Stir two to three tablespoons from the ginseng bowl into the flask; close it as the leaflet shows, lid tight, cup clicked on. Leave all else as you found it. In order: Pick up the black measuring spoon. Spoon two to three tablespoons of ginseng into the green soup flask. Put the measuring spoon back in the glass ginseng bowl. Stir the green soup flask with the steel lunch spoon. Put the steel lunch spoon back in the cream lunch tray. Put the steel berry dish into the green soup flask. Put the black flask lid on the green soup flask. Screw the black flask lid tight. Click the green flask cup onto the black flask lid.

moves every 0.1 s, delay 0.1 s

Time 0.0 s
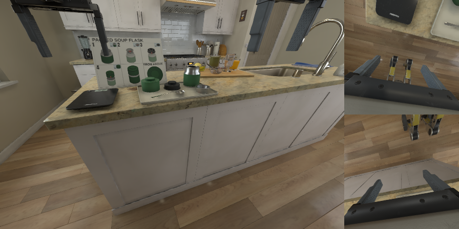C531 R555506320500600500405500470110e591480265 L444509326500600500595500530110e435484261

hold
R500499500 L500499500
R500495500e500495500 L500495500e500495500
R500489500e500488500 L500489500e500488500
R500484500e500483500 L500484500e499482500
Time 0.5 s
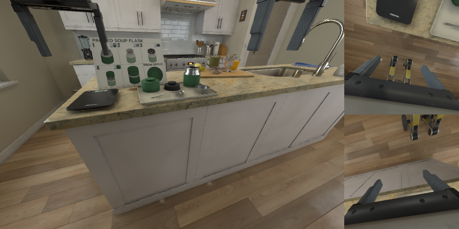C531 R555506320500600500405500470110e591481265 L444509326500600500595500530110e435485261

R500480500e500480500 L500480500e500480500
R500476500e499478500 L500476500e502481502
R500473500e497478501 L500473500e504483504
R500476500e498479501 L500476500e503482503
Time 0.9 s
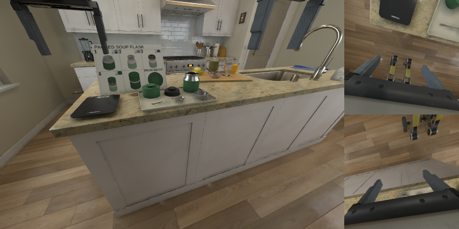C531 R554504320500600500405500470110e590479265 L444507326500600500595500530110e436485262

R500480500e500480500 L500480500e501480500
R500482500e501480500 L500482500e499479499
R500481500e501480500 L500481500e499479500
R500480500e500480500 L500479500e500480500
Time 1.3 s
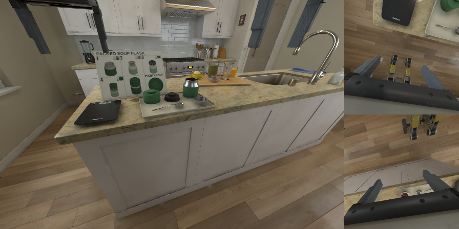C531 R554504320500600500405500470110e590480265 L444507326500600500595500530110e436486262

R500480500e500480500 L500480500e500480500
R500480500e500480500 L500480500e500480500
R500479500e500480500 L500479500e500480501
R500481500e501480500 L500481500e500479500
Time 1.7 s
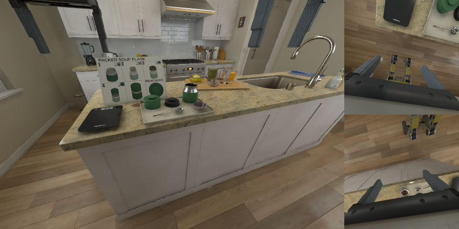C531 R554504320500600500405500470110e590481265 L443507326500600500595500530110e436486262

R500481500e501480500 L500482500e500479499
R500481500e500480500 L500480500e499480500
R500479500e500480500 L500479500e500481501
R500481500e500480500 L500481500e500480500
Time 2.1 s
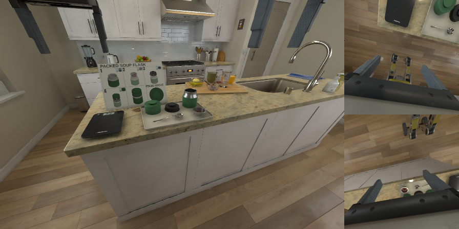C531 R554504320500600500405500470110e590481265 L444507326500600500595500530110e436486262

R500481500e500480500 L500481500e500480500
R500481500e500480500 L500480500e500480500
R500481500e501480500 L500481500e499480500
R500483500e502481500 L500484500e498478498
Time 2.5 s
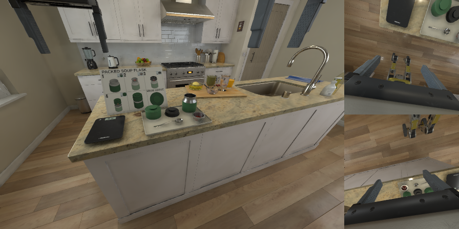C531 R554505320500600500405500470110e590479265 L444507326500600500595500530110e436485262

R500488500e503484499 L500488500e496479496
R500493500e502490499 L500493500e497487498
hold
hold
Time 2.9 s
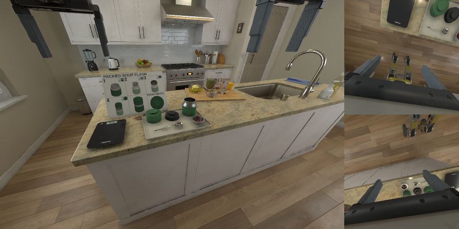C531 R554506320500600500405500470110e591480265 L444509326500600500595500530110e435484261

hold
B500500496
B500500488
B500500478
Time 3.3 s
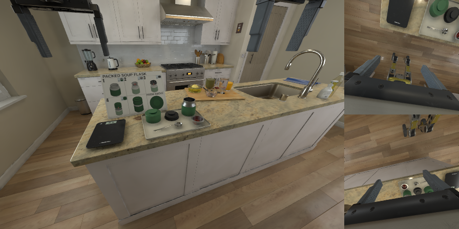C531 R554506320500600500405500470110e591480265 L444509326500600500595500530110e435484261

R502500500 B500500469
B500500460
L501499501 B500500452
B500500445
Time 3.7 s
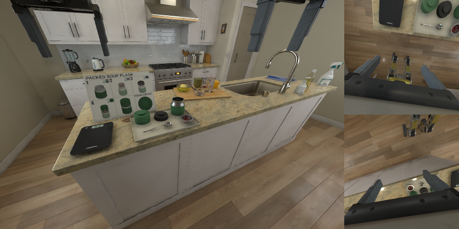C531 R555506320500600500405500470110e590480267 L444509326500600500595500530110e434484260

L501500500 B500500438
B500500432
R501500499 B500500428
L501500500 B500500425
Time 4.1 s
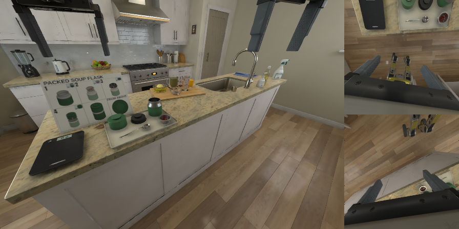C531 R555506320500600500405500470110e590480268 L444509326500600500595500530110e434484259

B500500422
B500500420
B500500420
B500500421
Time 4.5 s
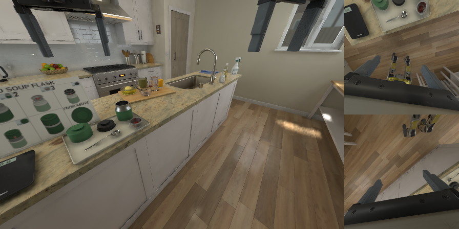C531 R555506320500600500405500470110e590480268 L444509326500600500595500530110e434484259

B500500423
B500500426
B500500431
B500500436
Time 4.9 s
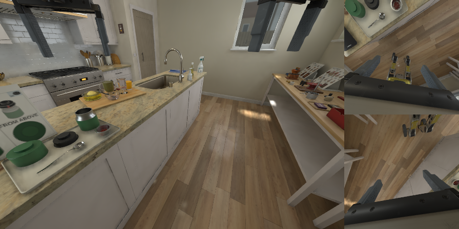C531 R555506320500600500405500470110e590480267 L444509326500600500595500530110e434484260

L499500500 B500500442
B500500449
R499500500 B500500457
B500500465
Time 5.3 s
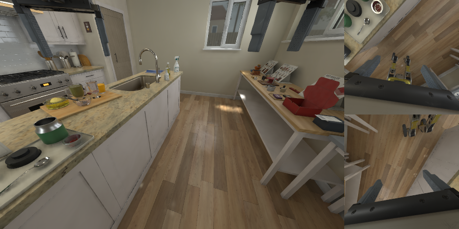C531 R555506320500600500405500470110e591480266 L444509326500600500595500530110e435484260

L499500499 B500500473
B500500483
R499499501 B500500492
L499500500 B503500498
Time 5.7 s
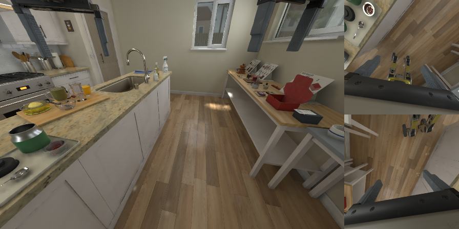C531 R555506320500600500405500470110e591480265 L444509326500600500595500530110e435484261

R499500500 B509500501
B517500501
B525500500
B533500500
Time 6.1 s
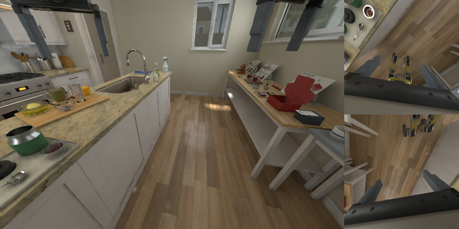C531 R554506320500600500405500470110e591480264 L444509326500600500595500530110e435484260

B539500500
B545500500
B551500500
B556500500
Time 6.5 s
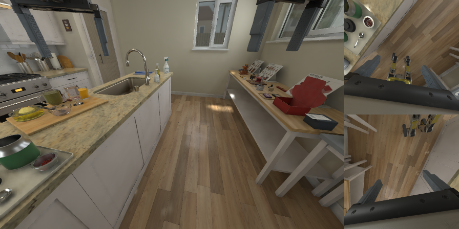C531 R555506320500600500405500470110e591480265 L444509326500600500595500530110e435484261

B560500500
B564500500
B567500500
B569500500
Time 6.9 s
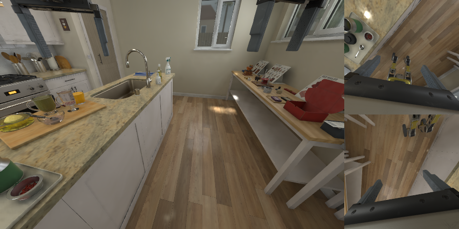C531 R555506320500600500405500470110e592480262 L444509326500600500595500530110e436484257

B570500501
B570500501
B569500500
B568500500
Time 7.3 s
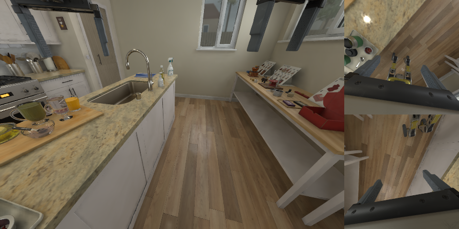C531 R555506320500600500405500470110e592480261 L444509326500600500595500530110e436484257

B566500500
B563500500
B559500500
B554500501
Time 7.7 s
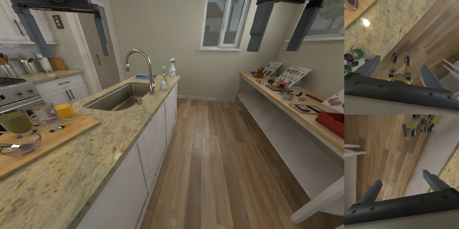C531 R555506320500600500405500470110e592480262 L444509326500600500595500530110e436484258

B548500501
B542500500
L500499499 B536500500
B530500500
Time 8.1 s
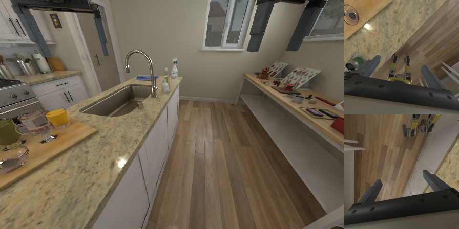C531 R555506320500600500405500470110e592480263 L444509326500600500595500530110e436484259

B523500500
B515500500
hold
B501500502
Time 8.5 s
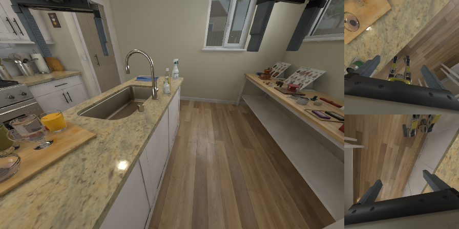C531 R555506320500600500405500470110e591480265 L444509326500600500595500530110e435484261

B500500508
B500500516
B500500523
R499500500 B500500530
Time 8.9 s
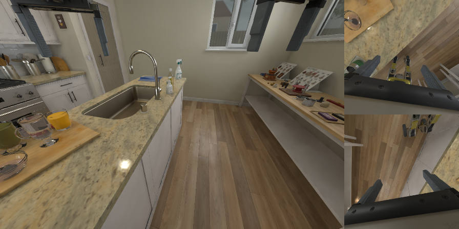C531 R555506320500600500405500470110e591480264 L444509326500600500595500530110e436484261

L499500499 B501500537
B501500544
R499500501 B500500550
B500500556
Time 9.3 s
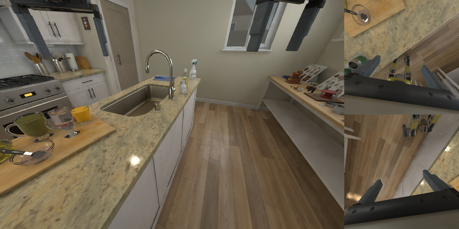C531 R554506320500600500405500470110e592480263 L443509326500600500595500530110e436484262

L500499499 B500500561
R499500500 B500500566
B500500570
B500500574
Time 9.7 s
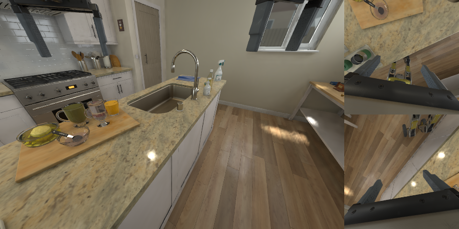C531 R554506320500600500405500470110e592480263 L443509326500600500595500530110e436484262

R500500500 B500500577
B500500579
B500500580
L499500499 B500500582
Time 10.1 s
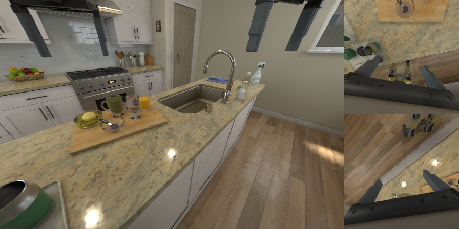C531 R554506320500600500405500470110e592480262 L443509326500600500595500530110e436484263

B500500583
B500500582
B500500581
R500500500 L501500500 B500500579
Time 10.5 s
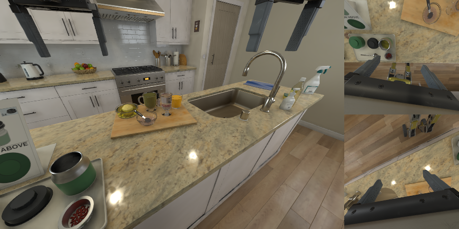C531 R554506320500600500405500470110e592480262 L443509326500600500595500530110e436484263

B500500577
B500500574
B500500571
B500500567
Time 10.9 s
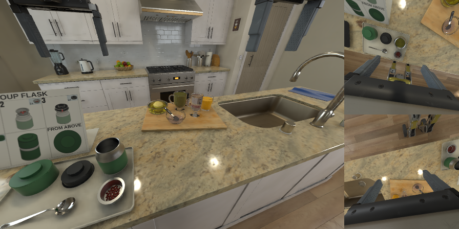C531 R554506321500600500405500470110e591480265 L443509326500600500595500530110e435484261

B500500562
B500500556
B500500550
R501500499 L501500500 B500500545
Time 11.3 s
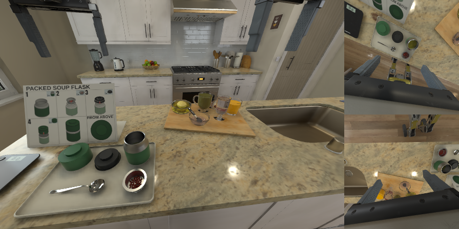C531 R554506321500600500405500470110e592480264 L443509326500600500595500530110e436484262

B500500539
R501500500 B500500531
B500500524
L501500501 B500500517
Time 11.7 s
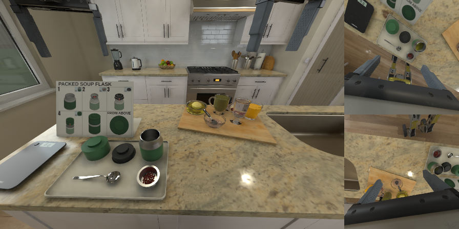C531 R554506320500600500405500470110e591480265 L443509326500600500595500530110e435484261

R501500500 L501500501 B500500510
hold
hold
hold
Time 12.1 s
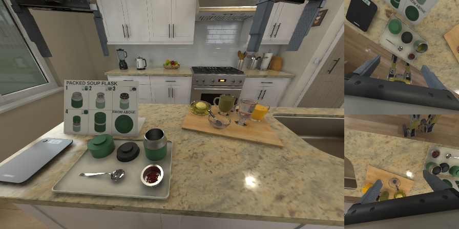C531 R555506320500600500405500470110e591480265 L443509326500600500595500530110e435484261

R501500500500501500500
R503500501501503500500
R508501502502507500500
R514501503503512501500
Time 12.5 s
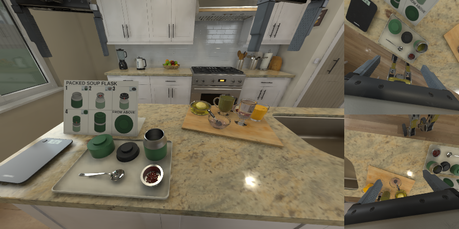C531 R556506321500600501404500473110e591480265 L443509326500600500595500530110e435484261

R519502504504516502500
R523503504505520502500
R527504505506523503500e513506484
R531506505507526504500e515508481
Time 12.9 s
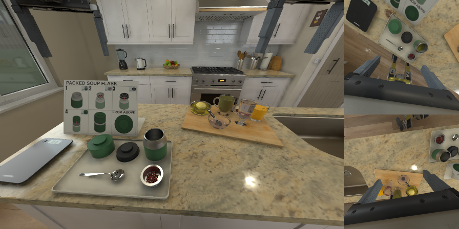C531 R564507322498600508400498500110e596482261 L443509326500600500595500530110e435484261

R535509505507529505500e518512481
R538512505507532506500e519515482
R539515505506534508500e520517482 L500500500
R539519505506535510500
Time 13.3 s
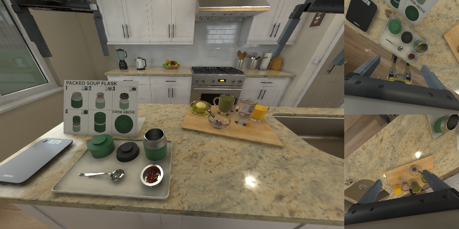C531 R580512325496598520411487544110e603487253 L443509326500600500595500530110e435484261

R538523505506536511500
R536527506505536512500e519526484
R532530507505536513500e519529488
R527533509504535514500e518531490
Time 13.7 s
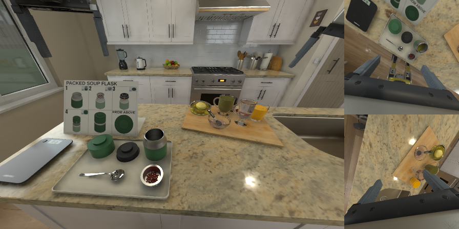C531 R597523327492595531450469581110e612497245 L443509326500600500595500530110e435484261

R520536511503533516500e516531493
R513538513503532517500e515533496
R506537515503530517500e513534500
R498536516502528517500e511533504
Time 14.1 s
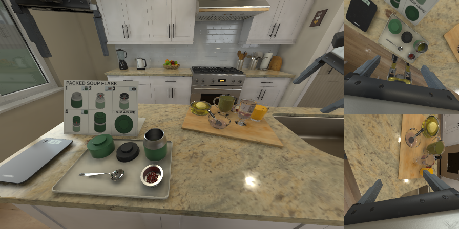C531 R604539332487590542504459591110e620512242 L443509326500600500595500530110e435484261

R491534518501525517500e509531507
R484531520501523517500e507529510
R479527520501521518500e505527511
R474522520501519517500e503524514
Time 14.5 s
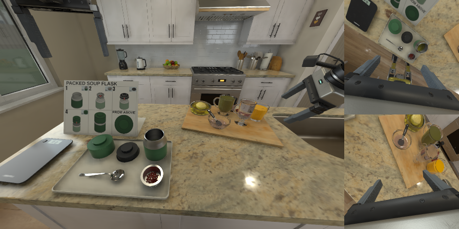C531 R599553340481585550547464580110e624526245 L443509326500600500595500530110e435484261

R471518519501516516500e502521514
R468514518501514515500e501518515
R468510516501512515500e500514514
R468507514501510514500e499512514
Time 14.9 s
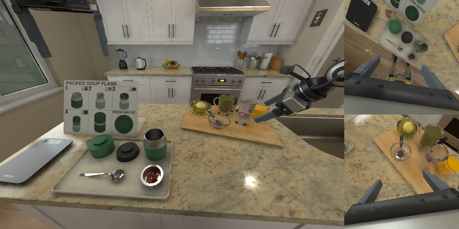C531 R586561349474578556572477565110e625535251 L443509326500600500595500530110e435484261

R470504511501509512500e498510513 Le500500500
R471502509501507511500e499507512
R474500508501506510500e498504511 Le500499500
R477501506500505509500e498503510
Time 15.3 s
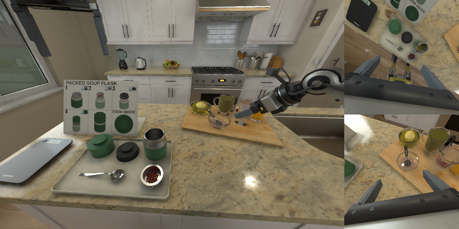C531 R573562354467572561583491555110e624539258 L443508326500600500595500530110e435484261

R481499505500503507500e498503508 Le501500500
R485499503500502505500e497502507
R489499502501502504500e498500504
R494500501e499500502
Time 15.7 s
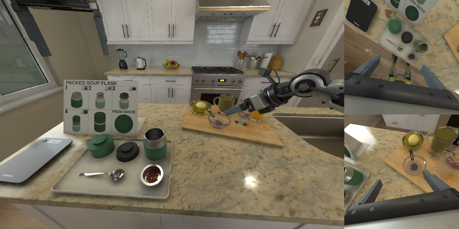C531 R565562356463568563586499551110e623540262 L443509326500600500595500530110e436484261

R498500500500500501500e499500501
Re499501500
R500500500
hold
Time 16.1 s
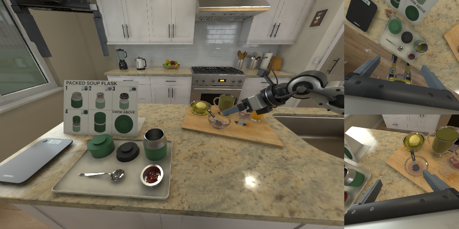C531 R564562356463568563586500551110e623541262 L443509326500600500595500530110e435484261

R500500501500500500480 L500500500500500500460
R500502505 L498505499500498499460
R501505511 L496513498499495497460e482499495
R501510520 L493524496498490495464e468503493
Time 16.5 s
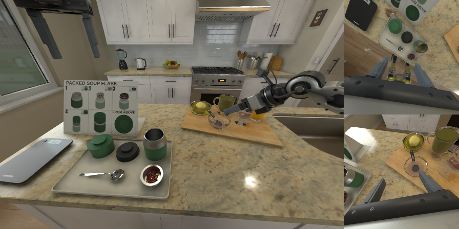C531 R564563358463568563586500551090e623541263 L443511326501600500595499532070e434484260

R500514530 L490535495498485493500e458507491
R501518540 L488545494497482491500e455510489
R502520546 L486552493497479490500e452516489
R503520544 L485556493496478489500e453521489
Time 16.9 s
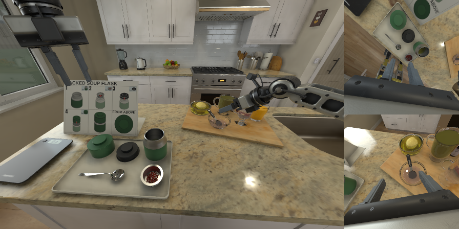C531 R565569372462568563586500551090e620539272 L438527323513599497584491554034e418486256

R502518538 L485556492496477489500e456526490
R502513528 L485555492495477489500e460529490
R501508519 L485554492494478489500e463534491
R501503510 L485555492492479489500e470533493
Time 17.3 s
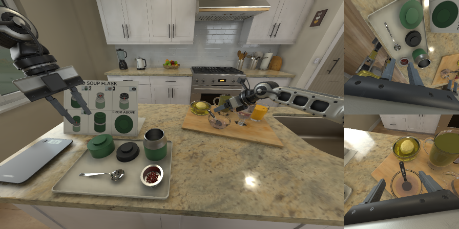C531 R566576387462568563586501551090e614538285 L432552320530595498558484580034e398497252

R500501503 L484555491491479489500e473536493
R500500500 L484555491490479489500e476537493
L484554492490479489500
L486550493490481490500
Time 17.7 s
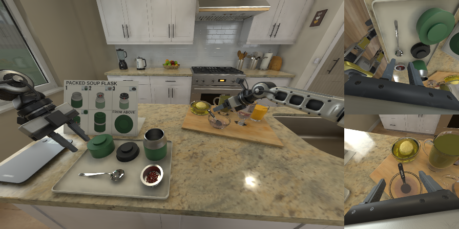C531 R566577389463568563586500551090e613538287 L425577316546589497526489596034e386513249

L488543494492484492500e487532494
L491531496494489494500
L494521497496492496500
L497510499
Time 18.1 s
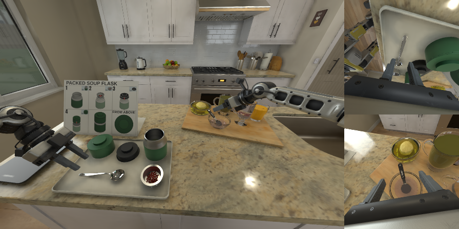C531 R566577389463568564586500551090e613538287 L420593314557582498505499600034e380526247

hold
L500500500
L500500500500500500500
R500500501500500499460
R497503504500500500460
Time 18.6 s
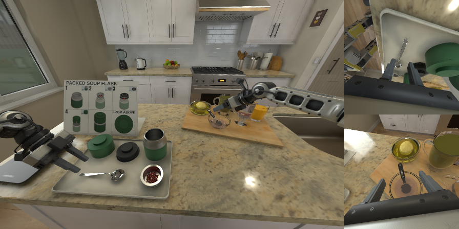C531 R566577389463568564586500551090e613538286 L420595314557582499502500600034e380528246

R494507509500499500464
R489513517500498500500
R484516524500498500500
R483518524500498500500
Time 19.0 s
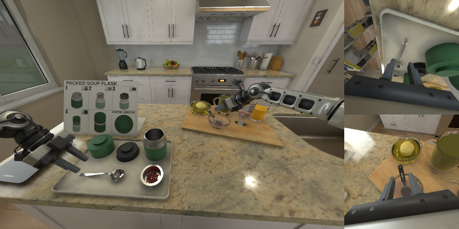C531 R563580393462568563586500552037e610538291 L420595314557582499502500600034e380528247

R486517521
R491514516 L501500500
R494511511
R496508507
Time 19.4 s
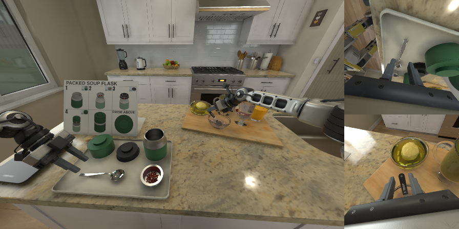C531 R557587402461568562584500554037e601541300 L420595314557582499502500600034e380528246

R496505505
R497503502
hold
hold
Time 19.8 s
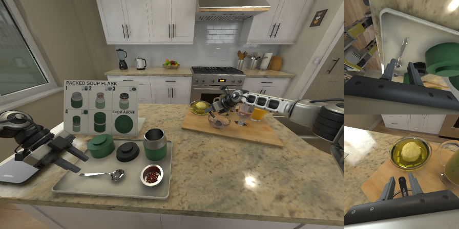C531 R555590404461568562585500553037e599542302 L420595314557582499502500600034e380528247

R501500500500500500464
L499500500
hold
hold
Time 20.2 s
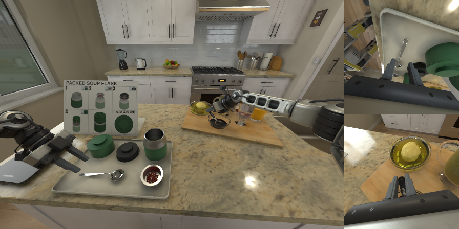C531 R556590404461568562585500553017e599542302 L420595314557582499502500600034e380528247

hold
hold
R501501499499500499500
R502502497498500498500
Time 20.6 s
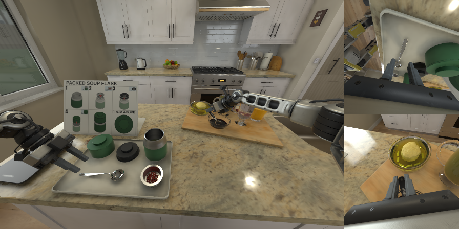C531 R556590404461568562585500553017e599542302 L420595314557582499502500600034e380528247

R503503495496500497500
R504504494494500496500
R502504495490500494500
R501502497487500492500
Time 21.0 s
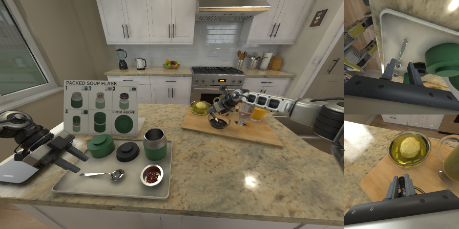C531 R557591402464573558585500553017e599541302 L420595314557582499502500600034e380528247

R500498499487500491500 L500500500
R500493500488500492500
R498487499490499494500
R494482496494499496500
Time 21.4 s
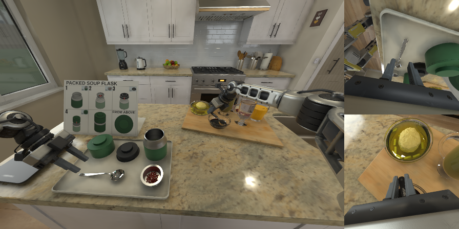C531 R557591402473586543584500554017e590538308 L420595314557582499502500600034e380528246

R485480492497498497500
R474481487498497498500
R460484481498495498500e496485501
R448486475498493498500
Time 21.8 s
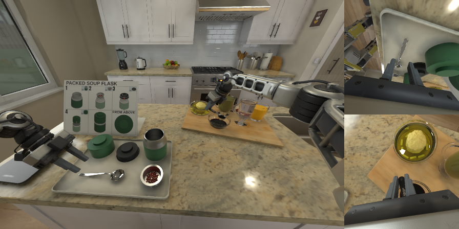C531 R551582398476590536583499556017e587533310 L420595314557582499502500600034e380528246

R440488471498492498500
R436491468498492499500
R435491467498492499500
R435491467498492499500
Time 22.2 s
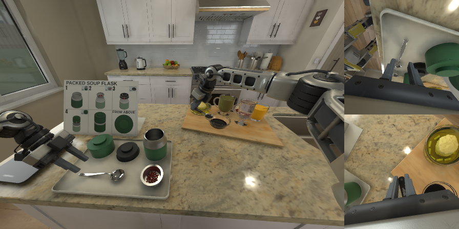C531 R525577386475592531576499565017e583528312 L420595314557582499502500600034e380528246

R434492467498491499500e469488509
R433494467498491499500
R434497467499492499500
R436500467499492499500
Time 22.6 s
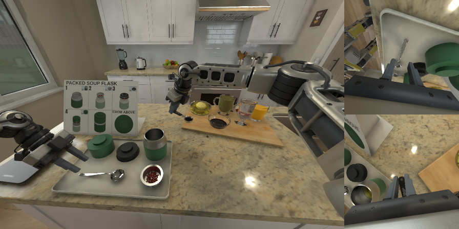C531 R496574372473593525567499574017e569523316 L420595314557582499502500600034e380528246

R440501468499492499500
R446500471499493499500
R456501477499494500500
R467501483499495500500
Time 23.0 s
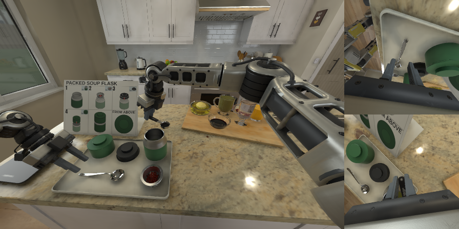C531 R470574358473594521558499581017e551522318 L420595314557582499502500600034e380528246

R480500490
R490500494500499500500
R496500497
hold
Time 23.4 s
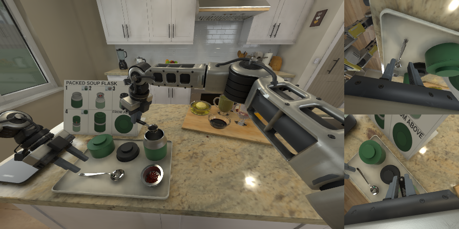C531 R459574353472594519554499584017e543522318 L420595314557582499502500600034e380528246

hold
hold
hold
hold
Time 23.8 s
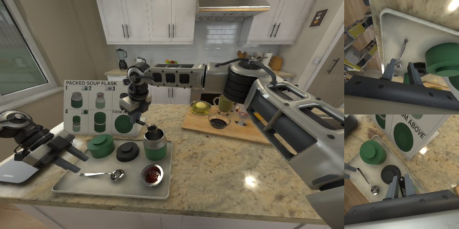C531 R459574353472594519554499584017e542522318 L420595314557582499502500600034e380528246

R500500500499500501500
R500498500496500507500
R500495500493500514500
R502490501487500524500
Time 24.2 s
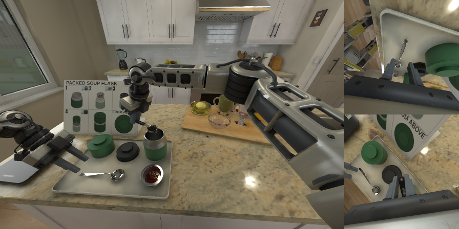C531 R459574353468593516554504584017e544523318 L420595314557582499502500600034e380528247

R503487501482499534500e545533504
R506485503479499540500
R508485505478500542500
R510487507478500541500
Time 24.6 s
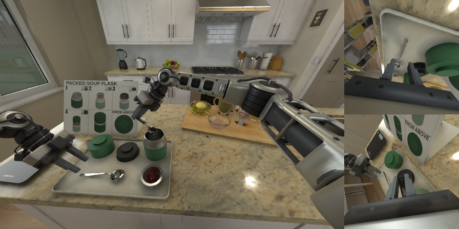C531 R460569353428570496541547578017e561537319 L420595314557582499502500600034e380528246

R511490507480500538500
R510494506485500529500
R508497505490501520500
R504498502494500510500 L500500500
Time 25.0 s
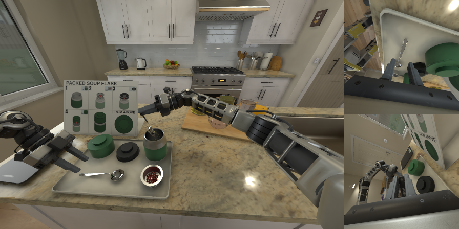C531 R465564356403520483506580559017e569560315 L420595314557582499502500600034e380528246

R502500500498500502500
R505501503503501494500
R512503508506502485500
R524506514511503472500
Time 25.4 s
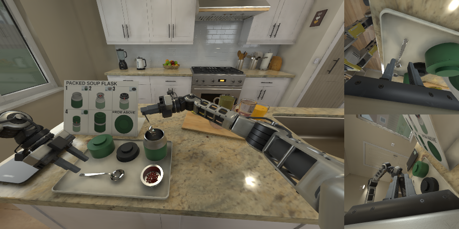C531 R468564357403517484505581558017e571559314 L420595314557582499502500600034e380528247

R536510520515504461500
R547513527517506456500
R554514531518507456500
R560512534517509464500
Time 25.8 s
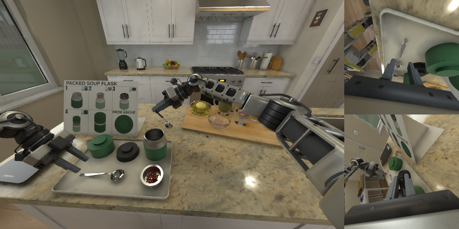C531 R482568365423563497544557570017e575542316 L420595314557582499502500600034e380528247

R566509536516510475500
R570508537514511487500
R571506537514511496500e535501484
R571506537514510501500e535505482
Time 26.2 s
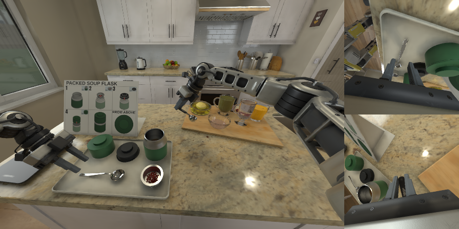C531 R510572381455586525570517570017e582534313 L420595314557582499502500600034e380528247

R570506536514510502500
R568508533514510502500
R563508530513510502500
R548506522510508501500
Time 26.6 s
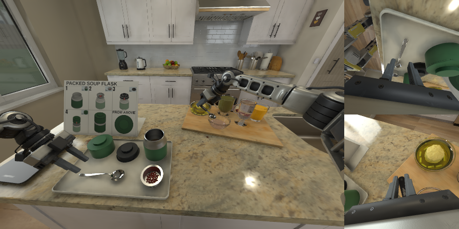C531 R541576396459577549580505560017e596537305 L420596314557582499502500600034e380528247

R531504514506505501500
R514502507503502500500
R504501502
hold
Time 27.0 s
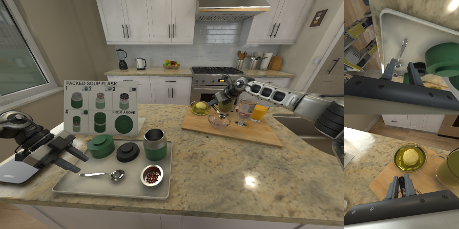C531 R557578403462571560584500554017e600540302 L420596314557582499502500600034e380528247

R500500499
hold
R499500500
hold
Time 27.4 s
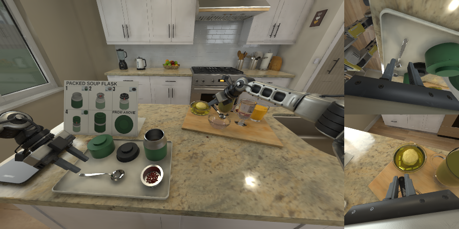C531 R557578403462571560584499554017e600540301 L420596314557582499502500600034e380528247

hold
R501501499502500502500
R502502498506500505500
R503506496511500507500
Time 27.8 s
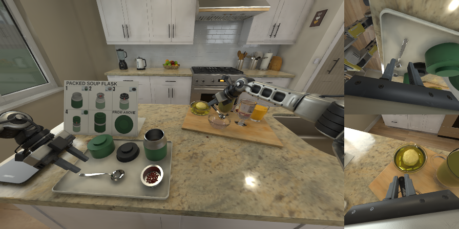C531 R557578403461569561584500554017e602541300 L420596314557582499502500600034e380528247

R503509494514500509500
R503511494512500508500
R503512496507500505500
R501512499503500502500
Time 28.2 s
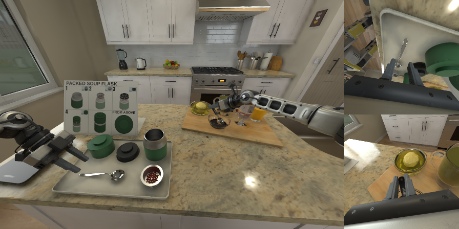C531 R558582401455553572584500554017e607545294 L420595314557582499502500600034e380528247

R500509500501500501500
R500504500
R501501500
R501500500
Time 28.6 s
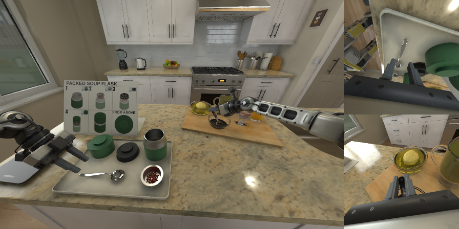C531 R558585400454550573584500554017e608546293 L420596314557582499502500600034e380528247

R500501500499500499500
R499504501496500497500
R498508502491500494500
R498512503486500491500
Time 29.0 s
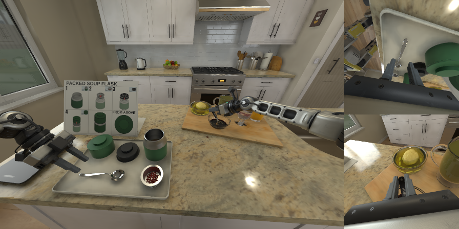C531 R558587401455555571584500554017e606546295 L420596314557582499502500600034e380528247

R498514503483500489500
R499512502482500488500e476490523
R500508501482500488500
R500499501484501489500
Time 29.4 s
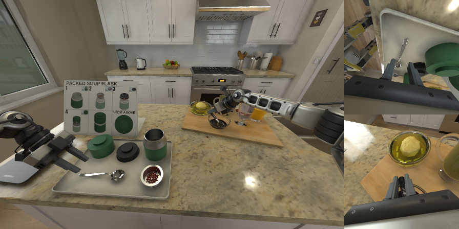C531 R557592401464575556584500554017e599543302 L420595314557582499502500600034e380528247

R500493500487501491500
R497487499491500494500
R494482496494499496500
R485481492497498497500
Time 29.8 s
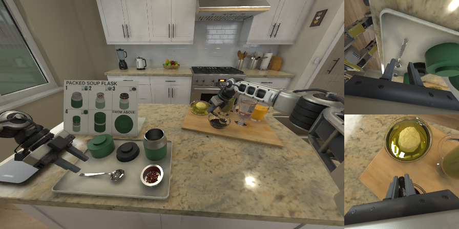C531 R557589402475588540584500553017e588539310 L420595314557582499502500600034e380528246

R474482487498496498500
R462484482498495499500
R451486476498493499500
R442489472499492498500
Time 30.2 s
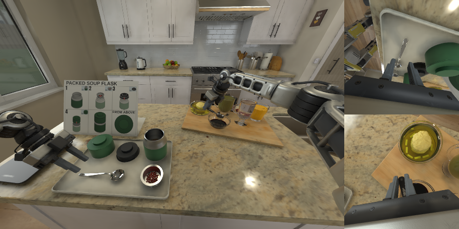C531 R546581396476591535582499558017e587534310 L420595314557582499502500600034e380528247

R437490470499492498500
R436491468498492499500e481490508
R436491467498492499500e476488509
R436492467498492499500e470489510
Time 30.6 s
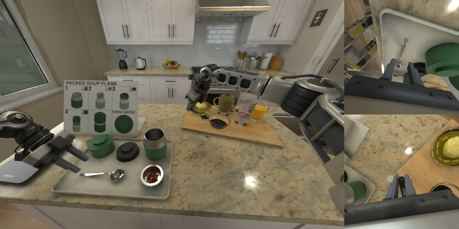C531 R519577383475592530574498567017e581531313 L420595314557582499502500600034e380528247

R436494468498492499500
R435496468498492499500
R436499467499491499500
R440501468499492499500
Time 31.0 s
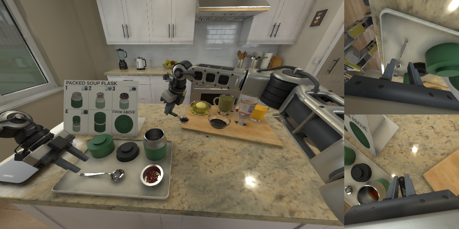C531 R491574369473593525565499576017e566527317 L420595314557582499502500600034e380528247

R445501471499493500500
R454500476499494500500
R464501481499495500500
R476501487499497500500
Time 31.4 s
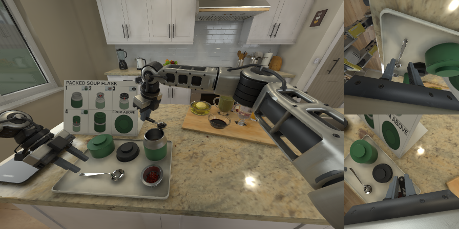C531 R465574356472594520556499583017e546526319 L420595314557582499502500600034e380528247

R486500493
R494500497500499500500
R498500499
hold
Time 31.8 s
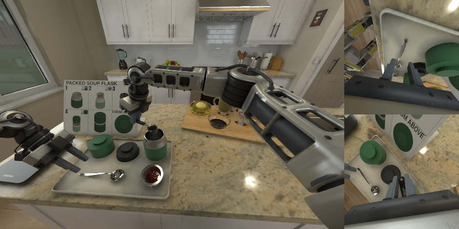C531 R459574353471594519554500584017e543526318 L420595314557582499502500600034e380528247

hold
hold
hold
hold
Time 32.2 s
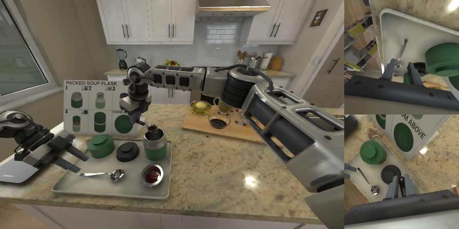C531 R459574353471594518554500584017e542526318 L420595314557582499502500600034e380528247

R500497500496500506500
R500494500492500514500
R502491501487500525500
R503488501482500534500
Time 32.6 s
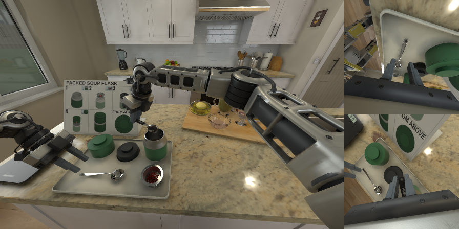C531 R459573353462592513553510584017e547528319 L420595314557582499502500600034e380528247

R506485503479500540500
R508485505478500542500
R510487506478500541500
R511490507480500538500
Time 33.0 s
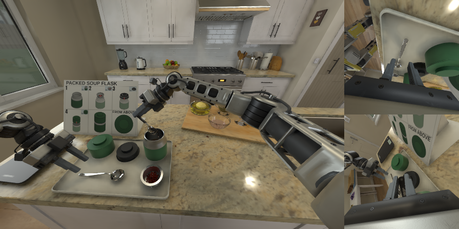C531 R461567354418557491533559573017e564547318 L420595314557582499502500600034e380528246

R511494506485500530500
R508497504490500520500
R503499502495500510500
R501500501499500502500
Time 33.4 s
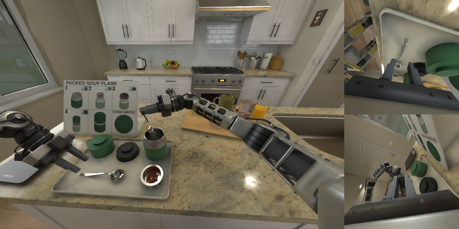C531 R466564356402511483499583556017e568566313 L420595314557582499502500600034e380528246

R505501503502501493500
R513503507506502485500
R525506514511503472500
R536510520515504461500
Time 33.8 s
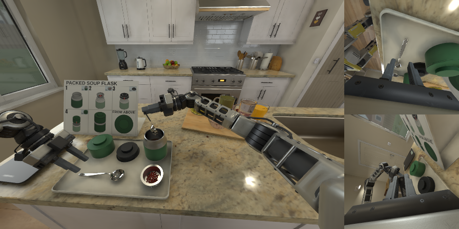C531 R469564358403521485508580559017e570562314 L420595314557582499502500600034e380528246

R546512527517506456500
R553514531518507456500
R560512534517509464500e510464497
R566509536516510475500
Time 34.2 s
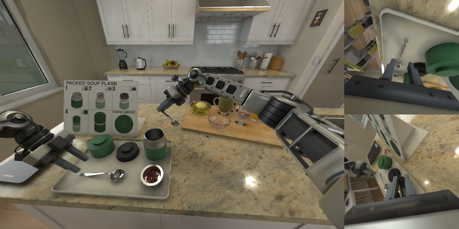C531 R488570369434575504554544572017e574541316 L420595314557582499502500600034e380528247

R570507537515510487500
R571507537514511497500
R571506537514511501500
R571505535514510502500
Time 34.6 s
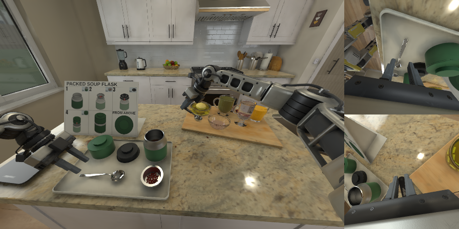C531 R518574385456584531573513567017e586538311 L420596314557582499502500600034e380528247

R568507533513510502500
R563509530512510502500
R547507522510507501500
R530504514507505501500
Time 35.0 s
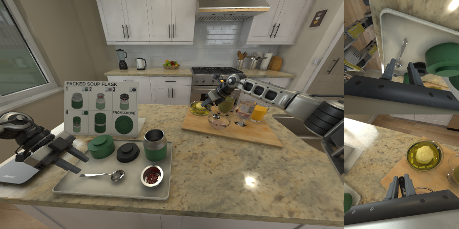C531 R548577399460575553582503557017e597542303 L420596314557582499502500600034e380528247

R514502507
R505501502
hold
hold
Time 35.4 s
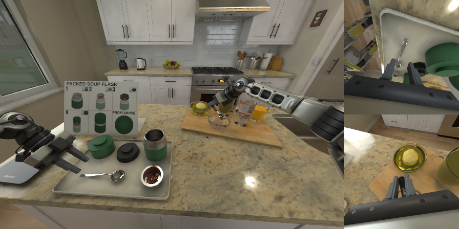C531 R557579403462571560584500554017e600543302 L420596314557582499502500600034e380528247

hold
hold
R499500500
hold
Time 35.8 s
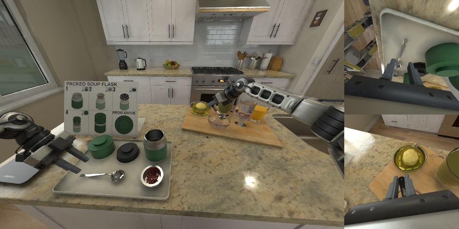C531 R557579403462571560584500554017e600543302 L420596314557582499502500600034e380528247

R499500500
hold
hold
hold
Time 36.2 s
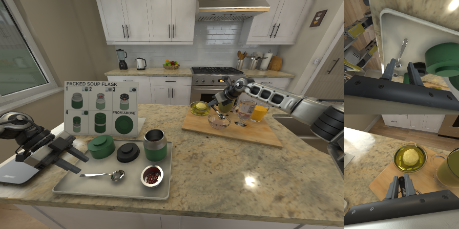C531 R556579403462571560584500554017e599543302 L420596314557582499502500600034e380528247

hold
hold
R501501499504500502500
R502503497508500505500
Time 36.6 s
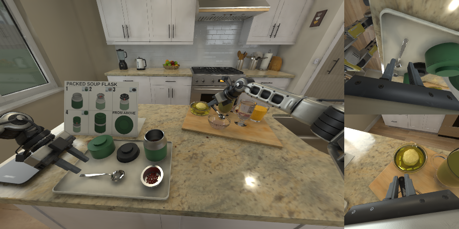C531 R556579403462571560584500554017e599543302 L420596314557582499502500600034e380528247

R504508495512500508500
R504511494514500509500
R503512495511500507500
R502512497506500504500
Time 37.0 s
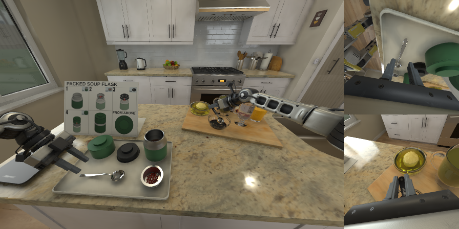C531 R557582401456556570585500553017e606547295 L420596314557582499502500600034e380528247

R501510499
R500507500
hold
R500502499
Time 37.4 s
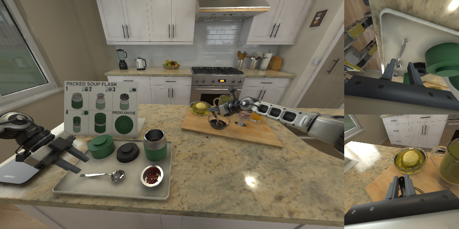C531 R558586400454550573585500553017e607549293 L420596314557582499502500600034e380528247

hold
R500502501498500499500
R499506502494500496500
R498510502489500493500
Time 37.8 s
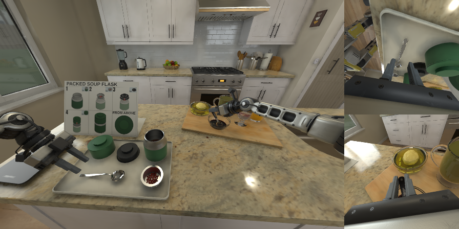C531 R558587401455553572585500553017e606549294 L420596314557582499502500600034e380528247

R498513502485500490500
R498513503482500488500
R499510502481500488500
R499505501483500489500
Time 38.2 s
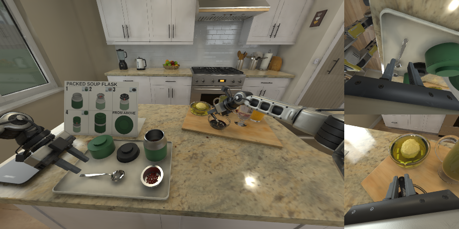C531 R557592401463572559584500554017e600548301 L420596314557582499502500600034e380528247

R501497501486500490500
R499490500488500492500
R496484498492500495500
R491481495496499497500
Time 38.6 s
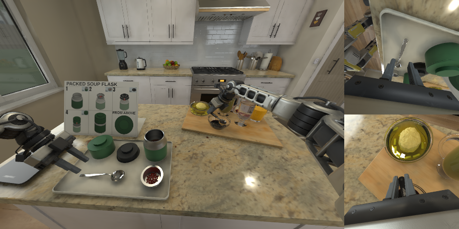C531 R557591402474588541584500554017e589544309 L420596314557582499502500600034e380528247

R482481490498498498500
R469483485498496498500
R457485480498494498500
R446487474498493498500
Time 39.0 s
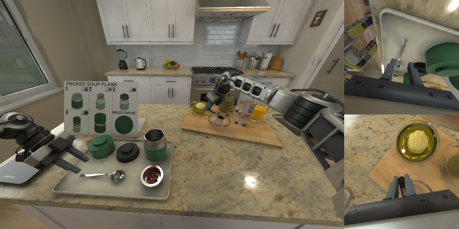C531 R549583398476590536582499557017e587540311 L420596314557582499502500600034e380528247

R440489470499492499500e490492506
R437491469498492499500e484490507
R436491468498492499500
R436491468498492498500 L500500500
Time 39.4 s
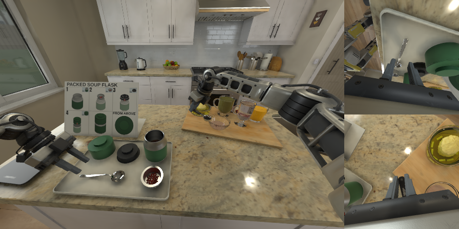C531 R523578386475592531575499566017e582536313 L420596314557582499502500600034e380528247

R436492468498492499500
R435495467498491499500
R436498467499491499500
R437500467499492499500
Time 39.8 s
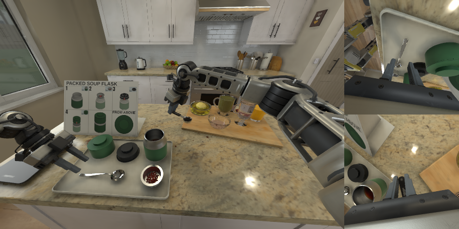C531 R495574371473593525567499575017e569533317 L420595314557582499502500600034e380528247

R442501470499493499500
R448501473499493500500
R458501478499494500500
R469501483499496500500
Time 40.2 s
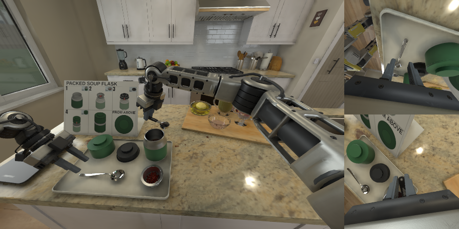C531 R469574358472594521557499582017e551532320 L420596314557582499502500600034e380528247

R480500490
R489500495500499500500
R496500498500499500500
hold
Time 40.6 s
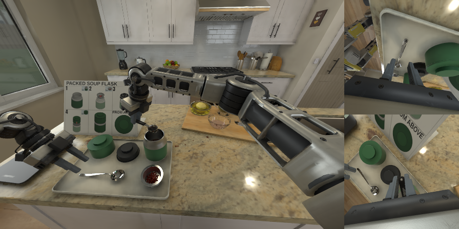C531 R459575353472594519554500584017e542532319 L420596314557582499502500600034e380528247

hold
hold
hold
R501500500
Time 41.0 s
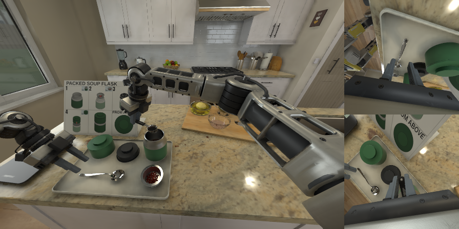C531 R459575353471594519554500584017e542532319 L420596314557582499502500600034e380528247

hold
hold
hold
hold
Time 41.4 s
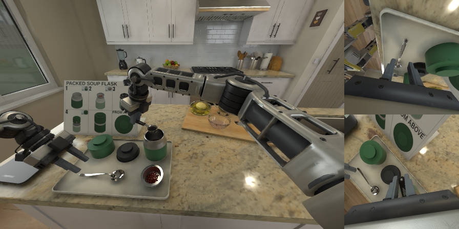C531 R459575353471594519554500584017e542532319 L420596314557582499502500600034e380528247

hold
hold
R500497500496500506500
R500494500492500514500
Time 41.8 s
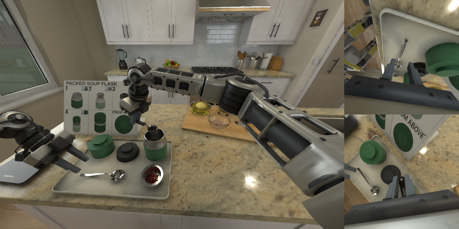C531 R459575353471594519554500584017e542532319 L420596314557582499502500600034e380528247

R502491500487500525500
R503487501482500534500
R506485503479500540500
R507485504478499542500
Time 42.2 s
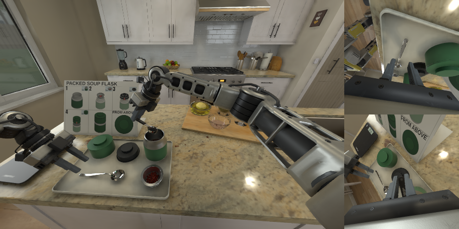C531 R459571353440580502548534581017e555541320 L420596314557582499502500600034e380528247

R510488506478499541500
R512491507480500538500
R510494506485501529500
R507496504490501520500
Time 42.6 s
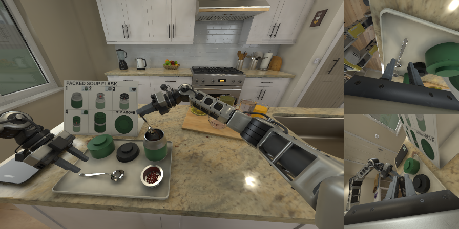C531 R465565356404524483509579561017e566567313 L420596314557582499502500600034e380528247

R503498502495500510500
R501501501
R505502503502500493500
R513503507506502484500
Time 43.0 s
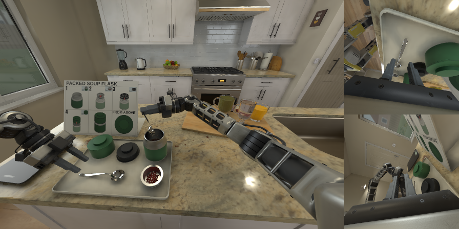C531 R466564357402510483499583556017e566570312 L420596314557582499502500600034e380528247

R525506514511503472500
R536510520515504462500
R546512527517506456500
R554513531518507456500
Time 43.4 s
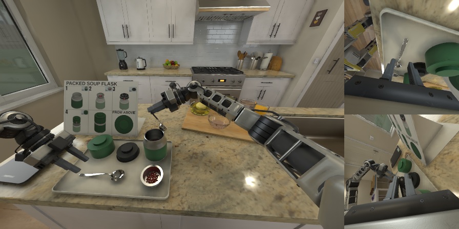C531 R476567362413549491531568567017e572555315 L420596314557582499502500600034e380528247

R561511534517509464500
R566510536516510475500
R569508536515511488500
R571506537514511497500e538499483
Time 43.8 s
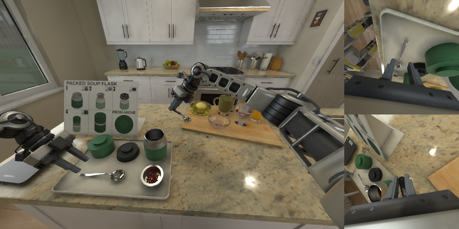C531 R503572377451585518566523571017e577541315 L420596314557582499502500600034e380528247

R571506537514510501500
R570506536514510502500
R568508533513510502500
R563508530512510501500
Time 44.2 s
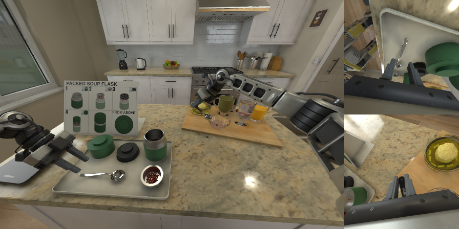C531 R534575393458580543577507563017e592543307 L420596314557582499502500600034e380528247

R548507522510508501500
R531504514507505501500
R515502507
hold
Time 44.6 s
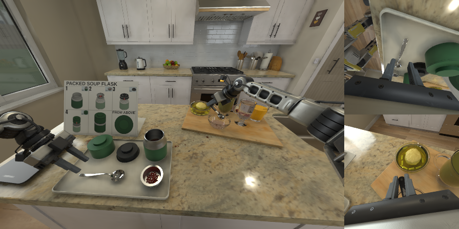C531 R556578403462571559584500554017e599545302 L420596314557582499502500600034e380528247

hold
hold
hold
hold
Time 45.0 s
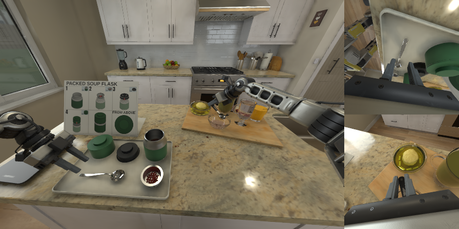C531 R557578403462571560584500554017e599546302 L420596314557582499502500600034e380528247

hold
R498499500
hold
hold
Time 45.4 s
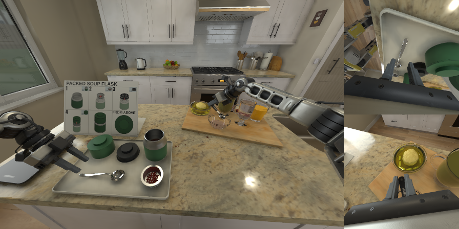C531 R556578403462571560584500554017e599545302 L420596314557582499502500600034e380528247

hold
hold
hold
hold
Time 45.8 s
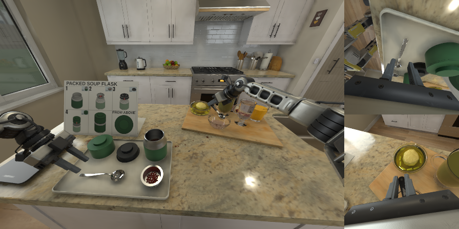C531 R556578403462571559584500554017e599545302 L420596314557582499502500600034e380528247

hold
hold
hold
hold
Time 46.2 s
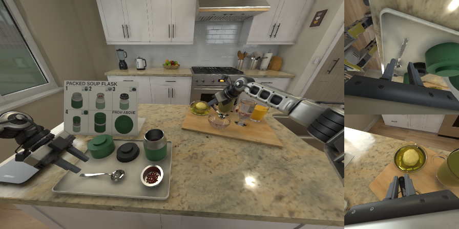C531 R556578403462571559584500554017e599545302 L420596314557582499502500600034e380528247

hold
hold
hold
hold
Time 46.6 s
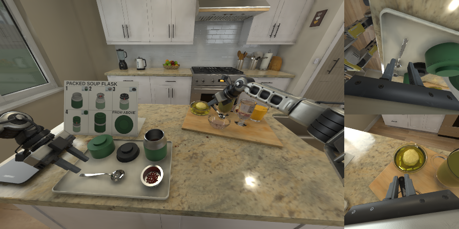C531 R556578403462571559584500554017e599545302 L420596314557582499502500600034e380528247

hold
hold
hold
hold
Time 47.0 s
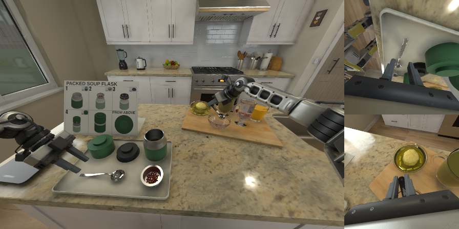C531 R556578403462571559584500554017e599545302 L420596314557582499502500600034e380528247

hold
hold
hold
hold
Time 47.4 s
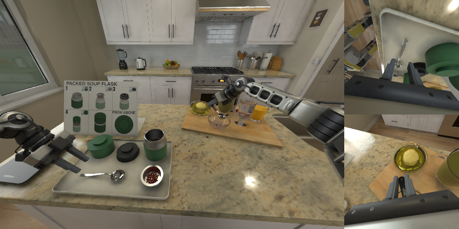C531 R556578403462571559584500554017e599545302 L420596314557582499502500600034e380528247

hold
hold
hold
hold
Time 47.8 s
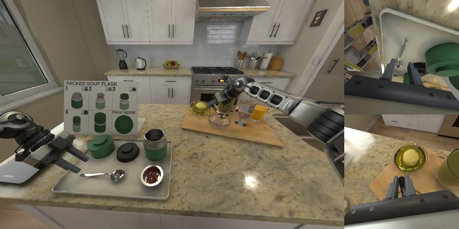C531 R556578403462571559584500554017e599545302 L420596314557582499502500600034e380528247

hold
hold
hold
hold
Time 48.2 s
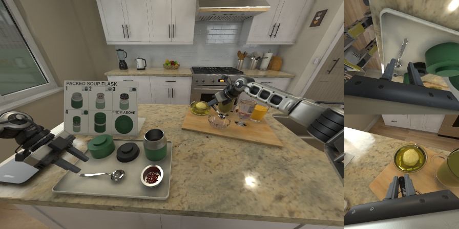C531 R556578403462571559584500554017e599545302 L420596314557582499502500600034e380528247

hold
hold
hold
hold
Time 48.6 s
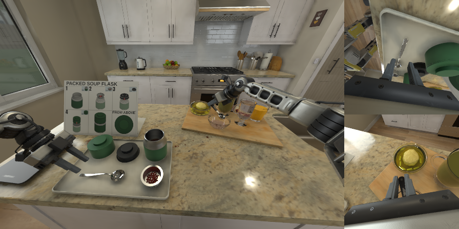C531 R556578403462571559584500554017e599545302 L420596314557582499502500600034e380528247

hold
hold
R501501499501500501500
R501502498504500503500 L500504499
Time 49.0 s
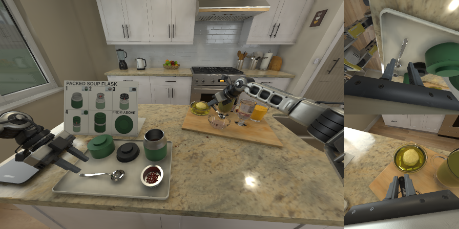C531 R556578403462571559584500554017e599545302 L420596314557582499502500600034e380528247

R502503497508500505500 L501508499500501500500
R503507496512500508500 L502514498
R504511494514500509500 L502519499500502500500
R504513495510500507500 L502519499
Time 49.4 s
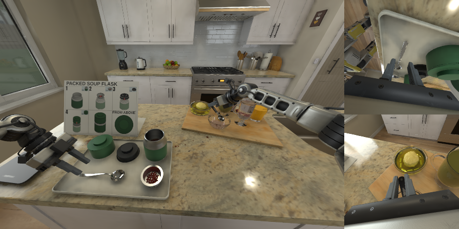C531 R557580402457561567584500554017e604548297 L420599314557582498503500600034e380530247

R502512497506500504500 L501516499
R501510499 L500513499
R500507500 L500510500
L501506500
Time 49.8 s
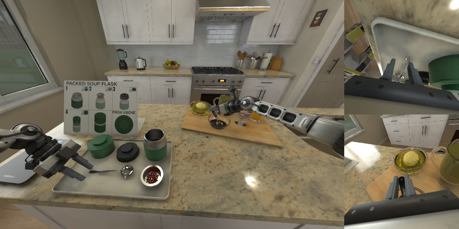C531 R558585400454550573584500554017e607551292 L421607313557582497505500600034e380534249

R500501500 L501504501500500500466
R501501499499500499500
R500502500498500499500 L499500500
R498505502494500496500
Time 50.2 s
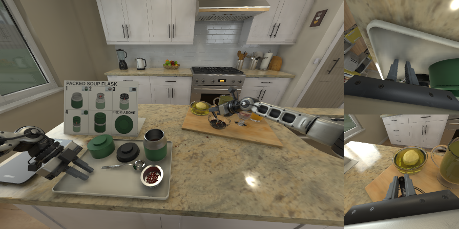C531 R558586400454551573584500554017e607551292 L421609313557582497505500600004e380534249

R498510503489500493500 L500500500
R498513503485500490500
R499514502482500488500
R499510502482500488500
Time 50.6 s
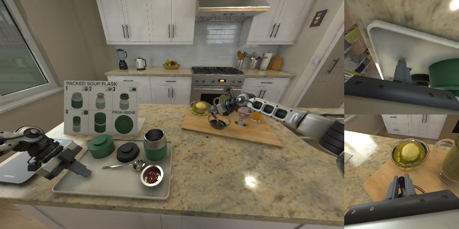C531 R557590401459565564584500554017e603550298 L421609313557582497505500600000e380534249

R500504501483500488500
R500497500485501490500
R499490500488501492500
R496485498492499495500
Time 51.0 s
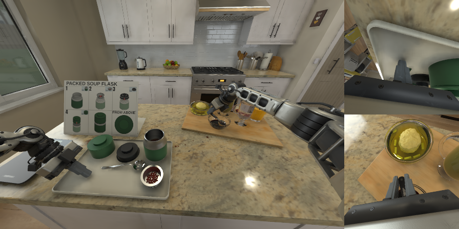C531 R557591402473586543585500553017e589545309 L421609313557582497505500600000e380534249

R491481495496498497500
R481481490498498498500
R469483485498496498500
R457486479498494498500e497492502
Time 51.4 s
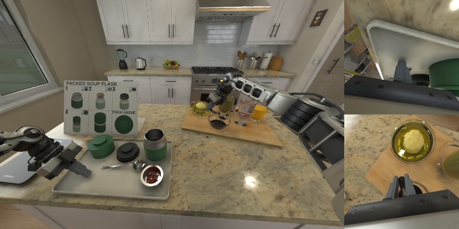C531 R553584399476590537583500555017e587542311 L421609313557582497505500600000e380534249

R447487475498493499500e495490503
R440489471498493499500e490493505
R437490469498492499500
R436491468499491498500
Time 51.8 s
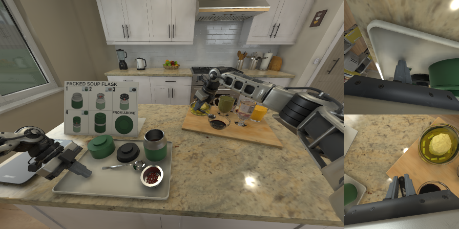C531 R530579389475591532578499563017e584539312 L421609313557582497505500600000e380534249

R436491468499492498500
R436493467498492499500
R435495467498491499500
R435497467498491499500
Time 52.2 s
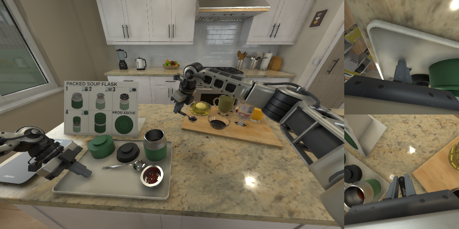C531 R502575375474593527569498572017e573537317 L421609313557582497505500600000e380534249

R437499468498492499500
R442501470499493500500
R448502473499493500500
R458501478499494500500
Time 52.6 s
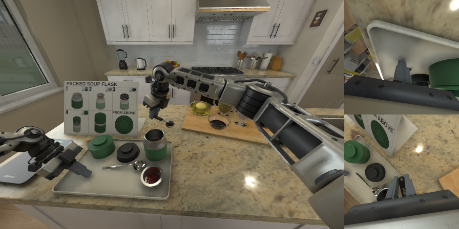C531 R474575361472594521560499580017e554536320 L421609313557582497505500600000e380534249

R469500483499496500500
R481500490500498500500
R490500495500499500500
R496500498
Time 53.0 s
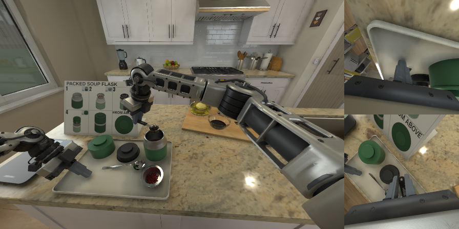C531 R459575353471594519554500584017e542536319 L421609313557582497505500600000e380534249

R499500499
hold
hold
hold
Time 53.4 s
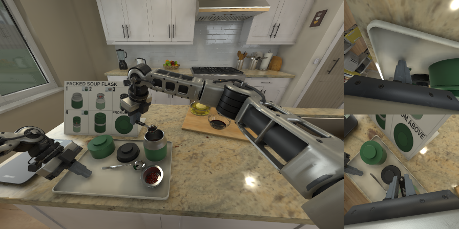C531 R459575353471594518554500584017e542536319 L421609313557582497505500600000e380534249

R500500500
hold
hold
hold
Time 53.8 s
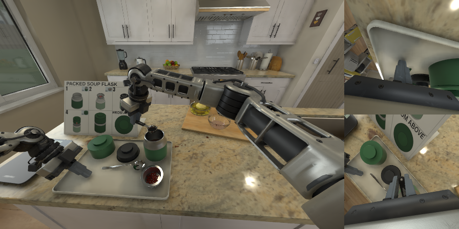C531 R459575353471594518554500584017e542536319 L421609313557582497505500600000e380534249

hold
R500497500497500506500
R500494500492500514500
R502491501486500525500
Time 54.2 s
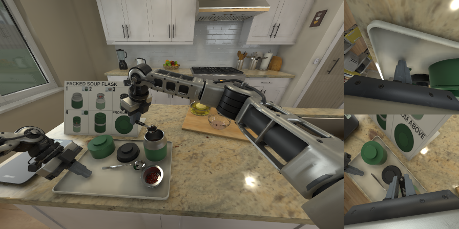C531 R459574353465592515554506584017e546538320 L421609313558582497505500600000e381534249

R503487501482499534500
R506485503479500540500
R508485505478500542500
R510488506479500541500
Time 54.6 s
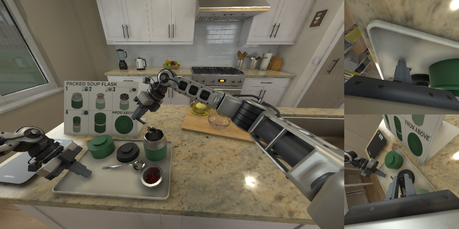C531 R460569354423564493537554575017e562555317 L421609313557582497505500600000e380534249

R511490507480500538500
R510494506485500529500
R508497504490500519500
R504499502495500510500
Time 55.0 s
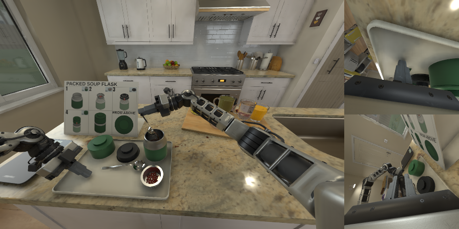C531 R465565356403519483505580559017e564569312 L421609313557582497505500600000e380534249

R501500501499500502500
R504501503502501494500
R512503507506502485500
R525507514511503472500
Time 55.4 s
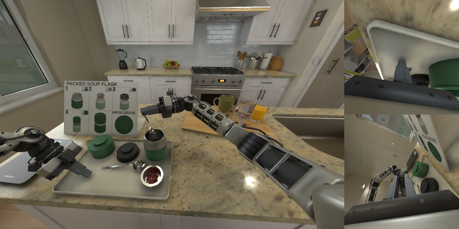C531 R467565357402514483502582557017e565571311 L421609313558582497505500600000e380534249

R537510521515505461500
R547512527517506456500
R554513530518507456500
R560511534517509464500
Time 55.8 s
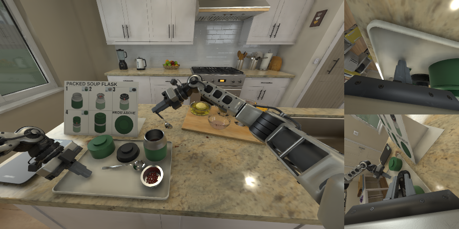C531 R485570367428570500549550571017e572548316 L421609313557582497505500600000e380535249

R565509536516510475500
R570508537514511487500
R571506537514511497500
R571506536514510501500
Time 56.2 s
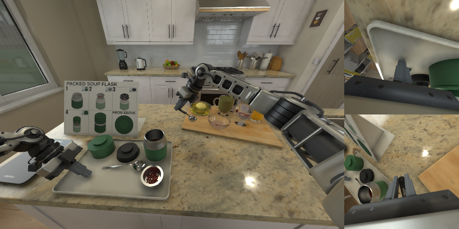C531 R510573381455586525570517569017e580544314 L421609313558582497505500600000e380534249

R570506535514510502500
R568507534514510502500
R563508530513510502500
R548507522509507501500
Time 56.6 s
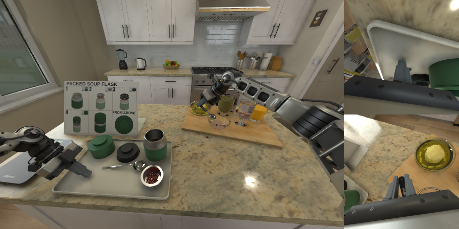C531 R545577398460576551581503559017e596548304 L421609313558582497505500600000e380534249

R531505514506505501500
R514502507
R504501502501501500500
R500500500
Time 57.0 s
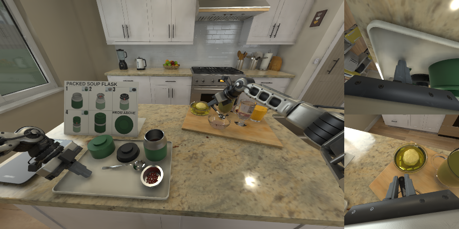C531 R556578403462571560584500554017e598549302 L421609313557582497505500600000e380534249

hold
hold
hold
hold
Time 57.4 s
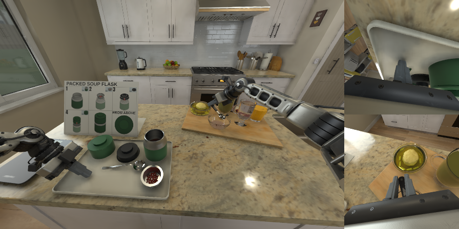C531 R556578403462571560584500554017e599549302 L421609313557582497505500600000e380534249

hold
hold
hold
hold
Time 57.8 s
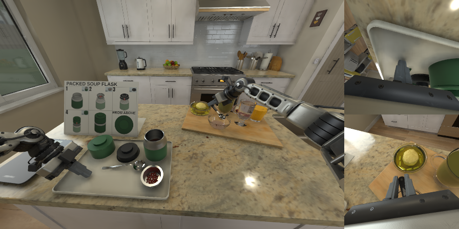C531 R556578403462571560584500554017e598549302 L421609313557582497505500600000e380534249

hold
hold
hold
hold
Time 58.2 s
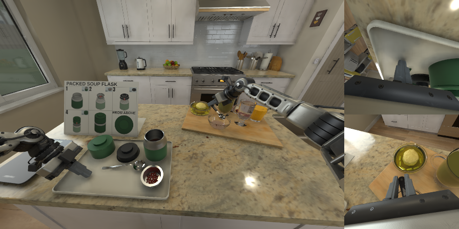C531 R556578403462571560584500554017e598549302 L421609313557582497505500600000e380534249

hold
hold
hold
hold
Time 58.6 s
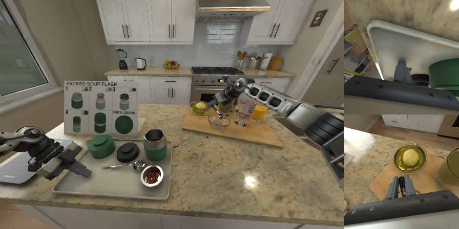C531 R556578403462571560584500554017e598549302 L421609313557582497505500600000e380534249

L500496500500500500540
L501490500
L507483503500498500500
L514479506500495500500e502485501
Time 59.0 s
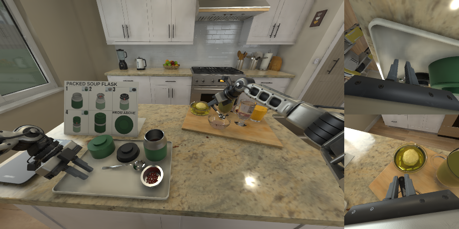C531 R556578403462571560584500554017e598549302 L421607313557582497505500600034e380534249

L523478510500491500500
L529480513500489500500
L525485511500491500500
L517490508500494500500
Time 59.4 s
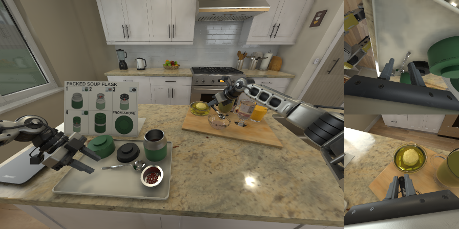C531 R556579403462571560584500554017e598549302 L430598317557582504493500600040e382527250

L509495504500497500500
hold
hold
hold
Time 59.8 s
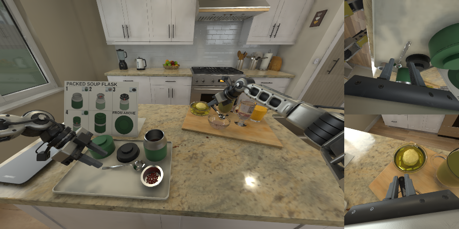C531 R556579403462571560584500554017e598549302 L435595319557582507487500599040e383525251

hold
L500500500
hold
hold
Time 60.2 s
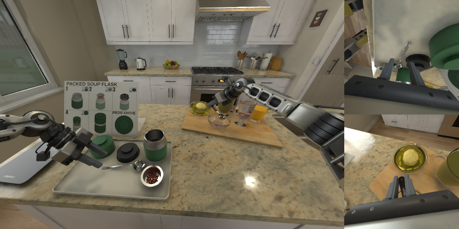C531 R556579403462571560584500554017e598549302 L435595319557582507487500599040e383525251

hold
hold
hold
hold
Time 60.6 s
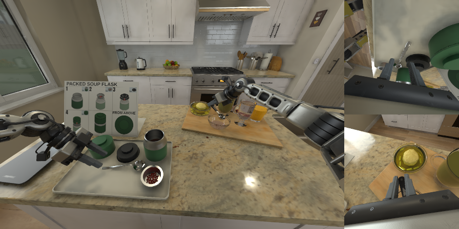C531 R556579403462571560584500554017e598549302 L435595319557582507487500599040e383525251

hold
hold
hold
L501504500
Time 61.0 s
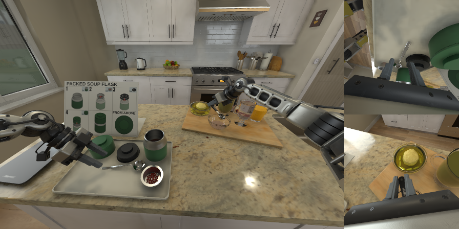C531 R556579403462571560584500554017e598549302 L435595319557582507487500599040e383525251

L503509500
L506515500
L507519500500501500500
L506520500
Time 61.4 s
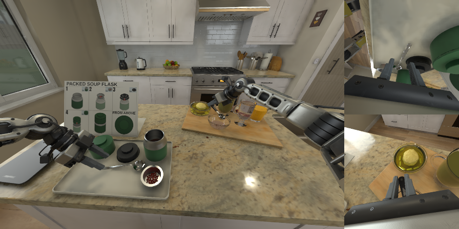C531 R556579403462571560584500554017e598549302 L437600319557582507487500599040e383528253

L504518501501501500500
L502514501
L501510500
L500507500
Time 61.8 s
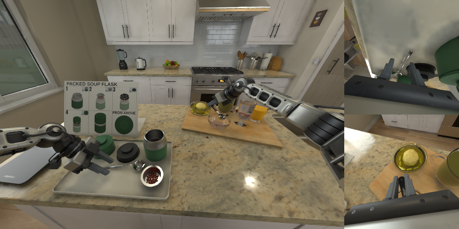C531 R556579403462571560584500554017e598549302 L438607319557582507489500599040e384531254

L500505500
hold
hold
L500500500500500500460
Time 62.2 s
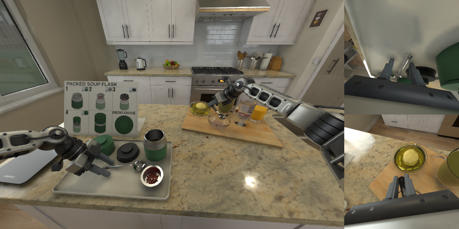C531 R556579403462571560584500554017e598549302 L438609319557582507488500599040e384533255

hold
hold
hold
hold
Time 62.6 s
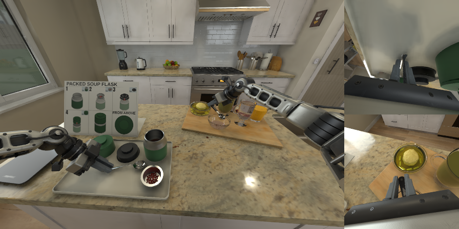C531 R556579403462571560584500554017e598549302 L438609320557582507488500599010e384533255

hold
hold
L500499500
L500496500e502494502
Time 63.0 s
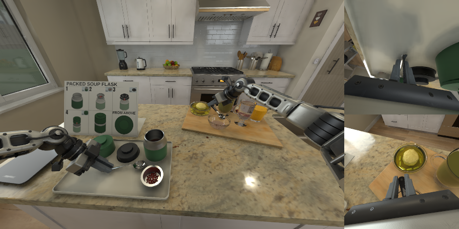C531 R556579403462571560584500554017e598549302 L438609320557582507488500599010e384533255

L500492500e501492500
L500485500
L500479501501501501500
L500472504506504504500
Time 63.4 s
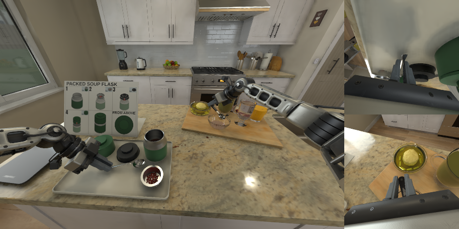C531 R556579403462571560584500554017e598549302 L438606319557582507488500599010e384530254

L500467507511507507500
L500462509517511511500
L501458511522515514500
L504454512524517516500e506467490
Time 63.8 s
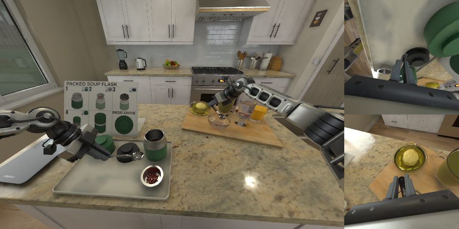C531 R556579403462571560584500554017e599549302 L438589323547587518504478598010e384518250

L507452512524517517500
L512452513522517520500
L516452513521517521500
L522453514519517523500
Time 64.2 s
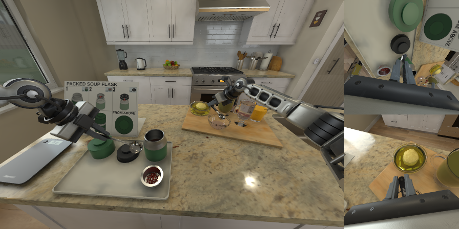C531 R556579403462571560584500554017e599549302 L441571328532588536533454582010e388507247

L527454514518517525500e533463504
L532459515517516526500e541463507
L536466515515516527500e546468510
L541476516513515528500
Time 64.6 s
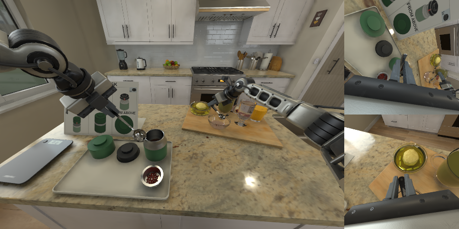C531 R556579403462571560584500554017e598549302 L453551334511583555570454555010e402491249

L544484516511514529500
L544491514510513528500
L540496512509511525500
L530499508507508518500
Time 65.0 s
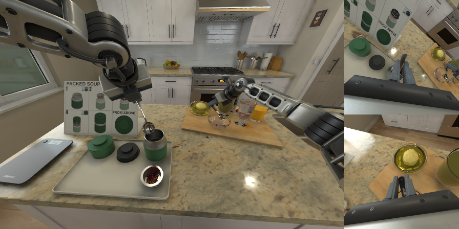C531 R556579403462571560584500554017e598549302 L472543340491572569594483531010e426482256

L519500505504505511500e528497503
L508500502502503505500
L502500500
hold
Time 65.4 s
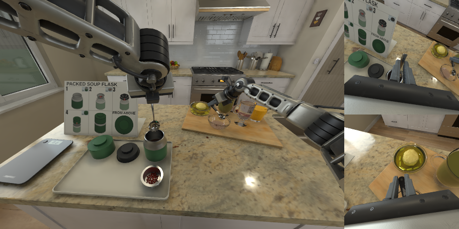C531 R556579403462571560584500554017e598549302 L481543343483564575598500522010e440481258

L500500500
R501500500
hold
R499500500
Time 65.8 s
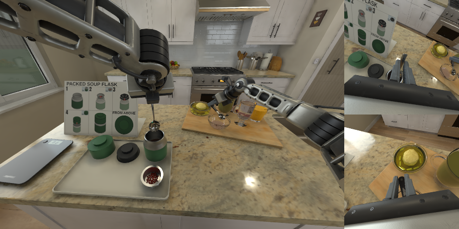C531 R556579403462571560584500554017e598549302 L481543343484564575598500522010e440481258

R499500500
hold
hold
hold
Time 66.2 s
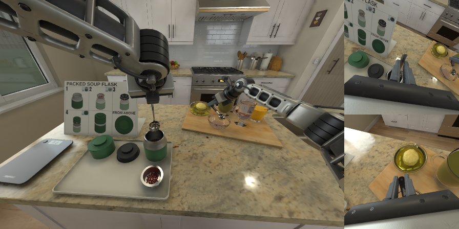C531 R556579403462571560584500554017e598549302 L481543343484564575598500522010e440481258

hold
hold
hold
hold
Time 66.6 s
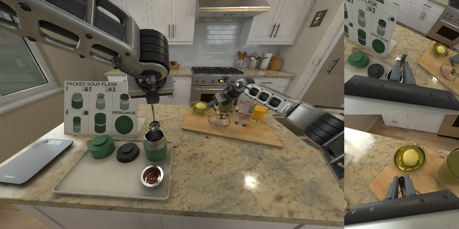C531 R556579403462571560584500554017e598549302 L481543343484564575598500522010e440481258

hold
hold
hold
hold
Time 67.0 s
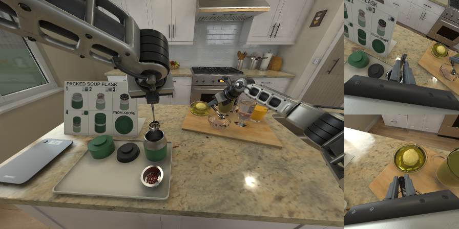C531 R556579403462571560584500554017e598549302 L481543343484564575598500522010e440481258

hold
hold
hold
hold
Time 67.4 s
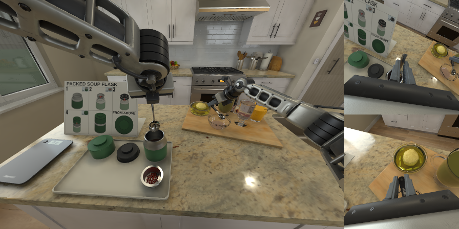C531 R556579403462571560584500554017e598549302 L481543343484564575598500522010e440481258

R500504499 L500508500
R501509498499500499500 L500517500
R502517498498500499500 L500530500
R502522497498500499500 L500540500
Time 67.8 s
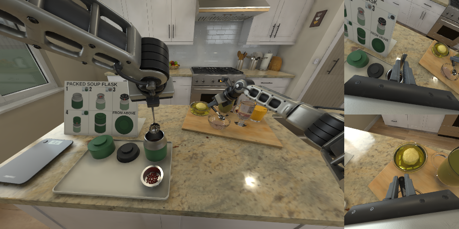C531 R557581403463572559584500554017e599550302 L481548343484564575598500522010e441483260

R502522497498500499500 L500545500e506518519
R502518498498500499500 L500543501e501523522
R500515499 L503535503e499525523
R500510499 L507526505e499524521
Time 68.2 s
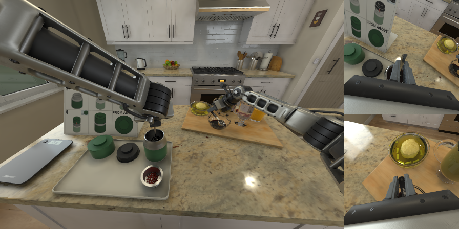C531 R557589402464574557584500554017e598552301 L481565343484564575598500522010e442489267

R501506499 L511516501e499521516
R501504500 L512508495e498515510
R500502500 L502502488e494504502
R499500500500500500515 L490500483
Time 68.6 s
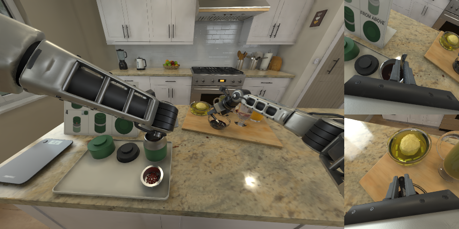C531 R557593401464574557584500554017e598553301 L485573343484564575598500522010e441497273

L481500490
R500500500 L478500502
L485500514
R501500500 L496500521
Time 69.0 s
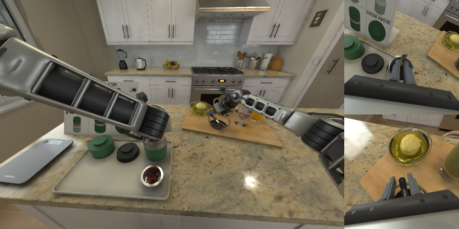C531 R557593401464574557584500554032e598553301 L478573340484564575598500521010e435496272

R503497498 L509500519
R504492495500500500540 L519500511
R506484489501500500540 L521500497
R509478484502500501540 L516499485
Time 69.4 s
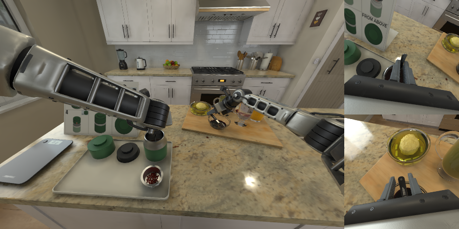C531 R558592400464574557584500554050e600552300 L481573347484565575598500522010e438499274

R513474480504500502500 L504499479
R514474478504500503500 L492499480
R511479482503500503500 L482500490
R507486488503499502500 L478500502
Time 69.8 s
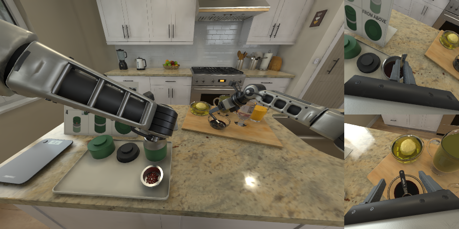C531 R564580391462569561585500553090e611547289 L482573339484564575598500521010e437496272

R503494495 L484501514
R501499499 L495501521
R501501500 L509500519
L519500511
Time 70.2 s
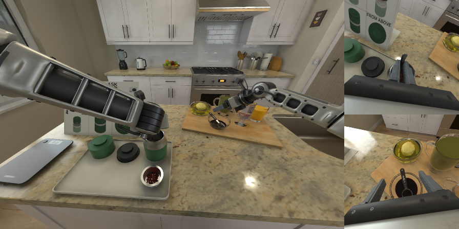C531 R565577389461568562584499554090e612546287 L477573344484564575598500522010e434498273

L521499498e519500502
R499500500 L517500486
L504499480
L491500480
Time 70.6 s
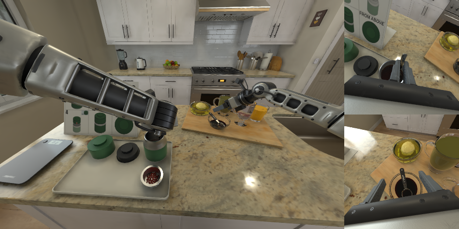C531 R565577389461568562584500554090e612546287 L485573344484564575598500522010e441498274

L482500489
L478500501
L484500514
R501500500 L495500521
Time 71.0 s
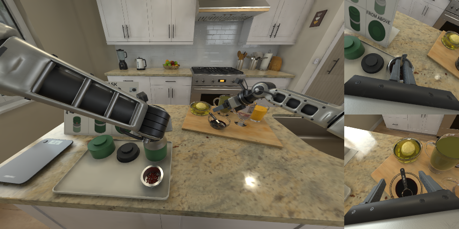C531 R565577389460568562584500554090e612546287 L479573340484564575598500521010e435496272

L509501519
L519500512
R500500500 L520500498
L516499486
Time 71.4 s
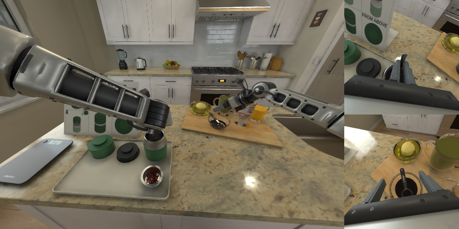C531 R565577389461568562584500554090e612546287 L481573347484565575598500522010e438499274

L505499479
L492500480
L482500489
L478500499e486494494
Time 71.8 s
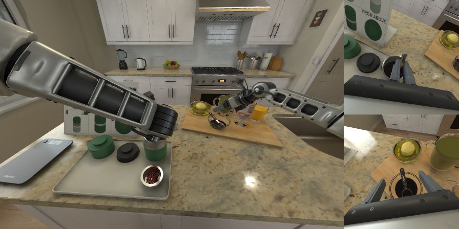C531 R565577389460568562584500554090e612546287 L483573340484564575598500521010e439497273

L482500506
L489500508
L495500505
L498500502
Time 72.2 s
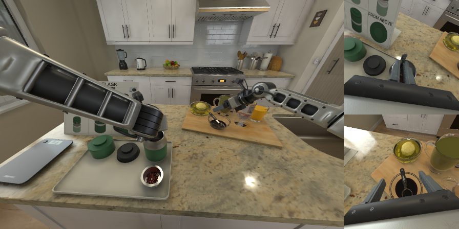C531 R565577389461568562584500554090e612546287 L476573341484564575598500522010e434496271

L499500500
hold
hold
hold
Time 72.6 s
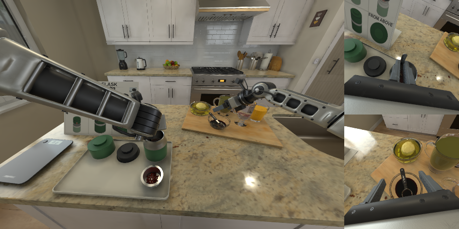C531 R565577389461568562584500554090e612546287 L475573341484564575598500522010e433496271

hold
R501500500
hold
hold
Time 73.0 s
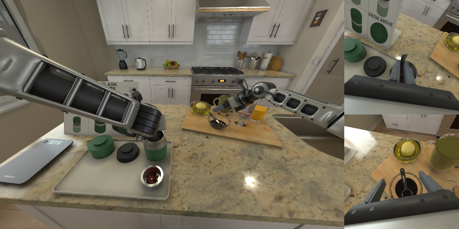C531 R565577389460568562584500554090e612546287 L475573341484564575598500522010e433496271

hold
hold
hold
hold
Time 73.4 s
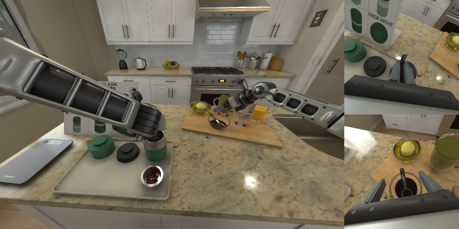C531 R566577389461568562584500554090e612546287 L475573341484564575598500522010e433496271

hold
R493500495500497501521 L501500505
R485500490500493502500 L503500511
R475499482500488503500 L510500514
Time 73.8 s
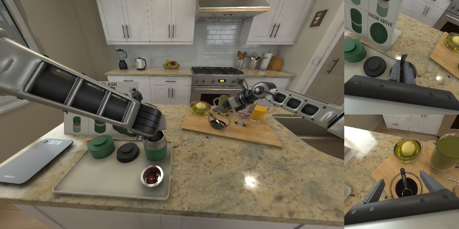C531 R564577388459567561583500555110e612546287 L476573342484564575598500522010e434496272

R464499474501484504500 L517500514
R455500466501479506500 L521500504
R449500462501475507500e501499499 L521500493
R447503460501474507500e499502501 L512499483
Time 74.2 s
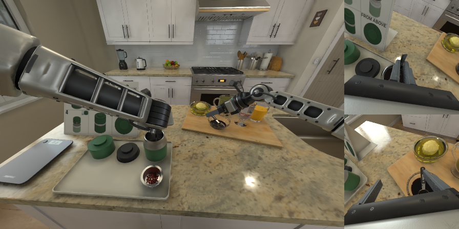C531 R549577377442564550568504573110e613546285 L482574347484565575598500522010e439499274

R448506460502475508500 L500499478
R448512459503475510500 L487500483
R449516461504476511500 L480500493
R451520465504476511500 L480501506
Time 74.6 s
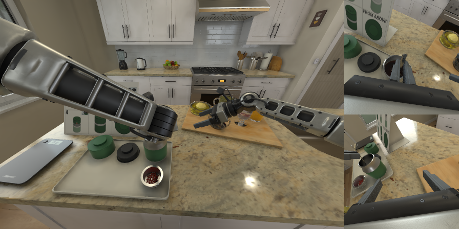C531 R526580360420554525534507594110e612549287 L483573339484564575598500521010e439496273

R453522468505477512500 L486500517
R458522474504480511500 L499500521
R464519482504483510500 L511500519
R474515489503488507500 L520500508
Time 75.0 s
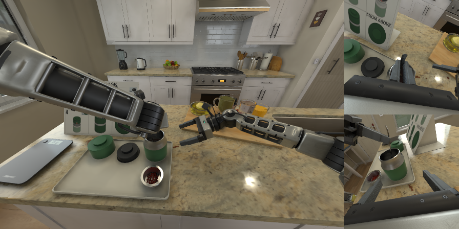C531 R506589346408538499500504600110e604561293 L478573345484565575598500522010e435498273

R483510494502493505500 L521500496
R491504498 L513499484
R497501500500499500500 L503499478e503490493
R500500500 L490499482
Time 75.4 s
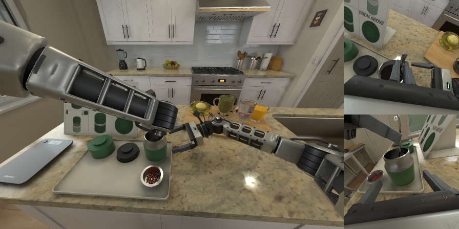C531 R497594343406531488487500599110e597569296 L485573344484564575598500522010e440499274

L481500490
L479501503
L484500514
L496500521
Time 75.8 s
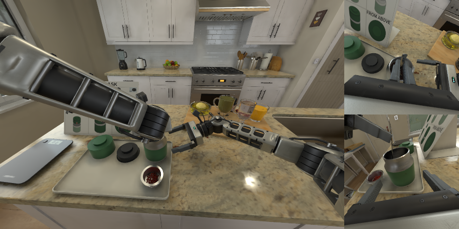C531 R497594343406531488487500599110e597568296 L479573340484564575598500521010e436495272

R501500500 L509500520
L519500510
R500500500 L522500498
L515500487
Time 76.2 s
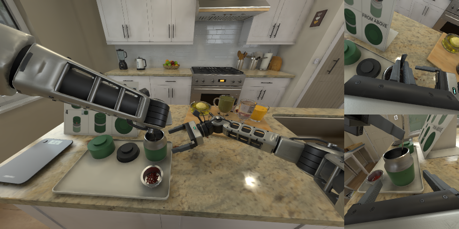C531 R497594343406531488487500599110e597568296 L481573347484565575598500522010e438499274

L506499480
L493500480
L482500487
L479500501
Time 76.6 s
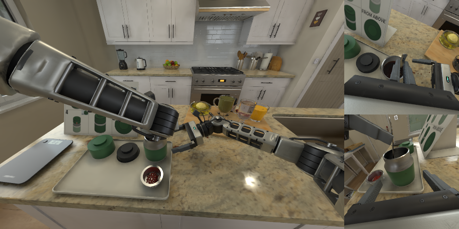C531 R497594343406531488487500599110e597568296 L484573340484564575598500521010e439497273

L482500512
L493500520
L505500521e510506506
L511498511
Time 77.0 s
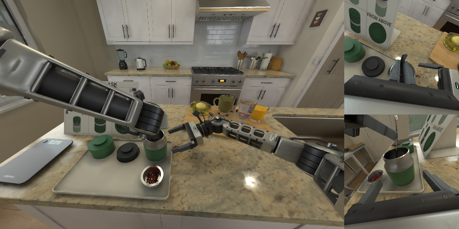C531 R497594343406531488487500599110e597568296 L477573344484564575598499522010e435497272

L511494499
L507484491
L502475489
L500466493
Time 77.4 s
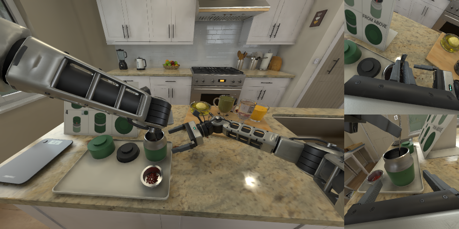C531 R497594343406531488487500599110e597568296 L481570345484564575598500521010e438496272

L500460497
L500457500
L500459500
L500467500
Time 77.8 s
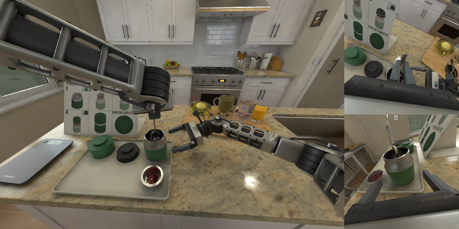C531 R497594343406531488487500599110e597568296 L481553343484564575598500522010e435489266

L500478500
L499489501
L500497500
hold
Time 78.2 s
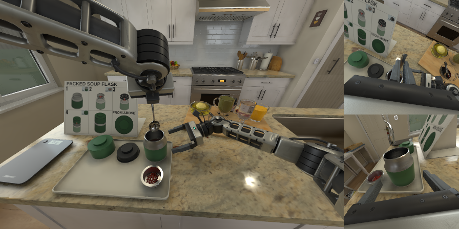C531 R497594343406531488487500599110e597569296 L481543343484564575598500522010e433486263

hold
hold
R496501499 L491500498498498495500
R492503498 L479500495496495489500
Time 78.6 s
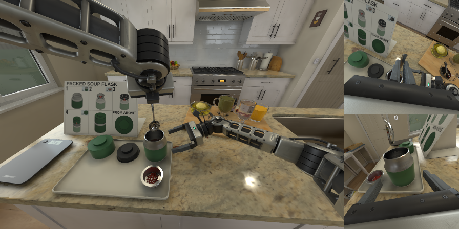C531 R497594343406531488487500599110e597568296 L481543343484564575598500522010e433486263

R485505497 L463502491493492480500e455505487
R480506497 L452506487490489473500e440512481
R477507497 L446513484487487470500e434522479
R476508496 L448523483485486469500e438531479
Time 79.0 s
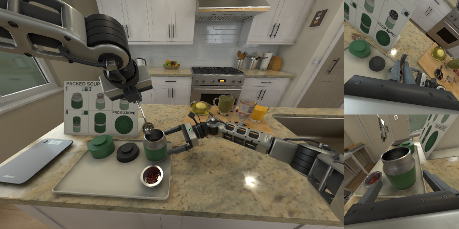C531 R491596342406531488487500599110e593570298 L466544339495575566591476534010e414489258

R477508497 L454535485483484470500e449536483
R479508498 L459545486480483472500e460539487
R485505498 L463552485478483474500e467540490
R490503498501500500460 L467555482478482475500e473540491
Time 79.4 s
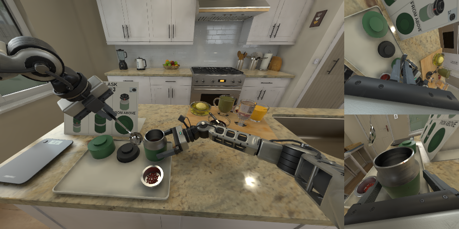C531 R481599340406531487487500599110e587574301 L446559332519587546562453563010e391504250

R495502499500500500460 L473556481476482478500
R498501500500500500460 L479557482474482480500
R500500501500500500490 L485556483473482482500
R500500501500500500490 L489553483473483484500
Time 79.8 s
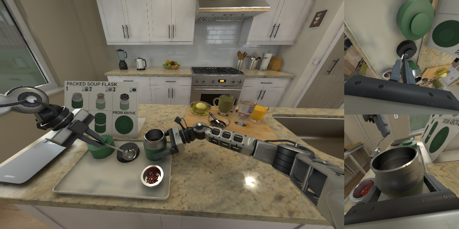C531 R478600340406531488487500599099e585574301 L433586324543588518521471593010e381525249

R500500501500500500490 L492545485478487487500e500525507
L496536488484491491500
L498525493491495495500
L499517497496498498500
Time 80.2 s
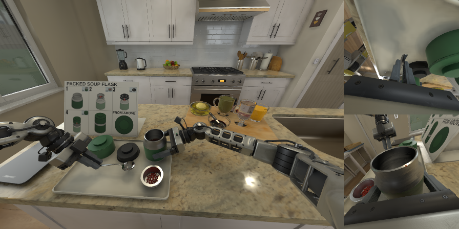C531 R478600340406531487487500599099e585574301 L430603318556583502502497600010e382533251

L500510500
L500506500
hold
L500501501500500500517
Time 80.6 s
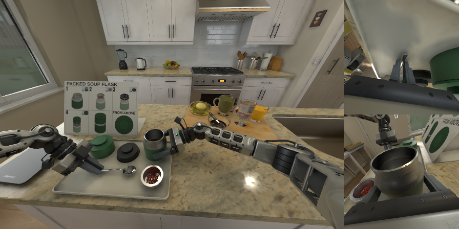C531 R478600340406531487487500599099e585574301 L430609317557582500500500600010e382537252

hold
hold
L499500500
hold
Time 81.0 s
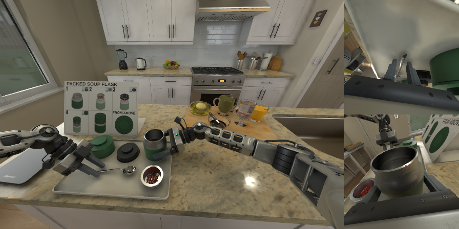C531 R478600340406531487487500599099e585574301 L430609317557582500500500600027e382537253

hold
L500499500
L500495500
L501488500500499500494
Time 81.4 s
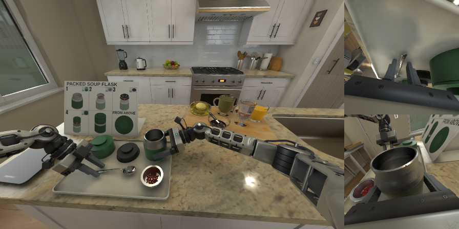C531 R478600340406531487487500599099e585574301 L430609317557582500500500600027e382537252

L505479499498495502500
L513473498494490505500
L526475498488480509500e510466507
L538481496484470512500e521456516
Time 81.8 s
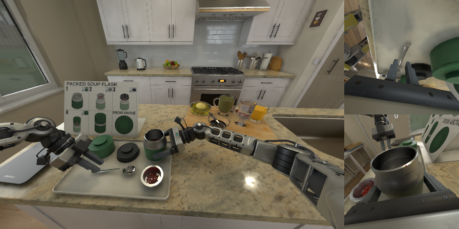C531 R478600340406531487487500599099e585574301 L434599317553585501488506599021e383527252

L545489495483464514500e533450522
L547496494483462515500e546451528
L549500494485460515500e558454529
L550501493488458515500e570457526
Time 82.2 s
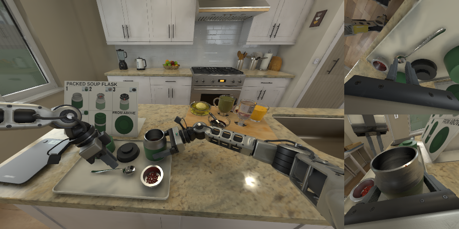C531 R478600340406531487487500599099e585574301 L453595314531595502436520574021e403505264

L550501493490457515500e580463521
L551500493492457515500e583474515
L544500494495463513500e566489510
L531501496497474510500e541499507
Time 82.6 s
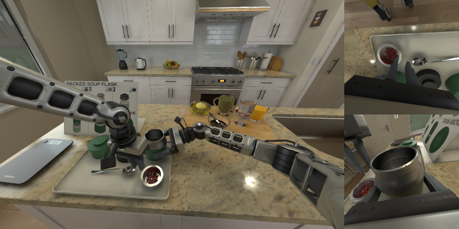C531 R478600340406531487487500599099e585574301 L473595311510599501404509526021e430495270

L518501498499485505500e521502505
L508500499500494502500e507501502
Le501501500
hold
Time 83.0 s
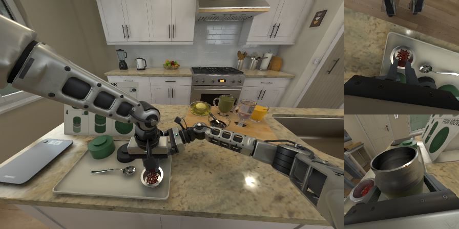C531 R478600340406531487487500599099e585575301 L482596310499600500400499499021e442495272

hold
hold
L500504500
L499510500e496507505
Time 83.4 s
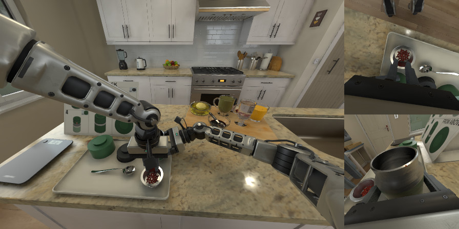C531 R478600340406531487487500599099e585574301 L482595310500600500400500500021e442495271

L498515499e493513509
L499518499e493514509
L499517499e495514508
L499514500e496512507
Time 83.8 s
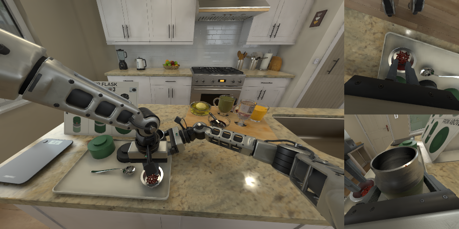C531 R478600340406531487487500599099e585574301 L482601310500600500400500500021e440499275

L500510500e497509505
L500506501500500500536e497507504
L500504500e496506503
L500502500e496504502
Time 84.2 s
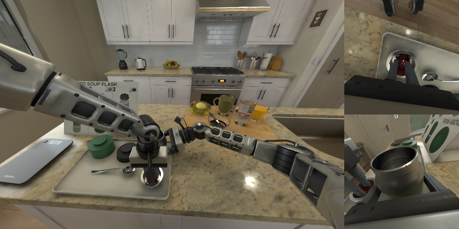C531 R478600340406531487487500599099e585574301 L481606310500600500400500500023e438504277

hold
hold
hold
hold
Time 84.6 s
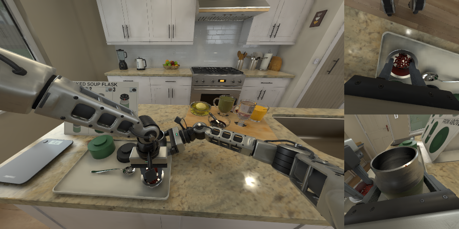C531 R478600340406531487487500599099e585574301 L481606310500600500400500500043e437505278

hold
hold
hold
hold
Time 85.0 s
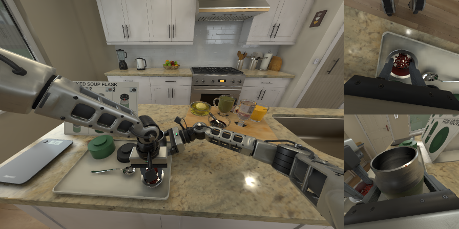C531 R478600340406531487487500599099e585574301 L481606310500600500400500500043e437505278

hold
hold
hold
hold
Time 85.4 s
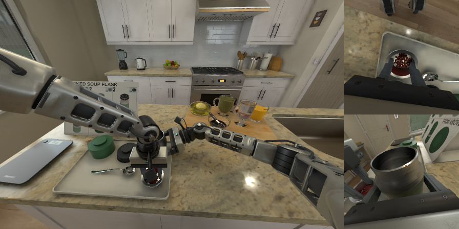C531 R478600340406531487487500599099e585574301 L481606310500600500400500500043e437505278

hold
hold
hold
hold
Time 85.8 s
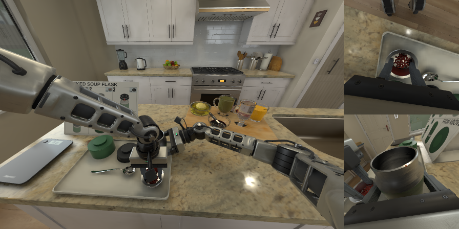C531 R478600340406531487487500599099e585574301 L481606310500600500400500500043e437505278

hold
hold
hold
hold
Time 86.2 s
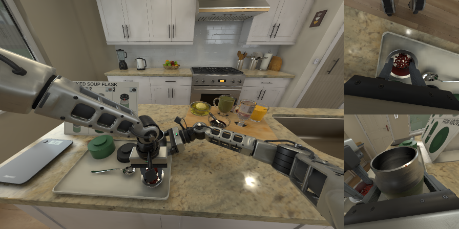C531 R478600340406531487487500599099e585574301 L481606310500600500400500500043e437505278

hold
hold
hold
hold
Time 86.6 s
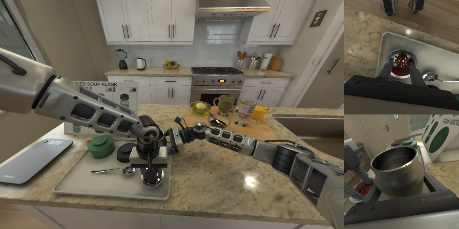C531 R478600340406531487487500599099e585574301 L481606310500600500400500500043e437505278

hold
hold
hold
hold
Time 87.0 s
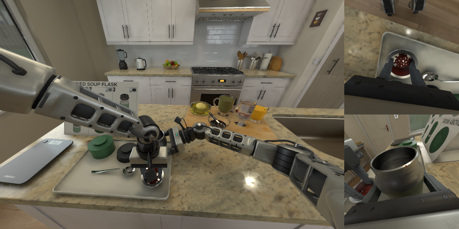C531 R478600340406531487487500599099e585574301 L481606310500600500400500500043e437505278

hold
hold
hold
hold
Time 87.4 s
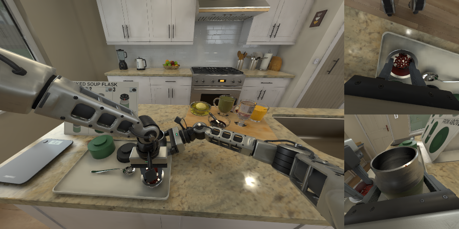C531 R478600340406531487487500599099e585574301 L481606310500600500400500500043e437505278

hold
hold
hold
hold
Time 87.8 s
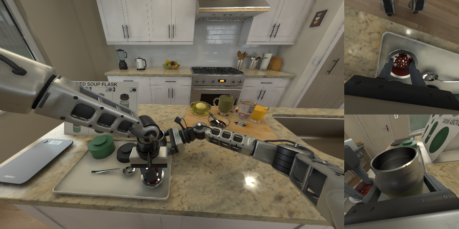C531 R478600340406531487487500599099e585574301 L481606310500600500400500500043e437505278

hold
hold
hold
hold
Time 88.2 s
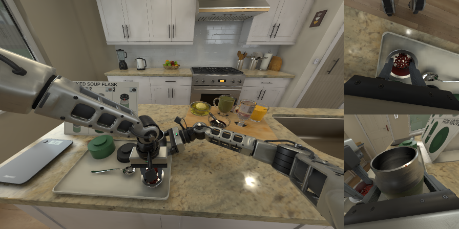C531 R478600340406531487487500599099e585574301 L481606310500600500400500500043e437505278

hold
hold
hold
hold
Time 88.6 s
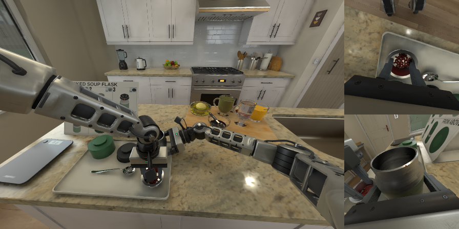C531 R478600340406531487487500599099e585574301 L481606310500600500400500500043e437505278

hold
hold
hold
hold
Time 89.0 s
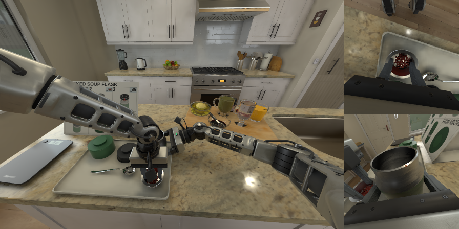C531 R478600340406531487487500599099e585574301 L481606310500600500400500500043e437505278

hold
hold
hold
hold
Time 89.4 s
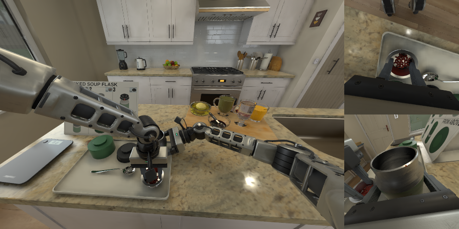C531 R478600340406531487487500599099e585574301 L481606310500600500400500500043e437505278

hold
hold
hold
hold
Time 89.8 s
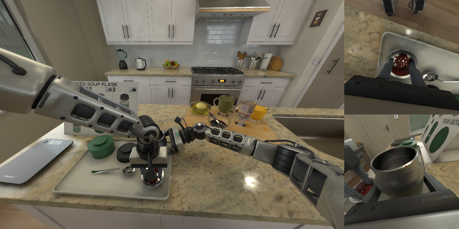C531 R478600340406531487487500599099e585574301 L481606310500600500400500500043e437505278

L500497500
L500490500
L500476500
L500465500
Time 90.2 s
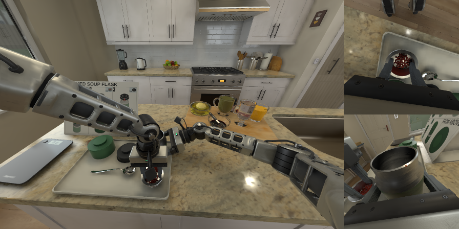C531 R478600340406531487487500599099e585574301 L481605310500600500400500500043e436504277

L500457500500501500500
L500454502
L500456508500501500500
L500462516
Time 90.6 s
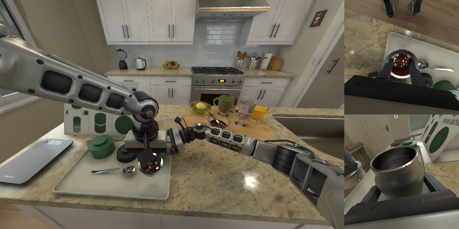C531 R478600340406531487487500599099e585574301 L481587310500600500400500501043e432496271

L500474525
L500486530
L500495526
L500499518
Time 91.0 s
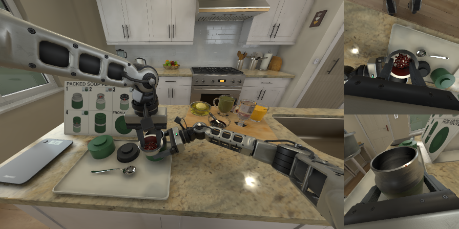C531 R478600340406531487487500599099e585574301 L481574320500600500400500501043e433496271

L500500509
hold
L500500500500500500500
hold
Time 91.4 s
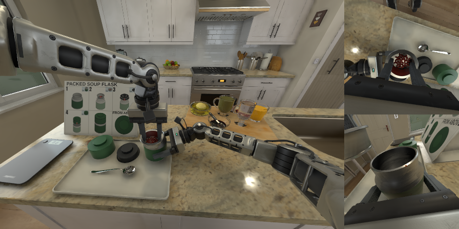C531 R478600340406531487487500599099e585574301 L482574325500600500400500501043e435499274

hold
hold
hold
hold
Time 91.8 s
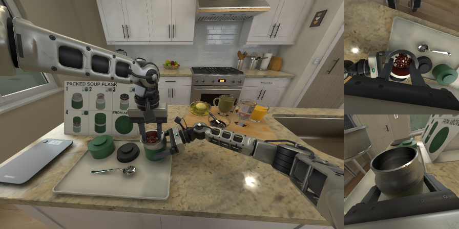C531 R478600340406531487487500599099e585574301 L482574325500600500400500501043e435499274

hold
hold
L500500501
L500501507
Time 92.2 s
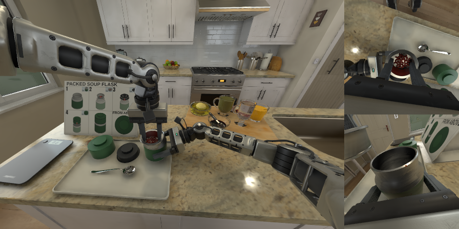C531 R478600340406531487487500599099e585574301 L482574325500600500400500501043e435499274

L499501514
L499501523
L498502529
L499505528
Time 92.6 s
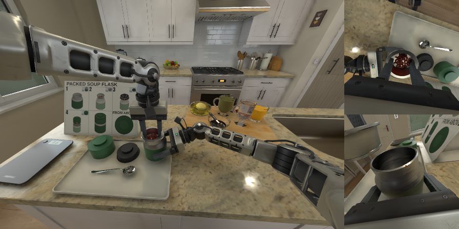C531 R478600340406531487487500599099e585574301 L481574331500600500400500501043e437502276

L499509522
L499514513e504519508
L499518505
L500518502
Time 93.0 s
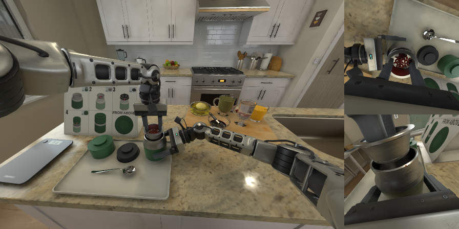C531 R478600340406531487487500599099e585574301 L481578340500600500400500501043e442511281

L500514500
L500510500
L500505500
L501502500
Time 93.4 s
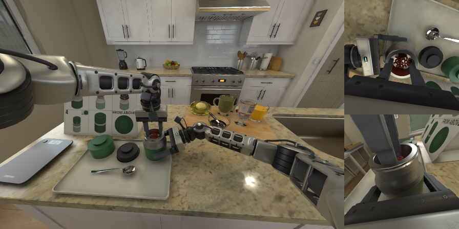C531 R478600340406531487487500599099e585574301 L481584340500600500400500501043e441514282

L501502500500500500490
L501502500500500500490
L500502500500500500490
L500500500500500500489
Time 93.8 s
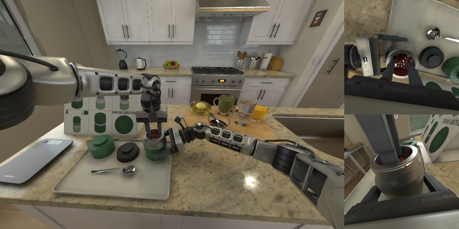C531 R478600340406531487487500599099e585574301 L481585341500600500400500501033e441514282

L499499500
L500494500
L499489500500499500540
L493484500500492500540
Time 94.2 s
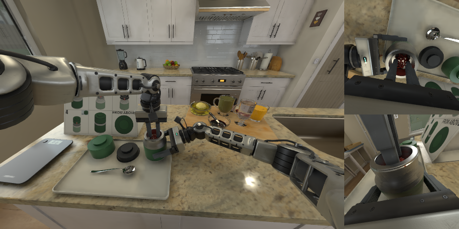C531 R478600340406531487487500599099e585574301 L481584341500600500400500501022e441514282

L485482500500482500539
L470487500500468501500
R503503500 L465494500500457500500
L460499500499451500500e477493494
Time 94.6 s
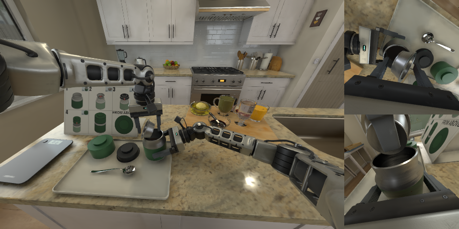C531 R478600340406531488487500599099e585575301 L475578340500600501404501474066e437509280

L460503499499448500500e475498494
L464512499500447500500e476504496
L471520499500447500500e478511499
L478528500500449500500e481517502
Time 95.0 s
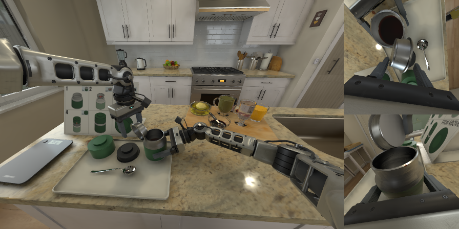C531 R478600340406531488487499599099e586575301 L458579340500600500450501414066e427508277

L485531500500453500500e488518504
L490526499499465500500e493515503
L493519499499477501500e495513503
L497508500500488500500e495508501
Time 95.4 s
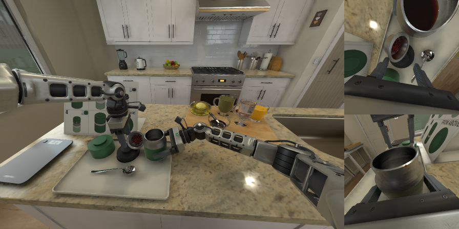C531 R478600340406531488487499599099e586574301 L450592340500600500515500401066e420515278

Le497503500
hold
hold
L500500500
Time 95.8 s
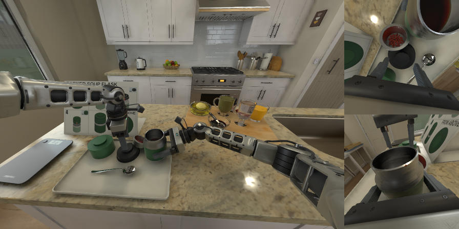C531 R478600340406531488487499599099e586575301 L449594340500600500525500403066e419517278

hold
hold
hold
L500504500
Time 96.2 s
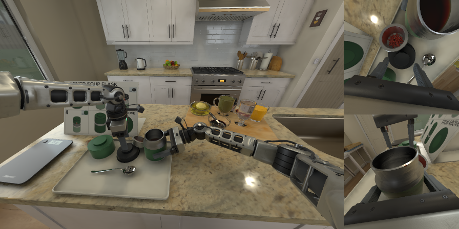C531 R478600340406531488487499599099e586575301 L449594340500600500525500403066e419517278

L499509499
L499515499
L499517499
L499516500
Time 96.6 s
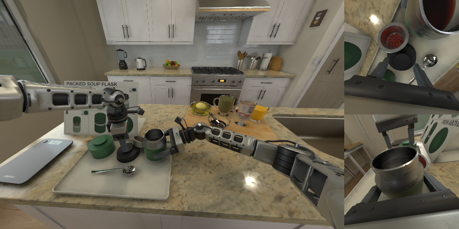C531 R478600340406531488487499599099e586575301 L449598340500600500525500403066e419519279

L499513500
L500510500
L500506500
hold
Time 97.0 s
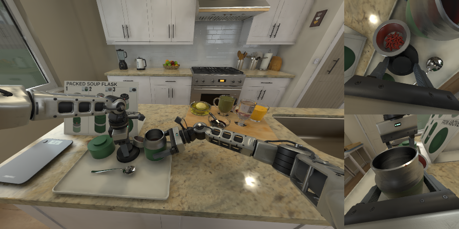C531 R478600340406531488487499599099e586575301 L449604340500600500525500403066e419522280

hold
L501500500500500500460
L501500500500500500460
L500500500500500500460
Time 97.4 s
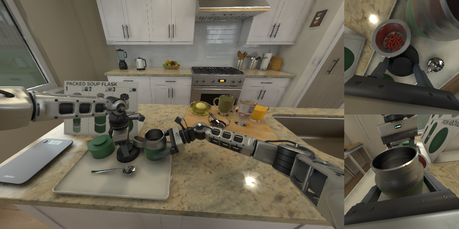C531 R478600340406531488487499599099e586575301 L449604340500600500525500403052e419523280

L500500500500500500490
L500500499500500500490
L499500499500500500490
L498500497
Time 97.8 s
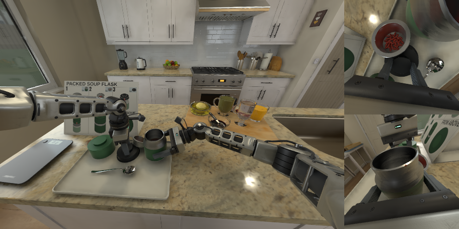C531 R478600340406531488487499599099e586575301 L449604340500600500525500403046e419523280

L496499495
L494499493
L494499493
L494500493
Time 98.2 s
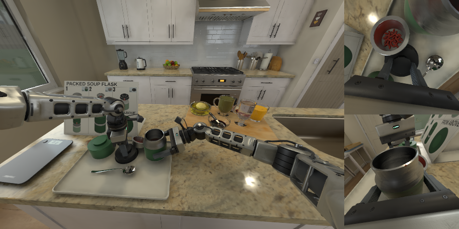C531 R478600340406531488487499599099e586575301 L447604338500600500525500403046e416521278

L494500492
L495500492
L495499493
L495500493
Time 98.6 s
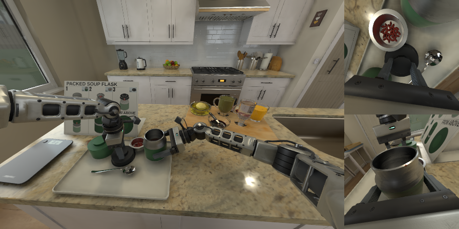C531 R478600340406531488487499599099e586575301 L445604335500600500525500403046e413520277

L496500494
L497500497
hold
L499500499
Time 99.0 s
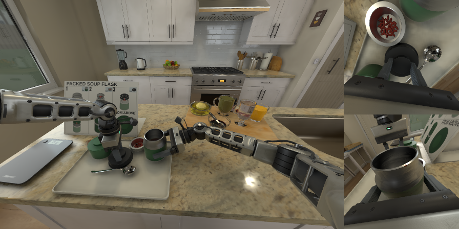C531 R478600340406531488487499599099e586575301 L443604333500600500525500403046e411519275

L500500499
hold
L500500500500500501514
hold
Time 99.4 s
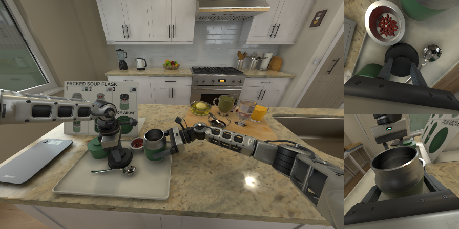C531 R478600340406531488487499599099e586575301 L443604332500600500525500403046e411519275

L500500500500500500500
hold
L500499500
L500494500
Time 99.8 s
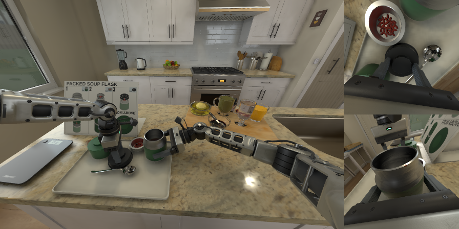C531 R478600340406531488487499599099e586575301 L443604332500600500525500403060e411519275

L501488501500501500500
L504483505500505500500
L509481510500511500460
L517486518500520500500
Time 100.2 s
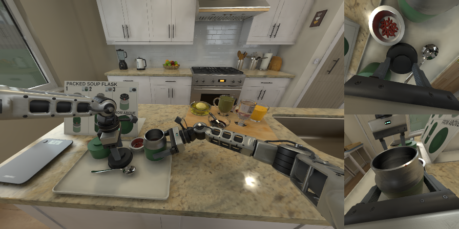C531 R478600340406531488487499599099e586575301 L444599333500600500522500402060e412517275

L523493526500527500500
L526498529500531500500
L525499528500531500500
L519500522501524500500
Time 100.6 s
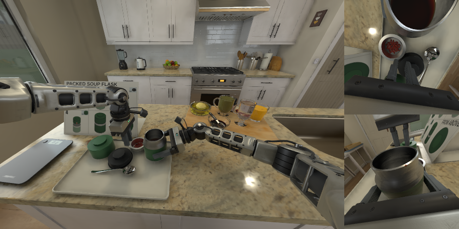C531 R478600340406531488487499599099e586575301 L454595345500600500478500402020e426524283

L512500514501515500500
L505500507501508500500
hold
L500500500500500500500
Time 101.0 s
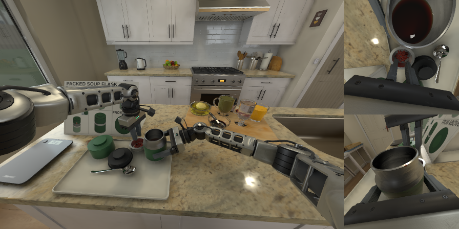C531 R478600340406531488487499599099e585575301 L459595350500600500459500409020e432528284

L500500500
hold
L500501500
L500504500
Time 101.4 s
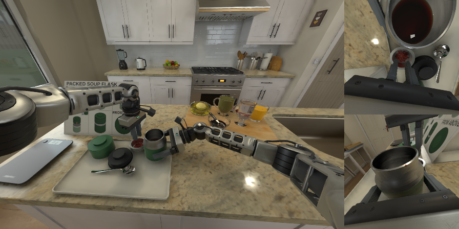C531 R478600340406531488487499599099e586575301 L459595350500600500459500409020e432528284

L500509500
L499515499
L498518499
L499517500
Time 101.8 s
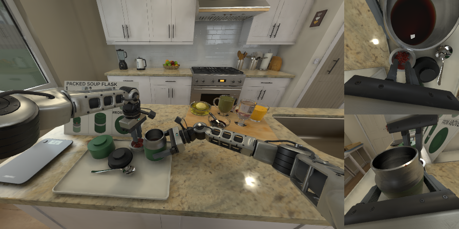C531 R478600340406531488487499599099e586575301 L459599350500600500459500409020e432530285

L500513500
L500509500
L500506500500500500536
L500504500
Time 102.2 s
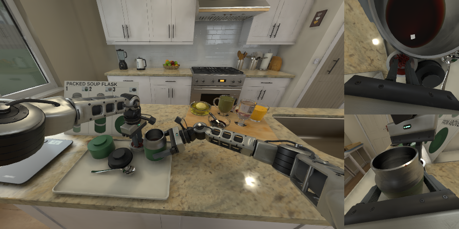C531 R478600340406531488487499599099e586575301 L459605350500600500459500409020e432533285

hold
L500501500
hold
hold
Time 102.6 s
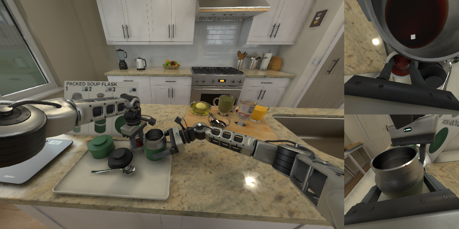C531 R478600340406531488487499599099e586575301 L459606350500600500459500409042e432534285

hold
hold
hold
hold
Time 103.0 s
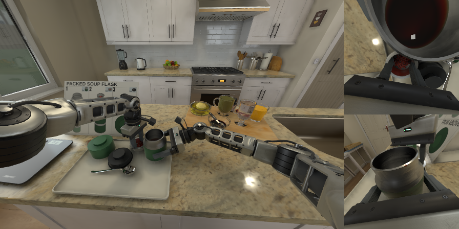C531 R478600340406531488487499599099e586575301 L459606350500600500459500409043e432534285

hold
hold
hold
hold
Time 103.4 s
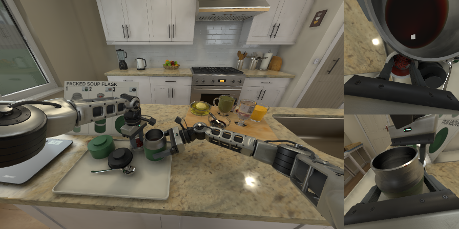C531 R478600340406531488487499599099e586575301 L459606350500600500459500409043e432534285

hold
hold
hold
hold
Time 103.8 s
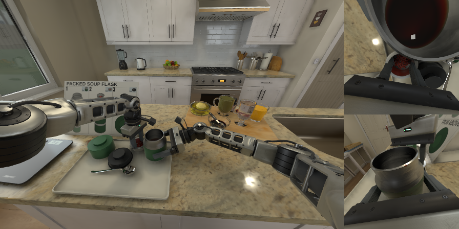C531 R478600340406531488487499599099e586575301 L459606350500600500459500409043e432534285

hold
hold
hold
hold
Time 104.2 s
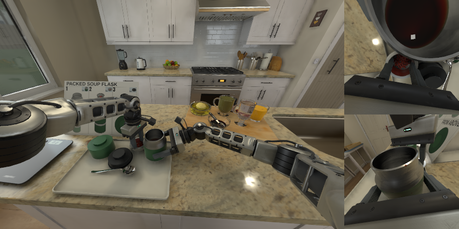C531 R478600340406531488487499599099e586575301 L459606350500600500459500409043e432534285

hold
hold
hold
hold
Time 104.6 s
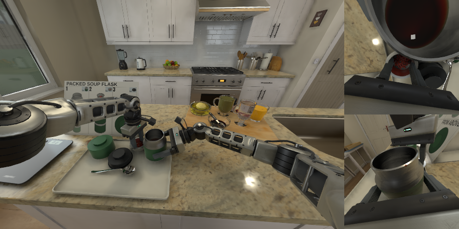C531 R478600340406531488487499599099e586575301 L459606350500600500459500409043e432534285

hold
hold
hold
hold
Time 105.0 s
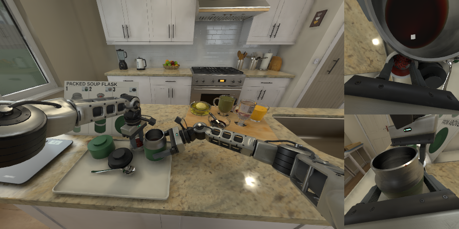C531 R478600340406531488487499599099e586575301 L459606350500600500459500409043e432534285

L499497500
L499492500500502500500
L499483500500510500500
L499477500500520500500
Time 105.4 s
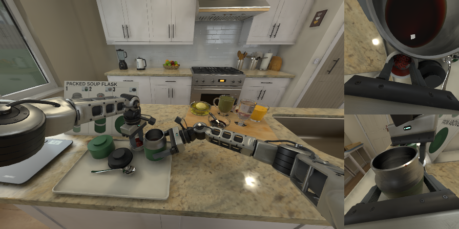C531 R478600340406531488487499599099e586574301 L459605350500600500458500409043e432533285

L499475500500531500500
L500474501500539500500
L501474500500542500500
L500473500500543500500
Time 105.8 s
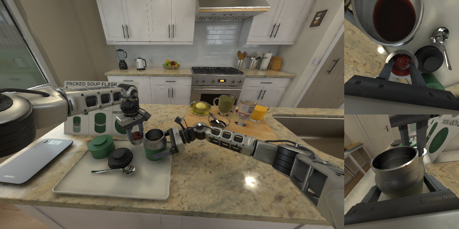C531 R478600340406531488487499599099e586574301 L458594350500600500424500436043e431528284

L500474500500544500500
L501474500500544500500
L503475499500543500500
L505477498500541500500
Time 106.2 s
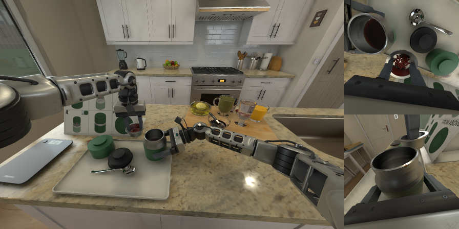C531 R478600340406531488487499599099e586574301 L459582350500600500400500496043e431524283

L505482497500532500500
L504488498500521500500
L503494499500511500500
hold
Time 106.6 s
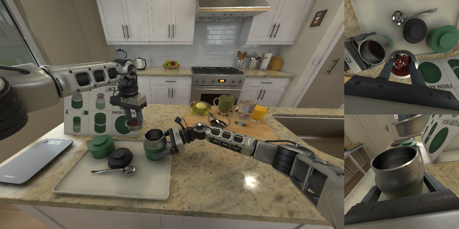C531 R478600340406531488487499599099e585575301 L460575349500600500410500544043e432521283

L500500500
hold
hold
hold
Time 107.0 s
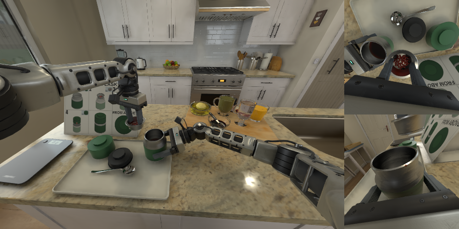C531 R478600340406531488487499599099e586574301 L461574349500600500411500547043e432521283

hold
hold
hold
hold
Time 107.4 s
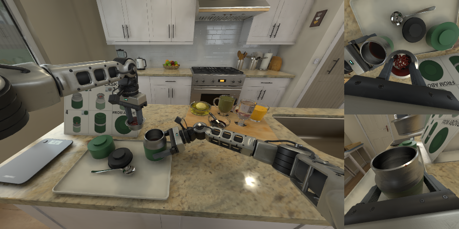C531 R478600340406531488487499599099e586574301 L461574349500600500411500546043e432521283

hold
hold
hold
hold
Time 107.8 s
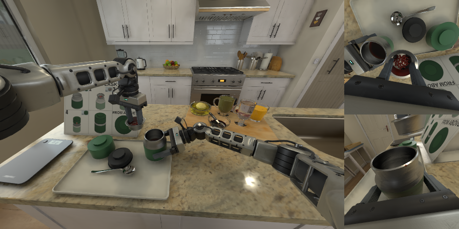C531 R478600340406531488487499599099e586575301 L461574349500600500411500546043e432521283

hold
hold
hold
hold
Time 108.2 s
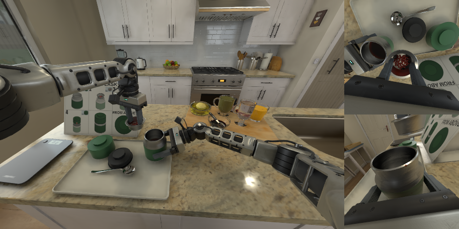C531 R478600340406531488487499599099e586574301 L461574349500600500411500546043e432521283

hold
hold
hold
hold
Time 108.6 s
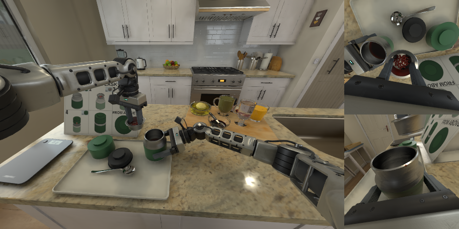C531 R478600340406531488487499599099e586574301 L461574349500600500411500546043e432521283

hold
hold
hold
hold
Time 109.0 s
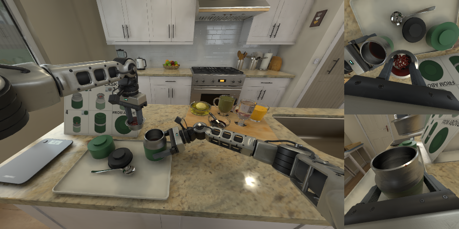C531 R478600340406531488487499599099e586575301 L461574349500600500411500546043e432521283

L507500497
L516500493
L527500489e506491498
L534501486e509491499
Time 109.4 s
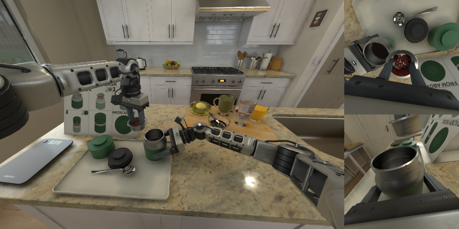C531 R478600340406531488487499599099e586574301 L464574348500600500411500546043e432520283

L535503485
L531505487
L520511491
L509517496
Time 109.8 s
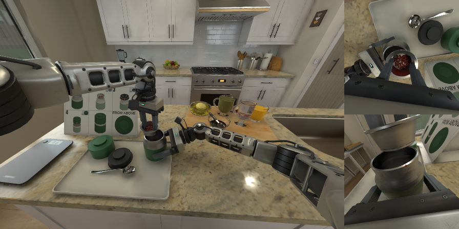C531 R478600340406531488487499599099e585575301 L478576341500600500411500546043e437518283

L503520499
L501518500
L500513500
R500500500 L500507500
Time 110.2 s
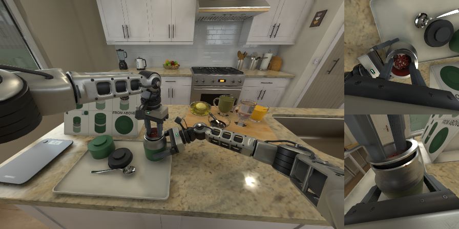C531 R478600340406531488487499599099e585575301 L481584340500600500411500546043e437521284

hold
L499502500
hold
hold
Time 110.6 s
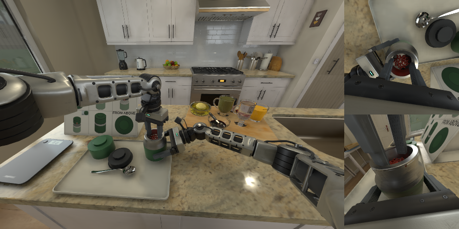C531 R478600340406531488487499599099e585575301 L481585340500600500411501546043e437522284

hold
hold
hold
hold
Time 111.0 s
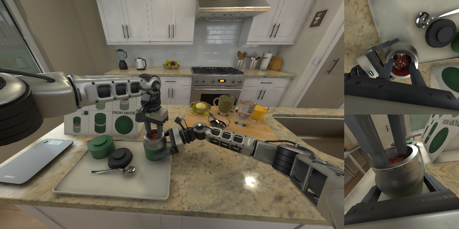C531 R478600340406531488487499599099e585575301 L481585340500600500411501546043e437522284

hold
hold
hold
hold
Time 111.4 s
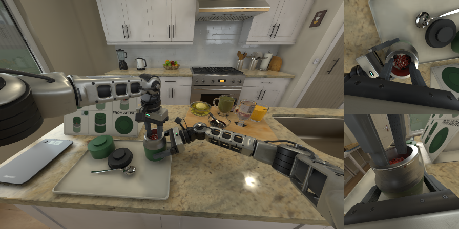C531 R478600340406531488487499599099e585575301 L481585340501600500411501546043e437522284

hold
hold
hold
hold
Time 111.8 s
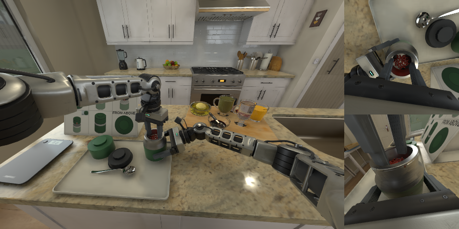C531 R478600340406531488487499599099e585575301 L481585340501600500411501546043e437522284

hold
hold
hold
hold
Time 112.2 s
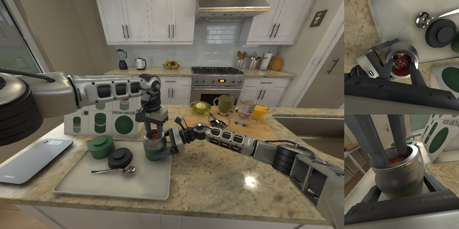C531 R478600340406531488487499599099e585575301 L481585340501600500411501546043e437522284

hold
hold
hold
hold
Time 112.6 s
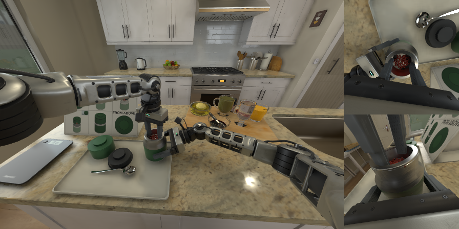C531 R478600340406531488487499599099e585575301 L481585340501600500411501546043e437522284

hold
hold
L499502500501500501490
L499502500501500501490
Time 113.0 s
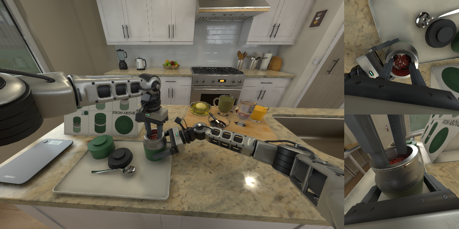C531 R478600340406531488487499599099e585575301 L481585340501600500411501546043e437522284

L500501501500500500489
hold
hold
hold
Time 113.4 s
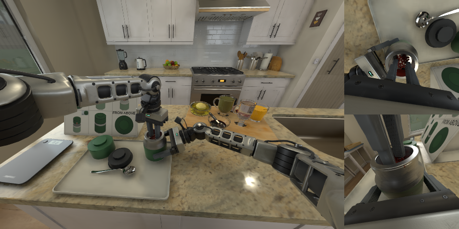C531 R478600340406531488487499599099e585575301 L481585340500600500411500546022e437522284

hold
L500495500
L500489499
L495482499500495500500
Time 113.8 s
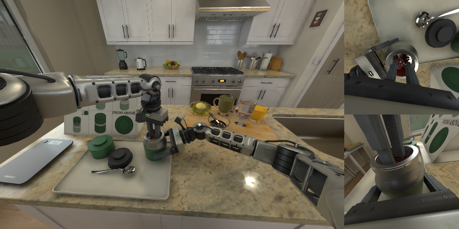C531 R478600340406531488487499599099e585575301 L481585340500600500411500546022e437522284

L489479498500487500500
L479483495500474500500
L469490493500461500500
L462496492500452500500
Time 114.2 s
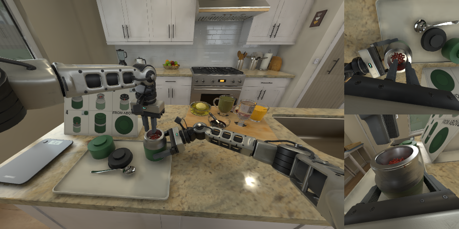C531 R478600340406531488487499599099e585575301 L476577339500600500404500526022e432517282

L460499492500448500540
L460502491499446500540e474487485
L462506491499446500533
L467514493500446500500
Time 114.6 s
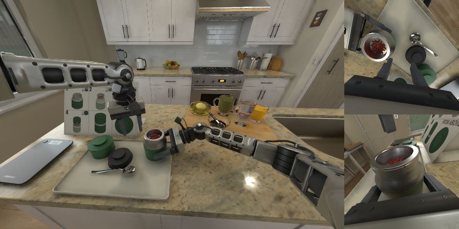C531 R478600340406531488487499599099e586575301 L459576336500600500412500452062e420511276

L473523494500446500500
L479530495500448500500
L484533496500452500500
L489527497500463500500
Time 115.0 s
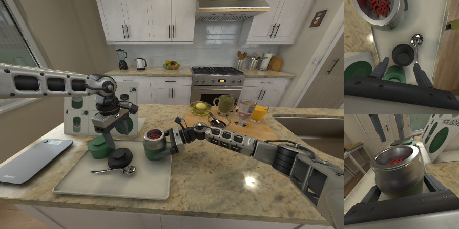C531 R478600340406531488487499599099e586574301 L446587333500600500484500401067e412511273

L493517499500475500500e495509501
L497508500500487500500
L499503500
L500500500
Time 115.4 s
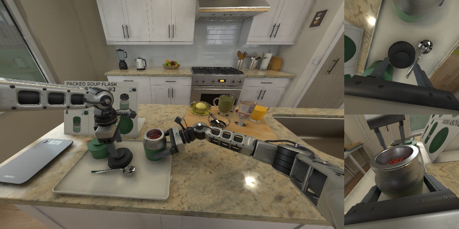C531 R478600340406531488487499599099e586574301 L443594332500600500516500401067e411514273

hold
hold
L500504500
L500509500
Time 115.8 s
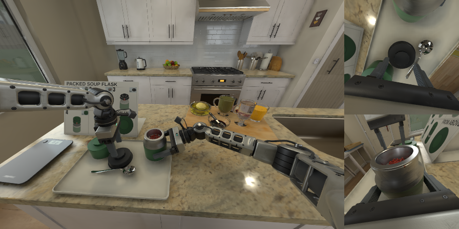C531 R478600340406531488487499599099e585574301 L443594332500600500516500401067e410514273

L500514500
L499516500
L499516500
L500514500
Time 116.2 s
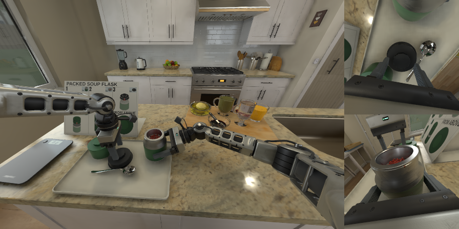C531 R478600340406531488487499599099e585574301 L443599332500600500516500401067e411516274

L500510500
L500506500
L500503500
hold
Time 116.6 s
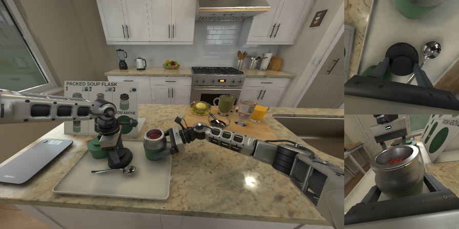C531 R478600340406531488487499599099e585574301 L443604332500600500516500401067e411519275

L500500500500500500460
L500500500500500500460
L500500500500500500460
L500500500500500500490
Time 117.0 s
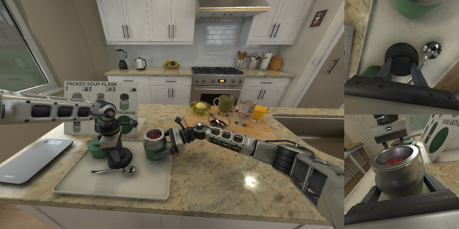C531 R478600340406531488487499599099e585574301 L443604332500600500516500401046e411519275

L500500500500500500490
L500500500500500500490
hold
hold
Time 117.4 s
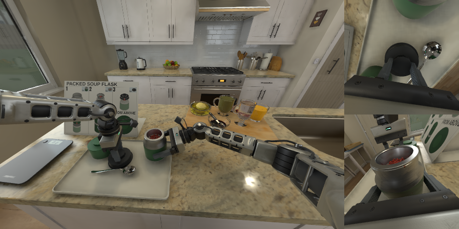C531 R478600340406531488487499599099e585574301 L443604332500600500516500401046e411519275

hold
hold
L500495500
L500487500500499500500
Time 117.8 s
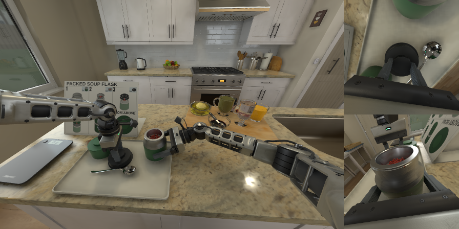C531 R478600340406531488487499599099e585574301 L443604332500600500516500401046e411519275

L500473500500497500500
L500460500500496500500
L501451500499495500500
L504447501499494500500
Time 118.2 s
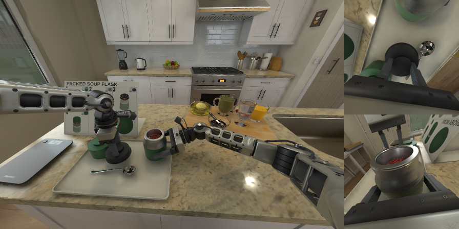C531 R478600340406531488487499599099e585574301 L443593332500600501519501402046e410513273

L513453503500494500500
L524463505500494500500
L538477509500494500500
L549488511500494500500
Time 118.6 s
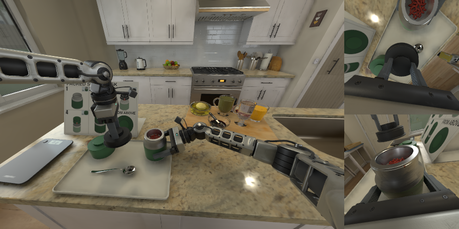C531 R478600340406531488487499599099e585574301 L451572334500600500530500404046e419504272

L554497512500494500500
L553501512500494500500
L546505510500495500500
L535508508501496499500
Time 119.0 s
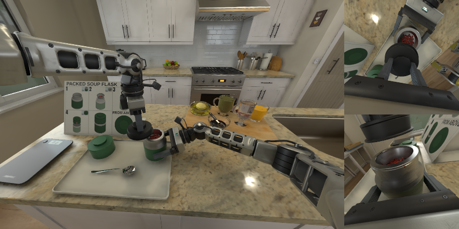C531 R478600340406531488487499599099e585574301 L471570338500600500537500407046e433507278

L519509505501497499500
L507507502
L502504501500500500500
hold
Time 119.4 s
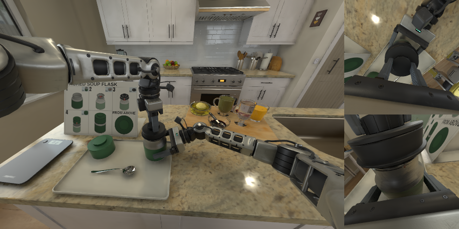C531 R478600340406531488487499599099e586574301 L481574340500600500541500409046e442511281

hold
hold
hold
hold
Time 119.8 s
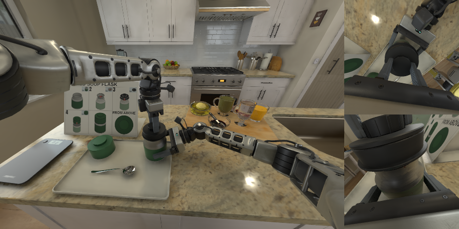C531 R478600340406531488487499599099e585574301 L481574341500600500541500409046e442511281

L498500500
hold
hold
hold
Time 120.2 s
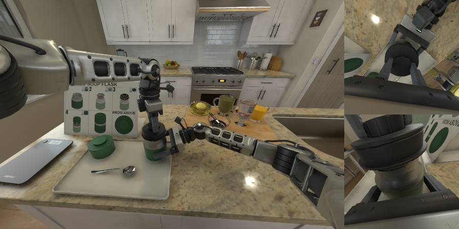C531 R478600340406531488487499599099e585574301 L481574341500600500541500409046e442511281

L501502499
L501505499
L500509500
L500511500
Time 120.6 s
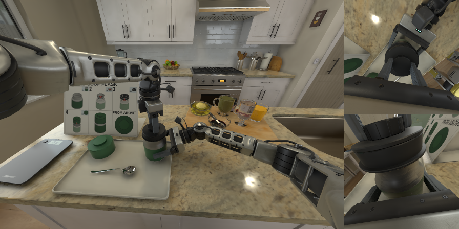C531 R478600340406531488487499599099e585574301 L481575340500600500541500409046e441511281

L501509500
L500506500500502500500
L500504500500515500500
L501503500500530500500
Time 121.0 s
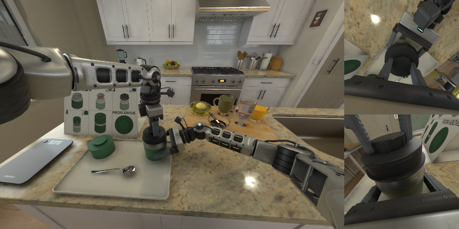C531 R478600340406531488487499599099e585574301 L481578340500600500540500408046e441512281

L501503500500544500500
R500500500499500500500 L501503500500554500500
L501503500500558500500
L501503500500558501500
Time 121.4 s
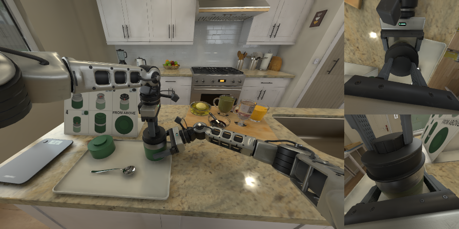C531 R478600340406531488487499599099e586574301 L481579340500600500481500402046e439514282

L501503500500559501500
L501503500500559500500e499505502
L501503500500559500500
L501503500500559500500
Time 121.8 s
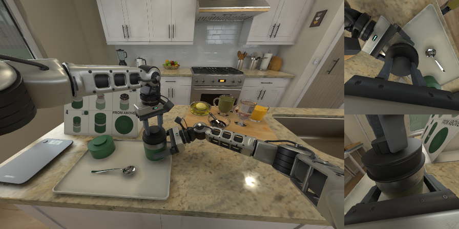C531 R478600340406531488487499599099e586574301 L481579340500600500412500452046e438517283

L501503501500559500500
L501503501501559500500
L501503501501559500500
L501503501501558500500
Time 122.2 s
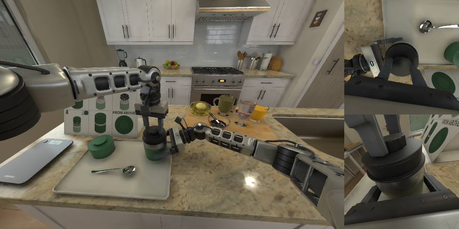C531 R478600340406531488487499599099e586574301 L481579340500600500407500537046e437520284

L501503501501558500500
L501503501501559500500
L500503501501559500500
L500503501501559500500
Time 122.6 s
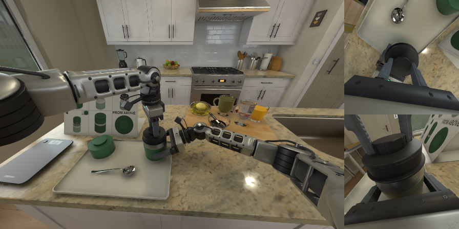C531 R478600340406531488487499599099e586574301 L481579340500600499468501595046e436522284

L501503501501559500500
L501503501501559500500
L501503501501559500500
L501503501501559500500e498502500
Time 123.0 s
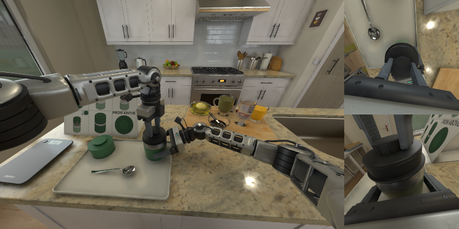C531 R478600340406531488487499599099e586574301 L481579340500600499553501585046e436525285

L501503501501559499500
L501503501500559499500
L501503501500559500500
L501503501500555499500
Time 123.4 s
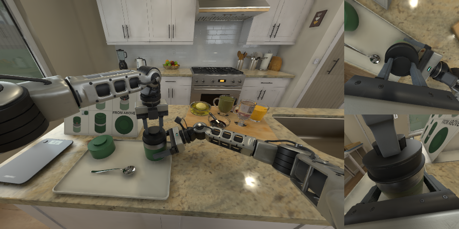C531 R478600340406531488487499599099e586574301 L481579340499600500599501513046e436526285

L501503500500534499500
hold
L501503501500503499500
hold
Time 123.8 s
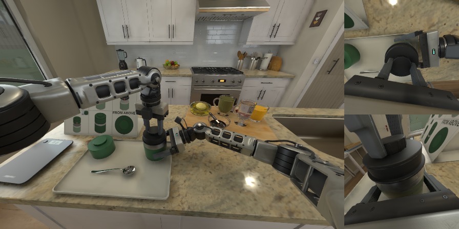C531 R478600340406531488487499599099e586574301 L481579340500600500593500463046e435527285

hold
L501501501500500499511
L500500501500498499500
L500499501500486500500
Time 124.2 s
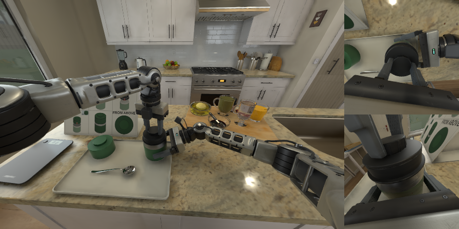C531 R478600340406531488487499599099e586574301 L481579341500600500593500462055e436527285

L499499500500472500500
L500499500500459500500
L500500500500449500500
L500500500501445500500
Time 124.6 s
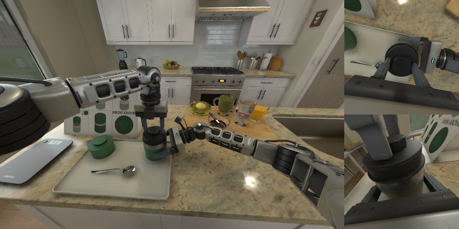C531 R478600340406531488487499599099e586574301 L481579341500600500600500501057e436526285

L500500500501445500500e499493498
L500500500500444499500
L500500500500444499500
L500500500500444500500
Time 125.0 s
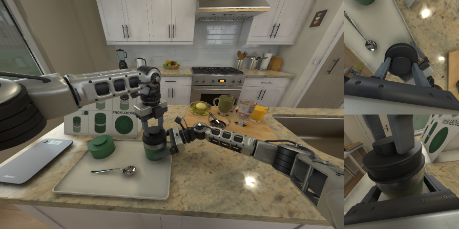C531 R478600340406531488487499599099e586574301 L481579341500600500566500575057e436524284

L500500500500445500500
L500500500500445500500
L500500500500444500500
L500500500500444500500
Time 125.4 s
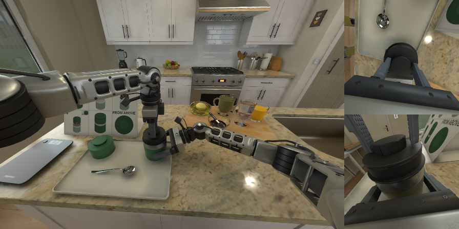C531 R478600340406531488487499599099e586574301 L481579341500600500488500599057e436523284

L500500500500445500500
L500500500500445500500e503492498
L500500500500444500500
L500499500500444500500
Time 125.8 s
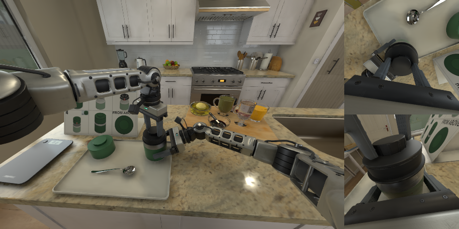C531 R478600340406531488487499599099e586574301 L481579341500600500418500557057e437521284

L500500500500444500500
L500500500500445500500
L500500500501445500500
L500500500501444500500
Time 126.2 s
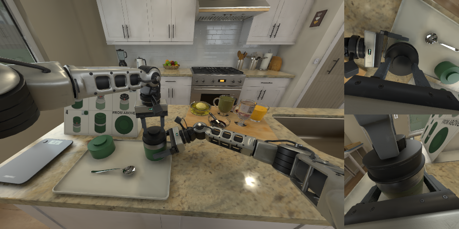C531 R478600340406531488487499599099e586574301 L481579341500600500406500466057e438518283

L499500500500444500500
L500500500500445500500
L501500500500445500500
L500500500500444499500
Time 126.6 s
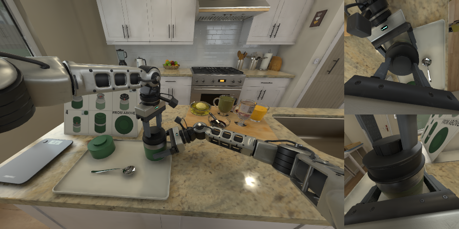C531 R478600340406531488487499599099e586574301 L481579341500600500454500411057e439516282

L500500500500444499500e505491497
L500500500500444500500
L500500500500448500460
L500500500500468500460
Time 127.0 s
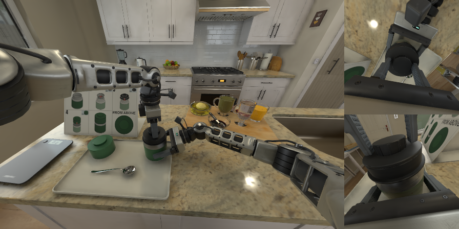C531 R478600340406531488487499599099e586574301 L481579341500600500536500407057e441512281

L499501501500489500490
L499501501500499500490
L499501501500500500490
hold
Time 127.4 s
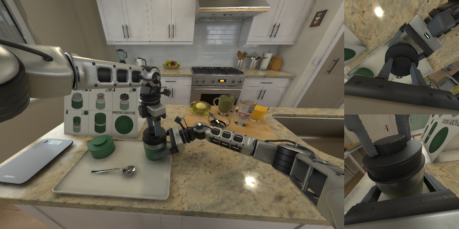C531 R478600340406531488487499599099e585574301 L481579341500600500561500421046e442512281

hold
hold
hold
L500501500500514500500
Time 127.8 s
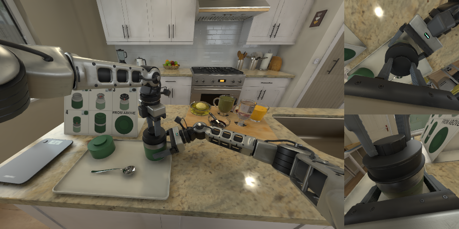C531 R478600340406531488487500599099e585574301 L481579341500600500561500421046e442512281

L500501500500530500500
L500501500500543500500
L499501501500552500500
L499501501500555500500
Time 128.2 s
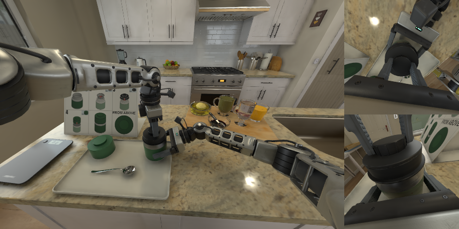C531 R478600340406531488487499599099e586574301 L481579341500600500526500403046e441513282

L500501501500556500500
L500502501500556501500
L499502501501556501500
L500502501501556500500
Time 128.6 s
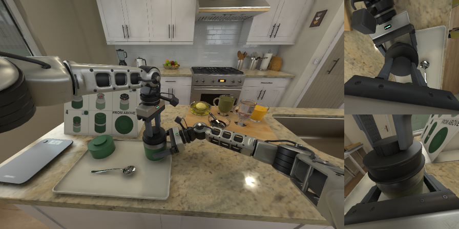C531 R478600340406531488487500599099e586574301 L481579341500600500445500416046e439516283

L500502501500556500500
L500502501500556500500
L500502501501556500500
L500502501501556500500
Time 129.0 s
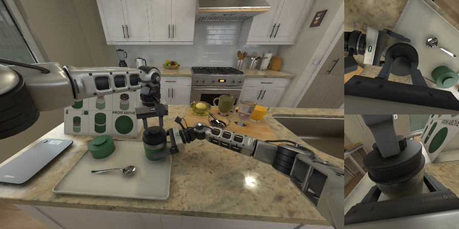C531 R478600340406531488487500599099e586574301 L481579340500600500401500486046e437519283

L500502501501556501500
L500502502501556501500e501502501
L500502502501556501500
L500502501501556500500
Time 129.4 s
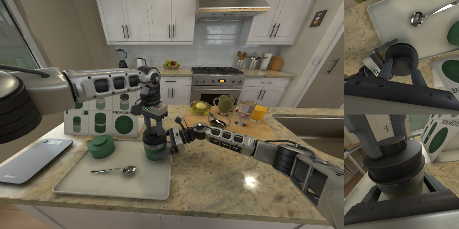C531 R478600340406531488487499599099e586574301 L481579340500600499424501565046e437521284

L501502501501556500500
L501502501501556500500
L500502501501556500500
L500502501501556500500
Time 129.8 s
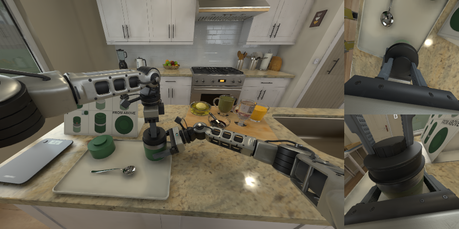C531 R478600340406531488487499599099e586574301 L481580340500600499508501600046e436524284

L500502501501556500500
L500502501501556500500
L500502501501556500500
L500503501501556500500
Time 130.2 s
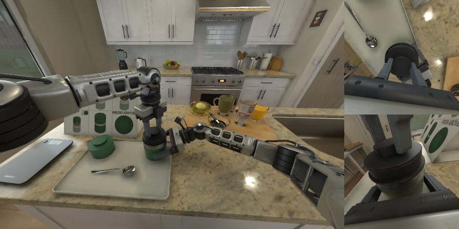C531 R478600340406531488487499599099e586574301 L481580340500600499573501568046e436525285

L500503501501556499500
L500503501500556499500
L500503501500552499500
L500503500500532500500
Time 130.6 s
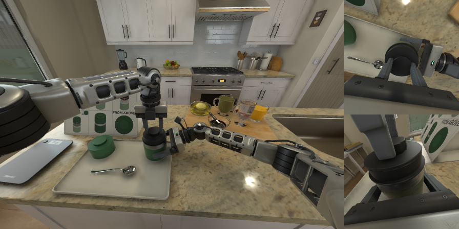C531 R478600340406531488487499599099e586574301 L481580341500600500598500480046e435527285

L500503500500512500500
hold
hold
L500501501500499499511
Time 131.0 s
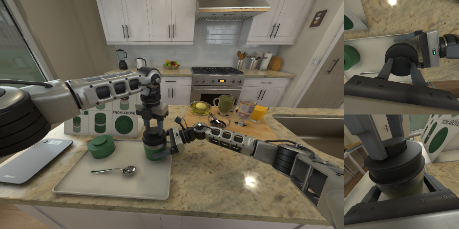C531 R478600340406531488487499599099e586574301 L481580341499600500592501462046e435527285

L500500501500497499500
L500500500500486500500
L500499499500473500500
L500499500500461500500e501494499
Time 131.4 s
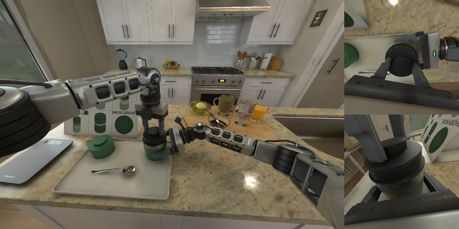C531 R478600340406531488487499599099e586574301 L481580341500600500595500470057e435527285

L500500500500453500500
L501500500500449500500
L500500500500448499500
L500500500500448500500
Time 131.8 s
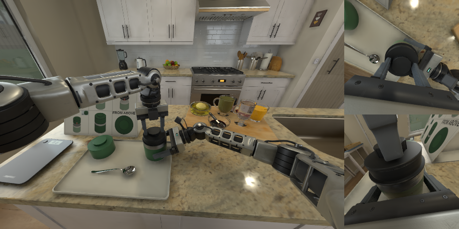C531 R478600340406531488487499599099e586575301 L481580341500600500593500536057e436526285

L500500500500448500500
L500500500500448500500
L500500500500448500500
L500500500500448500500
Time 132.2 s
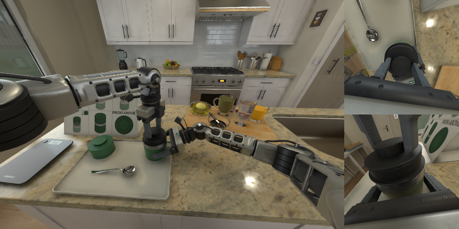C531 R478600340406531488487499599099e586574301 L481580341500600500530500595057e436524284

L500500500500448500500
L500500500501448500500e500493498
L500500500501451500460
L500500500500470500460
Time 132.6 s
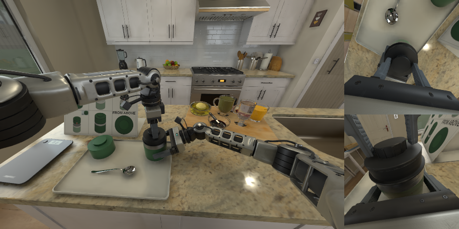C531 R478600340406531488487499599099e586574301 L481580341500600500462500593057e436523284

L500501501500489500460
L500501501500498500490
L500501501500501500490
L500501501500501500490
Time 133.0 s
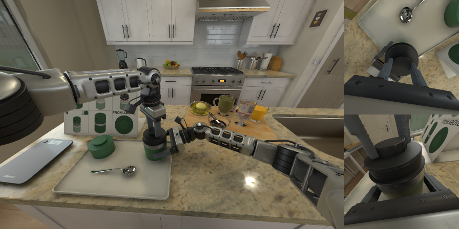C531 R478600340406531488487500599099e585574301 L481580341500600500438500579046e437522284

L500501501500503500500
L500501500500514500500
L500501500501528500500
L500501501500541500500
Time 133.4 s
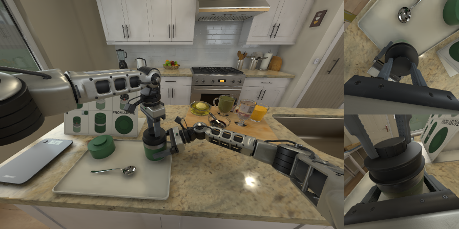C531 R478600340406531488487500599099e586574301 L481580341500600500445500584046e437522284

L500501501500550500500
L500502501500554500500
L500502501500554500500
L500502501500554500500
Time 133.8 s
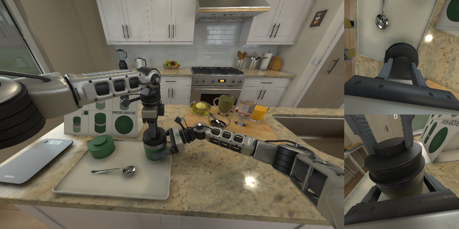C531 R478600340406531488487499599099e586574301 L481580341500600500512500599046e436524284

L500502501500555500500
L500502501500555500500
L500503501500555500500
L500503501501554500500
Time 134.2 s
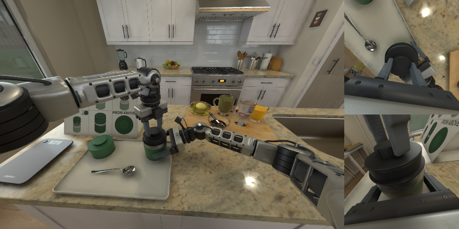C531 R478600340406531488487500599099e586575301 L481580341500600500581500559046e435526285

L500503501501551500500
L500503501500533501500
L501503501500515501490
L501503500500506500490
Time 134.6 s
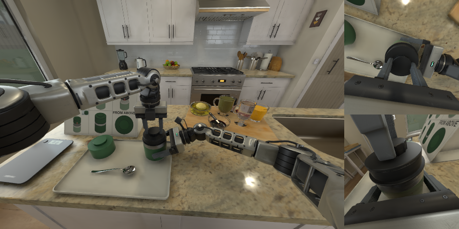C531 R478600341405531491490499600099e586574301 L481580341500600500600500499047e435527285

L501503500500505500490
hold
hold
hold
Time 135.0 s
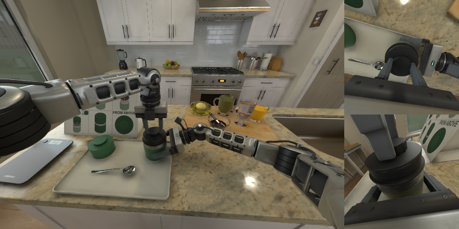C531 R478600341405531491490499600099e586574301 L481580341500600500600500497046e435527285

hold
hold
L501501500500502500512
L500499501500500500520
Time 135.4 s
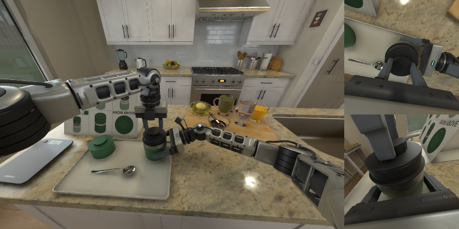C531 R478600341405531491490499600099e586574301 L481580341500600500600500497046e435527285

L500493501
L499487500500501500506
L499483499
R499500499 L500482500
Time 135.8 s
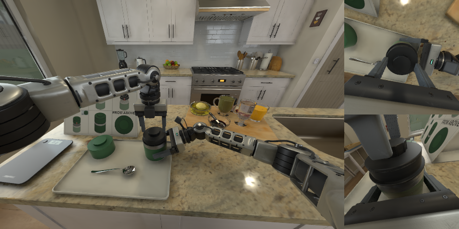C531 R478600340406531488487499599099e586575301 L481577341500600500600500497072e436526285

L500489500
L500496499
hold
L500500500
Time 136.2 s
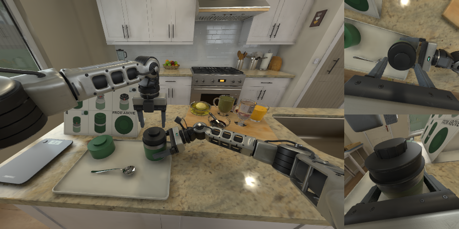C531 R478600340406531488487499599099e585574301 L481572341500600500600500497072e436523284

L499500500
L495498500500499500500
L487496501500497500500e491494497
L472496502500494500500
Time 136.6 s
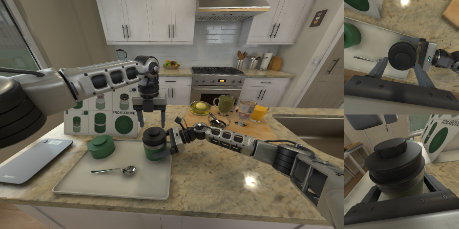C531 R478600340406531488487499599099e585574301 L480572341500600500600500498072e435523284

L457496503500491500500
L446497503500489500500
L441499503500488500500
L439500503500487500500
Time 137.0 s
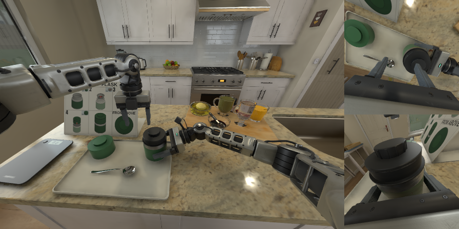C531 R478600340406531488487499599099e586575301 L463571342500600500599500510072e424522281

L440502503500487500500
L443508503500487500500
L448516503500487500500
L455527503500488501500
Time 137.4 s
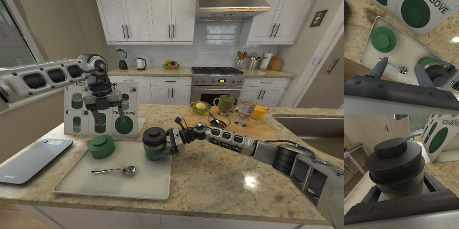C531 R478600340406531488487499599099e586575301 L437572344500600500595500530072e411523276

L463533503500489501500
L474529502500491500500
L483519501500494500500
L493510500
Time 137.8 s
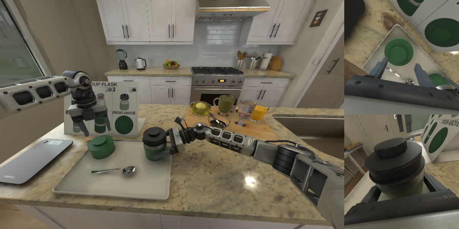C531 R478600340406531488487499599099e586575301 L420584345500600500589500545072e405530274

hold
L500500500
hold
L500500500
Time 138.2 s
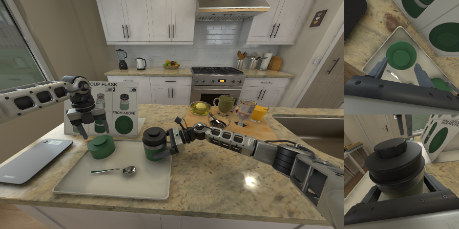C531 R478600340406531488487499599099e585575301 L418587345500600500588500547072e405531274

L500504500
L500509500
L499514499
L499517499
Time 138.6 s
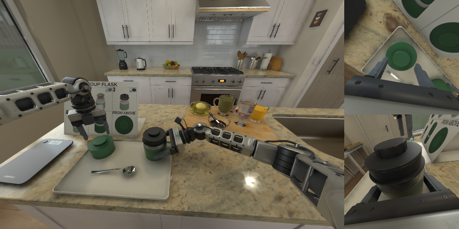C531 R478600340406531488487499599099e585575301 L418589345500600500588500547072e405532274

L500516499
L500513500
L500509500
L500506500
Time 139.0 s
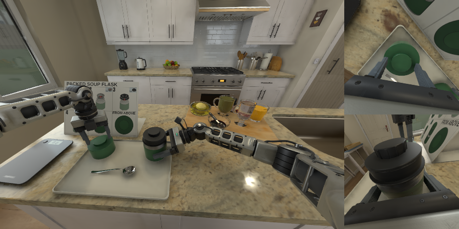C531 R478600340406531488487499599099e586575301 L418595345500600500588500547072e404535274

L500503500
L500501500
hold
L500500500500499500460
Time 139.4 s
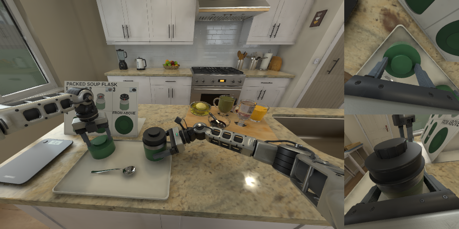C531 R478600340406531488487499599099e586575301 L418597345500600500588500547072e404536274

L500500500500499500460
L500500500500500500460
L500500500500501500490
L500500500500500500490
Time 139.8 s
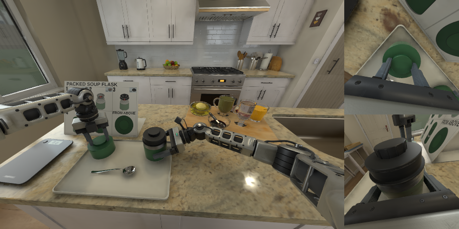C531 R478600340406531488487499599099e586575301 L418597345500600500588500547052e404536274

L500500500500500500490
hold
hold
hold
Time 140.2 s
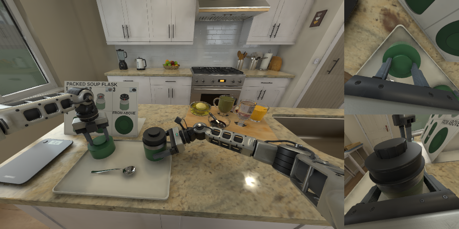C531 R478600340406531488487499599099e586575301 L418597345500600500588500547052e404536274

hold
L500495500
L500487500
L500474500
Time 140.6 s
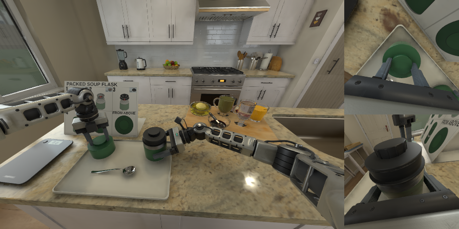C531 R478600340406531488487499599099e586575301 L418597345500600500588500547052e404536274

L500461499
L499450500
L501445500
L509448499
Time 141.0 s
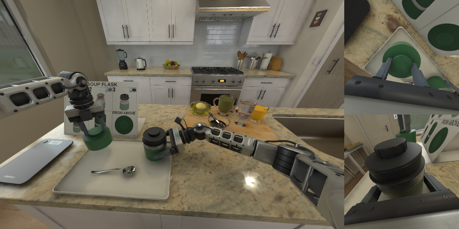C531 R478600340406531488487499599099e586575301 L418580345500600500588500547052e405529274

L519457498e514476502
L534470498e516481503
R500500500 L547482498e518489505
L555492497e520493507
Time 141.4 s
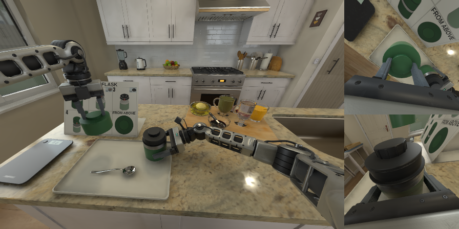C531 R478600340406531488487499599099e586575301 L427561344500600500588500547052e411518275

L558497496
L559500496
L560501496
L559501497
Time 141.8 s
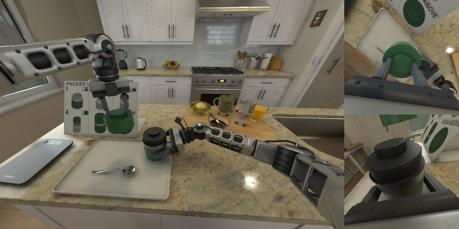C531 R478600340406531488487499599099e585575301 L455559342499600500588501547052e424516280

L556502497
L546505497
L534509498
L519509499
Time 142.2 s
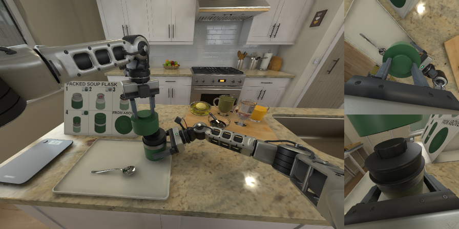C531 R478600340406531488487499599099e585575301 L476560341499600500588501547052e435516282

L508508499
L501505500
hold
hold
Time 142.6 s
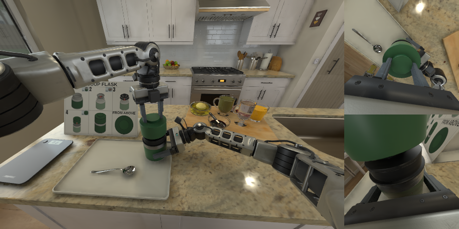C531 R478600340406531488487499599099e586575301 L481564340500600500588500547052e438518283

L500499500
L500500500
L500503500
L500506500
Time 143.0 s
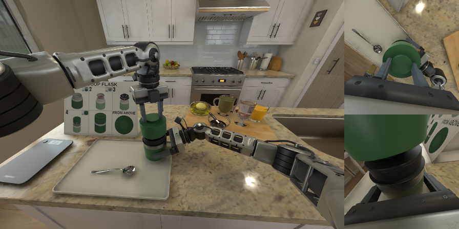C531 R478600340406531488487499599099e585575301 L481564340500600500588500547052e438518283

L499510500
L499512500
L499511500
L500507500
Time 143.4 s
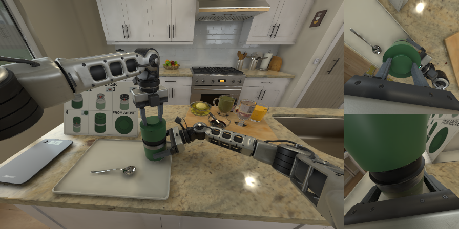C531 R478600340406531488487499599099e585575301 L481568340500600500588500547052e437520283

L500503500
hold
hold
L500502500
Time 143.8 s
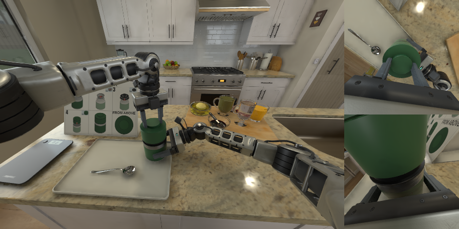C531 R478600340406531488487499599099e585575301 L481570340500600500588500547052e437521284

L500505500
L500507500
L500509500
L500510500
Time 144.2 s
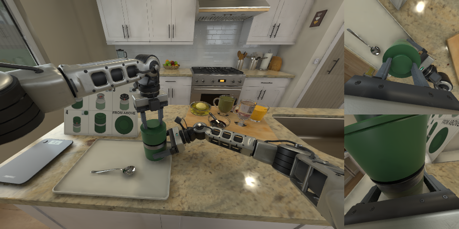C531 R478600340406531488487499599099e585575301 L481572340500600500588500547052e436522284

L500511500
L500514500
L500515500
hold
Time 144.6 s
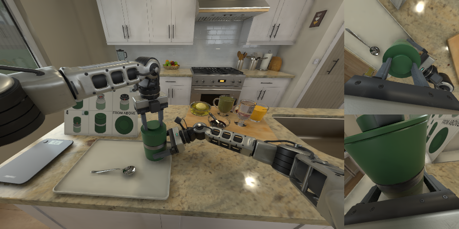C531 R478600340406531488487499599099e585575302 L481573341500600500588500547052e436522284

L500512500
L500508500
L500503500
L500500500
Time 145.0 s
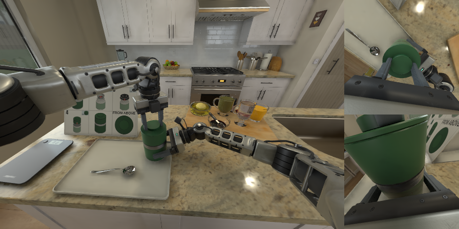C531 R478600340406531488487499599099e585575301 L481573341500600500588500547052e436522284

L500497500
hold
hold
hold
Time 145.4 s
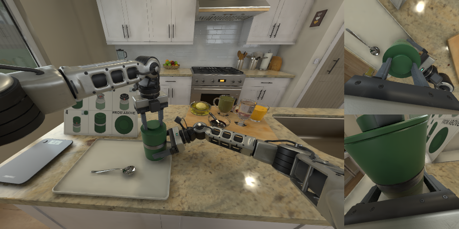C531 R478600340406531488487500599099e586574301 L481572340500600500588500547052e436522284

R500500499500500500511 L500498500500500500522
hold
R500500500 L500497500
R501500501 L500494500
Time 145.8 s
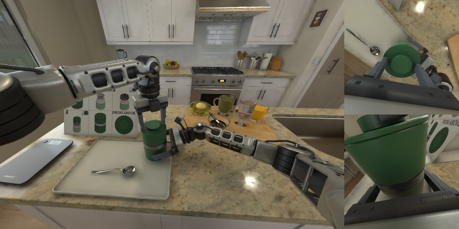C531 R478600340406531488487499599110e586574301 L481572341500600500588500547074e436522284

R505499501 L499487500
R510497501 L497482498
R518494502 L493479493
R525491503 L489478488
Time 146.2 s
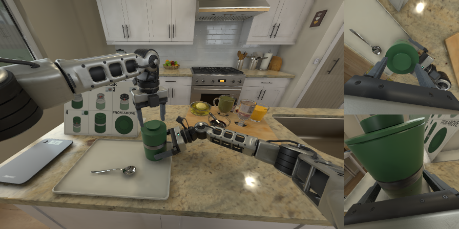C531 R481600340406531488487500599110e587574301 L480567340500600500588500547074e437519283

R529489504 L484479485
R530488504 L483481484e478485490
R531485505 L486485487
R530483504 L491490492
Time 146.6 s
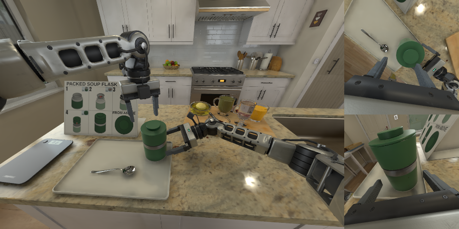C531 R495594342406531488487500599110e597569296 L473557334500600500588500547074e426512279

R524485504e514485495
R515489503e509489497 L499499499
R507494501
hold
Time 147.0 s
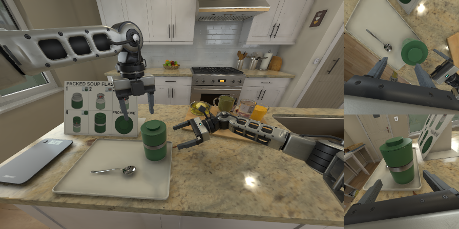C531 R503588343406531488487499599110e601564295 L472555332500600500588500547074e425512278

R500500500
hold
L501501500
L500501500
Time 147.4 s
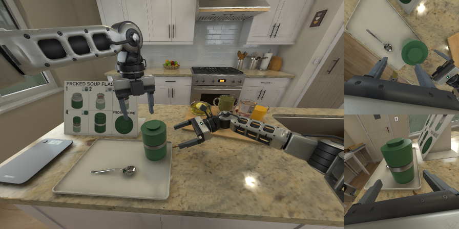C531 R504588343406531488487500599110e601564294 L472555332500600500588500547074e425511278

hold
hold
hold
hold
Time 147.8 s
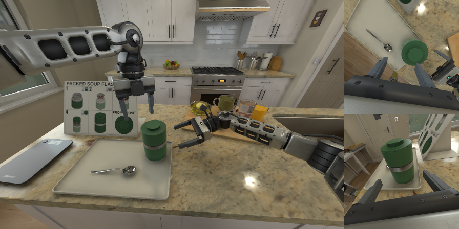C531 R504588343406531488487500599110e601564294 L472555332500600500588500547074e425512278

hold
hold
hold
hold
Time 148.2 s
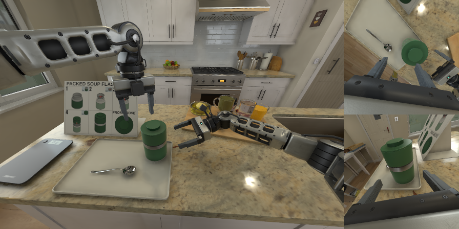C531 R504588343406531488487500599110e601564294 L472555332500600500588500547074e425512278

hold
hold
hold
hold
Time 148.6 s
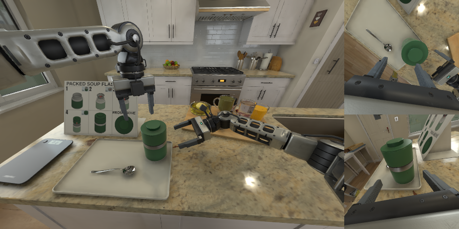C531 R504588343406531488487500599110e601564294 L472555332500600500588500547074e425512278

done
